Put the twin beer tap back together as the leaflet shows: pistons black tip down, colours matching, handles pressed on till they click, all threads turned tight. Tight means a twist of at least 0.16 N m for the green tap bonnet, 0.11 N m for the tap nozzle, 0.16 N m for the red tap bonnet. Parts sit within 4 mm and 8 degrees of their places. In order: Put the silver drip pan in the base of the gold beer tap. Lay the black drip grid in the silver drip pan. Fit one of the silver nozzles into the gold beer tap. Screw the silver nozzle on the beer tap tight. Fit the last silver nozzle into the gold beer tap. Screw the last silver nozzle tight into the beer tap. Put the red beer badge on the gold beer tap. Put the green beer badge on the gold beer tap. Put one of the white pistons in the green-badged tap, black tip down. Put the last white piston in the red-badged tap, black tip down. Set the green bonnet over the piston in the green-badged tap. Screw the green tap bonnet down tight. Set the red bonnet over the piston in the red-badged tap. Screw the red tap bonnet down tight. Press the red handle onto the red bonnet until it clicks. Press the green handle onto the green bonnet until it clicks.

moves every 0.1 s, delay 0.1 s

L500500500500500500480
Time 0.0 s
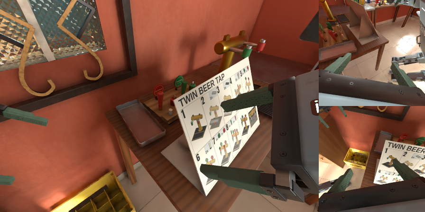C539 R524547289446570548546477586110e618550273 L437564295585552512504517402110e361579232 E505539

L506490500499500500500
L514474500497499501500
L519461497497498502500
L521455493497497502500
L519453488498496502500
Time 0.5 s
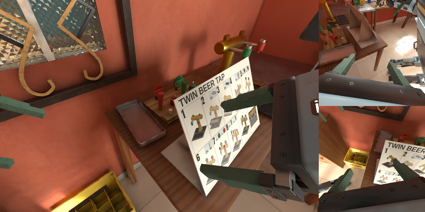C539 R524547289446570548546477586110e618550273 L445549294583554512506513401090e356559237 E505539

L516453483500494502500
L514453480500493502500
L513454478499493502500
L515455478497493502500
L519455479494493501500
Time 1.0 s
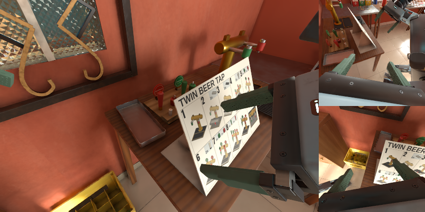C539 R524547289446570548546477586110e618550273 L453523283578559521518511402090e357530231 E505539

L519461483492494501500
L517469488491495500500
L512481493493497500500
L505492497
hold
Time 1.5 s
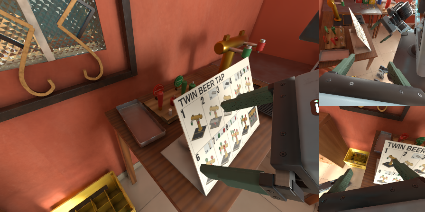C539 R524547289446570548546477586110e618550273 L461510277576562519525500403090e363510226 E505539

L499500500500500499500
hold
hold
R500498500 L500498500
R500494500e500494499 L500494500501500500500e500495500
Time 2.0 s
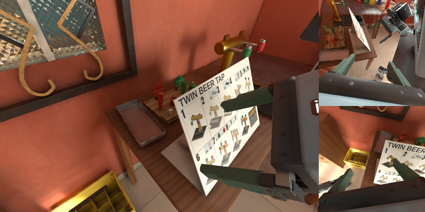C539 R524547289446570548546477586110e618550274 L460509277576562520525500403090e363511226 E505539

R500487499e500488498 L500488499e500489499
R500482499e500482497 L500482499e500482497
R500477500501500500500e500478497 L500477499e502477496
R500474500e499476498 L500475500e503475496
R500478500e499479497 L500478500e501478496
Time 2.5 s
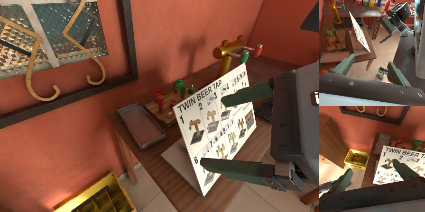C539 R524545291446569548546476585110e618549275 L461507279576561520525500403090e364509227 E505539

R500480500e500481496 L500480500e500479496
R500480500e501480496 L500480500e500478496
R500479499e500479496 L500479499501500500500e501477495
R500478499e500478495 L500478499e501477495
R500479500e501479494 L500479499e500477496
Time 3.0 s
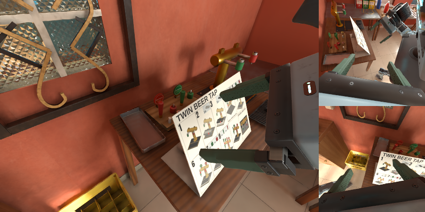C539 R525545295446569548546476585110e618550277 L461507282576561521525501403090e365510228 E505539

R500479500e501478493 L500479499e500476495
R500478500501500500500e501477493 L500479500e501475494
R500479499e501479493 L500480500e501476494
R500480499e501480492 L500480499e500476494
R500479500e501478491 L500479499e500474493
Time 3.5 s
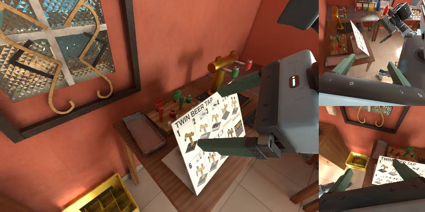C539 R525547300446569549546475585110e619550278 L461509287576561520525501403090e366508231 E505539

R500478500e502477489 L500479500e501473493
R500480500e502479488 L500481500e501473493
R500481500e502479486 L500481500e501472492
R500483501e502480484 L500482501e502471491
R500488501499500500500e502483482 L500487503e502472492
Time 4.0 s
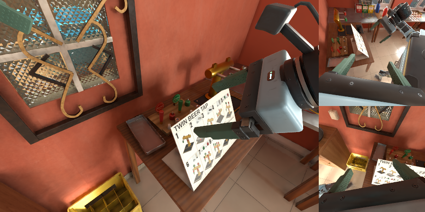C539 R526550310446569549546475585110e621553281 L462512297576561521525501403090e368507237 E505539

R500495502e501491487 L500494504499500500500e502480496
R501501503498500500500 L500500505
R501504502 L500503504498499500500
hold
L500497498501500500500
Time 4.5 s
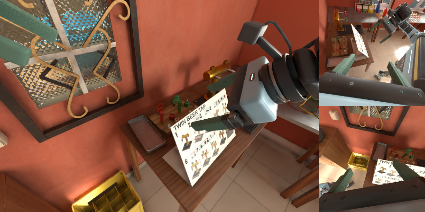C539 R527554315446570547546478586110e622555282 L463516303576562520526499403090e369506240 E505539

hold
hold
B499499502
B499497506
B498494510
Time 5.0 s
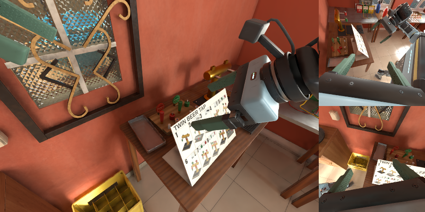C539 R527554315446570547546477586110e622555282 L463516303576561520525500403090e369506241 E505539

B496492514
B495490519
B495488523
B494485527
B493483531
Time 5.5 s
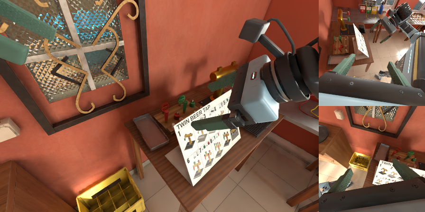C539 R527554315446570547546477586110e622555282 L463516303576561520525500403090e369506240 E505539

L501499499 B492481535
B491479538
B490477541
B490476545
B489474549
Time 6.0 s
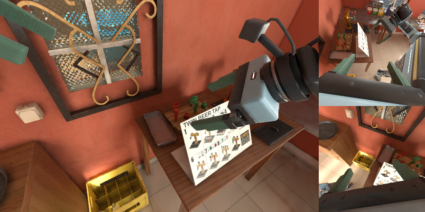C539 R527553315446570547546477586110e622555281 L463516303576561520525500403090e368506244 E505539

B488472552
B488470555
B488468558
B487466561
B486465563
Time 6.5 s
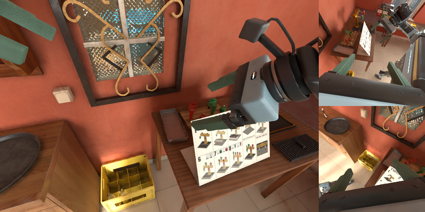C539 R527553315446570547546477586110e622555282 L463516303576561520525500403090e369506240 E505539

B486464565
B485463568
B485462570
B485461571
B485460572
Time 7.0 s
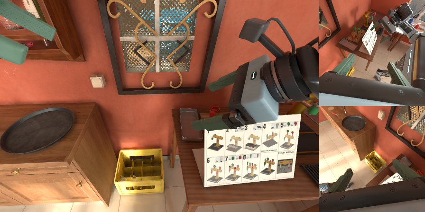C539 R527553315446570547546477586110e621555280 L463515303576561520525500403090e367506245 E505539

B485459574
B484459575
B484459575
R500500500 B484458576
B484458576
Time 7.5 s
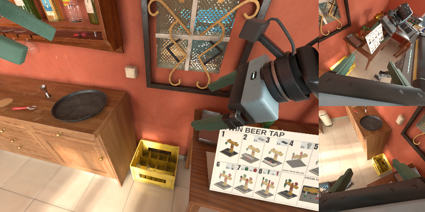C539 R527553315446570547546477586110e622555280 L463515303576561520525500403090e368506246 E505539

B484458576
B484458576
B484458576
B484459575
B484459574
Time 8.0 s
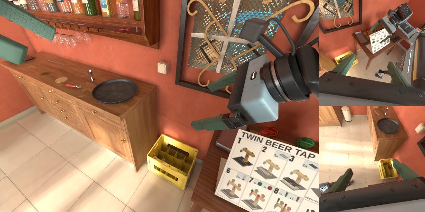C539 R526553315446570547546477586110e622555283 L463515303576561520525500403090e369506241 E505539

B485460573
B485461572
B485462570
B485462568
B486464566
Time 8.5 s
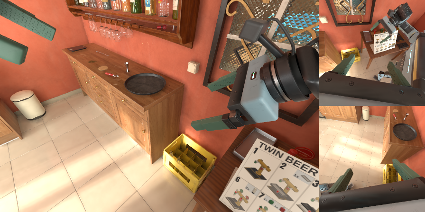C539 R527553315446570547546477586110e622555282 L463515303576561520525500403090e369506240 E505539

B486465564
B487466561
B487468558
B488470556
B488471553
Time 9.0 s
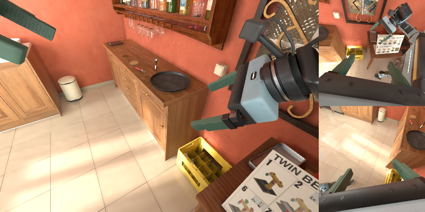C539 R526553315446570547546477586110e621555283 L463515303576561520525500403090e369506241 E505539

B489472550
B490474547
B490477543
B491479539
B492481536
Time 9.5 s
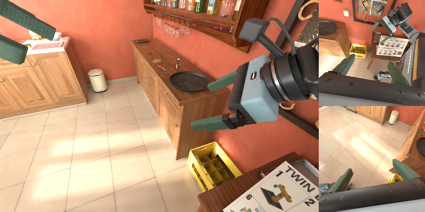C539 R526553315446570547546477586110e621555282 L463515303576561520525500403090e369506240 E505539

B493483532
B493485528
B494487524
B495489520
B496491516
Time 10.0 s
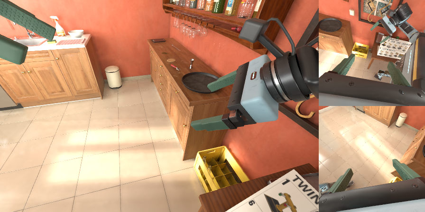C539 R526553315446570547546477586110e621555283 L463515303576561520525500403090e369506241 E505539

B497494511
B498496507
hold
hold
hold
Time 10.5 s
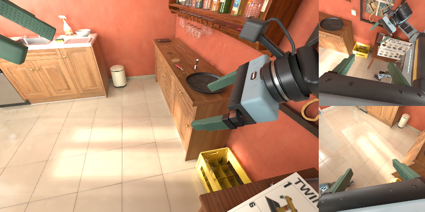C539 R526553315446570547546477586110e622555282 L463515303576561520525500403090e369506240 E505539

E495500
E477501
E449502
E416504
E386506
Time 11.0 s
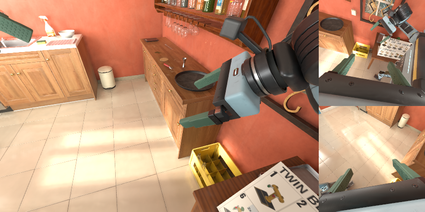C540 R507553319437570534525477594110e607555309 L447515292570561537547500412090e370506210 E492540

E363507
E349507
E344507
E349507
E364506
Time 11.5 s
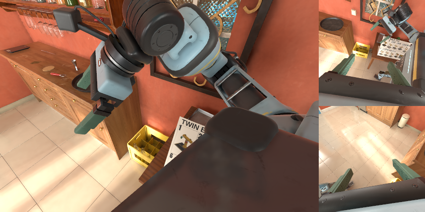C542 R443553296432570478450477584110e520554361 L421515235522561576596500472090e426505122 E446542

E388505
E419504
E453502
hold
hold
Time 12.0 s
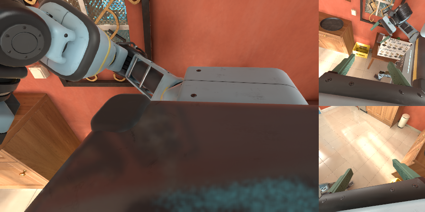C543 R425552272443570456424477561110e475554359 L425514207495561579600500507090e469505103 E426543

hold
hold
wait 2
R498504510500506499460
R497509520501512498460
R496513527501516497460
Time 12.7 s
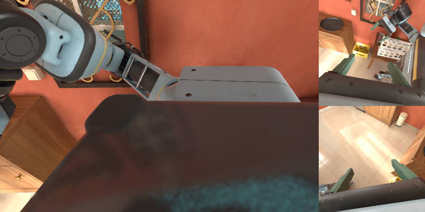C543 R424554276441571461429478567091e476554361 L425514207494561579600500507090e470505103 E426543

R496514530501518496460
R496514531500519496460
R496514530500519496468
R496515530500519496500
R496514531500519496500
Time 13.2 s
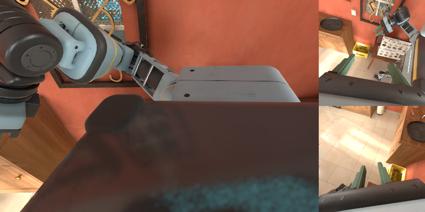C543 R422562292437575482455482587030e483555365 L425514207494561579600500507090e470505103 E426543

R496514531500519496500
R497514531500519496500
R498515531499519497500
R498515531499518497500
R499516533499518497500
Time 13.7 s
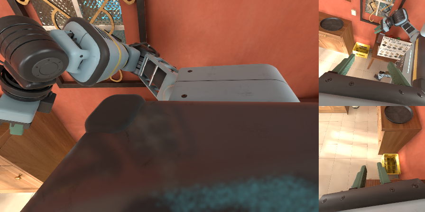C543 R420570309439579503486486598030e490557368 L425514207494561579600500507090e470505103 E426543

R501518534498519497500
R503521536498519498500
R504522537499519498500
R506524539499519498500
R507526540499519499500
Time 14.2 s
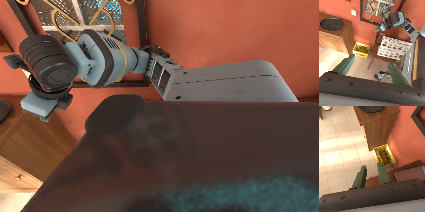C543 R422582331448582522524489596030e500560372 L425514207494561579600500507090e470505103 E426543

R508527540498519499500
R508527540498519499500
R508527540498519499500
R509527540499519499500
R509527540499519500500
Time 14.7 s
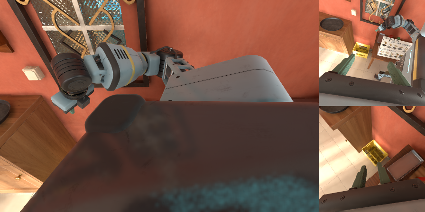C543 R426596350458584535553491584030e512562374 L425514207494561579600500507090e470505103 E426543

R509527540498519500500
R509527540498519500500
R509527539498519500500
R509528537499519500500
R510529535499519500500
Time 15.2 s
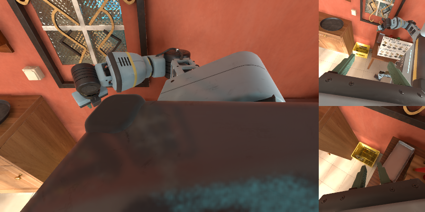C543 R431611371473585545579494561030e519563374 L425514207494561579600500507090e470505103 E426543

R510532531499519501500
R511533527500519502500
R511535523501519502500
R512537521501519502500
R512538519501519502500
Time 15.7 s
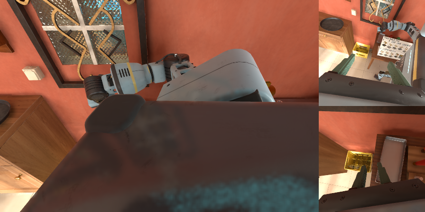C543 R438631387489585552597497526030e519569373 L425514207494561579600500508090e470505103 E426543

R512537518501519502500e493511497
R512537518501518502500
R511535518502518502500
R510530514502515501500
R507522510501511501500
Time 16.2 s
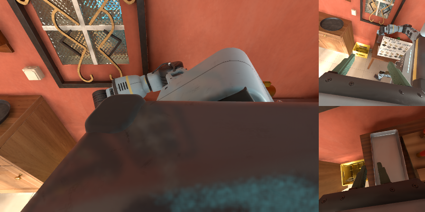C543 R444648395502583556600500497030e515576371 L425514207494561579600500508090e470505103 E426543

R504512505500506500500
R501504501500502500500
hold
hold
R498511501500499500500
R496521501500498500500
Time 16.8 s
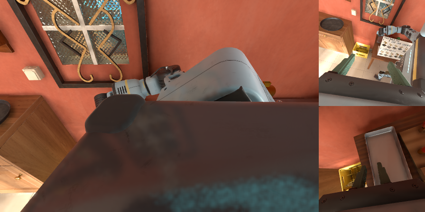C543 R444651397505583556600500491030e513578370 L425514207494561579600500507090e470505103 E426543

R497523503
R498517505
R500510504
hold
hold
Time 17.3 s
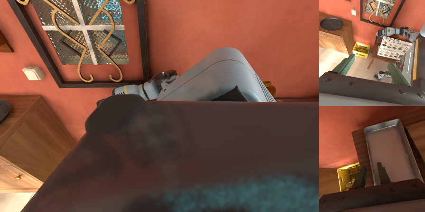C543 R444661398504583556600500493030e511582368 L425514207494561579600500507090e470505103 E426543

R500500500500500500470
hold
hold
hold
R500497500
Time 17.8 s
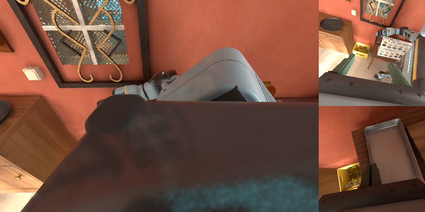C543 R444661398504583556600500493003e511582368 L425514207494561579600500507090e470505103 E426543

R499486498499499500500
R498472495497499500500
R496463486492497501500
R493458478487495501500
R491455475487493500500
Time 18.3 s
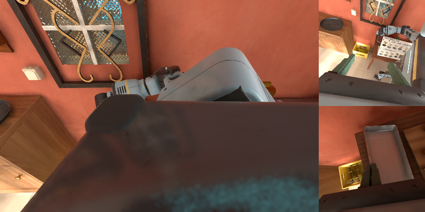C543 R442648394501587549600501496000e515575371 L425514207494561579600500507090e470505103 E426543

R491458477489491499500
R494475486
R498492496498498500500
hold
hold
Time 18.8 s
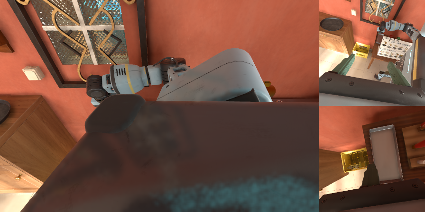C543 R439634387498593538600500505000e516570373 L425514207494561579600500507090e470505103 E426543

hold
R513509503501501500530
R527518506503502500500
R537525509504502500500
R540527510504503500500
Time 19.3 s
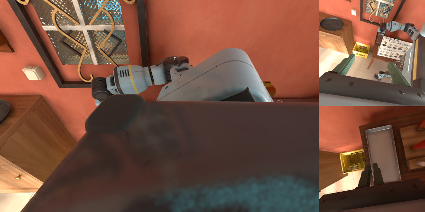C543 R447639388498592540600500504025e523568373 L425514207494561579600500507090e470505103 E426543

R541528510504503500500
R539527509504503500500
R533522507504502500500
R524516505503501500500
R513509503
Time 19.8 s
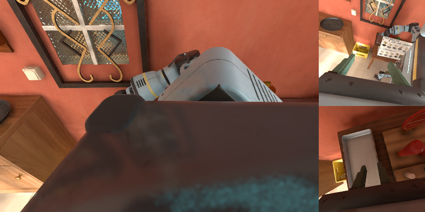C543 R467653393500589546600500499030e533564374 L425514207494561579600500507090e470505103 E426543

hold
hold
hold
R500512502
R500524505
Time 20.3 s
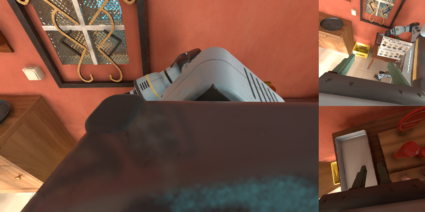C543 R469658394500588547600500499030e533565374 L425514207494561579600500507090e470505103 E426543

R501526506500499500500
R500520506
R500511504
hold
R500500500
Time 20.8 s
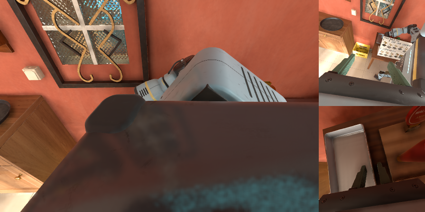C543 R469665396500588547600500500030e531570373 L425514207494561579600500507090e470505103 E426543

R500500500500500500470
hold
hold
hold
R500498499
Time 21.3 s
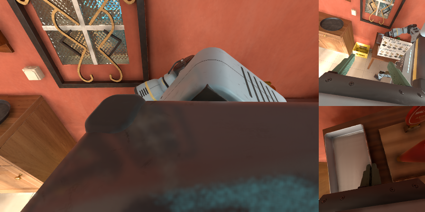C543 R469665396500588547600500500003e531570373 L425514207494561579600500507090e470505103 E426543

R500486499499500500500
R499472498497500500500
R499460494492500501500
R500455489486499501500
R501452487483499501500
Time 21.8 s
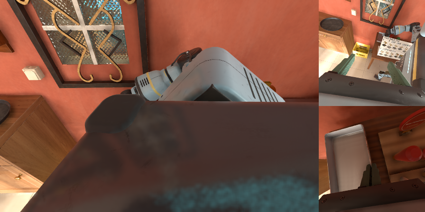C543 R469647393500594533600500501003e536560374 L425514207494561579600500507090e470505103 E426543

R501452486483499500500
R500452486482499500500
R500451486482499501500
R501450487484499501500
R503449489487498500500
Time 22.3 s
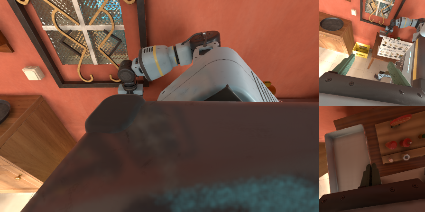C543 R470625386500600506600500503003e543547373 L425514207494561579600500507090e470505103 E426543

R507449492494498500500
R511450496502499501500e519483493
R515456501509499501500
R516462504514499501500
R515467506517498501500
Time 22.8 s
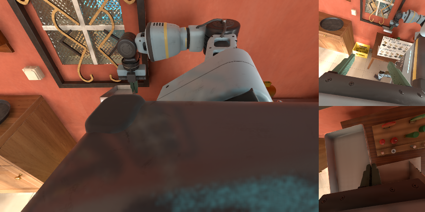C543 R476600385499599513600500505003e552537369 L425514207494561579600500507090e470505103 E426543

R514469506518498501500
R515468506517499501500
R516466505516500501500
R515468503514500501500
R512473501511500501500
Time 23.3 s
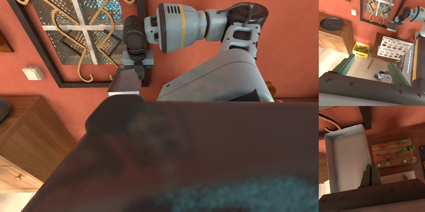C543 R484583388497591542600499507003e562528362 L425514207494561579600500507090e470505103 E426543

R507484500
hold
hold
R500500500500500501500
hold
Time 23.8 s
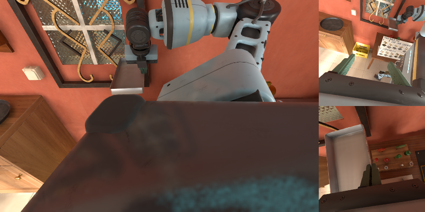C543 R486579388497588547600500507003e565526360 L425514207494562579600500507090e470505103 E426543

hold
hold
B497501493
B491504482
B485508469
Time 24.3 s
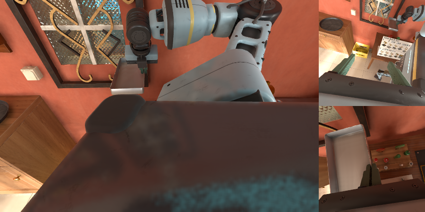C543 R486579388497589546600499507003e566526360 L425514207494562579600500507090e470505102 E426543

B479511457
B474513447
B470515438
B467517431
B464519426
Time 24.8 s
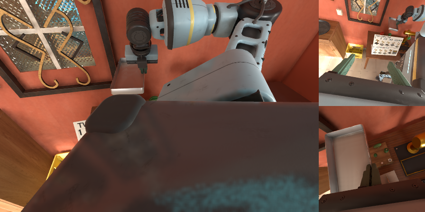C543 R486579388497589546600500507003e559526362 L425514207494562578600500507090e472505103 E426543

B463520424
B463520423
B464519425
B467518429
B470516436
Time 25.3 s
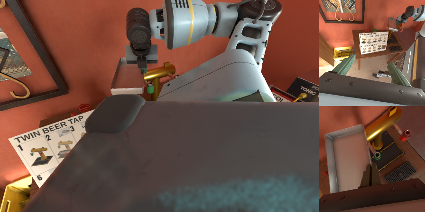C543 R486579388497588546600500507003e564526360 L425514207494562579600500507090e469505103 E425543

B473514444
B478511454
B483508465
B489505478
B495502490
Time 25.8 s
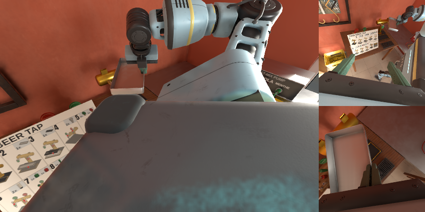C543 R486579388497588547600500507003e564526360 L425514206494561579600500508090e469505103 E425543

hold
hold
hold
hold
hold
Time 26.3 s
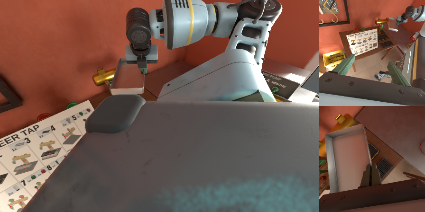C543 R486579388497588546600500507003e565526360 L425514207494562579600500507090e470505103 E426543

hold
hold
R498516495498504500500
R497534490497508500500
R496546486496510500500
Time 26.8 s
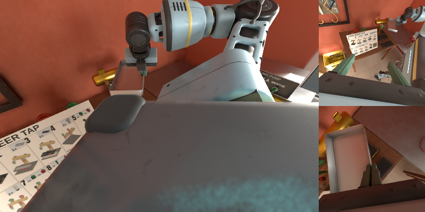C543 R485586386500589545600499501003e562527362 L425514207494561579600500507090e470505103 E425543

R496549485495512501500
R496552486495513501500
R497552488496513501500
R498553492498515501500
R499552497499516501500
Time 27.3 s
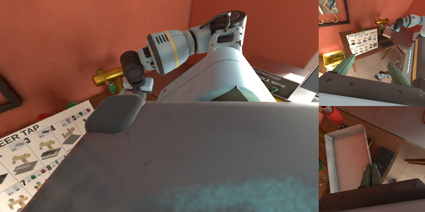C543 R484614380509592537597500477003e551537370 L425514207494561579600500508090e470505103 E426543

R499551502500517500500
R498549508502518500500
R494544513503517499500
R489538517502516499500
R485534521502515499500
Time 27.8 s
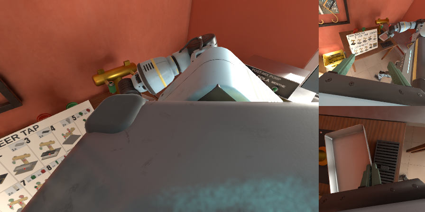C543 R481640385522591534585499447003e538556374 L425514206494561579600500508090e470505103 E426543

R483531524503515499500
R481530524503515499500
R481529523503514499500e468531495
R483525521503512499500e470525494
R486518517502509500500
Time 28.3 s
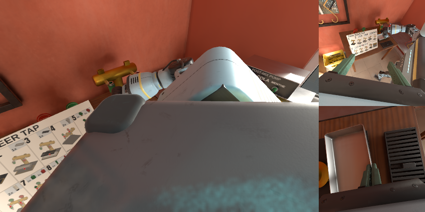C543 R472657397534589531567499426003e522574372 L425514207494561579600500508090e470505103 E425543

R493510510501505500500
hold
R499498501
hold
hold
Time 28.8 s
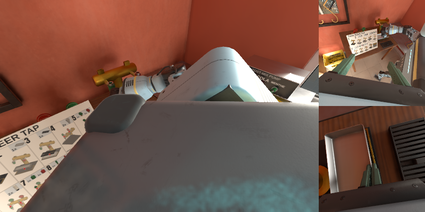C543 R470660400536588530564500423003e519577371 L425514207494561579600500507090e470505103 E426543

R499503499501500500500
R499507499501501500500
R500510499
R500509500
R500506500
hold
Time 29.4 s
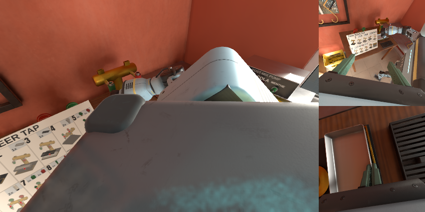C543 R470663400535588531563501423003e517578370 L425514207494561579600500507090e469505103 E426543

hold
R501498500
R501493499499499499500
R501489499498499499500
R501487499
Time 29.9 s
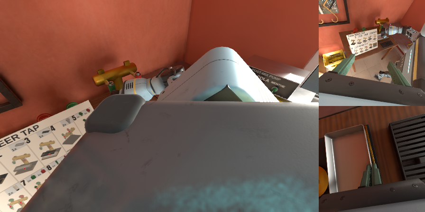C543 R471661399536588529564499423003e518577370 L425514207494562579600500507090e470505103 E426543

hold
R500497500
hold
hold
R499503500501500500500
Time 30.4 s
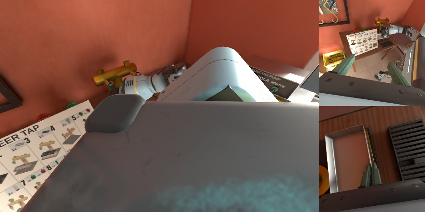C543 R471659399537588529564499423003e519576371 L425514207494561579600500507090e470505103 E426543

R499507500502500500500
R499511500
R499511501501500500500
R500507500
hold
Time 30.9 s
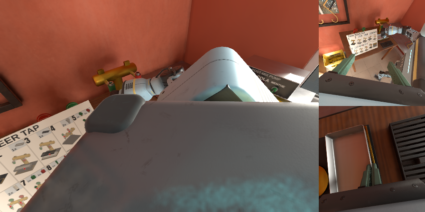C543 R470663399536588531564500423003e517579370 L425514207494561579600500507090e470505103 E426543

hold
R501494500
R502486501501500499500
R501486502501500499500
R500494500
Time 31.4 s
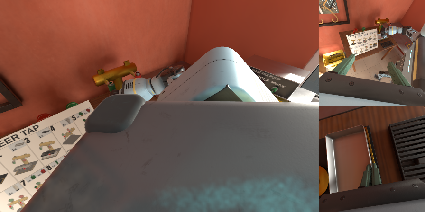C543 R471660399537587531564500423003e518577371 L425514207494562579600500507090e470505103 E426543

hold
hold
R499503502
R499507503500501500500
R499511502
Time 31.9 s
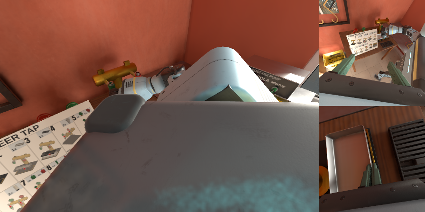C543 R470661400538587531564499423003e517578370 L425514207494561579600500507090e470505103 E426543

R499512501
R499509499
R500505499
hold
hold
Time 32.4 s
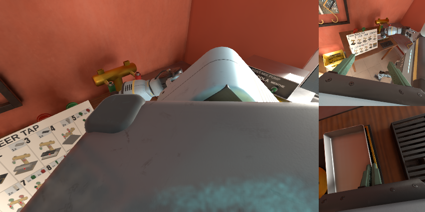C543 R470664401538587532563501423003e516580370 L425514207494561579600500507090e469505103 E426543

R500494496498498499500
R500488494
R499489494
hold
hold
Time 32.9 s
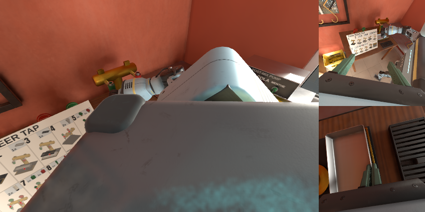C543 R470661399538587531565499424003e517578370 L425514207494561579600500507090e470505103 E426543

hold
R501500501
R502501500501501499500
R502505500
R500509499
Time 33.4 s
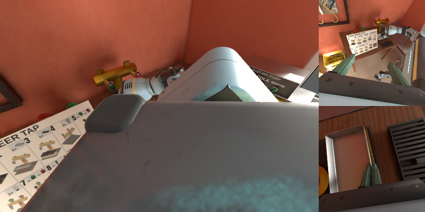C543 R471662399539587531564499423003e517579370 L425514207494561579600500507090e470505103 E426543

R500507500
hold
hold
hold
R500496499
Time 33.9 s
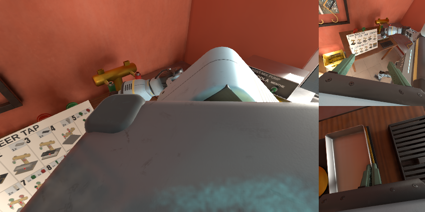C543 R470662399539587532564500423003e516579370 L425515207494561579600500507090e469505103 E426543

R500490499500500499500
R499489500
hold
hold
hold
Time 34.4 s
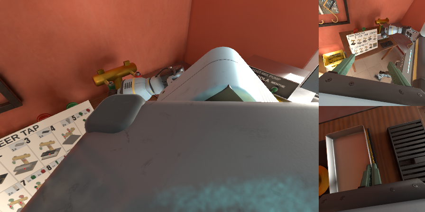C543 R470659399540586531564499423003e517578370 L425514207494561579600500507090e470505103 E426543

R500502502
R501506503500500501500
R501510502
R500511501
R500507500
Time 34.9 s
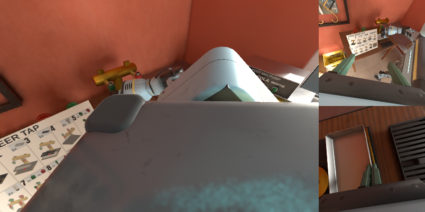C543 R470663400538587532564500423003e517580370 L425514207494561579600500507090e469505103 E426543

R500505499
R500504499499500499500
hold
R500501500
R500494500500500499500
R501486501500500498500
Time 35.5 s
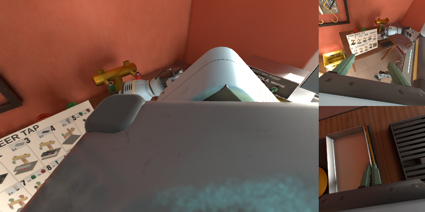C543 R471663399539587531564499423003e517580370 L425514207494562579600500507090e470505103 E425543

R501487501
R500494500
hold
hold
R500503500501499500500
R501507500502498501500
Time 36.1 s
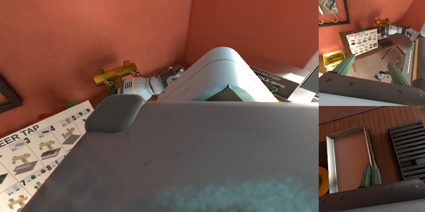C543 R471660400540586532564499423003e517579370 L425514207494561579600500507090e470505103 E426543

R501510500502498501500
R501510500
R500507500
hold
hold
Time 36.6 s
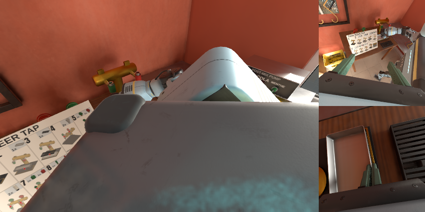C543 R471664400539585534565500424003e517580369 L425514207494561579600500507090e470505103 E426543

hold
R500501500499500500513
hold
hold
hold
R498492498
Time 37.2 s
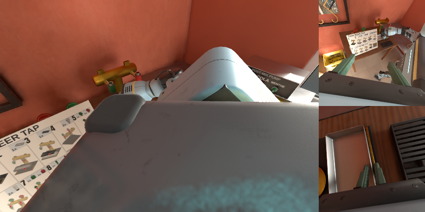C543 R471664400539586534565500424016e516580369 L425514207494561579600500507090e470505103 E426543

R496479496500499500500
R496474495501496499520
R499479494502490497500
R502487495503485496500
R503493496504483497500
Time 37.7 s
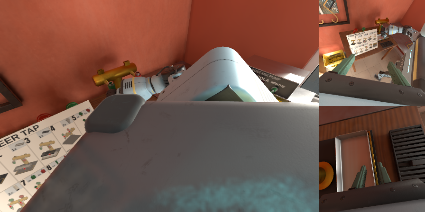C543 R470654397537584541575500434036e520576371 L425514207494561579600500507090e470505103 E426543

R504497497505483497500
R504498497505482497500
R505498497505482497500
R504498496505482498500
R505498495505482498500
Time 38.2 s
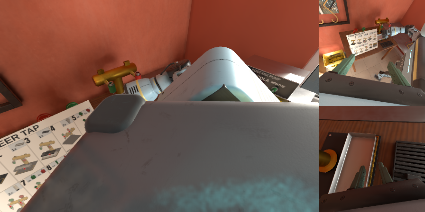C543 R472653395524577559593500462036e526572372 L425514207494561579600500507090e470505103 E426543

R506497493505482498500
R507497492505482498500
R508498490505482499500
R508498489505482500500
R509497488505482500500
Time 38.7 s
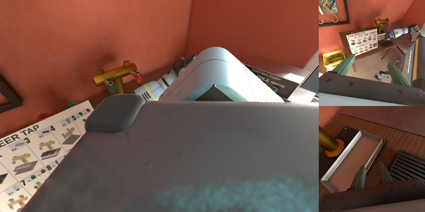C543 R475651391506572569600500492036e533567373 L425514207494561579600500507090e470505103 E426543

R511498486505482500500
R511499485505482500500
R512500484505482501500
R513501484504482501500
R513503483504482501500
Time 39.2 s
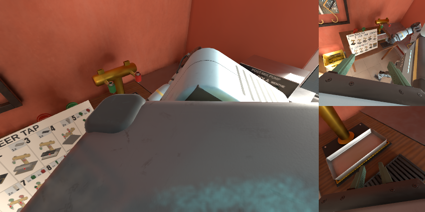C543 R481651382480565573597500526036e540561373 L425514207494561579600500507090e470505103 E426543

R513504483504482502500
R515505483504482502500
R515506483504482502500
R513506483504484502500
R510505486503487502500
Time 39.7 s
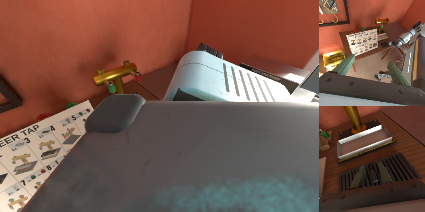C543 R489653373455559567583500556036e543559372 L425514207494561579600500507090e469505103 E426543

R507503491501491501500
R503502496
hold
hold
hold
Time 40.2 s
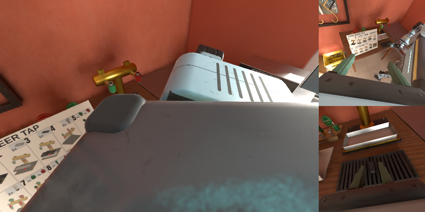C543 R491654369447558562576500565036e544559372 L425514207494561579600500507090e470505103 E426543

hold
R495508504
R491517508
R489518509
R491514508500500501500
R495507505
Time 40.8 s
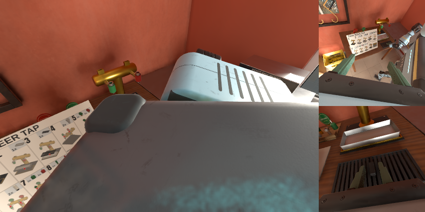C543 R488660372447558562576500565036e542564372 L425514207494561579600500507090e470505103 E426543

hold
R500500500
R500500500500500500464
hold
R500500500
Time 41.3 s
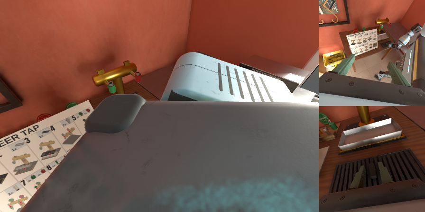C543 R487661373447557562576500565025e542565372 L425514207494561579600500507090e470505103 E426543

hold
hold
hold
R500498500
R498488502501500500500
R494476506502500501500
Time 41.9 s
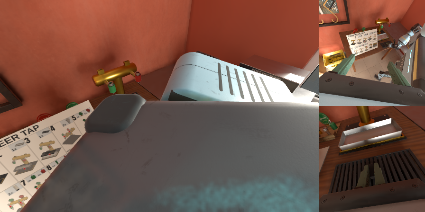C543 R487659374447557563576500565014e542563372 L425514207494562579600500507090e470505103 E426543

R485471517503500503500
R476473527505501504500
R471479534505501504500
R469486536503499502500
R470495538499498500500
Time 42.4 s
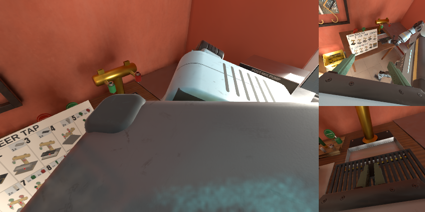C543 R473647390444550566576500565014e543556373 L425514207494561579600500507090e470505103 E426543

R471502538496497498500
R472506536495498497500
R473506533496500497500
R478505528497502498500
R483503521499503499500
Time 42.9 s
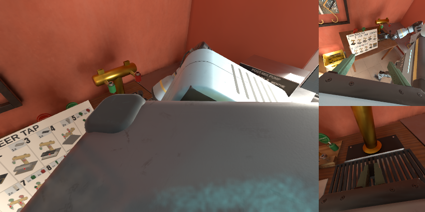C543 R460650407446557562576500565014e539560373 L425514207494561579600500508090e470505103 E426543

R490501512
R497500503
R501499500500500500500
hold
hold
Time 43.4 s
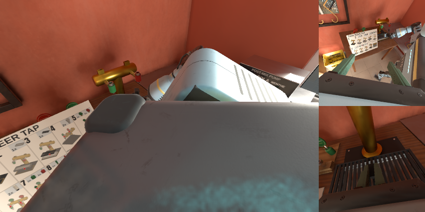C543 R458651410447557563577500564014e538562373 L425514207494561579600500507090e469505103 E426543

R502502501
R504505502500499499500
R503508501
R502511500
R501513500e494506500
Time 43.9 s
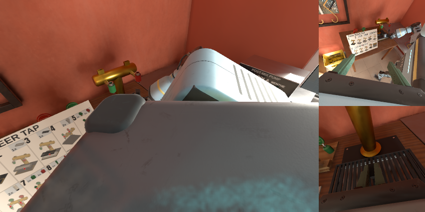C543 R459654410447558562576499565014e537563373 L425514207494561579600500507090e469505103 E426543

R500513500
R499511500
R501512499
R501508500
hold
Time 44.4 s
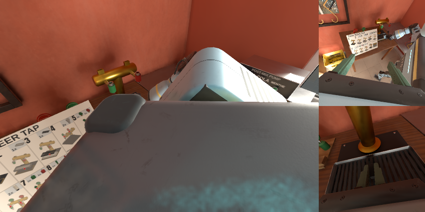C543 R459660410447557562576500565014e535567373 L425514207494561579600500507090e470505103 E426543

hold
hold
R499500499
R498500499499500500516
hold
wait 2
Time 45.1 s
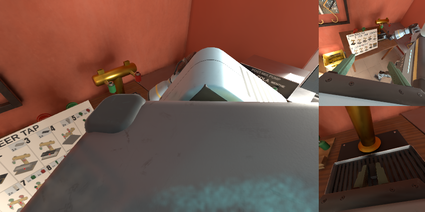C543 R458660410447558562576500565030e535567373 L425514207494561579600500507090e470505103 E426543

R501498499
R504488495501499500500
R505476490501498500512
R494468486503496502500
R478468483505492505500
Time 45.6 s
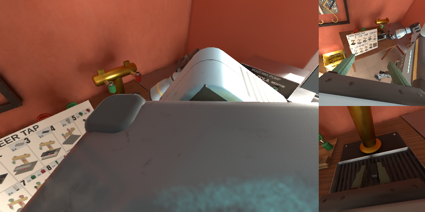C543 R459653407446557562575499566039e538561373 L425514207494561579600500507090e470505103 E426543

R463477481506489507500
R454489480506487507500
R450503479506488507500
R450511480506489507500
R451515482503489505500
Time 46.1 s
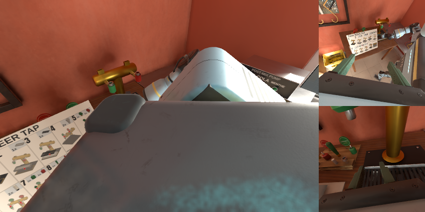C543 R438647396428543554560500580042e531571372 L425514207494561579600500507090e469505103 E426543

R450514484501488502500
R450512487498488497500
R452511490496488494500e468511496
R460507493496490493500
R471505495497493493500
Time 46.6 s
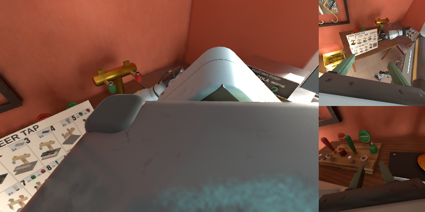C543 R412653389419545536541500591042e515580369 L425514206494562579600500508090e470505103 E425543

R485500498498496496500
hold
hold
hold
R492508504
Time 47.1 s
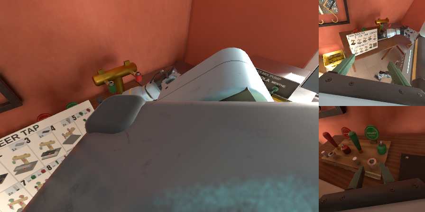C543 R406654388419550531536500593042e512579369 L426514206494561579600500507090e470505103 E425543

R484515507
R482517506
R486513506
R493507503
hold
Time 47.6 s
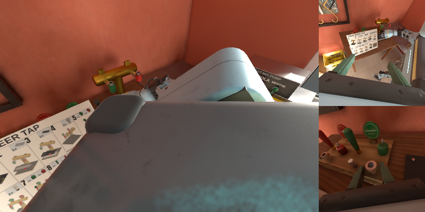C543 R399661391420551531536500593042e504586365 L426514206494561579600500507090e470505103 E426543

hold
R500500500500500500460
R499500500500500500460
R500500500500500500466
hold
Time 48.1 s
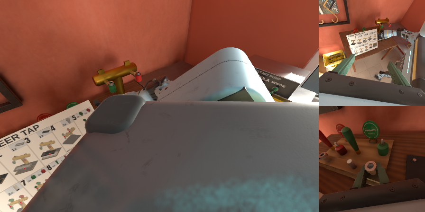C543 R399660391420550531536500593026e504586365 L426514206494561579600500507090e470505103 E426543

R500498500
R502487499
R509476498501499501500
R526479494502499503500
R542488490502499505500
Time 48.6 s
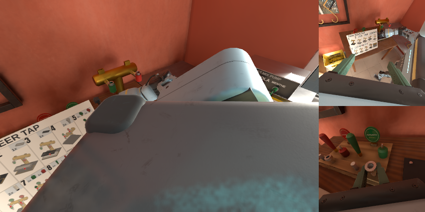C543 R407653389418548532536500593026e511581369 L426514206494561579600500507090e470505103 E426543

R550490489502499507500
R551487489502500506500
R547481490501505503500
R542473492500511499500
R535468495498515496500
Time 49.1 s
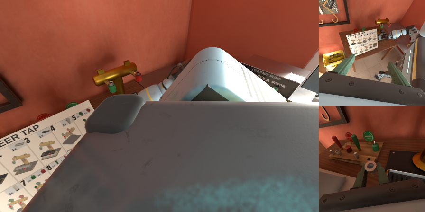C543 R430644385418542538543500591026e532570372 L426514206494561579600500507090e470505103 E426543

R530466497497517494500
R526465498496517494500
R525466498496518494500
R523469500496518494500
R520475503496518496500
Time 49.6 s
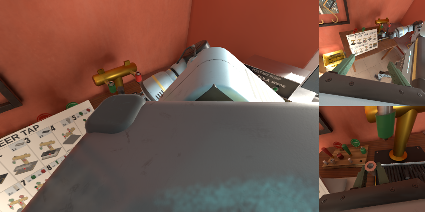C543 R445624384441553560571500570026e539555374 L426514206494561579600500507090e470505103 E426543

R511487511498519498500
R503499518501519500500
R497508519503515501500
R494510516503511502500
R495506509502506502500
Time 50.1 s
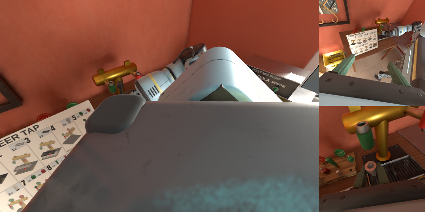C543 R446625392458551575587500550026e534562374 L426514206494562579600500507090e470505103 E426543

R498502503501502501500
hold
hold
R495500511
R489499521
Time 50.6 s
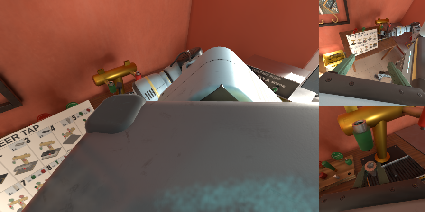C543 R444625396459550576588500548026e533563374 L426514206494561579600500507090e470505103 E426543

R488496522499500501500
R491494517
R495490510
R499488503500499500500
R500491500500495500500
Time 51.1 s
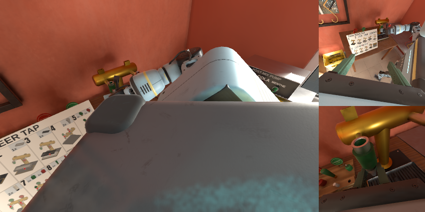C543 R441621402457551575587501549026e533562374 L426514206494561579600500507090e470505103 E425543

R499496500500490500500
R498497500500486500500
R498497500500484501500
R499497500501486501500
R499497500501489501500
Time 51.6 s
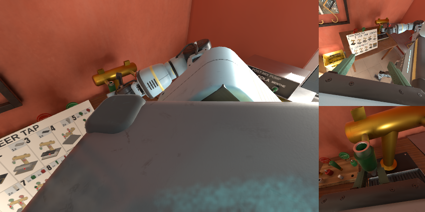C543 R440621401442551563573501568026e539555374 L426514206494561579600500507090e470505103 E425543

R499499500
R499501501
hold
R499502501500500500500
hold
hold
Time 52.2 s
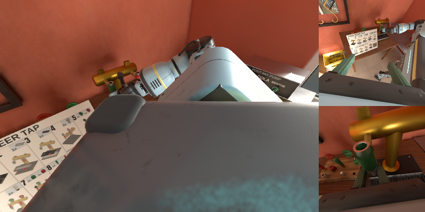C543 R440621401438551560570501572026e540553374 L425514206494561579600500507090e470505103 E425543

R500501500
R500501500500500500510
R500500500500500500505
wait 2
R500500499
R499497496502500501500
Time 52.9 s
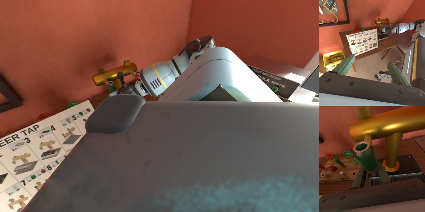C543 R440621401438551560570501572031e540553374 L426514206494561579600500507090e470505103 E426543

R498495493504500502500
R493500500503500502500
R485506508
R481512512
R482514513
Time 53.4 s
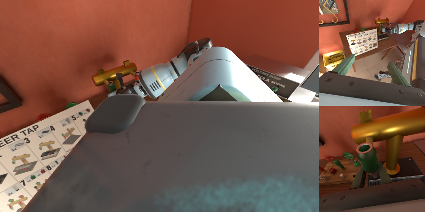C543 R436622404437546563570499571033e536558374 L425514206494561579600500508090e469505103 E425543

R492511512
R503504509
R512496500
R516489490
R519487487
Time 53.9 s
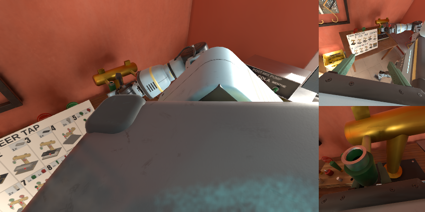C543 R437623406437547561570500572032e539556374 L426514206494561579600500507090e470505103 E426543

R517487487
R507491488
R497497491
R488504499
R484509509
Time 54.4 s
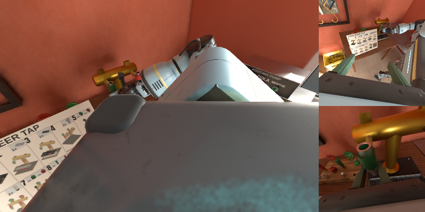C543 R440620400437547562570499571032e539554374 L426514206494561579600500507090e470505103 E426543

R481513513
R482513513
R492510512
R503504509
R512497501
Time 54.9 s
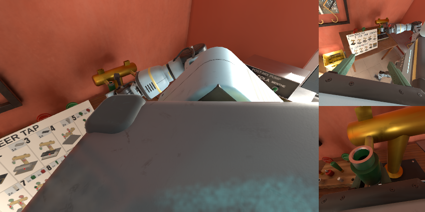C543 R434624407437547562570500572031e536559374 L426514206494562579600500508090e470505103 E425543

R516490490
R519486487
R518486486
R508490488
R496496491
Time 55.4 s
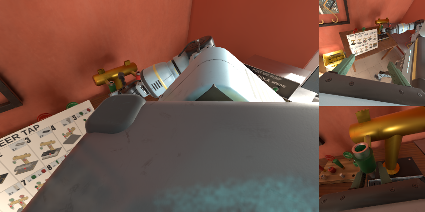C543 R441619401437547562570499572031e541552373 L426514206494561579600500507090e470505103 E426543

R487504499
R484511509
R481514513
R482513513
R492509512
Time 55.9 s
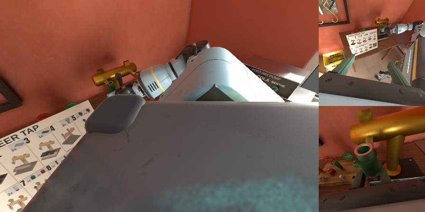C543 R435623405437547562570499571033e536559374 L425514206494561579600500508090e470505103 E426543

R503504509
R512496501
R516490490
R519487486
R518486486
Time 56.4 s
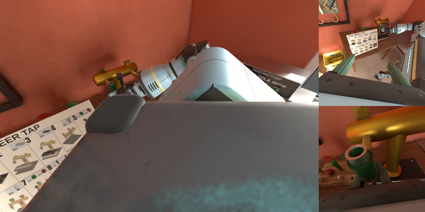C543 R439622404437547561570500572032e540555374 L426514206494561579600500507090e470505103 E426543

R507490488
R496498491
R488505499
R484510509
R481512513
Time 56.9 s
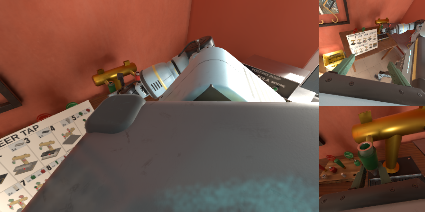C543 R437621402437547562570499571032e538556374 L425514206494561579600500507090e469505103 E425543

R482513513
R492508512
R503503509
R511496502
R515490491
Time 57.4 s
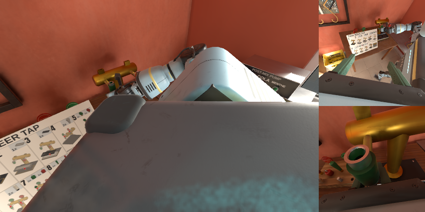C543 R435624407437547561570500572032e537558374 L426514206494562579600500507090e470505103 E426543

R519487486
R519487486500501500500
R509494493500507500500
R499501499500513500467
R496503502500510500500
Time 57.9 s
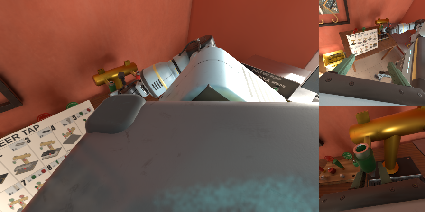C543 R440620402443547567576500565026e538556374 L426514206494561579600500507090e470505103 E426543

hold
hold
hold
R498502503500496500500
R497502502500490500500
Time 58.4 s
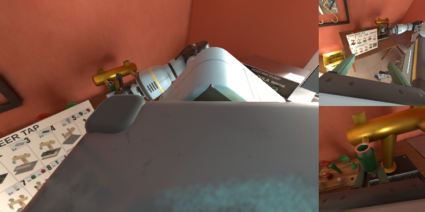C543 R440620402443547568577500564026e538557374 L425514206494561579600500507090e470505103 E426543

R496502502500486500500
R496502501500484500500
R496501501500483500500
R496501501500483500500
R497501500500486500500
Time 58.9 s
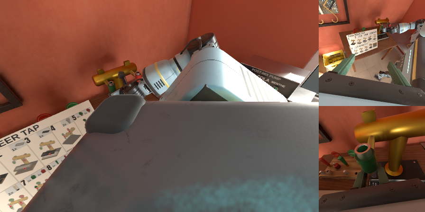C543 R439620402427547550556500583026e542550373 L426514206494561579600500507090e470505103 E426543

R498501500500490500500
R499501500500494500500
hold
hold
R499501501500499500517
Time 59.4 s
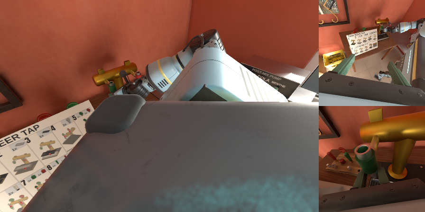C543 R439620401423547543549500587026e543549373 L426514206494561579600500507090e470505103 E426543

hold
hold
hold
R502498498
R512492492
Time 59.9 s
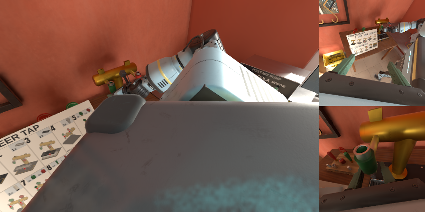C543 R439620401423547542548500588043e543548373 L426514206494561579600500507090e470505103 E426543

R523485485501500501540
R527478477504499506540
R524474469506497511540
R518474462507495514527
R510475458507493514500
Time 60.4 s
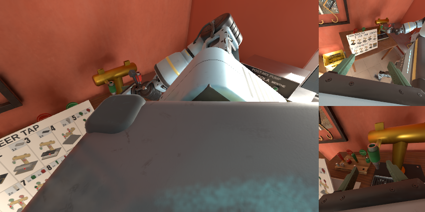C543 R451607385414530541543500590090e552536369 L426514206494561579600500507090e470505103 E426543

R496481453505491511500
R482489449503488506500
R472496448501486501500
R468500450499486498500
R466502451499486496500
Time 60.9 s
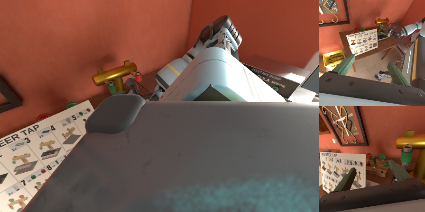C543 R440603358405524522522500598090e549541371 L426514206494561579600500507090e470505103 E426543

R466502452499486496500
R467502451499486496500
R467502451499486497500
R467501451500485497500
R468501451500486496500
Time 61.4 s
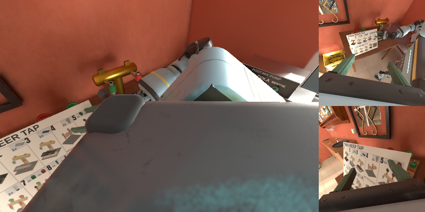C543 R422604332405530496496500600090e536559374 L426514206494562579600500508090e470505103 E426543

R468501452500487496500e463531499
R467500453500489495500e455526497
R465498457501495493500
R466497461501501490500
R472498470501505490500
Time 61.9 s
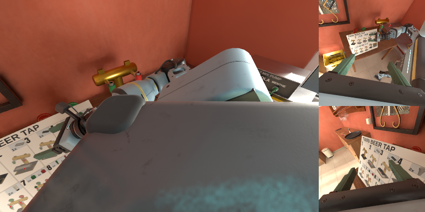C543 R404603309410541488487501599090e511573371 L426514206494562579600500508090e470505103 E425543

R480498479501506491500
R489498490501505495500
hold
hold
hold
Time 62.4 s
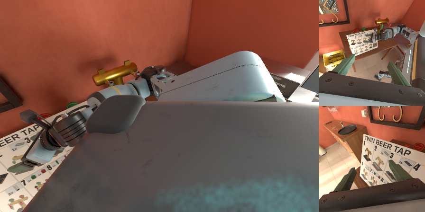C543 R400602305412547494493500600090e499576367 L426514206494561579600500507090e470505103 E426543

hold
B500501498
B500504493
B499507487
B499509482
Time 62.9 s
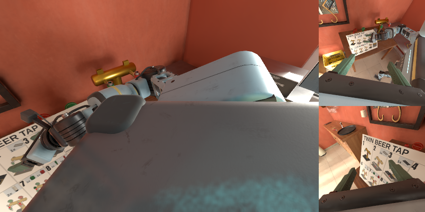C543 R400602306412547494493500600090e498576367 L426514206494562579600500507090e471505103 E426543

B499512477
B499514472
B498517467
B498519463
B498522459
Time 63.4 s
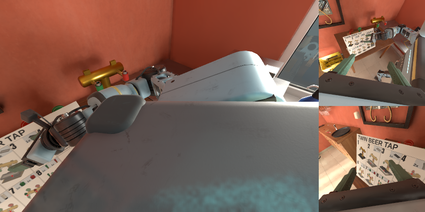C543 R400602306412547493493500600090e499576367 L426514206494562579600500507090e470505103 E426543

R500500499 B498524454
B498526449
B498528445
B497530442
B497532439
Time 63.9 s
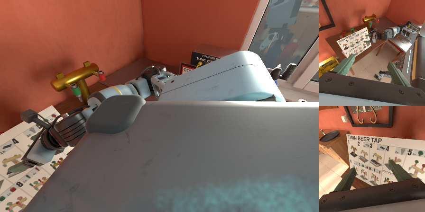C543 R400602305412547493493500600090e499576367 L426514206494562579600500507090e470505103 E426543

B498534436
B498535433
B498536430
B498537428
B498538426
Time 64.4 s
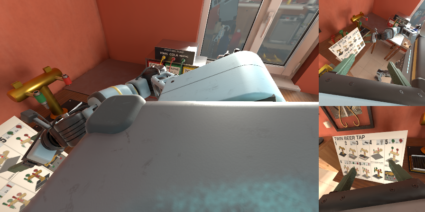C543 R400602305412547493493500600090e499576367 L426514206494562579600500507090e470505103 E426543

B497539425
B497540423
B498540422
B498541422
B498541422
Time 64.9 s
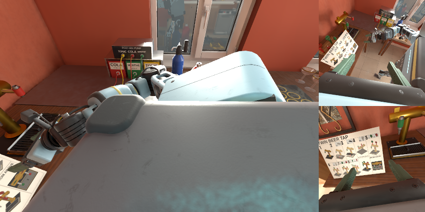C543 R400602305412547493493500600090e495576369 L426514206494562579600500507090e474505104 E425543

B498540422
B498540422
B497540423
B497539425
B498538427
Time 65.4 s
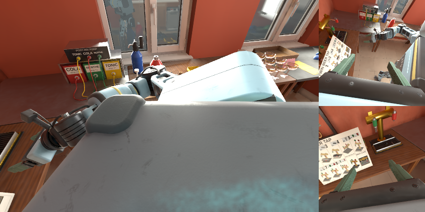C543 R400602306412547493493500600090e495576369 L426514206494562579600500507090e473505104 E425543

B498537428
B498536430
B498535433
B498533436
B497532439
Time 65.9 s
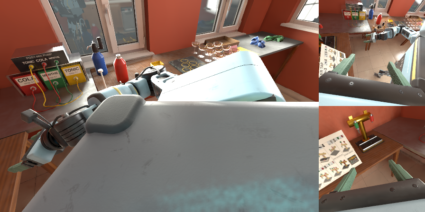C543 R400602306412547493493500600090e496576369 L426514206494562579600500507090e473505104 E425543

B497530442
B498528446
B498526450
B498524454
B498521459
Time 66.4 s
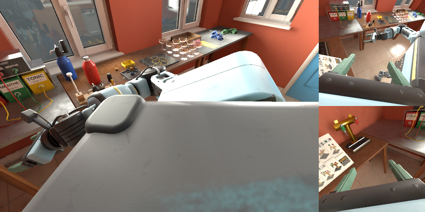C543 R400602306412547493493500600090e499576367 L426514206494562579600500507090e470505103 E425543

B498519463
B498516468
B499514473
B499512478
B499509482
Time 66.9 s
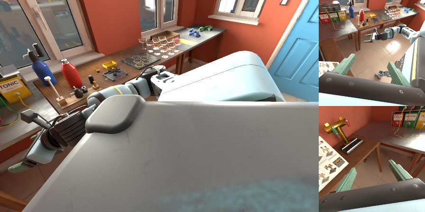C543 R400602305412547493493500600090e499576367 L426514206494561579600500507090e470505103 E425543

B499506488
B500503493
hold
hold
hold
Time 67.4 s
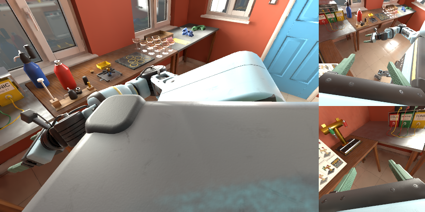C543 R400602305412547494493500600090e499576367 L426514206494561579600500507090e470505103 E426543

hold
hold
E511500
E534500
E566500
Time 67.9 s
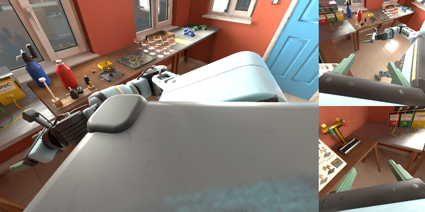C543 R405602313412547500500500600090e509576367 L424514212500561579600500500090e460505106 E430543

E598500
E625500
E644500
E654500
E654500
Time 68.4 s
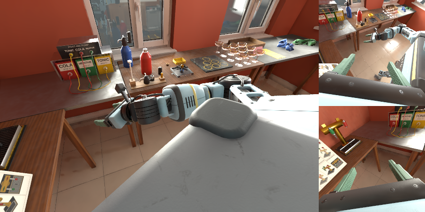C543 R480602356433547557565500576090e594576331 L429514267551561560576500436090e388505162 E470543

E643500
E622500
E592500
E557500
hold
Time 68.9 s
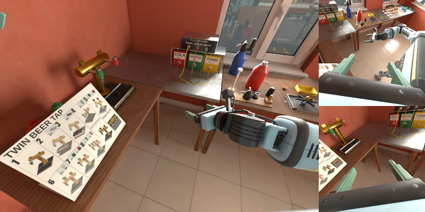C543 R548602349473547584595500531090e632576268 L458514300575561525531500405090e369505232 E502543

hold
hold
hold
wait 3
L498500503500500499500
L493499512501498497500
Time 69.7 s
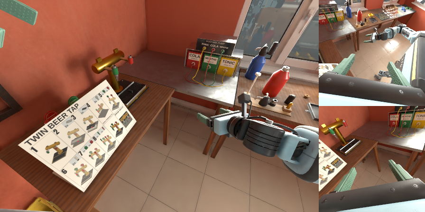C543 R551602348474547585596500529090e633576265 L459514302576561523529500404090e368505235 E503543

L484499527502496493500
L473502543504493489500
L461509558505489486500
L447519569505485486500e485535512
L434535575505482487500e485541511
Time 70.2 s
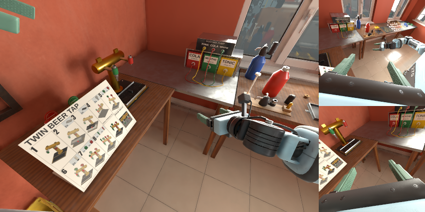C543 R551602348474547585596500529090e633576265 L442517326581543539544499410090e362518241 E503543

L423556576504479489500e486546509
L414578570502476492500e487553505
L410598558500474496500e490555502
L412613541498474500500e493554497
L418623523496476504500e497552494
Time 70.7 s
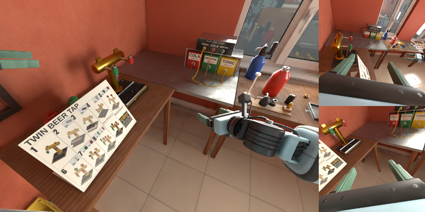C543 R551602348474547585596500529090e633576265 L393568361558534574580494440090e356546243 E503543

L429622506494480507500e500547492
L442613492492483508500e502541491
L455596483492487508500e503531490
L468574481494490507500e503522490
L481549485496494505500e502513494
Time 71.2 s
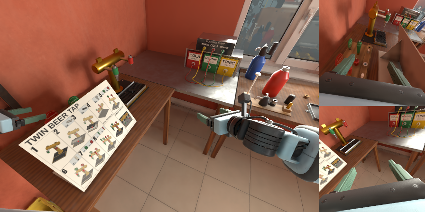C543 R551602349474547585596500529090e633576265 L369617356535548580592499461090e357567238 E503543

L491524492497497503500e500503499
hold
hold
hold
hold
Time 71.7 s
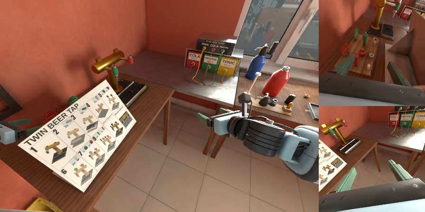C543 R551602348474547585596500529090e633576265 L366622353531551580593500463090e357567237 E503543

L509513507503497499460
L518526515505494498460
L525534522504495498460
L525535527501498499467
L521540528496498501500
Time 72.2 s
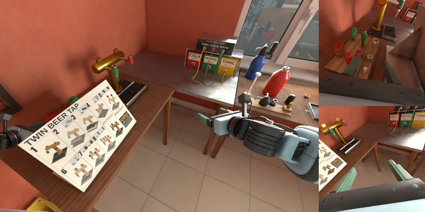C543 R551602348474547585596500529090e633576265 L375636362528547584595500469046e363582244 E503543

L514542527493497502500e518520536
L507536521492497503500e517515531
L504529514493498502500e513509525
L500516508496499501500e507503515
Le502501505
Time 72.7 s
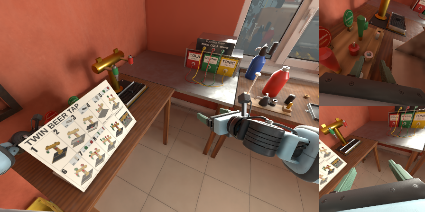C543 R551602348474547584596500529090e633576265 L380653372523557579596499473042e370589259 E503543

hold
hold
L499506510
L498513520500499501500
L500516521
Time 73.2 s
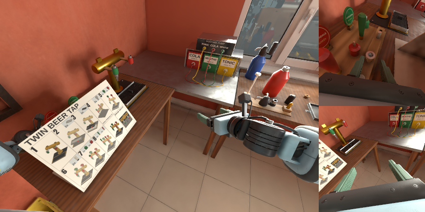C543 R551602348474547585596500529090e633576265 L379656377522557579596500473042e374592262 E503543

L500512517
L501508509
L500502503500500500500
hold
L500500499500500500460
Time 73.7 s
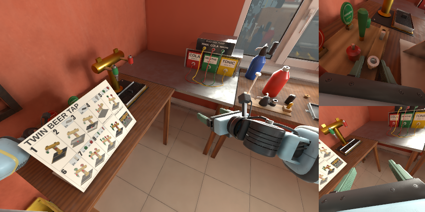C543 R551602348474547585596500529090e633576265 L379659380522557579596500473042e379596268 E503543

L501501499500500500460
L500501500499500500466
hold
L500498500500500500500
L500488499
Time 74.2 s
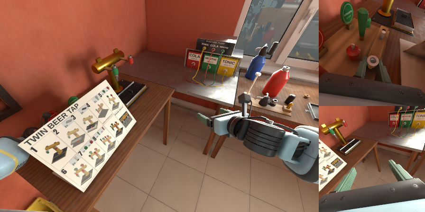C543 R551602348474547585596500529090e633576265 L379659380522558579596500473026e379596267 E503543

L498475498501501500500
L492465495501502500500
L488460492501503499500
L488456494501504499500
L491453499500504500500
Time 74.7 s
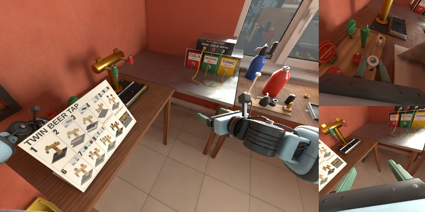C543 R551602348474547585596500529090e633576265 L375641378525556579595500469026e369585262 E503543

L493451503499504500500
L494451504499504500500
L494452503499503500500
L493452502
L492452501
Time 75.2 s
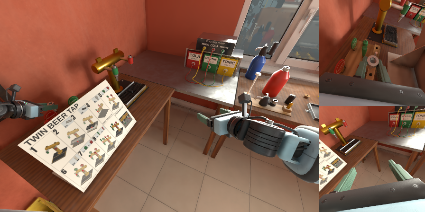C543 R551602348474547585596500529090e633576265 L371612379529557576593499464026e364572261 E503543

L491454500
L491462500
L493472500500499500500
L496485500
hold
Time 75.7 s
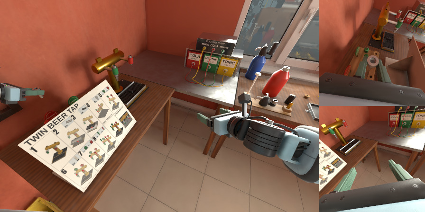C543 R551602348474547585596500529090e633576265 L368597379529558576594499465026e362566260 E503543

hold
hold
R500499500e499504498 L500498500e502505500
Re498507496 Le503510500
hold
Re499505498
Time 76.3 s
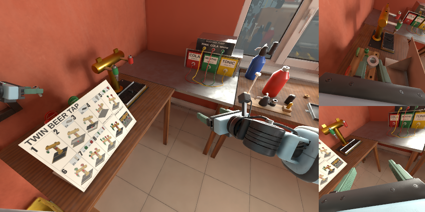C543 R551602349474547585596500529090e632578265 L368597379529557577594499465026e363569261 E503543

hold
Le501504500
hold
hold
B503498501
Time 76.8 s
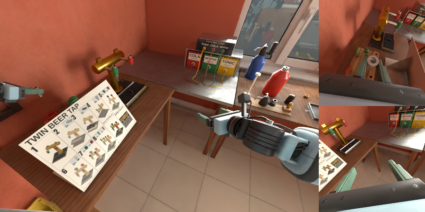C543 R551602348474547585596500529090e632579264 L368597379529558577594499465026e363570261 E503543

B510495503
B517492506
L501501503500500501500 B525489508
B532485510
B539482512
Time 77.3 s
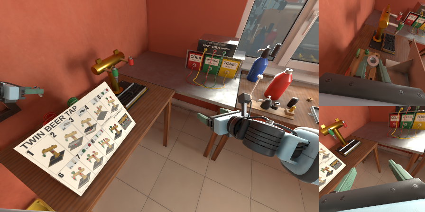C543 R551602349475547585596500529090e633579265 L368597379528557577594500465026e364570261 E503543

B544480514
B549477516
B554475518
B558474519
B561473520
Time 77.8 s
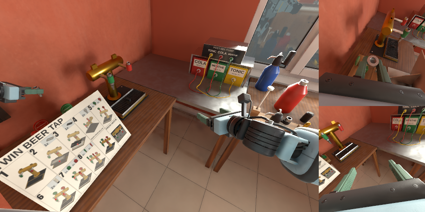C543 R551602349474547585596500529090e632579264 L368596379528557577594500465026e363570261 E503543

L500501501 B563471520
B565470521
B565471521
B565471521
B563471520
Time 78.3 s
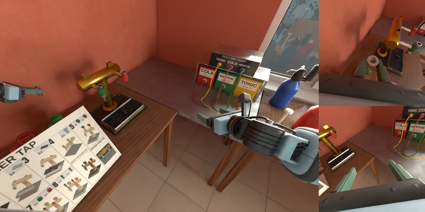C543 R551602348474547585596500529090e633579269 L368597379528558577594500465026e364570263 E503543

B561472520
B558474519
B554476517
B549478515
B544480514
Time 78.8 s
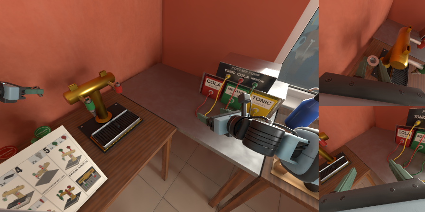C543 R551602348474547584596500529090e632579264 L368597379528558577594500465026e363570260 E503543

B538482513
B531485511
B524488508
B517492505
B510496503
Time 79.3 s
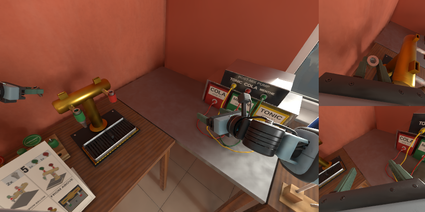C543 R551602348474547584596500529090e632579264 L368597379528558577594500465026e363570260 E503543

hold
hold
hold
hold
hold
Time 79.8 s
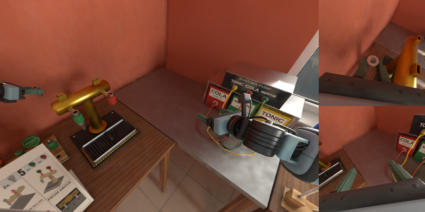C543 R551602349474547585596500529090e632579264 L368597379528557577594500465026e364570261 E503543

hold
L500500500
hold
hold
E501500
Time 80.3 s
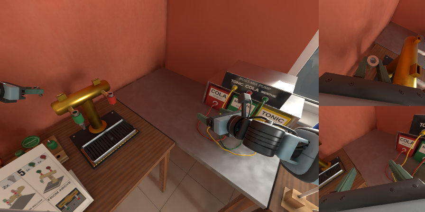C543 R551602348474547585596500529090e632579264 L368597379528558577594500465026e363570261 E503543

E515502
E540506
E566509
E576511
E563509
hold
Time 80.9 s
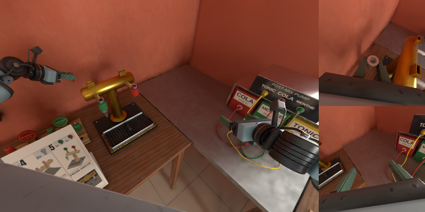C545 R582601330500547588600500500090e636578226 L416596412549558565580500440026e378569300 E520545

hold
hold
hold
hold
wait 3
Le497491499
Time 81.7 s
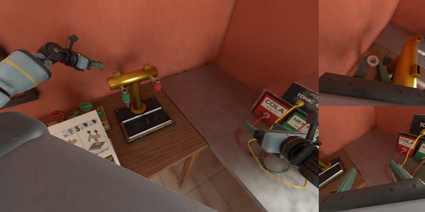C546 R588601325505547588600500494090e635578218 L426596417553558562576500435026e382569307 E523546

Le496486500
Le497487501
Le498488501
L500500500e498488501
Le498489501
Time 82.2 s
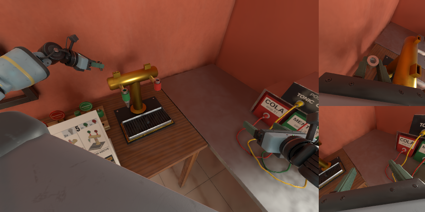C546 R588601325505547588600500494090e635578218 L427596417553557562576500435026e380562308 E523546

hold
Le499491501
Le499488501
hold
L500501499e500492501
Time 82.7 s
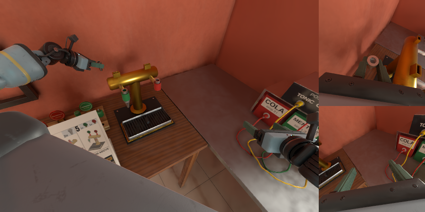C546 R588601325505547588600500494090e635578218 L426596417553557563576500435026e380558308 E523546

Le500490502
hold
Le500493501
Le500490501
hold
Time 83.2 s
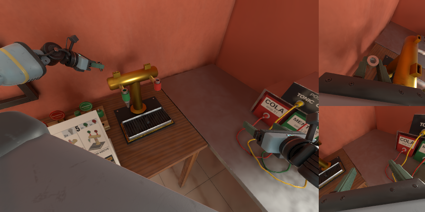C546 R588601325505547588600500494090e635578218 L427596417553557563576500435026e380553308 E523546

Le501492502
L500501500
L500499501500500500500e502492503
hold
L500499500
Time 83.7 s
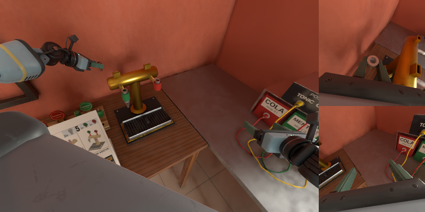C546 R588601325505547588600500494090e635578218 L427596417553557562576500435026e380549309 E523546

hold
hold
hold
L511490494496498503500
L522479488491496507500
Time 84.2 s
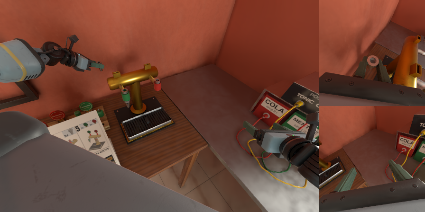C546 R588601325505547588600500494090e635578218 L430593415550561561577500437026e380548309 E523546

L530469485489494509500
L532469483487493510500
L534472480487492509500
L536477478489491508500
L539488474492490505500e515479510
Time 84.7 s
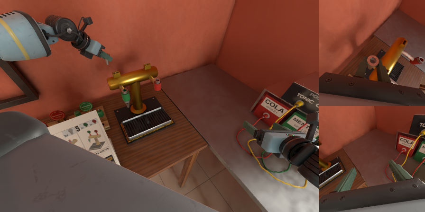C546 R588601325505547588600500494090e635578218 L448579405531580552586501448026e385537313 E523546

L541499472495489502500e513483508
L540510471498489500500
L538518471500489499500
L537521472501490499500
L537523472502490499500
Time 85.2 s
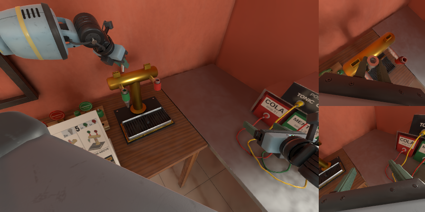C546 R588601325505547588600500494090e635578218 L467585391520581555593501464026e392532318 E523546

L537523472503489498500
L537523472503489498500e529498518
L536523473503490499500e535498520
L536523473503490499500e541501521
L536526475503488499500e547506522
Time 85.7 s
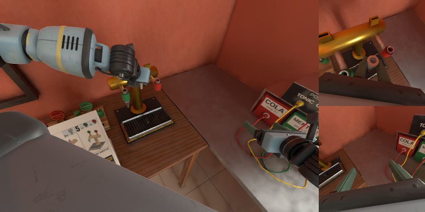C546 R588601325505547588600500494090e635578218 L488599375509577564599500485026e409532327 E523546

L535526480505487499500e552510520
L529532490507487499500e554518517
L523535502510487499500e551524514
L513536516511487500500
L505532524511489501500
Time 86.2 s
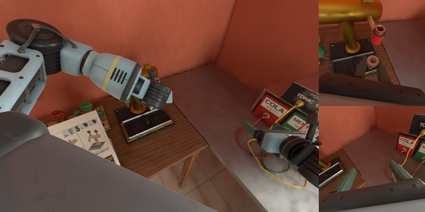C546 R588601325505547588600500494090e635578218 L501616375493565576600500509026e435542336 E523546

L500524526510491501500
L498521521508493501500
L499511513
L500503504501499500500
hold
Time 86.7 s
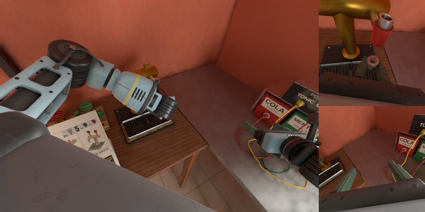C546 R588601325505547588600500494090e635578218 L501623383486558580598500518026e443550336 E523546

hold
L497499512
L496498523e499497499
L496495522e499495499
L498492515e499495500
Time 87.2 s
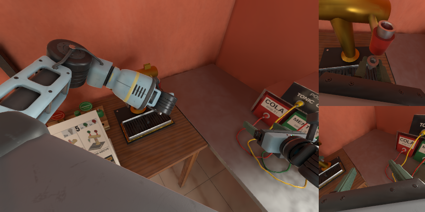C546 R588601325505547588600500494090e635578218 L500622390485558580598500518026e443550337 E523546

L499491507500500500500
L500488503501499500500
L500490501501494500500
L499498500500489500500
L499498500500485500500
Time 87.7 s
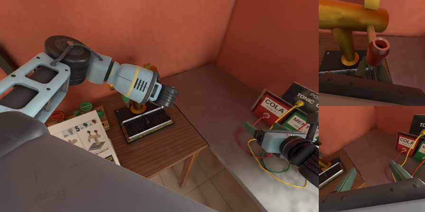C546 R588601325505547588600500494090e635578218 L499619392477558578596500529026e445549337 E523546

L499498500500484500500
L499498500501486500500
L499499500501490500500
L499501500501495500500
L500503500
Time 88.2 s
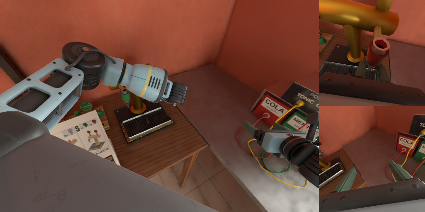C546 R588601325505547588600500494090e635578218 L499619391462557573589500546026e452552336 E523546

L500503500500500500500
hold
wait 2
L500502500
L499501500499500500510
L499501500499500500505
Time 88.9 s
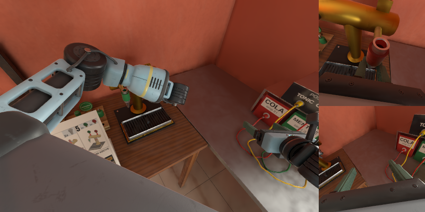C546 R588601325505547588600500494090e635578218 L498619391462557572589500546036e453552336 E523546

hold
hold
L500499499501500500500
L498496496506500503500
L496495495511500506500
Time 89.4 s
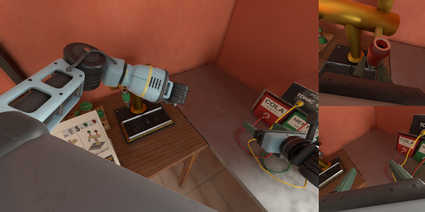C546 R588601325505547588600500494090e635578218 L498618391461554574589500546032e453552336 E523546

L492501503509500505500e505501499
L488507512
L485512519
L485515520
L494511516
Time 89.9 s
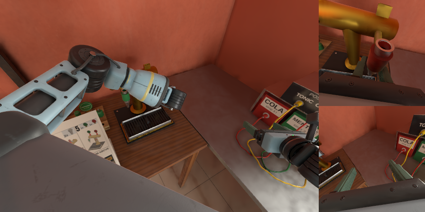C546 R588601325505547588600500494090e635578218 L494621398459546579589500546032e454554336 E523546

L504506509
L511497496
L513489485
L514485480
L513486481
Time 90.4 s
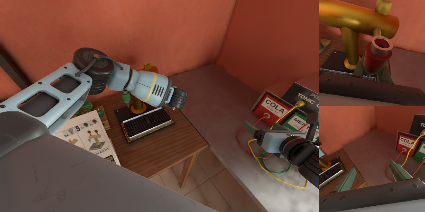C546 R588601325505547588600500494090e635578218 L498620394459547578589500546032e457554335 E523546

L504490485
L494495491
L488503503
L487511514
L485515519
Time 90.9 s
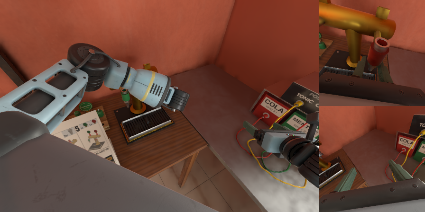C546 R588601325505547588600500494090e635578218 L497618393460546579589499545032e454553336 E523546

L486515519
L494510515
L504505509
L511496497
L513490486e507491499
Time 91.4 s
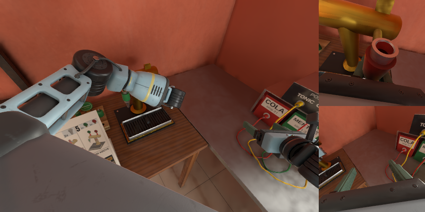C546 R588601325505547588600500494090e635578218 L496622398459547578589500547032e456556335 E523546

L514486481
L513485480
L504490484
L494496491
L488505503
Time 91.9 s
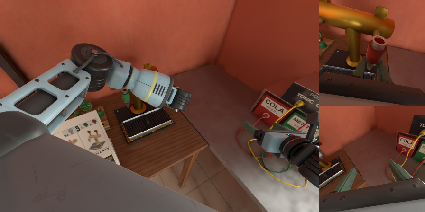C546 R588601325505547588600500494090e635578218 L498617390460547579589500546032e455552336 E523546

L487510514
L484514520
L485515520
L495511515
L505506508
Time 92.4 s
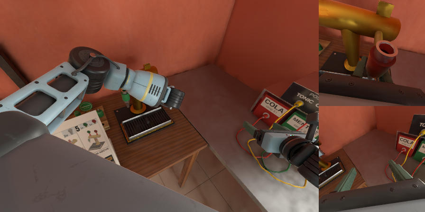C546 R588602325505547588600500494090e635578218 L494622399459547578589500546031e454556336 E523546

L511497497
L512489486
L514485480
L513486480
L504491484
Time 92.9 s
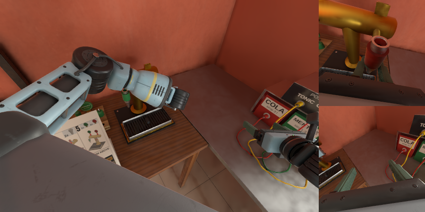C546 R588601325505547588600500494090e635578218 L499618392459547578589500546032e457554335 E523546

L494496491e494492502
L488503503
L487510514
L484514520
L485515520
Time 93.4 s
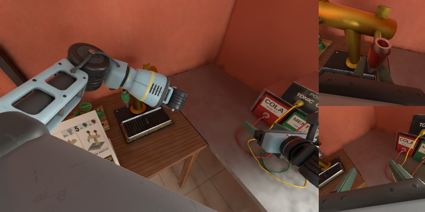C546 R588601325505547588600500494090e635578218 L495620396460546579589500546033e454553336 E523546

L495511515
L505505508
L511496497
L512490486
L515486480
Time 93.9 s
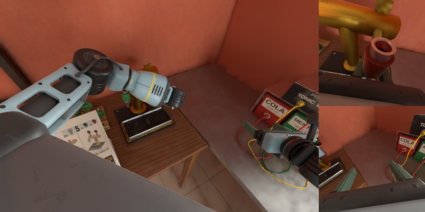C546 R588601325505547588600500494090e635578218 L497621396459547578589500546032e456555335 E523546

L514486480500501500500
L506493490500508500500
L499500499500513500468
L497502502500510500500
hold
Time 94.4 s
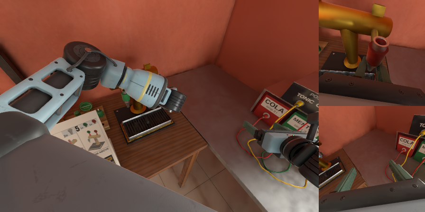C546 R588601325505547588600500494090e635578218 L498618393469547583594500535026e451551336 E523546

hold
L499501502500499500500
L498501502500495500500
L497501502500490500500
L497501502500485500500
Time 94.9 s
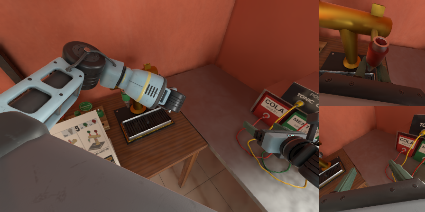C546 R588601325505547588600500494090e635578218 L498618393463547580591500542027e453552336 E523546

L496501501500482500500
L497501501500482500500e524508494
L497501500500484500500
L498501499500487500500
L499501499500490500500
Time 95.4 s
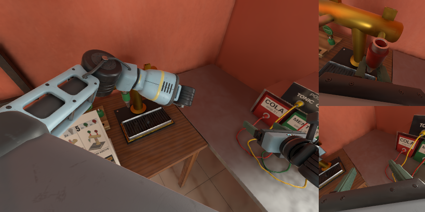C546 R588601325505547588600500494090e635578218 L497618392442547566575500566026e464557334 E523546

hold
hold
hold
L500501500500499500510
L500501500500500500505
L500501500500500500500
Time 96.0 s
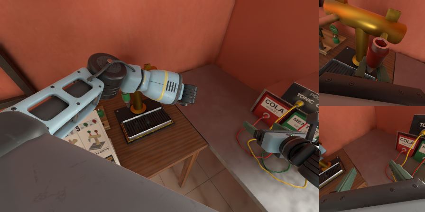C546 R588601325505547588600500494090e635578218 L497619392440547565573500568036e465558333 E523546

hold
L501499499500504500500
L503498497500511500500
L502497495500516500500
L499497493500518500500
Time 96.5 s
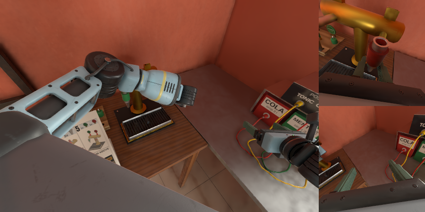C546 R588601325505547588600500494090e635578218 L498618391449547573582500557031e460555334 E523546

L495500498500514500500
L491506506
L486511514
L482515520499499501500
L487513520
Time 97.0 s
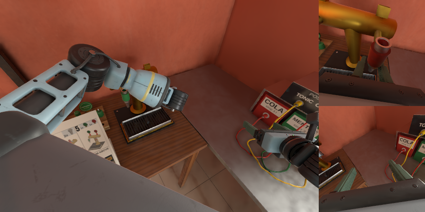C546 R588601325505547588600500494090e635578218 L495620396461547579589500545033e453554336 E523546

L497508516
L505501506
L511493492
L512488482
L514486478
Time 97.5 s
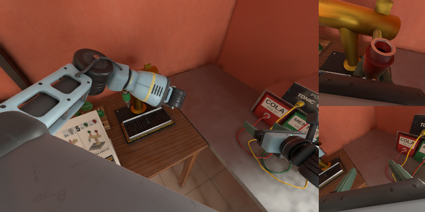C546 R588601325505547588600500494090e635578218 L497620396459547578589500546032e456554335 E523546

L509491484500504500500
L501498496500511500500e487489503
L496502502500511500469
L495502502500506500500
L498501501
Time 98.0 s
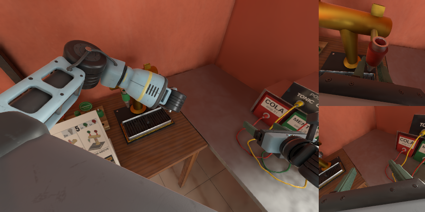C546 R588601325505547588600500494090e635578218 L498618393469547583594500535026e451550336 E523546

hold
L498501500500497500500
L497501500500492500500
L496501500500487500500
L496501501500483501500
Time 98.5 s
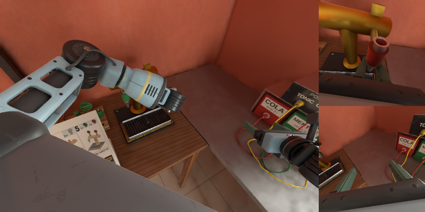C546 R588601325505547588600500494090e635578218 L498618392463547580591500542027e454552336 E523546

L496501500500481501500
L496501500500482500500
L497501499500485500500
L498501499500489500500
L499501499500493500500
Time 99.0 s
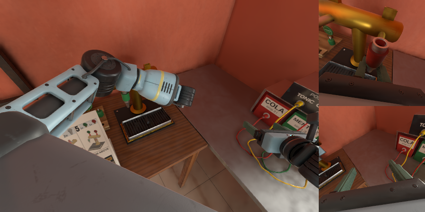C546 R588601325505547588600500494090e635578218 L497618392442547567575500566026e464557333 E523546

hold
hold
L499501500500499500517
hold
hold
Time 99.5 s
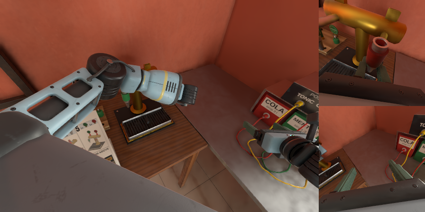C546 R588601325505547588600500494090e635578218 L496618392440547565573500568037e465558333 E523546

hold
L502497498
L508490491
L514480486499501499540
L507468496498502498540
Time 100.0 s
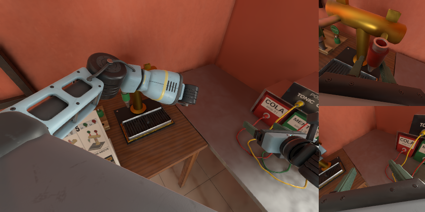C546 R588601325505547588600500494090e635578218 L500614389440547565574500568048e466555333 E523546

L494460510496503496540
L481458519495503496528
L475459520495503496500
L467464515495502495500e459471503
L460470507494501495500
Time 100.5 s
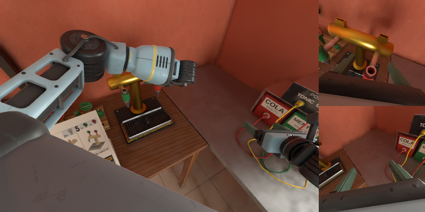C546 R588601325505547588600500494090e635578218 L492595395447556564577500564091e449540336 E523546

L453477499494499495500
L450483494494498495500
L448487491494498495500
L448488490494498496500
L448489489495497496500
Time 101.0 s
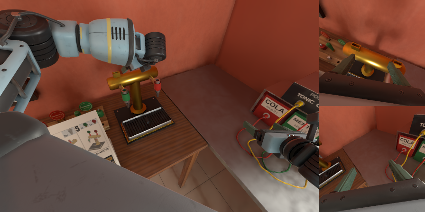C546 R588601325505547588600500494090e635578218 L463584393452568555576500565091e420533332 E523546

L448491489495497495500
L448497490494498495500e452500478
L448503491494500496500
L449511491495501496500
L451519491496501496500
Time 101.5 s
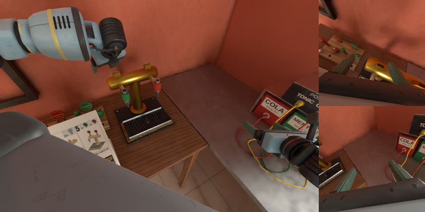C546 R588601325505547588600500494090e635578218 L435584388458577547575500567091e394536320 E523546

L454526493496502497500
L456531494496503497500
L458534494497504497500
L459535494497504498500
L460536494497504498500
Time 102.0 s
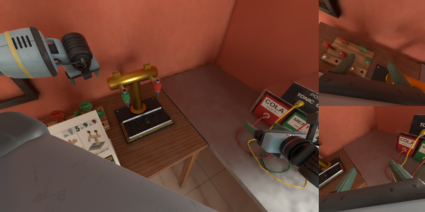C546 R588601325505547588600500494090e635578218 L414598385464582545578500563091e377545305 E523546

L460536494497504497500
L460535494496504497500
L459535494496504498500
L460536494497504498500
L460536494497504497500
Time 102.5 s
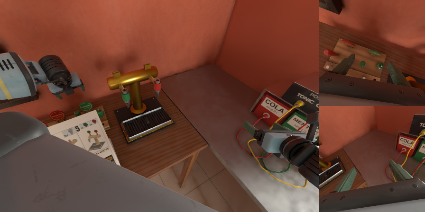C546 R588601325505547588600500494090e635578218 L392618381471586541582500557091e369551293 E523546

L460535494497504497500
L459535494496504498500
L460535494496504498500
L462533494497504498500
L468528495498503499500
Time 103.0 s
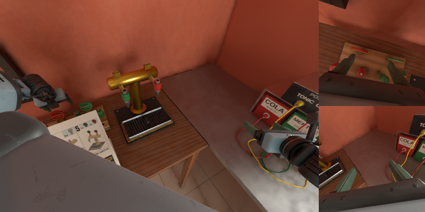C546 R588601325505547588600500494090e635578218 L370637378478590537587500550091e367553290 E523546

L476520496498502499500
L488511498
L497503500
hold
hold
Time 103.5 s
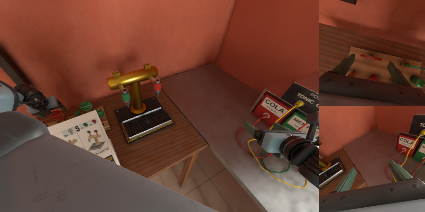C546 R588601325505547588600500494090e635578218 L361644377480591536588500548091e368553292 E523546

L497511502500501500500
L494522504
L493525506
L496520506
L498511503
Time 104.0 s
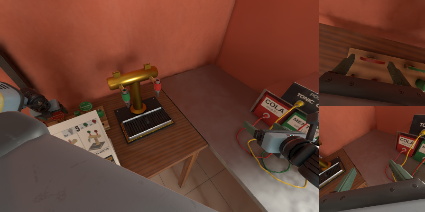C546 R588601325505547588600500494090e635578218 L359653379481591536588500547091e372555298 E523546

hold
L500500500
L500500500500500500460
L500500500500500500460
L500500500500500500460
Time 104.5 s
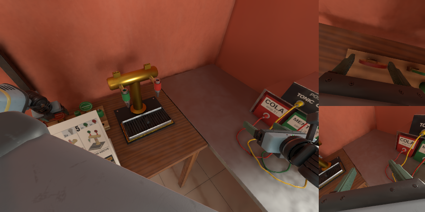C546 R588601325505547588600500494090e635578218 L359654379481591536588500547077e373556299 E523546

L500500500500500500460
L500500500500500500490
L500500500500500500490
L500498500500500500490
L502487501
L505474503500499500500
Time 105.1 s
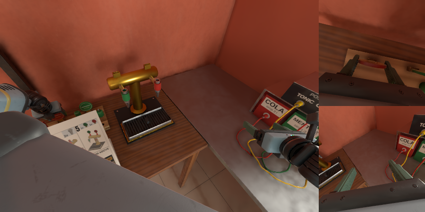C546 R588601325505547588600500494090e635578218 L359652379481591536588500547069e372555298 E523546

L516467508499498500500
L527466513499497500500
L534466518499496500500
L537467519499495499500
L538467519500495499500
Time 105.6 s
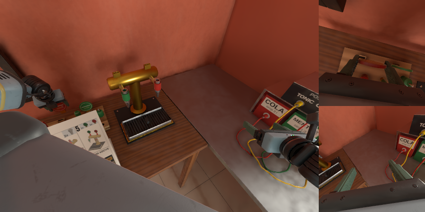C546 R588601325505547588600500494090e635578218 L371636386479592534586500552069e372552299 E523546

L537468519500495500500
L537468518499495500500
L538468518499496500500
L539468518500497500500
L540469517500498500500
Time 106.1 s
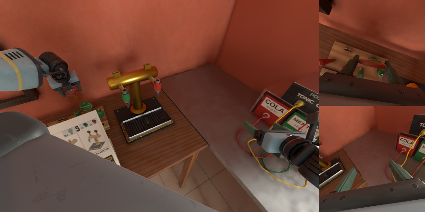C546 R588601325505547588600500494090e635578218 L394616396477592531581500559069e380549309 E523546

L541471515
L542471514501500501500
L543473512502501501500
L545473511502502501500
L545474510502504502500
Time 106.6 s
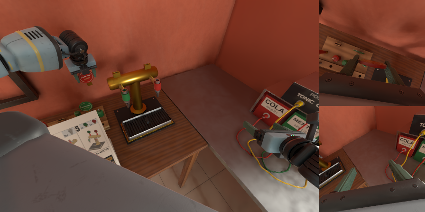C546 R588601325505547588600500494090e635578218 L414603403476591533581500559069e391544319 E523546

L546475509502505502500e525486516
L546475509503504501500
L547474509503504501500
L547476509502505502500
L547476509502505501500
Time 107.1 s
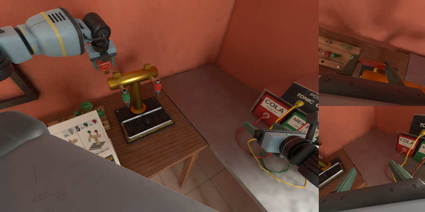C546 R588601325505547588600500494090e635578218 L440589408476589539585500552069e406538328 E523546

L548479509502504501500
L548483509501503500500
L547488509499502500500
L545493508498501499500
L544497508498501499500
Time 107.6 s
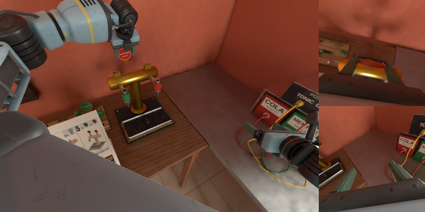C546 R588601325505547588600500494090e635578218 L468580413478589540588500547069e428535334 E523546

L543499508498500498500
L538501507497500498500
L530502505497500498500
L517501503
hold
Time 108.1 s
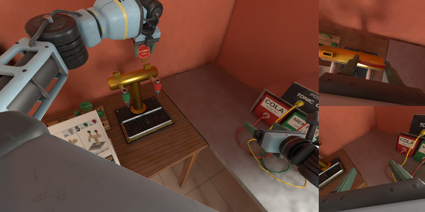C546 R588601325505547588600500494090e635578218 L485580416481591536588500547069e449536335 E523546

hold
L499500500
L500501499
L501503498499500502500
L500506498499499503500
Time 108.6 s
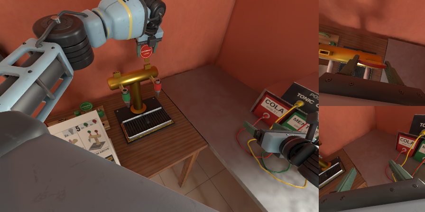C546 R588601325505547588600500494090e635578218 L485580416481591536588500547069e449536335 E523546

L501510498499499503500
L500512499
L500513499
L499513500
L499508500
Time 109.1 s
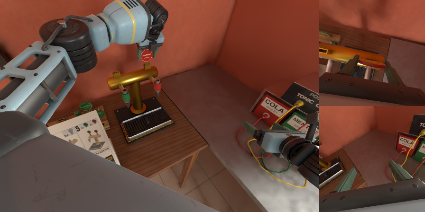C546 R588601325505547588600500494090e635578218 L485587415477591535588504548069e450539336 E523546

hold
hold
L500502500500500500519
hold
hold
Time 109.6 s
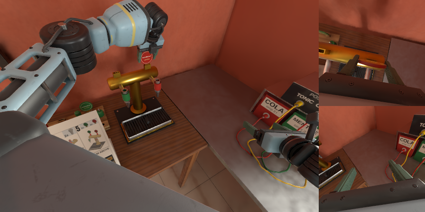C546 R588602325505547588600500494090e635578218 L485588415478591535588503548087e450539336 E523546

hold
L501492497
L504479493
L500470487499500500460
L491469480498501499460
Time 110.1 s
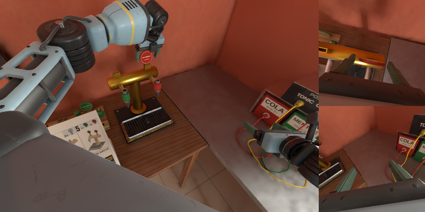C546 R588601325505547588600500494090e635578218 L486580412477591534588504548081e448535335 E523546

L478478477497503498460e459482498
L467491478494506497461
L460505485495510498500
L456516496502513500500
L458520503507512502500
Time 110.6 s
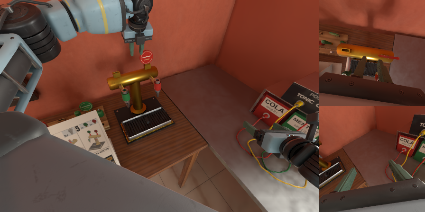C546 R588601325505547588600500494090e635578218 L469577404485593534594503535028e421532332 E523546

L465517505508509503500
L478510504506506502500
L491505502
hold
hold
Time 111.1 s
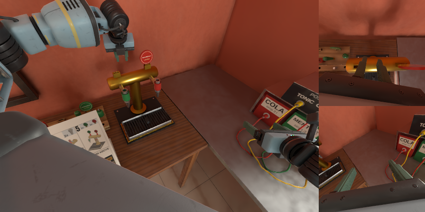C546 R588601325505547588600500494090e635578218 L458582406486589543597503526028e410536329 E523546

hold
hold
hold
B499502499
B495506495
B489512489
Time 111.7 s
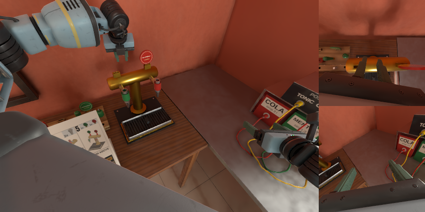C546 R588601325505547588600500494090e634578218 L458582405485589543596503526028e409536329 E523546

B483518483
B479524478
B475529473
B472533470
B470535469
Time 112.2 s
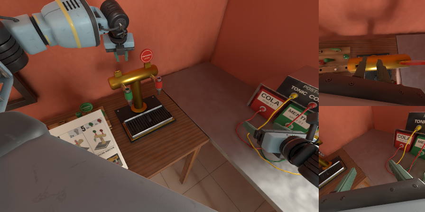C546 R588601325505547588600500494090e632578215 L458582405485589543596503526028e409536329 E523546

B469536468
B469536468
L500500500 B471534468
B473531471
B476528475
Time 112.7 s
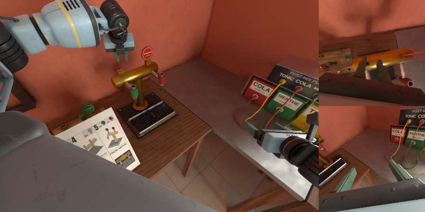C546 R588601325505547588600500494090e636578218 L458582405486589543596503526028e410536329 E523546

B480523479
B485517484
B490511490
B496505495
hold
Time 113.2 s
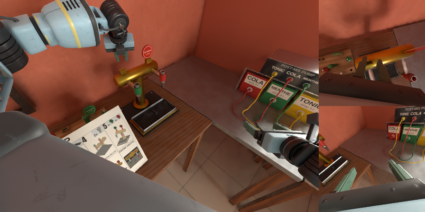C546 R588601325505547588600500494090e636578218 L458582406486589543596503526028e411536329 E523546

hold
hold
hold
hold
hold
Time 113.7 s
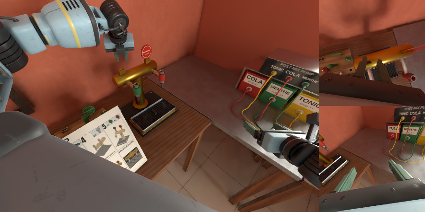C546 R588601325505547588600500494090e635578218 L458582405486589543596503526028e410536329 E523546

hold
L487505505500506500500
L472510509500511500500
L460513512500515499500
L458514513500517499500
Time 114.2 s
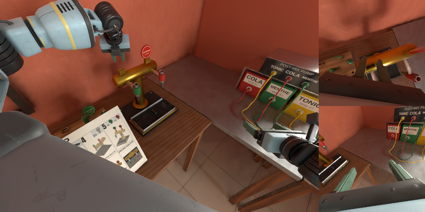C546 R588601325505547588600500494090e635578218 L448585409492589545599503512028e402539326 E523546

L458517511501517500500
L460520507501517500500
L461523502502518499500
L462525498502518499500
L465528493503517499500
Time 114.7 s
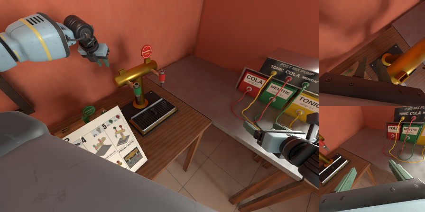C546 R588601325505547588600500494090e635578218 L428595412506588547599502483028e388546317 E523546

L468531489503517499500
L469534485503517498500
L471535482503517498500
L473536480503516498500
L476536478503515497500
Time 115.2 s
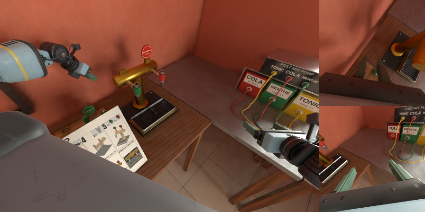C546 R588601325505547588600500494090e635578218 L410615403525585546587501451028e377552305 E523546

L479537476504514497500
L481538474504513497500
L483538473503512497500
L485536474502511497500
L488530478502510498500
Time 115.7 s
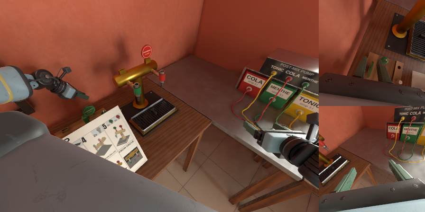C546 R588601325505547588600500494090e635578218 L401633391539581544575500434028e372555298 E523546

L492522484502508498500
L496511491
L499504497
hold
hold
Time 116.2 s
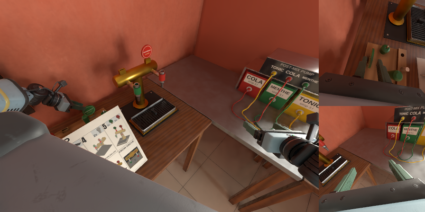C546 R588601325505547588600500494090e635578218 L398641385545579542569500427028e371557297 E523546

hold
hold
L506510505
L512519511500501500500
L513522511e515510520
L510518509e512509514
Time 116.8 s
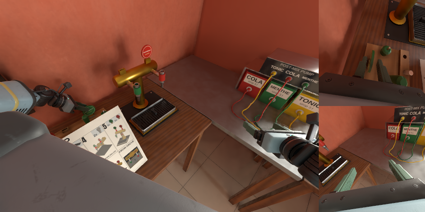C546 R588601325505547588600500494090e635578218 L402648389545579542568500427028e376560302 E523546

L505509506e507506508
hold
L500500500
L500500500500500500472
L500500500
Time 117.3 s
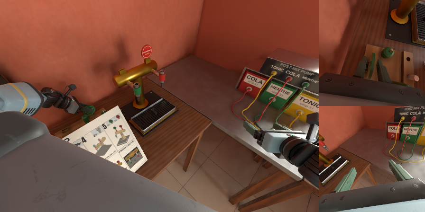C546 R588601325505547588600500494090e635578218 L403650390545579542568500427021e377562304 E523546

hold
hold
hold
hold
L500498500
L501486501
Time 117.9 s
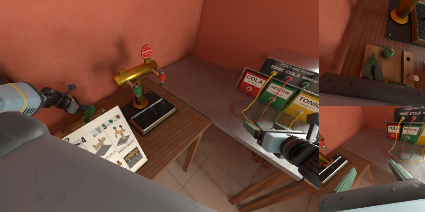C546 R588601325505547588600500494090e635578218 L403650390545579542568500427005e377561304 E523546

L503473501
L509463503
L516459506
L521456508500501500500
L523454509
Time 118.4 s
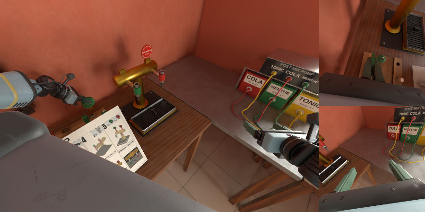C546 R588601325505547588600500494090e635578218 L409630392545579542568500426005e373555300 E523546

L524454509501501499500
L525454509
L525455508
L526455508500501500500
L527456507500502500500
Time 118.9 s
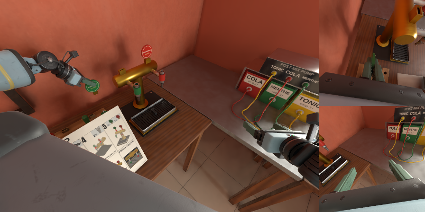C546 R588601325505547588600500494090e635578218 L424603397546578542567500425005e374551301 E523546

L529456506
L529457505500501500500e510488514
L530458505500502500500
L531459505500502500500
L533462505
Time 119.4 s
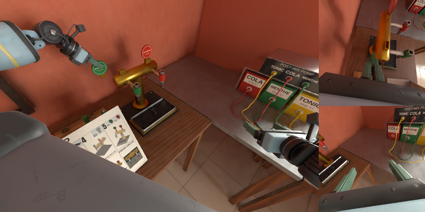C546 R588601325505547588600500494090e635578218 L440581400548578540564500424005e379545308 E523546

L537472506500499500500
L540484507500498501500
L536497507500497501500
L528503506500496500500
L516504503
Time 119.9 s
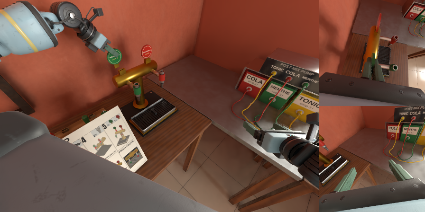C546 R588601325505547588600500494090e635578218 L458576403545579542568500427005e389542317 E523546

hold
L500500500
hold
hold
L500503502499499500500
L500506503498499500500
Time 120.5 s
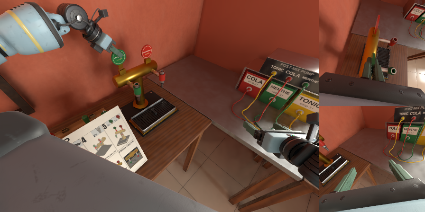C546 R588601325505547588600500494090e635578218 L458576404545579542568500427005e390542318 E523546

L500509502498500500500
L500512501499500500500
L500513500
L499512499
L499507500
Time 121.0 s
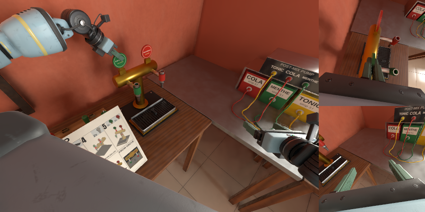C546 R588601325505547588600500494090e635578218 L458582404545579541569499427005e390543318 E523546

hold
hold
L500501500499500501521
hold
L500501500500500500500
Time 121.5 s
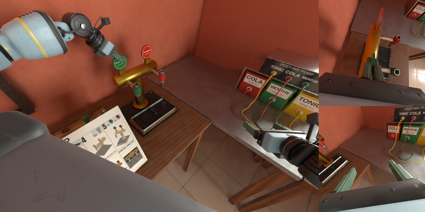C546 R588601325505547588600500494090e635578218 L458583404544580540569498427015e391544319 E523546

hold
L497493497
L491482492
L483478485500501500508e484493485
L475483478500503500500
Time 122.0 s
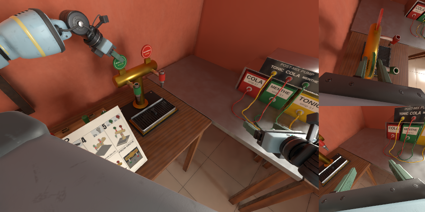C546 R588601325505547588600500494090e635578218 L456578402545580541569499427026e387542315 E523546

L472498473500504500500
L474517469500504500500
L479532468
L485540469501501499500
L488543470501501498500
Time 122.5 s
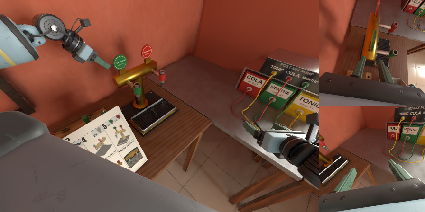C546 R588601325505547588600500494090e635578218 L443585387547579539565499424034e373547300 E523546

L489544470501500498500
L489545471
L488545473501499499500
L486545474502499498500
L485545476502498498500
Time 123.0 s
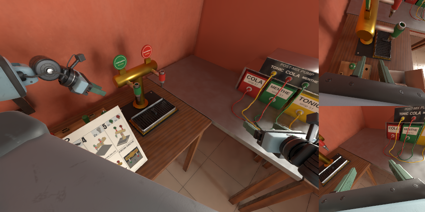C546 R588601325505547588600500494090e635578218 L435611370549577542566500424034e365551286 E523546

L484545478501497498500e493504484
L482546479501496498500e495504488
L480546481501495499500e496504492
L479543484502495499500
L481542485501495499500
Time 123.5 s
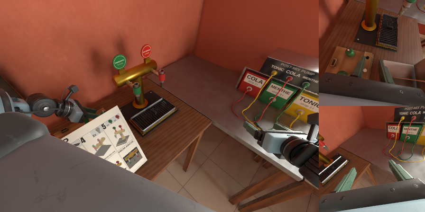C546 R588601325505547588600500494090e635578218 L427633360548574547571500429034e363552280 E523546

L484535488501496499500
L490521493
L495509497500499500500
L499502500
hold
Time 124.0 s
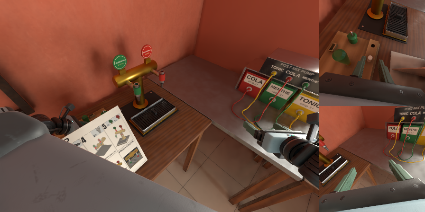C546 R588601325505547588600500494090e635578218 L421646356546573550574500432034e364553282 E523546

hold
L502505503497500503500
L503511506493499506500
L504514508492498507500
L504514508492499507500
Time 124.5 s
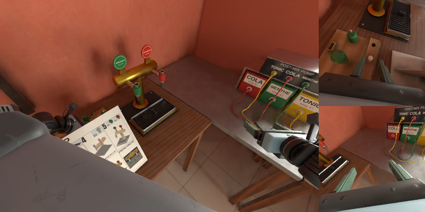C546 R588601325505547588600500494090e635578218 L422650358540580545575500434034e366554287 E523546

L504514507495500505500
L505514506497500503500
L503510503
hold
hold
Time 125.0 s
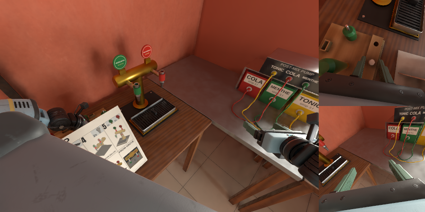C546 R588601325505547588600500494090e635578218 L424655361536584540575500434034e370555294 E523546

L500499500500500500466
hold
hold
hold
L500498500
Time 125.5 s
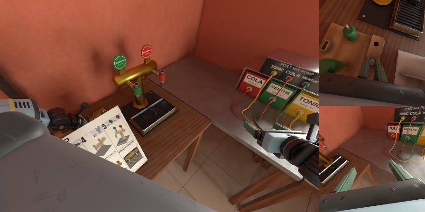C546 R588601325505547588600500494090e635578218 L424655361536584540575500434014e370555294 E523546

L501486501
L504473503
L513464506499501502500
L522460510497501503500
L528458513
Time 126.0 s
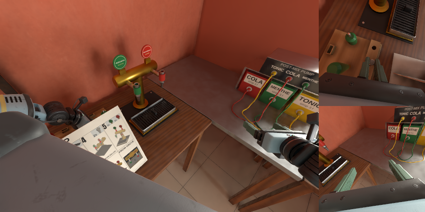C546 R588601325505547588600500494090e635578218 L428643363535585539575500433014e368553292 E523546

L530457514499500501500
L530456513500499500500
L529455512501499499500
L529455511501499499500
L529455512501498499500
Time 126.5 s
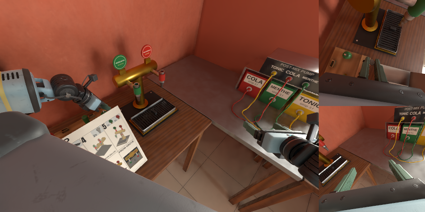C546 R588601325505547588600500494090e635578218 L443619369534586539575500434014e371551297 E523546

L529455512502498499500
L529455511502499498500
L529455511502499498500
L529457512501498499500e518486522
L533465514501499500500
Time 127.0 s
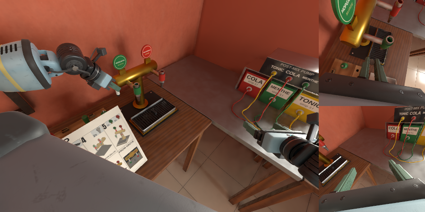C546 R588601325505547588600500494090e635578218 L461592376535584542577500437014e379546307 E523546

L536474515
L535489514500502500500
L529501512499502500500
L516505507
L505501502500501500500
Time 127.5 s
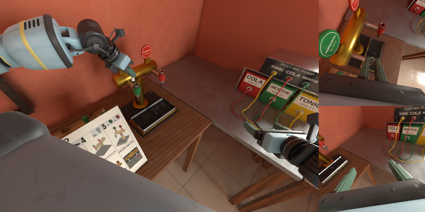C546 R588601325505547588600500494090e635578218 L476587382535584541576499435014e391542319 E523546

hold
hold
L500505500
L500511500
L499514499
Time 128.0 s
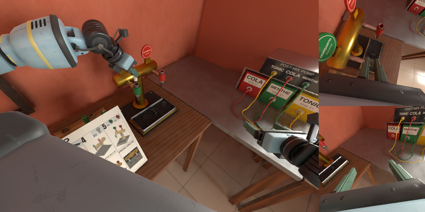C546 R588601325505547588600500494090e635578218 L476588382536584541576500435014e391543319 E523546

L499514499501500500500
L500515500
L500519500
L499522500
L499521500
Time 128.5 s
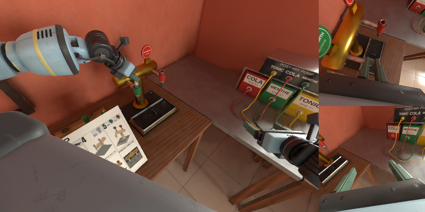C546 R588601325505547588600500494090e635578218 L476594382536583543576500435014e391546319 E523546

L499515500
hold
hold
L499505500
L499502500498500501520e502496501
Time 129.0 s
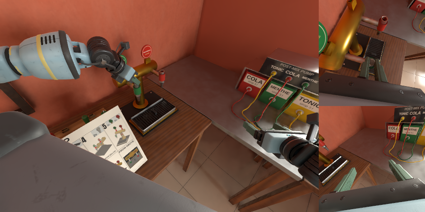C546 R588601325505547588600500494090e635578218 L476597383537583543576500435014e391546319 E523546

hold
L500500500
hold
L499497499
L495486495
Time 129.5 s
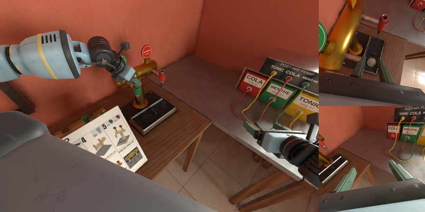C546 R588601325505547588600500494090e635578218 L476597382536584541576500435034e391545319 E523546

L488477488500500501500
L478482480499503501500
L469495475498506502500
L462509473497508502500
L460518472498509502500
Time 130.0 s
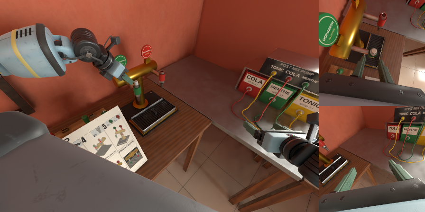C546 R588601325505547588600500494090e635578218 L463592372537585537571500429034e379546308 E523546

L459523472498508502500
L460525473498508502500
L461525473498507501500
L460526474499506501500
L460527474499505501500
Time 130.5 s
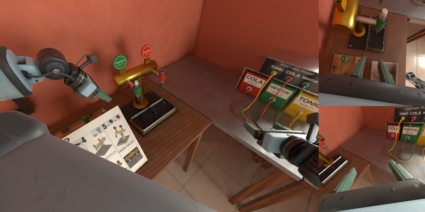C546 R588601325505547588600500494090e635578218 L443604358539587530561500421034e365550286 E523546

L461527475500504500500e486507459
L462527475500503500500e488508458
L462527476500503500500
L461528476500503499500
L461529477501502498500
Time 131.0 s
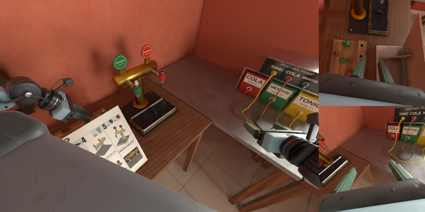C546 R588601325505547588600500494090e635578218 L422618345541587527555500417034e359553264 E523546

L461528478502501497500e497505462
L461528478503501496500e499508463
L462529479504500495500e501511465
L462529481504498494500e504518469
L462528482505497493500e506524469
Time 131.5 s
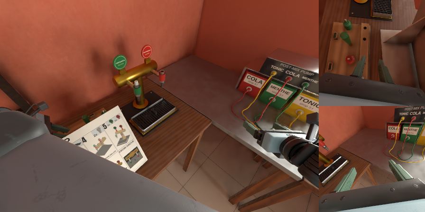C546 R588601325505547588600500494090e635578218 L399636332549581532555500417034e359558245 E523546

L463527482505497493500e509530471
L470523485505498494500e509527478
L478519489504499495500e508522486
L488509495e505513492
Le501503499
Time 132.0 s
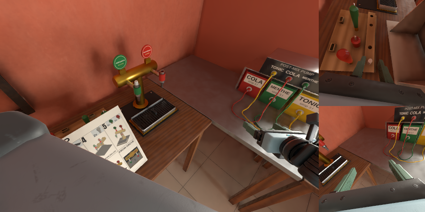C546 R588601325505547588600500494090e635578218 L386646325556573540558500419034e364571235 E523546

hold
hold
L504509503
L509519507
L511521508
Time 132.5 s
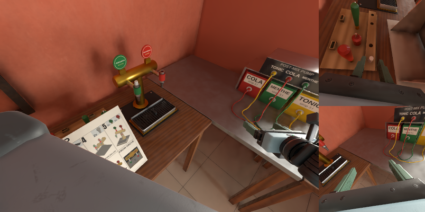C546 R588601325505547588600500494090e635578218 L387650326555573540558500418034e363572237 E523546

L509516507
L505509504
hold
hold
L500500499500500500466
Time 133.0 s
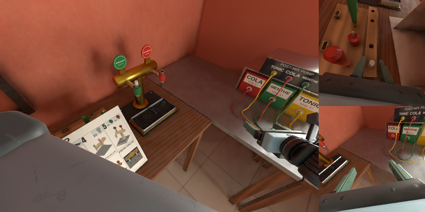C546 R588601325505547588600500494090e635578218 L390655328555573540558500419034e364575240 E523546

hold
L500500500
hold
L500498500
L502486501
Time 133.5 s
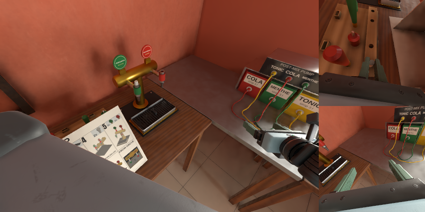C546 R588601325505547588600500494090e635578218 L390655328555573540558500418014e364574240 E523546

L505474504e497487495
L515467512500501499500
L524466520501501498500
L530467526502502498500
L533468527502502497500
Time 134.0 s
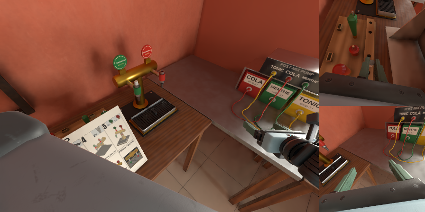C546 R588601325505547588600500494090e635578218 L399638336557572540557500418014e361567244 E523546

L534467527e496490523
L533467527501501498500e497491524
L533467528502502497500e498490528
L533469528502502497500e500492531
L533468527501502498500e501491531
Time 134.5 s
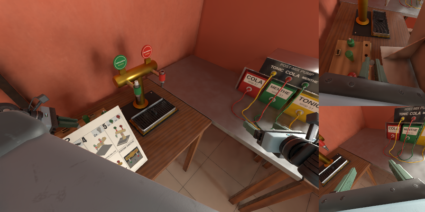C546 R588602325505547588600500494090e635578218 L415623349561568540554500416014e360561259 E523546

L533467527501502498500e502491531
L533468527501501498500e505491535
L534469528502501498500
L535471528
L535472528
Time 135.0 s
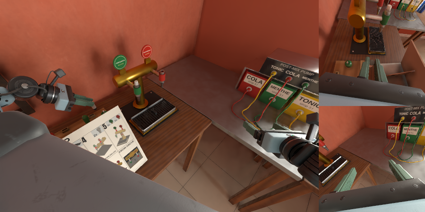C546 R588601325505547588600500494090e635578218 L433605364564566539552500415014e363555278 E523546

L536474528500498500500
L537475528
L538476528500497501500
L538477528499497501500
L538477529499497501500
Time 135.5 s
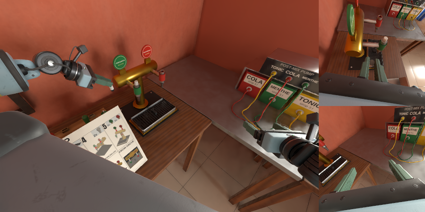C546 R588601325505547588600500494090e635578218 L454592379563566541555500416014e372548299 E523546

L538478529500496501500e529480537
L540481528500496502500
L541484528499496502500
L542490526499496502500
L541496525499496502500
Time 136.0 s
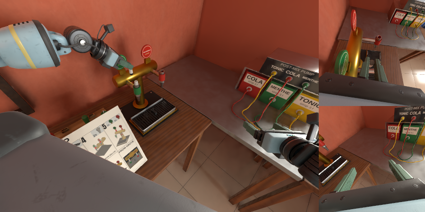C546 R588601325505547588600500494090e635578218 L475581394558569544560500420014e391538318 E523546

L539501523499496502500
L538505520499496502500
L538508519499496501500e542493520
L537511518499496501500
L532511515499496502500
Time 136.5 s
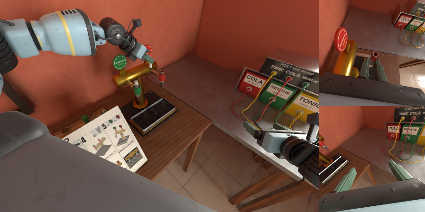C546 R588601325505547588600500494090e635578218 L498584407552572546567500425014e413534330 E523546

L526511511499497502500
L515506506
hold
hold
hold
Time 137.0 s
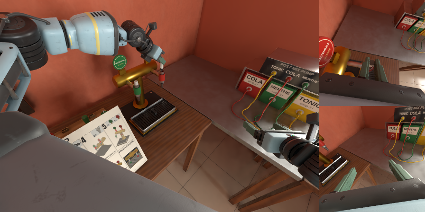C546 R588601325505547588600500494090e635578218 L506587410550573547568500427014e422535333 E523546

L500505500500500499500
L501510499
L501514499
L500515500
L500517500
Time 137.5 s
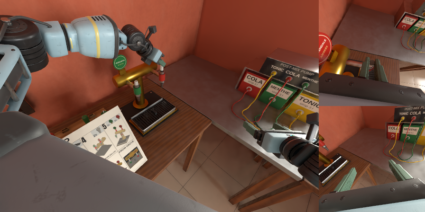C546 R588601325505547588600500494090e635578218 L506591410551572547568500427014e422537333 E523546

L499522500
L499524500
L499522500
L499516500
hold
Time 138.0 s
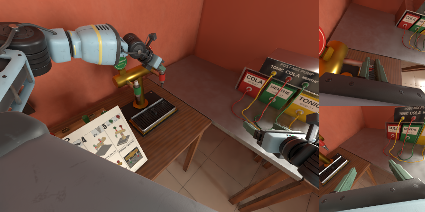C546 R588601325505547588600500494090e635578219 L506596410551571548569500427014e422540334 E523546

hold
hold
L499507500
L499502500498500502520
L499501500
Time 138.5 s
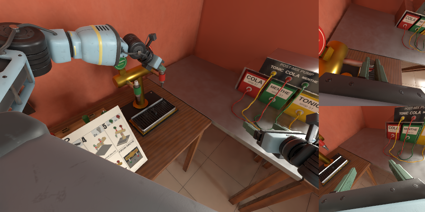C546 R588602325505547588600500494090e635578218 L506597410551572547569500427023e422540334 E523546

hold
hold
L499497498
L493489493
L485479487500499500520
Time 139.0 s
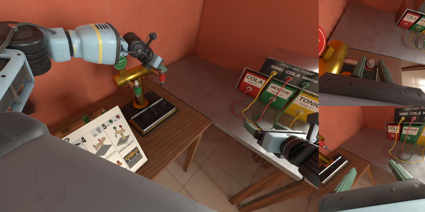C546 R588601325505547588600500494090e635578218 L504593408550573547569500427034e420538333 E523546

L474477481499496500500e471481487
L466483477498494501500
L460490474498491502500
L455497472497489503500
L453498472496488503500
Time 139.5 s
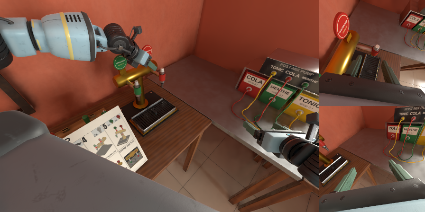C546 R588601325505547588600500494090e635578218 L484586395540575552579500439054e402531324 E523546

L453500472496487503500
L453506473496486503500
L454513475496485503500
L456524480495484503500
L460534484494483502500
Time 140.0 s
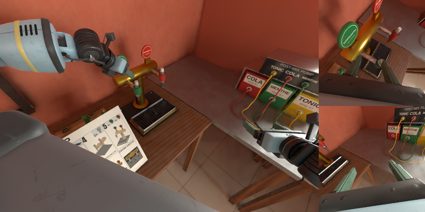C546 R588601325505547588600500494090e635578218 L459594382522581554593500463054e384537312 E523546

L466542489494483502500
L471546493495483502500e494518497
L473548496495483501500
L473549498496483501500
L472546502497482501500
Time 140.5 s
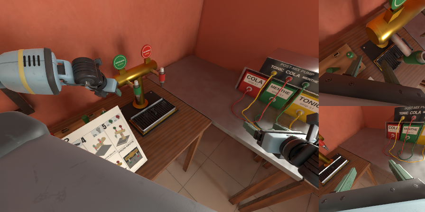C546 R588601325505547588600500494090e635578218 L443618379503586551600500494054e381545310 E523546

L472547504498482500500
L472546507499482500500
L472546509499482500500
L472545509499482500500
L473543508500483500500
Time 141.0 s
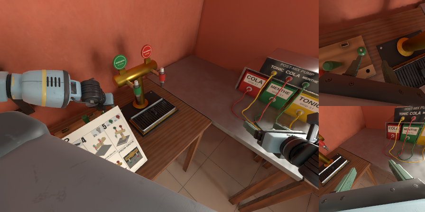C546 R588601325505547588600500494090e635578218 L428643383486587547596500528054e385552314 E523546

L478536507500486500500
L484527506500489500500
L491514503
L497504501500498500500
hold
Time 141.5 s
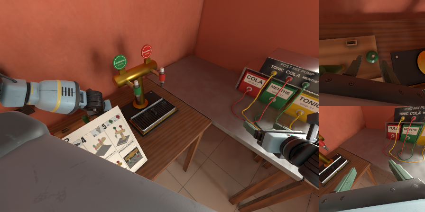C546 R588601325505547588600500494090e635578218 L422652385480587545592500540054e389557317 E523546

hold
L498511504
L496521508
L495524509
L496518508
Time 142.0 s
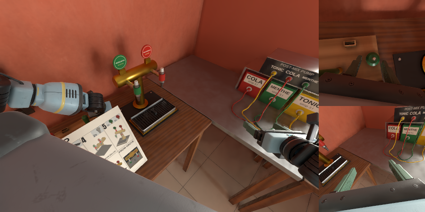C546 R588601325505547588600500494090e635578218 L421659388480587545591500540054e393561319 E523546

L498511505
hold
L500500500
L500499499500500500460
L500500500500500500460
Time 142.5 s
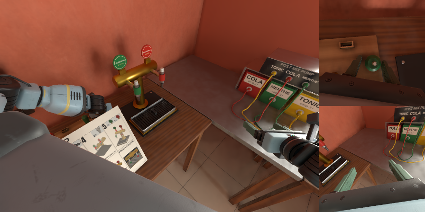C546 R588601325505547588600500494090e635578218 L420662389480587545592500540049e394562320 E523546

L500500500500500500460
L499500500500500501464
L500498500
L501487500
L502474499500502499500e490485495
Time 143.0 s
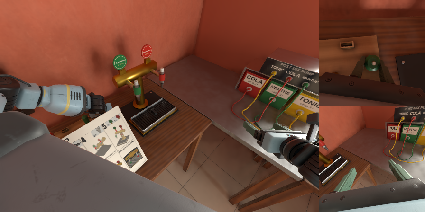C546 R588601325505547588600500494090e635578218 L420660389479587545592501540036e394561320 E523546

L509466496500506499500
L517463493500510500500
L524462490499514500500
L527461489499517500500
L529461488499518500500
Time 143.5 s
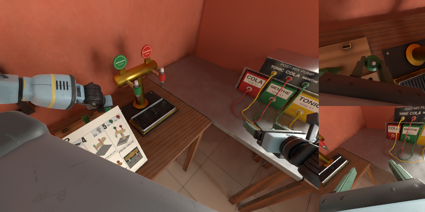C546 R588601325505547588600500494090e635578218 L430640385490587548598500521036e386553315 E523546

L529461488500517500500
L529461489500517500500e493487493
L529461489500518500500
L529460491499518500500
L527460492499517500500
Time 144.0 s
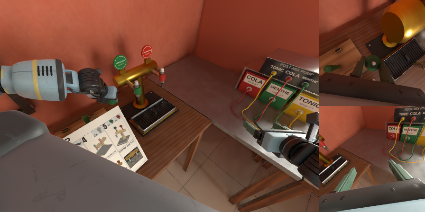C546 R588602325505547588600500494090e635578218 L447617379507588548599500484036e382547311 E523546

L527458494500517499500
L528458496501518499500
L528458497501518500500e505486504
L527459497501517500500e508485506
L527463499501517499500e508487506
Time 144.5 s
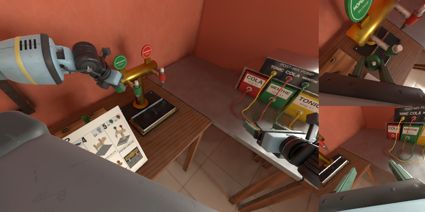C546 R588601325505547588600500494090e635578218 L460596376521587544590500456036e383540312 E523546

L527470502500518499500
L527483509500518500500
L527495514500517500500
L523504515500514500500
L517508512500510500500
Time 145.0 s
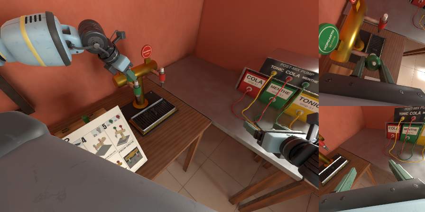C546 R588601325505547588600500494090e635578218 L475589382535587535571500430036e392537318 E523546

L509505507501505499500
hold
hold
L500500500
L500501500
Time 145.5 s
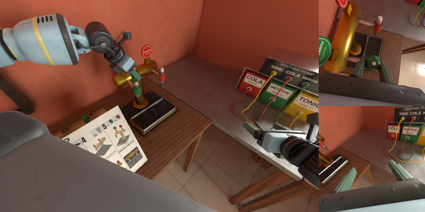C546 R588601325505547588600500494090e635578218 L477590383537586534569500428036e394537320 E523546

L500505499499500501500
L499510498499500502500
L499514498
L500515499
L500515500
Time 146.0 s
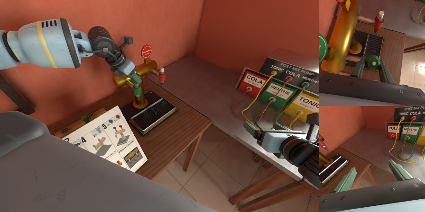C546 R588601325505547588600500494090e635578218 L477595382535587534569500428036e394539321 E523546

L500512500500502500500
L500508499500506500500
L500502500500511500500
L500502500500515500500e500500500
L500502500500516500500
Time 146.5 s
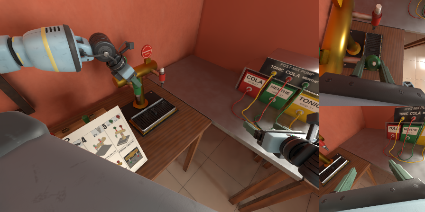C546 R588601325505547588600500494090e635578218 L477598382540587527555500417036e394540321 E523546

L500502500500514500500
L500502500500510500500
L500500500500506500500
L500498500
L500497500
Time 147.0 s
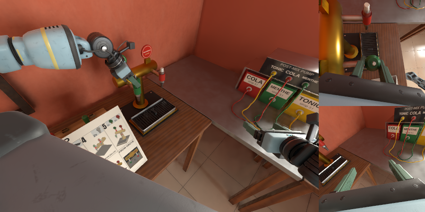C546 R588601325505547588600500494090e635578218 L477598382544587522544500410036e394541321 E523546

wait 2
L500499500
L500500500500500500510
L500501500500500500505
L500502500500500499500
L499504500502500494500
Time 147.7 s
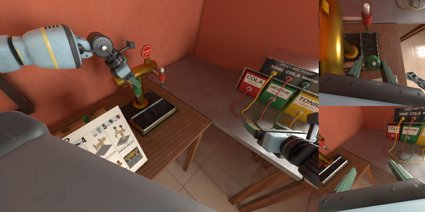C546 R588601325505547588600500494090e635578218 L477598382544587522544500410041e394541321 E523546

L499504499505500489500
L498505498507500486500
L499504498507500485500
L500504495507500485500
L504503494506500486500
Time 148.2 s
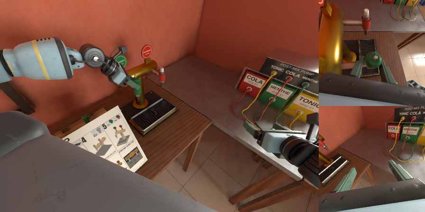C546 R588601325505547588600500494090e635578218 L476601381563571531544500410041e385547314 E523546

L513502500504500491500
L524501506
L532500509
L531500511
L518500511
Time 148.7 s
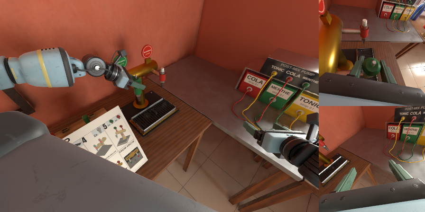C546 R588601325505547588600500494090e635578217 L486601386569564534545500411042e391549318 E523546

L502500511
L486500503
L476500494
L469500490e478498481
L470500489
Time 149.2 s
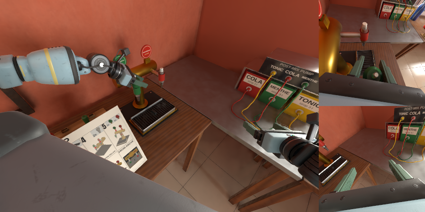C546 R588601325505547588600500494090e635578218 L481601386569564534544500410043e386549316 E523546

L483500488
L499501488
L514500496
L525500506
L532499510
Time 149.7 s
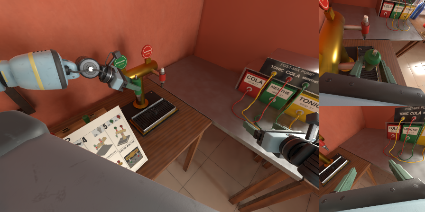C546 R588601325505547588600500494090e636578218 L481602383568564535545500411042e387549315 E523546

L531499510
L518499511
L502499511
L486499503
L475500494
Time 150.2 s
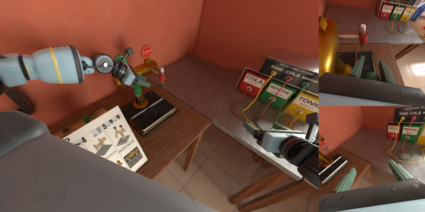C546 R588601325505547588600500494090e635578218 L487601388569564533544500410042e391550320 E523546

L469501490
L470501489
L483501488
L499500488
L515500496
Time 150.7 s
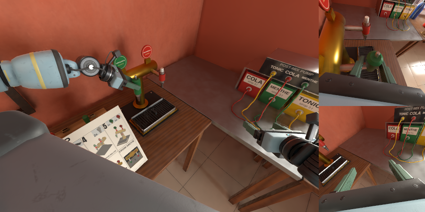C546 R588601325505547588600500494090e635578218 L476602382569564534544500410041e383550312 E523546

L525499506e518494517
L531499509
L530498510
L518498511
L502498511
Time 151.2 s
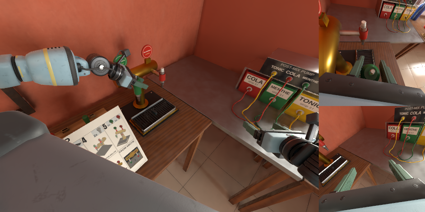C546 R588601325505547588600500494090e635578218 L487601386568565534544500410042e392548320 E523546

L486500503
L476501494
L469501490
L470501489
L483501488
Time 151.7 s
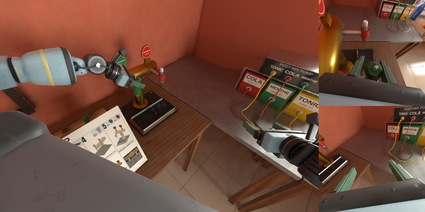C546 R588601325505547588600500494090e635578218 L479601384569565534544500410042e384550314 E523546

L499501488
L514500496
L525500506
L531499510
L530499510
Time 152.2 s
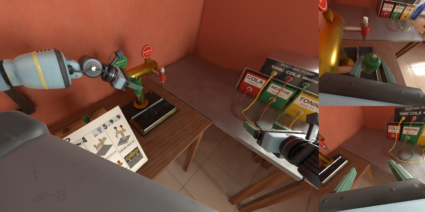C546 R588601325505547588600500494090e635578218 L484602384568565534545500411042e389549317 E523546

L518499511
L502499511
L486500503
L475500494
L468500490
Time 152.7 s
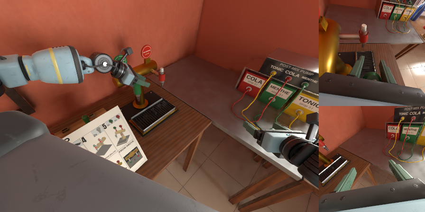C546 R588601325505547588600500494090e635578218 L483601387569565534544500410042e389550318 E523546

L469501488
L481501487
L497501488e494496494
L514499496
L526499506
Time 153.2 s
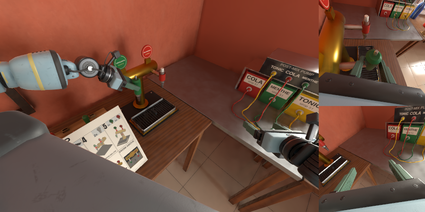C546 R588601325505547588600500494090e636578218 L477602381568565534545500411042e384549313 E523546

L533499510
L532499511
L521499513
L505500512
L487501503
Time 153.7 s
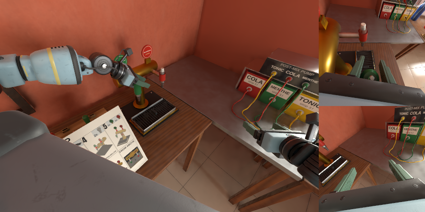C546 R588602325505547588600500494090e635578218 L487601388568565534544500410041e392550320 E523546

L475501493
L466502489
L468500489500499500500
L484498493500494500500
L500497498500490500460
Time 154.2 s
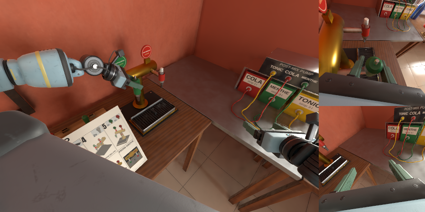C546 R588602325505547588600500494090e635578218 L477602384568565535546500411042e384550313 E523546

L506496501500493499460
L504497502500497499463
hold
L504497502500501500500
L504497502500504499500
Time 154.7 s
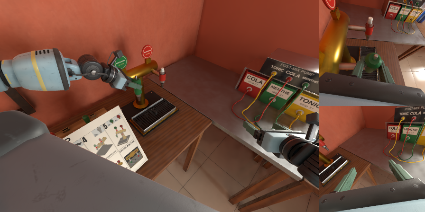C546 R588601325505547588600500494090e635578218 L478601383564565540553500415036e385549313 E523546

L505497501500508499500
L505498501500513499500
L504498500501515499500
L504498500500515499500
L503498499500514499500e507502507
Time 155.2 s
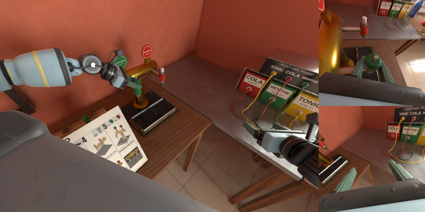C546 R588601325505547588600500494090e635578218 L479601383571565526534500406036e386551315 E523546

L502498499500512499500
L502498499500508499500
L501498500
L501498500500502500500
hold
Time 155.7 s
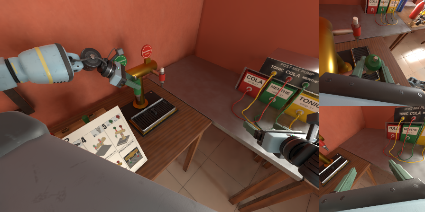C546 R588601325505547588600500494090e635578218 L479601382574565517523500403036e388551316 E523546

hold
L501498500500501499518
hold
hold
hold
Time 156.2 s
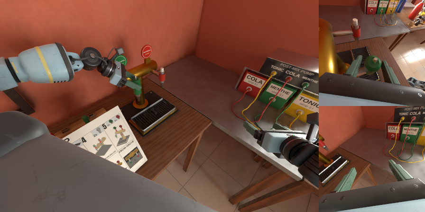C546 R588601325505547588600500494090e635578218 L479600382575564517522500402054e388551316 E523546

L498499500
L489490498
L480480495500498501500
L475477493499494503500
L475481493499489505500
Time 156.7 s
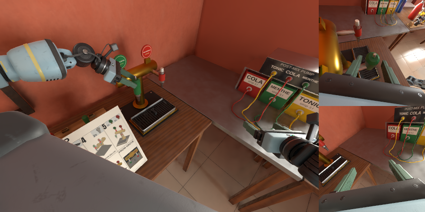C546 R588601325505547588600500494090e635578218 L472594381573566519526500403054e382549311 E523546

L477493493498485506500
L479503493498483505500
L478511492498483504500
L477517491497482504500
L476520490497482504500
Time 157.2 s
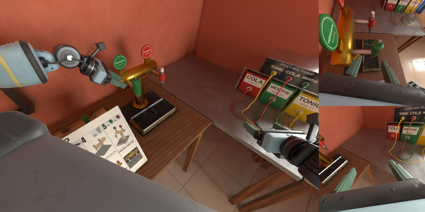C546 R588601325505547588600500494090e635578218 L460596376557573537554500416054e374549301 E523546

L476520490497482503500
L476520490497482503500
L476520490497482503500
L476519490497482503500
L475519490496482503500
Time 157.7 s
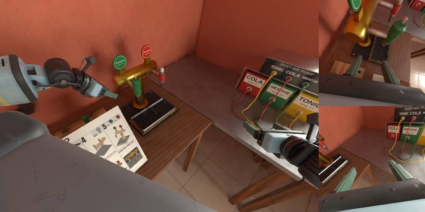C546 R588601325505547588600500494090e635578218 L446607371539578549579500438054e369551293 E523546

L475520490496482503500
L476520489496482502500
L476520489496482502500
L476520489496482502500
L476520488496482502500
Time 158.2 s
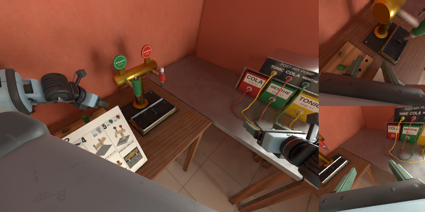C546 R588601325505547588600500494090e635578218 L432618364516583553596500471054e366551288 E523546

L476520488495482501500
L476520488495482501500
L476520488496482501500
L476520488496482500500
L476519488495482500500
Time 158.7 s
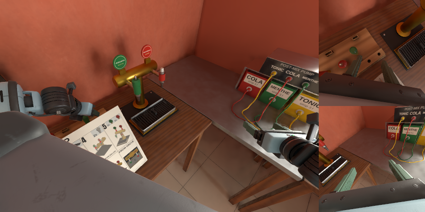C546 R588601325505547588600500494090e635578218 L420628359500587549600500501054e365552286 E523546

L476519487495482500500
L476519487496482500500
L476520487496482499500
L477520488496482499500
L477520488496482499500
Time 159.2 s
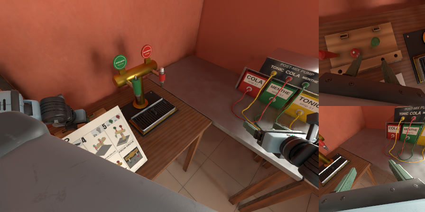C546 R588601325505547588600500494090e635578218 L407639352485591539594500534054e365552285 E523546

L479520490496482499500
L479522495497482499500
L480522499498483499500
L484519503499486499500
L488515504500489500500
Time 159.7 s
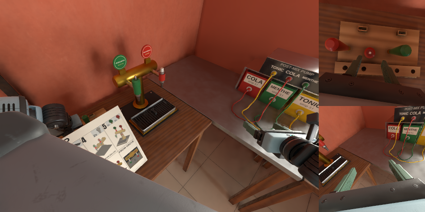C546 R588601325505547588600500494090e635578218 L396650350477593529579500562054e366553288 E523546

L493508503500493500500
hold
L500500500500500500500
L501500500
L500502500
L498512502
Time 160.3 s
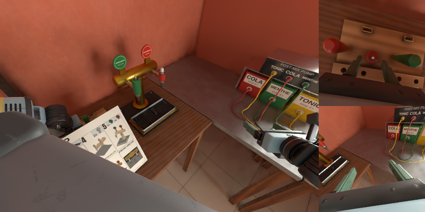C546 R588601325505547588600500494090e635578218 L394653350475593528575500566054e367554290 E523546

L495522504
L494524506
L495521505
L497512502
hold
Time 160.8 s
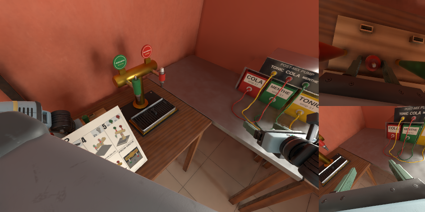C546 R588601325505547588600500494090e635578218 L392663352475593528575500566054e371557296 E523546

hold
L500499501500500500460
L500500501500500500460
L501500500500500500460
L500500499500500500463
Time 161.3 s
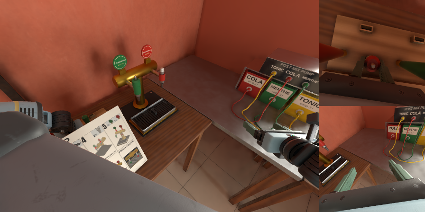C546 R588601325505547588600500494090e635578218 L392662352475593528575500566036e371557296 E523546

L500498500
L500486500
L503472500500501500500
L509462497499504500500
L516457495499507499500
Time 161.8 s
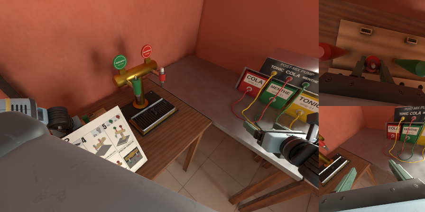C546 R588601325505547588600500494090e635578218 L395650352476593528578501563036e368554290 E523546

L522455494498509499500
L526454493498511499500
L528454494498512498500
L528454496498512498500
L530456501498512499500
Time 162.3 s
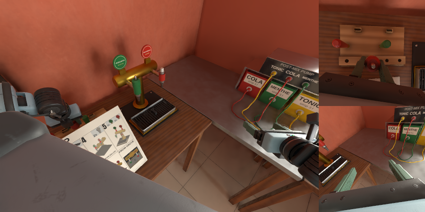C546 R588601325505547588600500494090e635578218 L409625349485595529589500546036e364550282 E523546

L533458506498513500500
L535462514499514500500
L536466521500515500500
L537470527500515500500
L538473531501514500500
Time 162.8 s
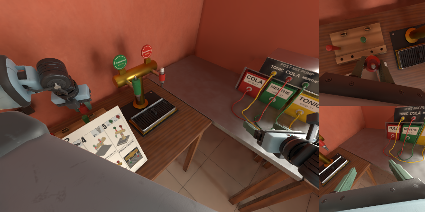C546 R588601325505547588600500494090e635578218 L427607357492595530597500523036e369550294 E523546

L538475532501514500500e523494536
L538475532502514500500e525491534
L538474532502515500500e528491533
L538476532501515500500e529492531
L537475532501514500500e530491529
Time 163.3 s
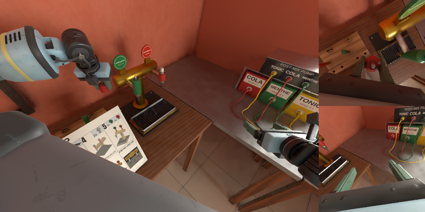C546 R588601325505547588600500494090e635578218 L447594375501594533600500496036e384546313 E523546

L537476532502514500500e531490527
L538475531502514499500
L539476531501514499500
L541480531501514500500
L543487530502513500500
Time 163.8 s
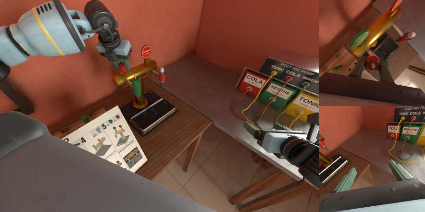C546 R588601325505547588600500494090e635578218 L468581391510594533595500470036e403541326 E523546

L543495527502510499500
L542502524501508499500
L540509521501506500500
L539514518501505500500
L539518517501504499500
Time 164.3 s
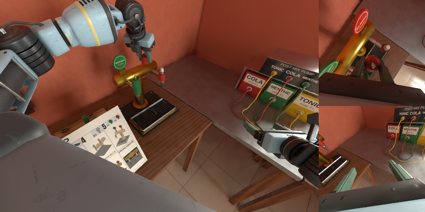C546 R588601325505547588600500494090e635578218 L493584404516593532589500455036e425541334 E523546

L537519516501503499500
L533517513501502500500
L526514510501502500500
L514508505
L504503502
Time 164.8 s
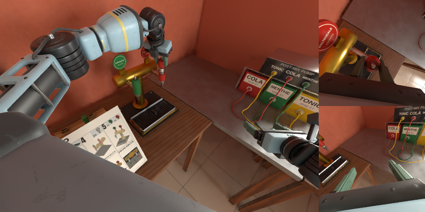C546 R588601325505547588600500494090e635578218 L506591409518593532588500452036e443545336 E523546

hold
hold
L499504498
L498509497
L497513498
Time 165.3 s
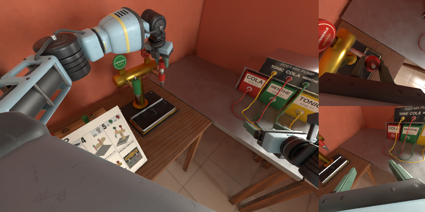C546 R588601325505547588600500494090e635578218 L505593409518593532588500452036e442546336 E523546

L498515500
L500515500
L501512500500501500500
L501507499500506500500
L500502500500511500500
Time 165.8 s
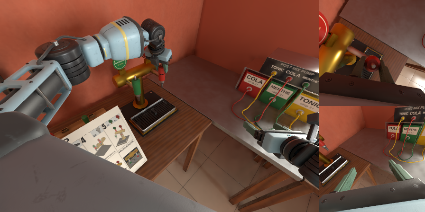C546 R588601325505547588600500494090e635578218 L505598409519593532586500449036e441549337 E523546

L500502500500515501500
L500502499500516501500
L500502499500514501500
L500502500500511501500
L500500500
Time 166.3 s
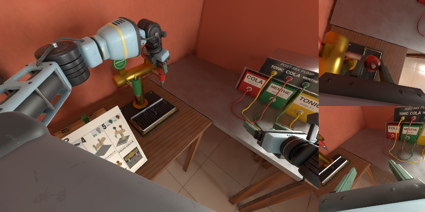C546 R588601325505547588600500494090e635578218 L506598409526593526571500429036e441550337 E523546

L500498500
L500497500
L500497500500501501500
hold
hold
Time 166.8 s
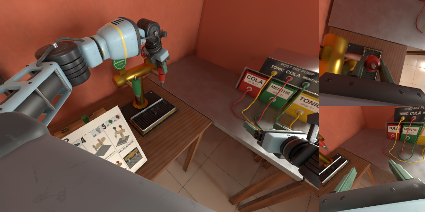C546 R588601325505547588600500494090e635578218 L505598409526593525569500428036e441550336 E523546

L500499500
L500500500501500500517
hold
hold
hold
L500502500500500500500
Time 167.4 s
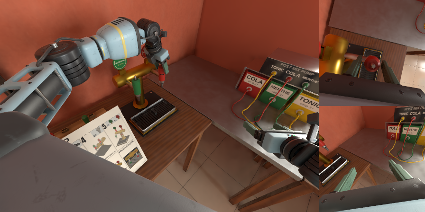C546 R588601325505547588600500494090e635578218 L506598409526593526569501428053e440550336 E523546

L500502500503500497500
L499503500506500493500
L498503499509500490500e469506497
L499503499511500489500
L500503499511500488500
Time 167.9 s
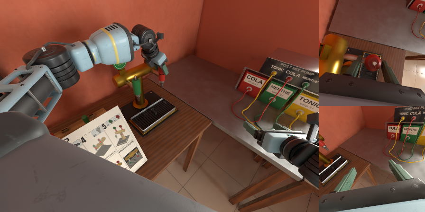C546 R588601325505547588600500494090e635578218 L506599409538585538570501428053e429553335 E523546

L500505498510500488500
L500502499511500488500
L499501499510500489500
L499502498508501491500
L500500499506501493500
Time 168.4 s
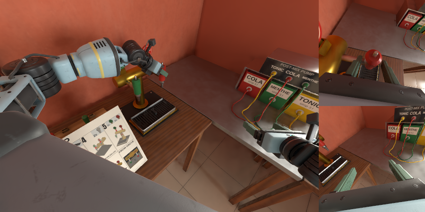C546 R588601325505547588600500494090e635578218 L505601408554566552569500428053e416559332 E523546

L500500500503500496500
L500500500
hold
hold
L500501500500500500488
hold
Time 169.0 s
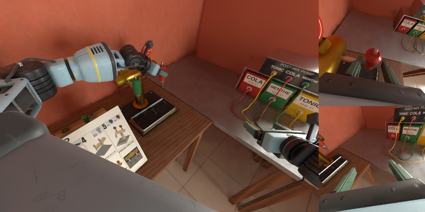C546 R588601325505547588600500494090e635578218 L505601408555564553570500428053e415560331 E523546

L500500500
hold
hold
L503501498
L507503498
L514503506
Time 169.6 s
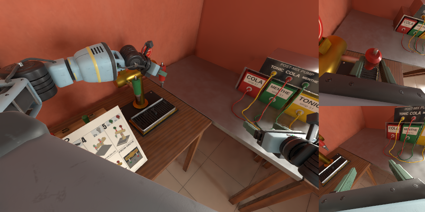C546 R588601325505547588600500494090e635578218 L505601408555564554570500428042e415560331 E523546

L523502514500501500500
L527500519
L525499520
L513498516
L498498511
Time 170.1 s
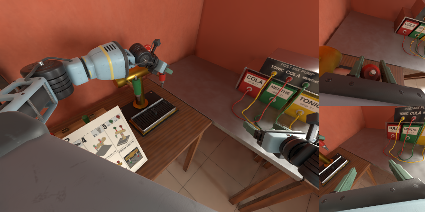C546 R588601325505547588600500494090e635578218 L515602417555564553569500428042e429561334 E523546

L485499499
L478501486e472496495
L473502481
L475502481
L487502483
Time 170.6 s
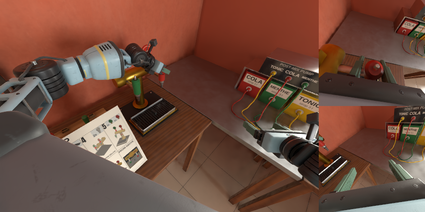C546 R588601325505547588600500494090e635578218 L507602412556564553569500428043e417560332 E523546

L502501488
L515500501
L522499514
L527499519
L525498519
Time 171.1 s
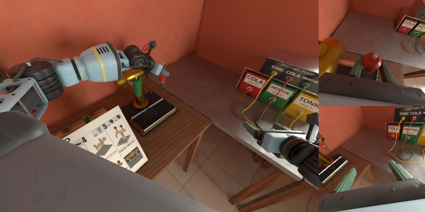C546 R588601325505547588600500494090e635578218 L511602413555564554570500428043e424561334 E523546

L513498516
L498498511
L485500499
L478502487
L473502481
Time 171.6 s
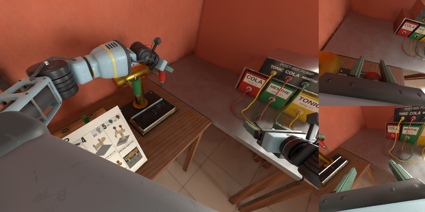C546 R588601325505547588600500494090e635578218 L512602417555564553569500428043e423561334 E523546

L475502480e467496492
L488502483
L502501489
L515500501
L522499514
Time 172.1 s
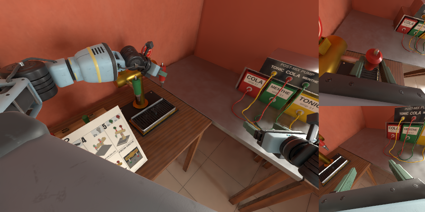C546 R588601325505547588600500494090e635578218 L507602409555564554570500428042e417560332 E523546

L527499519
L525498519
L512498516
L498498511
L485500499
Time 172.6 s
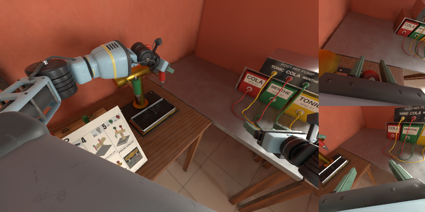C546 R588601325505547588600500494090e635578218 L514601418555564553569500428042e429561335 E523546

L478501487
L473502481
L475502480
L487502483
L503502489
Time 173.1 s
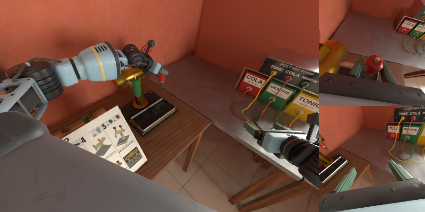C546 R588601325505547588600500494090e635578218 L505602410555564554570500428041e415561331 E523546

L516501501e513497504
L522499513
L526498519
L525498519
L513498516
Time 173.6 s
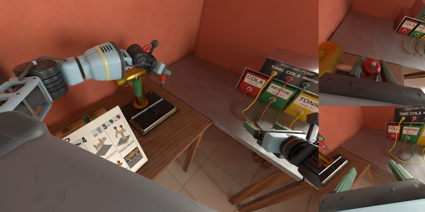C546 R588601325505547588600500494090e635578218 L514602416555564553570500428042e427561334 E523546

L498498511
L485500499
L478502487
L473502481
L475502480
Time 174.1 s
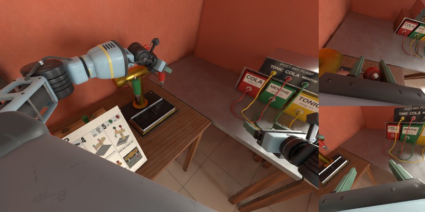C546 R588601325505547588600500494090e635578218 L509602415556564553569500428043e420561333 E523546

L487502483
L502502488
L515500501
L522499514
L527498519
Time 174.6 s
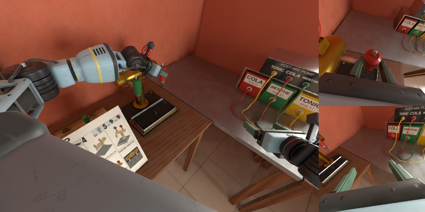C546 R588601325505547588600500494090e636578218 L508602411555564554570500428042e421561333 E523546

L526498520
L513498517
L499499512
L485501500e487496498
L478501486
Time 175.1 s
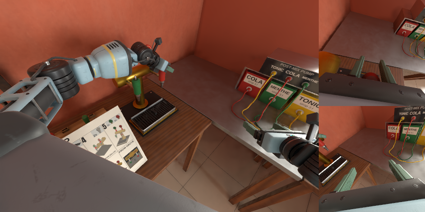C546 R588601325505547588600500494090e635578218 L513602418556564553569500428042e427561334 E523546

L473501480
L475501481500499500500
L488500490500494501500
L502498499499490501500
L505497502499493500500
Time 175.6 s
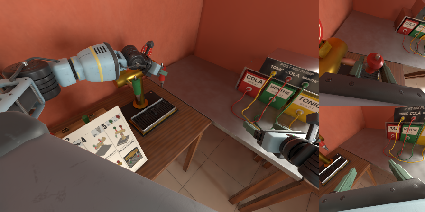C546 R588601325505547588600500494090e635578218 L506602411551564558575500434041e418560333 E523546

L504498501
hold
L500500499501500500460
hold
L500501500500500500500
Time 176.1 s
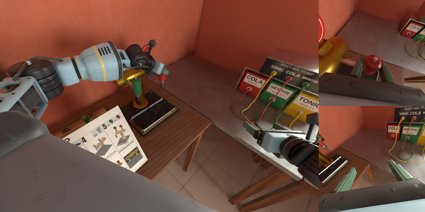C546 R588601325505547588600500494090e635578218 L507601412550564559576500435036e419560333 E523546

hold
L500501500500501500500
L501501499500504500500
L501501499500509500500
L501501499500513501500
L501501499500515501500
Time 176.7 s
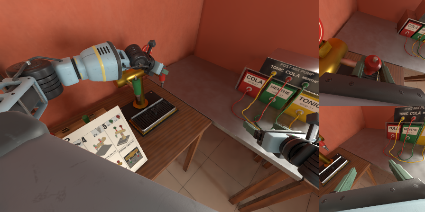C546 R588601325505547588600500494090e635578218 L507601412554564555571500430036e419560333 E523546

L501501499500516500500
L500501498500515500500
L500501499500512500500
L500500499500509500500
hold
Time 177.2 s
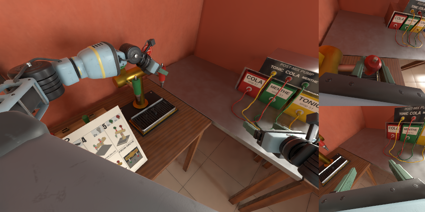C546 R588601325505547588600500494090e635578218 L508601411565564541553500415037e419562333 E523546

L500500500500503500500
hold
hold
L500500500500501500517
hold
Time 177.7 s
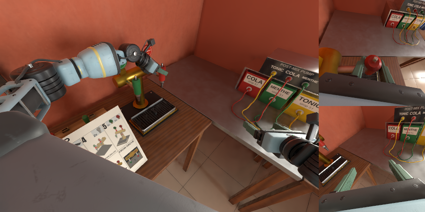C546 R588601325505547588600500494090e635578218 L508601411566564539551500414038e420562333 E523546

L500500500
L500500500
L499498499
L491489494
L483479489500500500493
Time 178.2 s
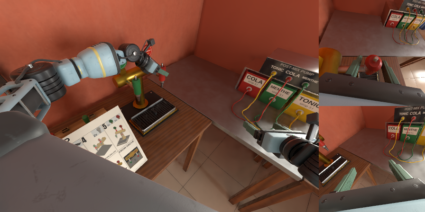C546 R588601325505547588600500494090e635578218 L507601410567564538550500413053e417561332 E523546

L477471485
L476467481
L475463478501500500500
L474463476501500499500
L469469473e463485479
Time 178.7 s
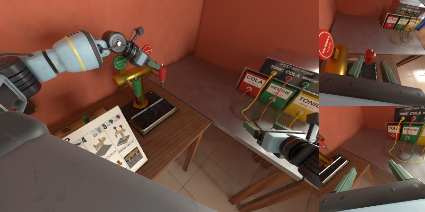C546 R588601325505547588600500494090e635578218 L495583401566563539550501414046e400554325 E523546

L463478472500499499500
L459494473499498500500
L457507475499497500500
L456517477499496501500
L456521478499495501500
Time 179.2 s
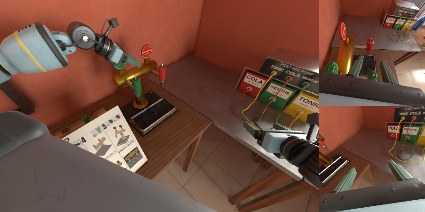C546 R588601325505547588600500494090e635578218 L474578386565563542554500416046e380551309 E523546

L457523478499495500500
L457523478499495500500
L457523478499496501500
L457523478499496501500
L457523478499495501500
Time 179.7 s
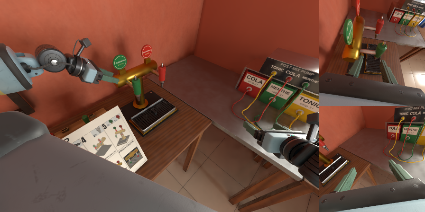C546 R588601325505547588600500494090e635578218 L448591373560564547562500422046e366549288 E523546

L457522478500495501500
L457522478500495500500e489494463
L457522479499495500500e490496463
L457522479499495501500
L457522478499495501500
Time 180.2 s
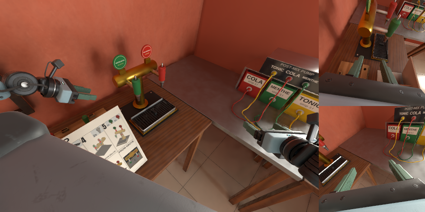C546 R588601325505547588600500494090e635578218 L427602363555565552569500427046e360545268 E523546

L457524478499495501500
L457523479499496501500
L456522479499496501500
L456522478500495500500e500515466
L456523478500495500500e502519467
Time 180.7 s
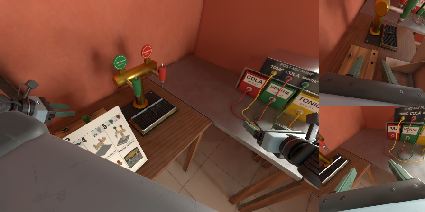C546 R588601325505547588600500494090e635578218 L401616350549566556575500434046e359548250 E523546

L457523478499495501500e503517471
L457523478499495501500
L457523479500495500500
L461529482502497499500
L469533487505498497500
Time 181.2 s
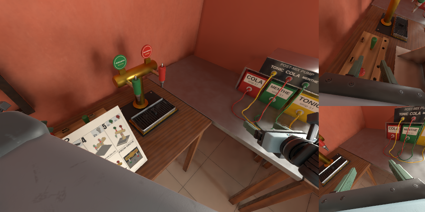C546 R588601325505547588600500494090e635578218 L378629338545566561581500441046e361560235 E523546

L482533494506500495500
L493528499507501495500
L499516501
hold
L500500500500500500500
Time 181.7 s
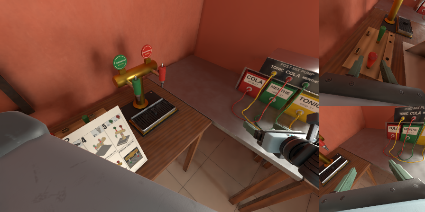C546 R588601325505547588600500494090e635578218 L374641336549557566580500440046e365575233 E523546

hold
hold
L505507507
L511514513
L512516515
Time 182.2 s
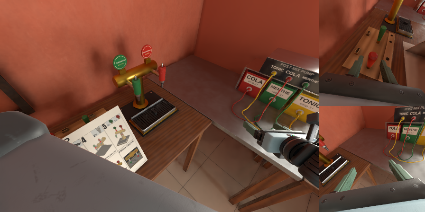C546 R588601325505547588600500494090e635578218 L376644339549557566580500440046e365577236 E523546

L509514512
L504508507
hold
L500500499
L500500499500500500460
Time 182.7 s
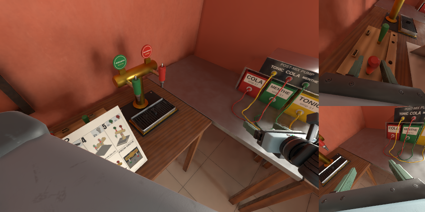C546 R588601325505547588600500494090e635578218 L378647343549557566580500440046e366580240 E523546

L500500500500500500460
L500500500500500500463
hold
L500498500
L501486500e498493496
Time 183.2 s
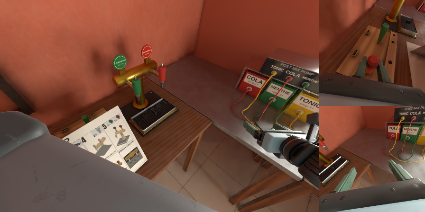C546 R588601325505547588600500494090e635578218 L378647342549557566580500440027e365579239 E523546

L504472502500501500500e495484495
L516466507501505500500
L528466513501508499500
L537466518501510499500
L541467520501512498500
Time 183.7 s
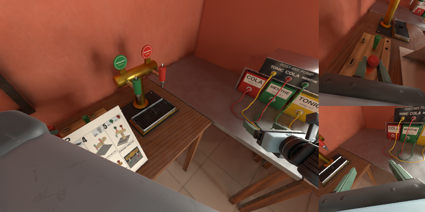C546 R588602325505547588600500494090e635578218 L389631348555556561574500433027e362570243 E523546

L542467520501512498500
L541467520502512498500
L541467520502512498500e498492528
L541468519501512498500e500494532
L541467519501512499500
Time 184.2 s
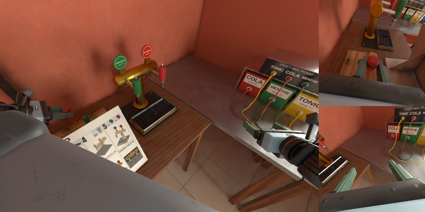C546 R588601325505547588600500494090e635578218 L409615357569553550559500419027e360564258 E523546

L541467520501512499500
L541468520501512499500
L540468520501510499500
L540468520500508500500
L539469521499506502500
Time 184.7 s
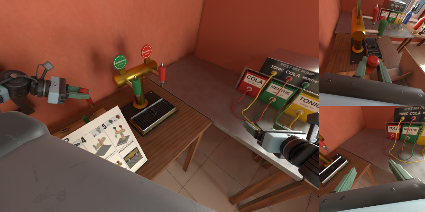C546 R588601325505547588600500494090e635578218 L431597368578551535541500409027e363556279 E523546

L539471522499504503500
L539471522499503504500
L539471523498501505500
L539471523498500506500e523477538
L540474524498499505500e527474537
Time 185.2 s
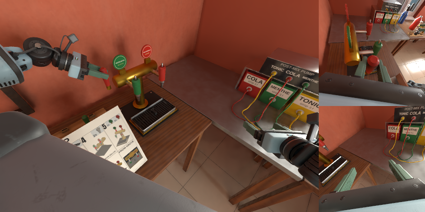C546 R588601325505547588600500494090e635578218 L453581380576558528535500406027e373545300 E523546

L541476525499498504500e530473535
L542482524499497503500
L542484523500497502500
L541488522500496500500
L540492522501495499500
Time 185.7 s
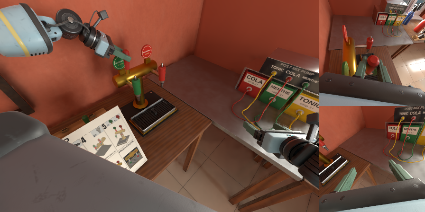C546 R588601325505547588600500494090e635578218 L477569394571563531539500408027e390534317 E523546

L540497522501495498500
L541498522502494498500
L541500521502494497500
L540499520502494497500
L535500518502495497500e533493513
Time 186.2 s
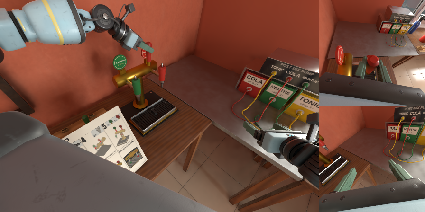C546 R588601325505547588600500494090e635578218 L499568405570559539549500413027e409530327 E523546

L528499515502496498500e528493509
L515499509e516498505
L504500503500499499500
L499500500
hold
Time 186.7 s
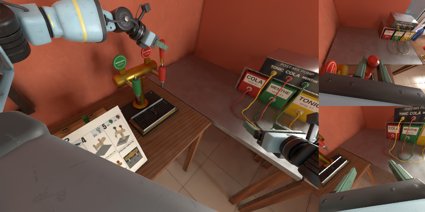C546 R588601325505547588600500494090e635578218 L507568410570557543552500415027e416529330 E523546

hold
L501503501500500501500
L502507502500500502500
L502511502
L501513501
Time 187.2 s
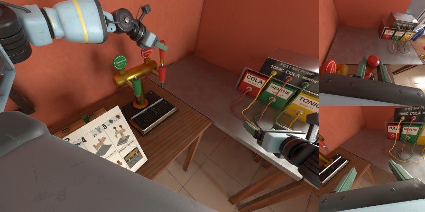C546 R588601325505547588600500494090e635578218 L508570410569558543552501415027e418530331 E523546

L500515500
L500515499
L500514500
L499518499
L499519500
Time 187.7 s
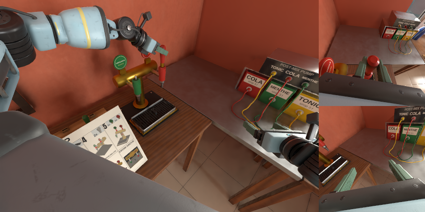C546 R588601325505547588600500494090e635578219 L508575411570556544552502415027e417533332 E523546

hold
hold
hold
L500505500
L500501500
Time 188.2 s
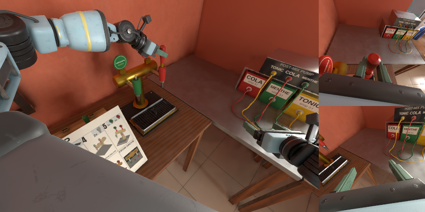C546 R588602325505547588600500494090e635578218 L508577411570557543552501415026e417533332 E523546

L500499500
L500498500
hold
hold
hold
hold
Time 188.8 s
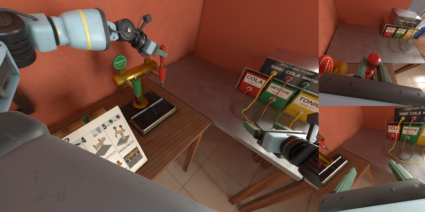C546 R588601325505547588600500494090e635578218 L508577410569558543552501415026e418532331 E523546

L500498500500500500520
hold
L500501499500500500500
hold
L498500499
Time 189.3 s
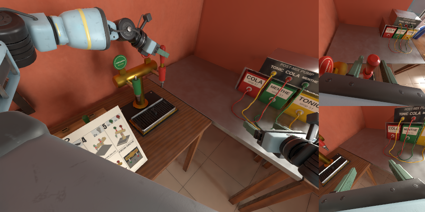C546 R588601325505547588600500494090e635578218 L508576410569558543552501415046e418532331 E523546

L488491494
L476483487500501499500
L464480484501504497500
L456484485502507496500
L451488487503508495500
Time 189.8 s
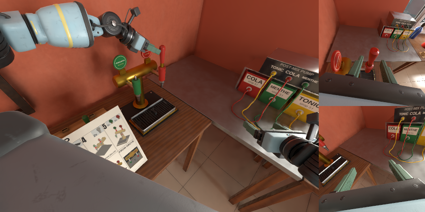C546 R588601325505547588600500494090e635578218 L493569405573555540548501412046e402533325 E523546

L449490487503509494500
L449491487503509492500
L449492487503508491500
L448495487503505490500
L449498487504502488500
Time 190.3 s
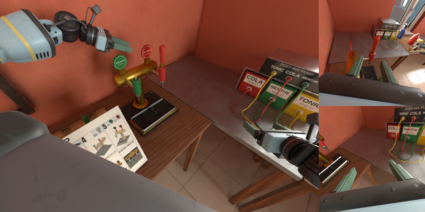C546 R588601325505547588600500494090e635578218 L466564397585541533536500407046e382545311 E523546

L450502487505498486500
L451508487506495486500
L453518486504494490500
L458527485502495494500
L465536483500496499500
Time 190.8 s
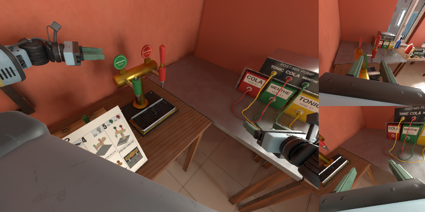C546 R588601325505547588600500494090e635578218 L440571390589520542543500410046e369550294 E523546

L470543483498496504500
L473547483497496507500
Re500501500 L475549483496497508500e494504485
L475549483495497508500
L475548484495497508500
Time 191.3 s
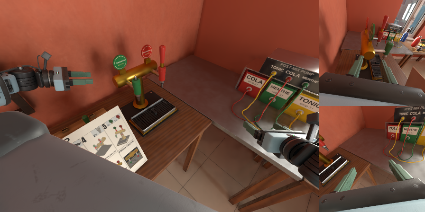C546 R588601325505547588600500494090e635578218 L423598379582533547549500413046e365551284 E523546

L475549483495497508500
L475549483495496508500
L475549482495496508500
L474548482495497508500
L474547483495497508500
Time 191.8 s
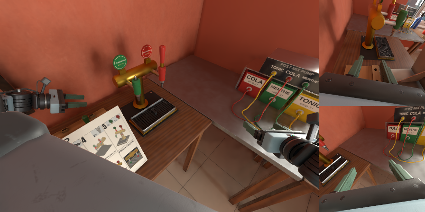C546 R588601325505547588600500494090e635578218 L409624370573549548555500416046e364552282 E523546

L476546483495497508500
L480539486495497506500
L485529490497498504500
L492516494498499503500
hold
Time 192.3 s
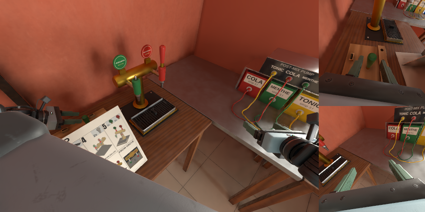C546 R588601325505547588600500494090e635578218 L402640364567558547558500418046e365553284 E523546

hold
hold
L508507506
L515515511
L517518512
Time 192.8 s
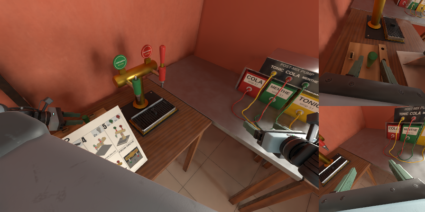C546 R588601325505547588600500494090e635578218 L405643367567558547558500418046e367554289 E523546

L513515509
L508508505
hold
hold
L500500500500500500460
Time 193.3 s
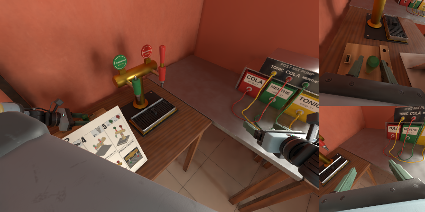C546 R588601325505547588600500494090e635578218 L409647369566558547558500418046e369556293 E523546

L500500500500500500460
L500500500500500500460
hold
L500498500
L500487500
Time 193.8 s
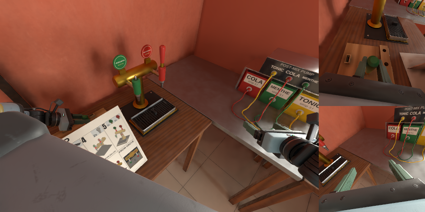C546 R588601325505547588600500494090e635578218 L409646369566558547558500418027e369556293 E523546

L503474501
L511466502500501500500
L521463503500503499500
L529462505501504499500
L533462506501504500500
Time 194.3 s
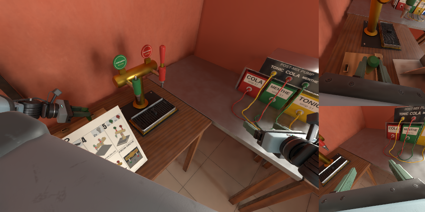C546 R588601325505547588600500494090e635578218 L417629371568557545555500417027e365552285 E523546

L535462506500503500500
L535461505500503499500
L534461505
L534461505500502499500
L534461504500501499500
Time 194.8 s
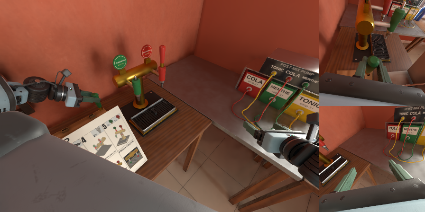C546 R588601325505547588600500494090e635578218 L435608374571557542551500414027e365550285 E523546

L533461504501500499500
L533460504501499498500
L533460504
L533460504500499499500
L533460504501499499500
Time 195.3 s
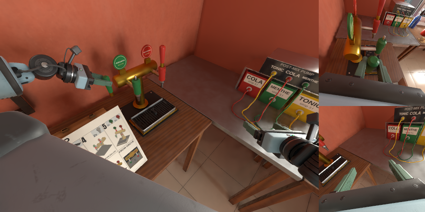C546 R588601325505547588600500494090e635578218 L453587376571555543552500415027e367549291 E523546

L533460504501499498500
L533462505500498499500
L534468508500497500500
L536476512499495501500e522496531
L532488514498494502500
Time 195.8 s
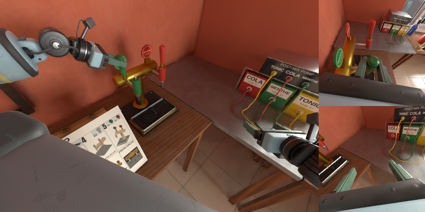C546 R588601325505547588600500494090e635578218 L471569380569555547556500417027e376549304 E523546

L525496514498494503500
L514503508
L504500503
hold
hold
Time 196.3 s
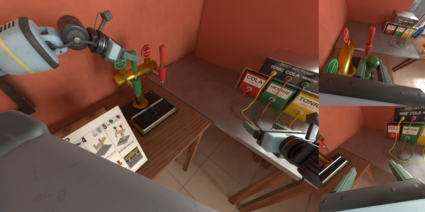C546 R588601325505547588600500494090e635578218 L478568384565558549560500420027e382549311 E523546

L499506500
L499512500499500501500
L499516500
L500516500
L500516499
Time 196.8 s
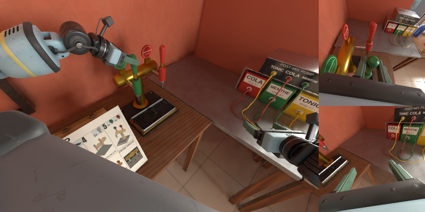C546 R588602325505547588600500494090e635578218 L478574384565559549560500420027e381550311 E523546

L500514499
L499515499
L500514500
hold
hold
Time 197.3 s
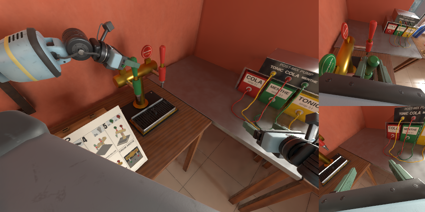C546 R588602325505547588600500494090e635579219 L478575384566556550560501420027e381551311 E523546

L499507499
L499502499
L500500500
L500499500
hold
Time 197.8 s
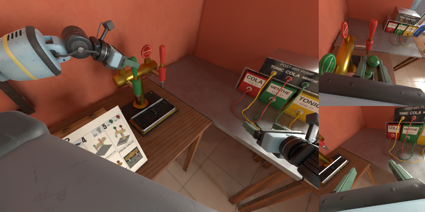C546 R588601325505547588600500494090e635578218 L478575384565559549560500420027e381551310 E523546

L500498500
hold
hold
L500498500500500500519
hold
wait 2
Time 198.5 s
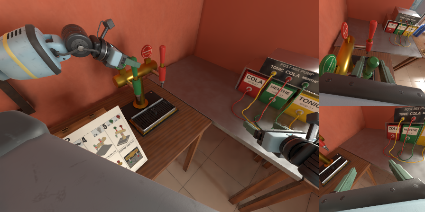C546 R588601325505547588600500494090e635578218 L478574384565559549560500420046e381550311 E523546

L494497496
L485486488
L476476482500500500524
L471472477
L472474478
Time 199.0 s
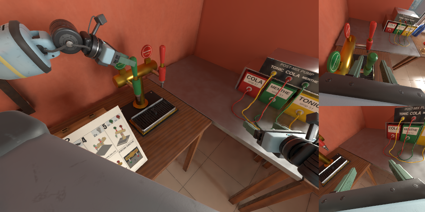C546 R588601325505547588600500494090e635578218 L471567378565559549560500420057e375548302 E523546

L477479482
L485486489
L493494495
hold
L500500501
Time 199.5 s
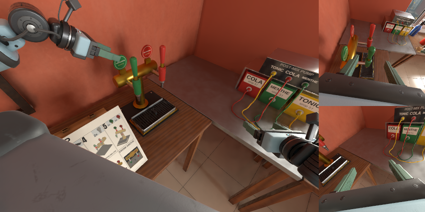C546 R588601325505547588600500494090e635578218 L462559371565559549560500420070e370547296 E523546

hold
hold
hold
hold
hold
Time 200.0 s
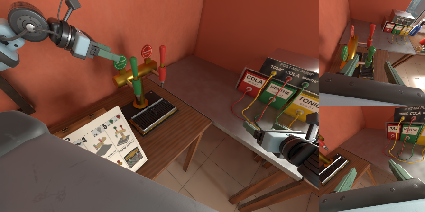C546 R588601325505547588600500494090e635578218 L462559371565559549560500420070e370547296 E523546

hold
hold
hold
hold
hold
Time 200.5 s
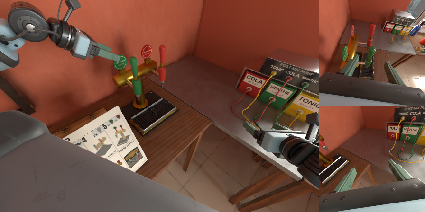C546 R588601325505547588600500494090e635578218 L462559371565559549560500420070e370547296 E523546

done
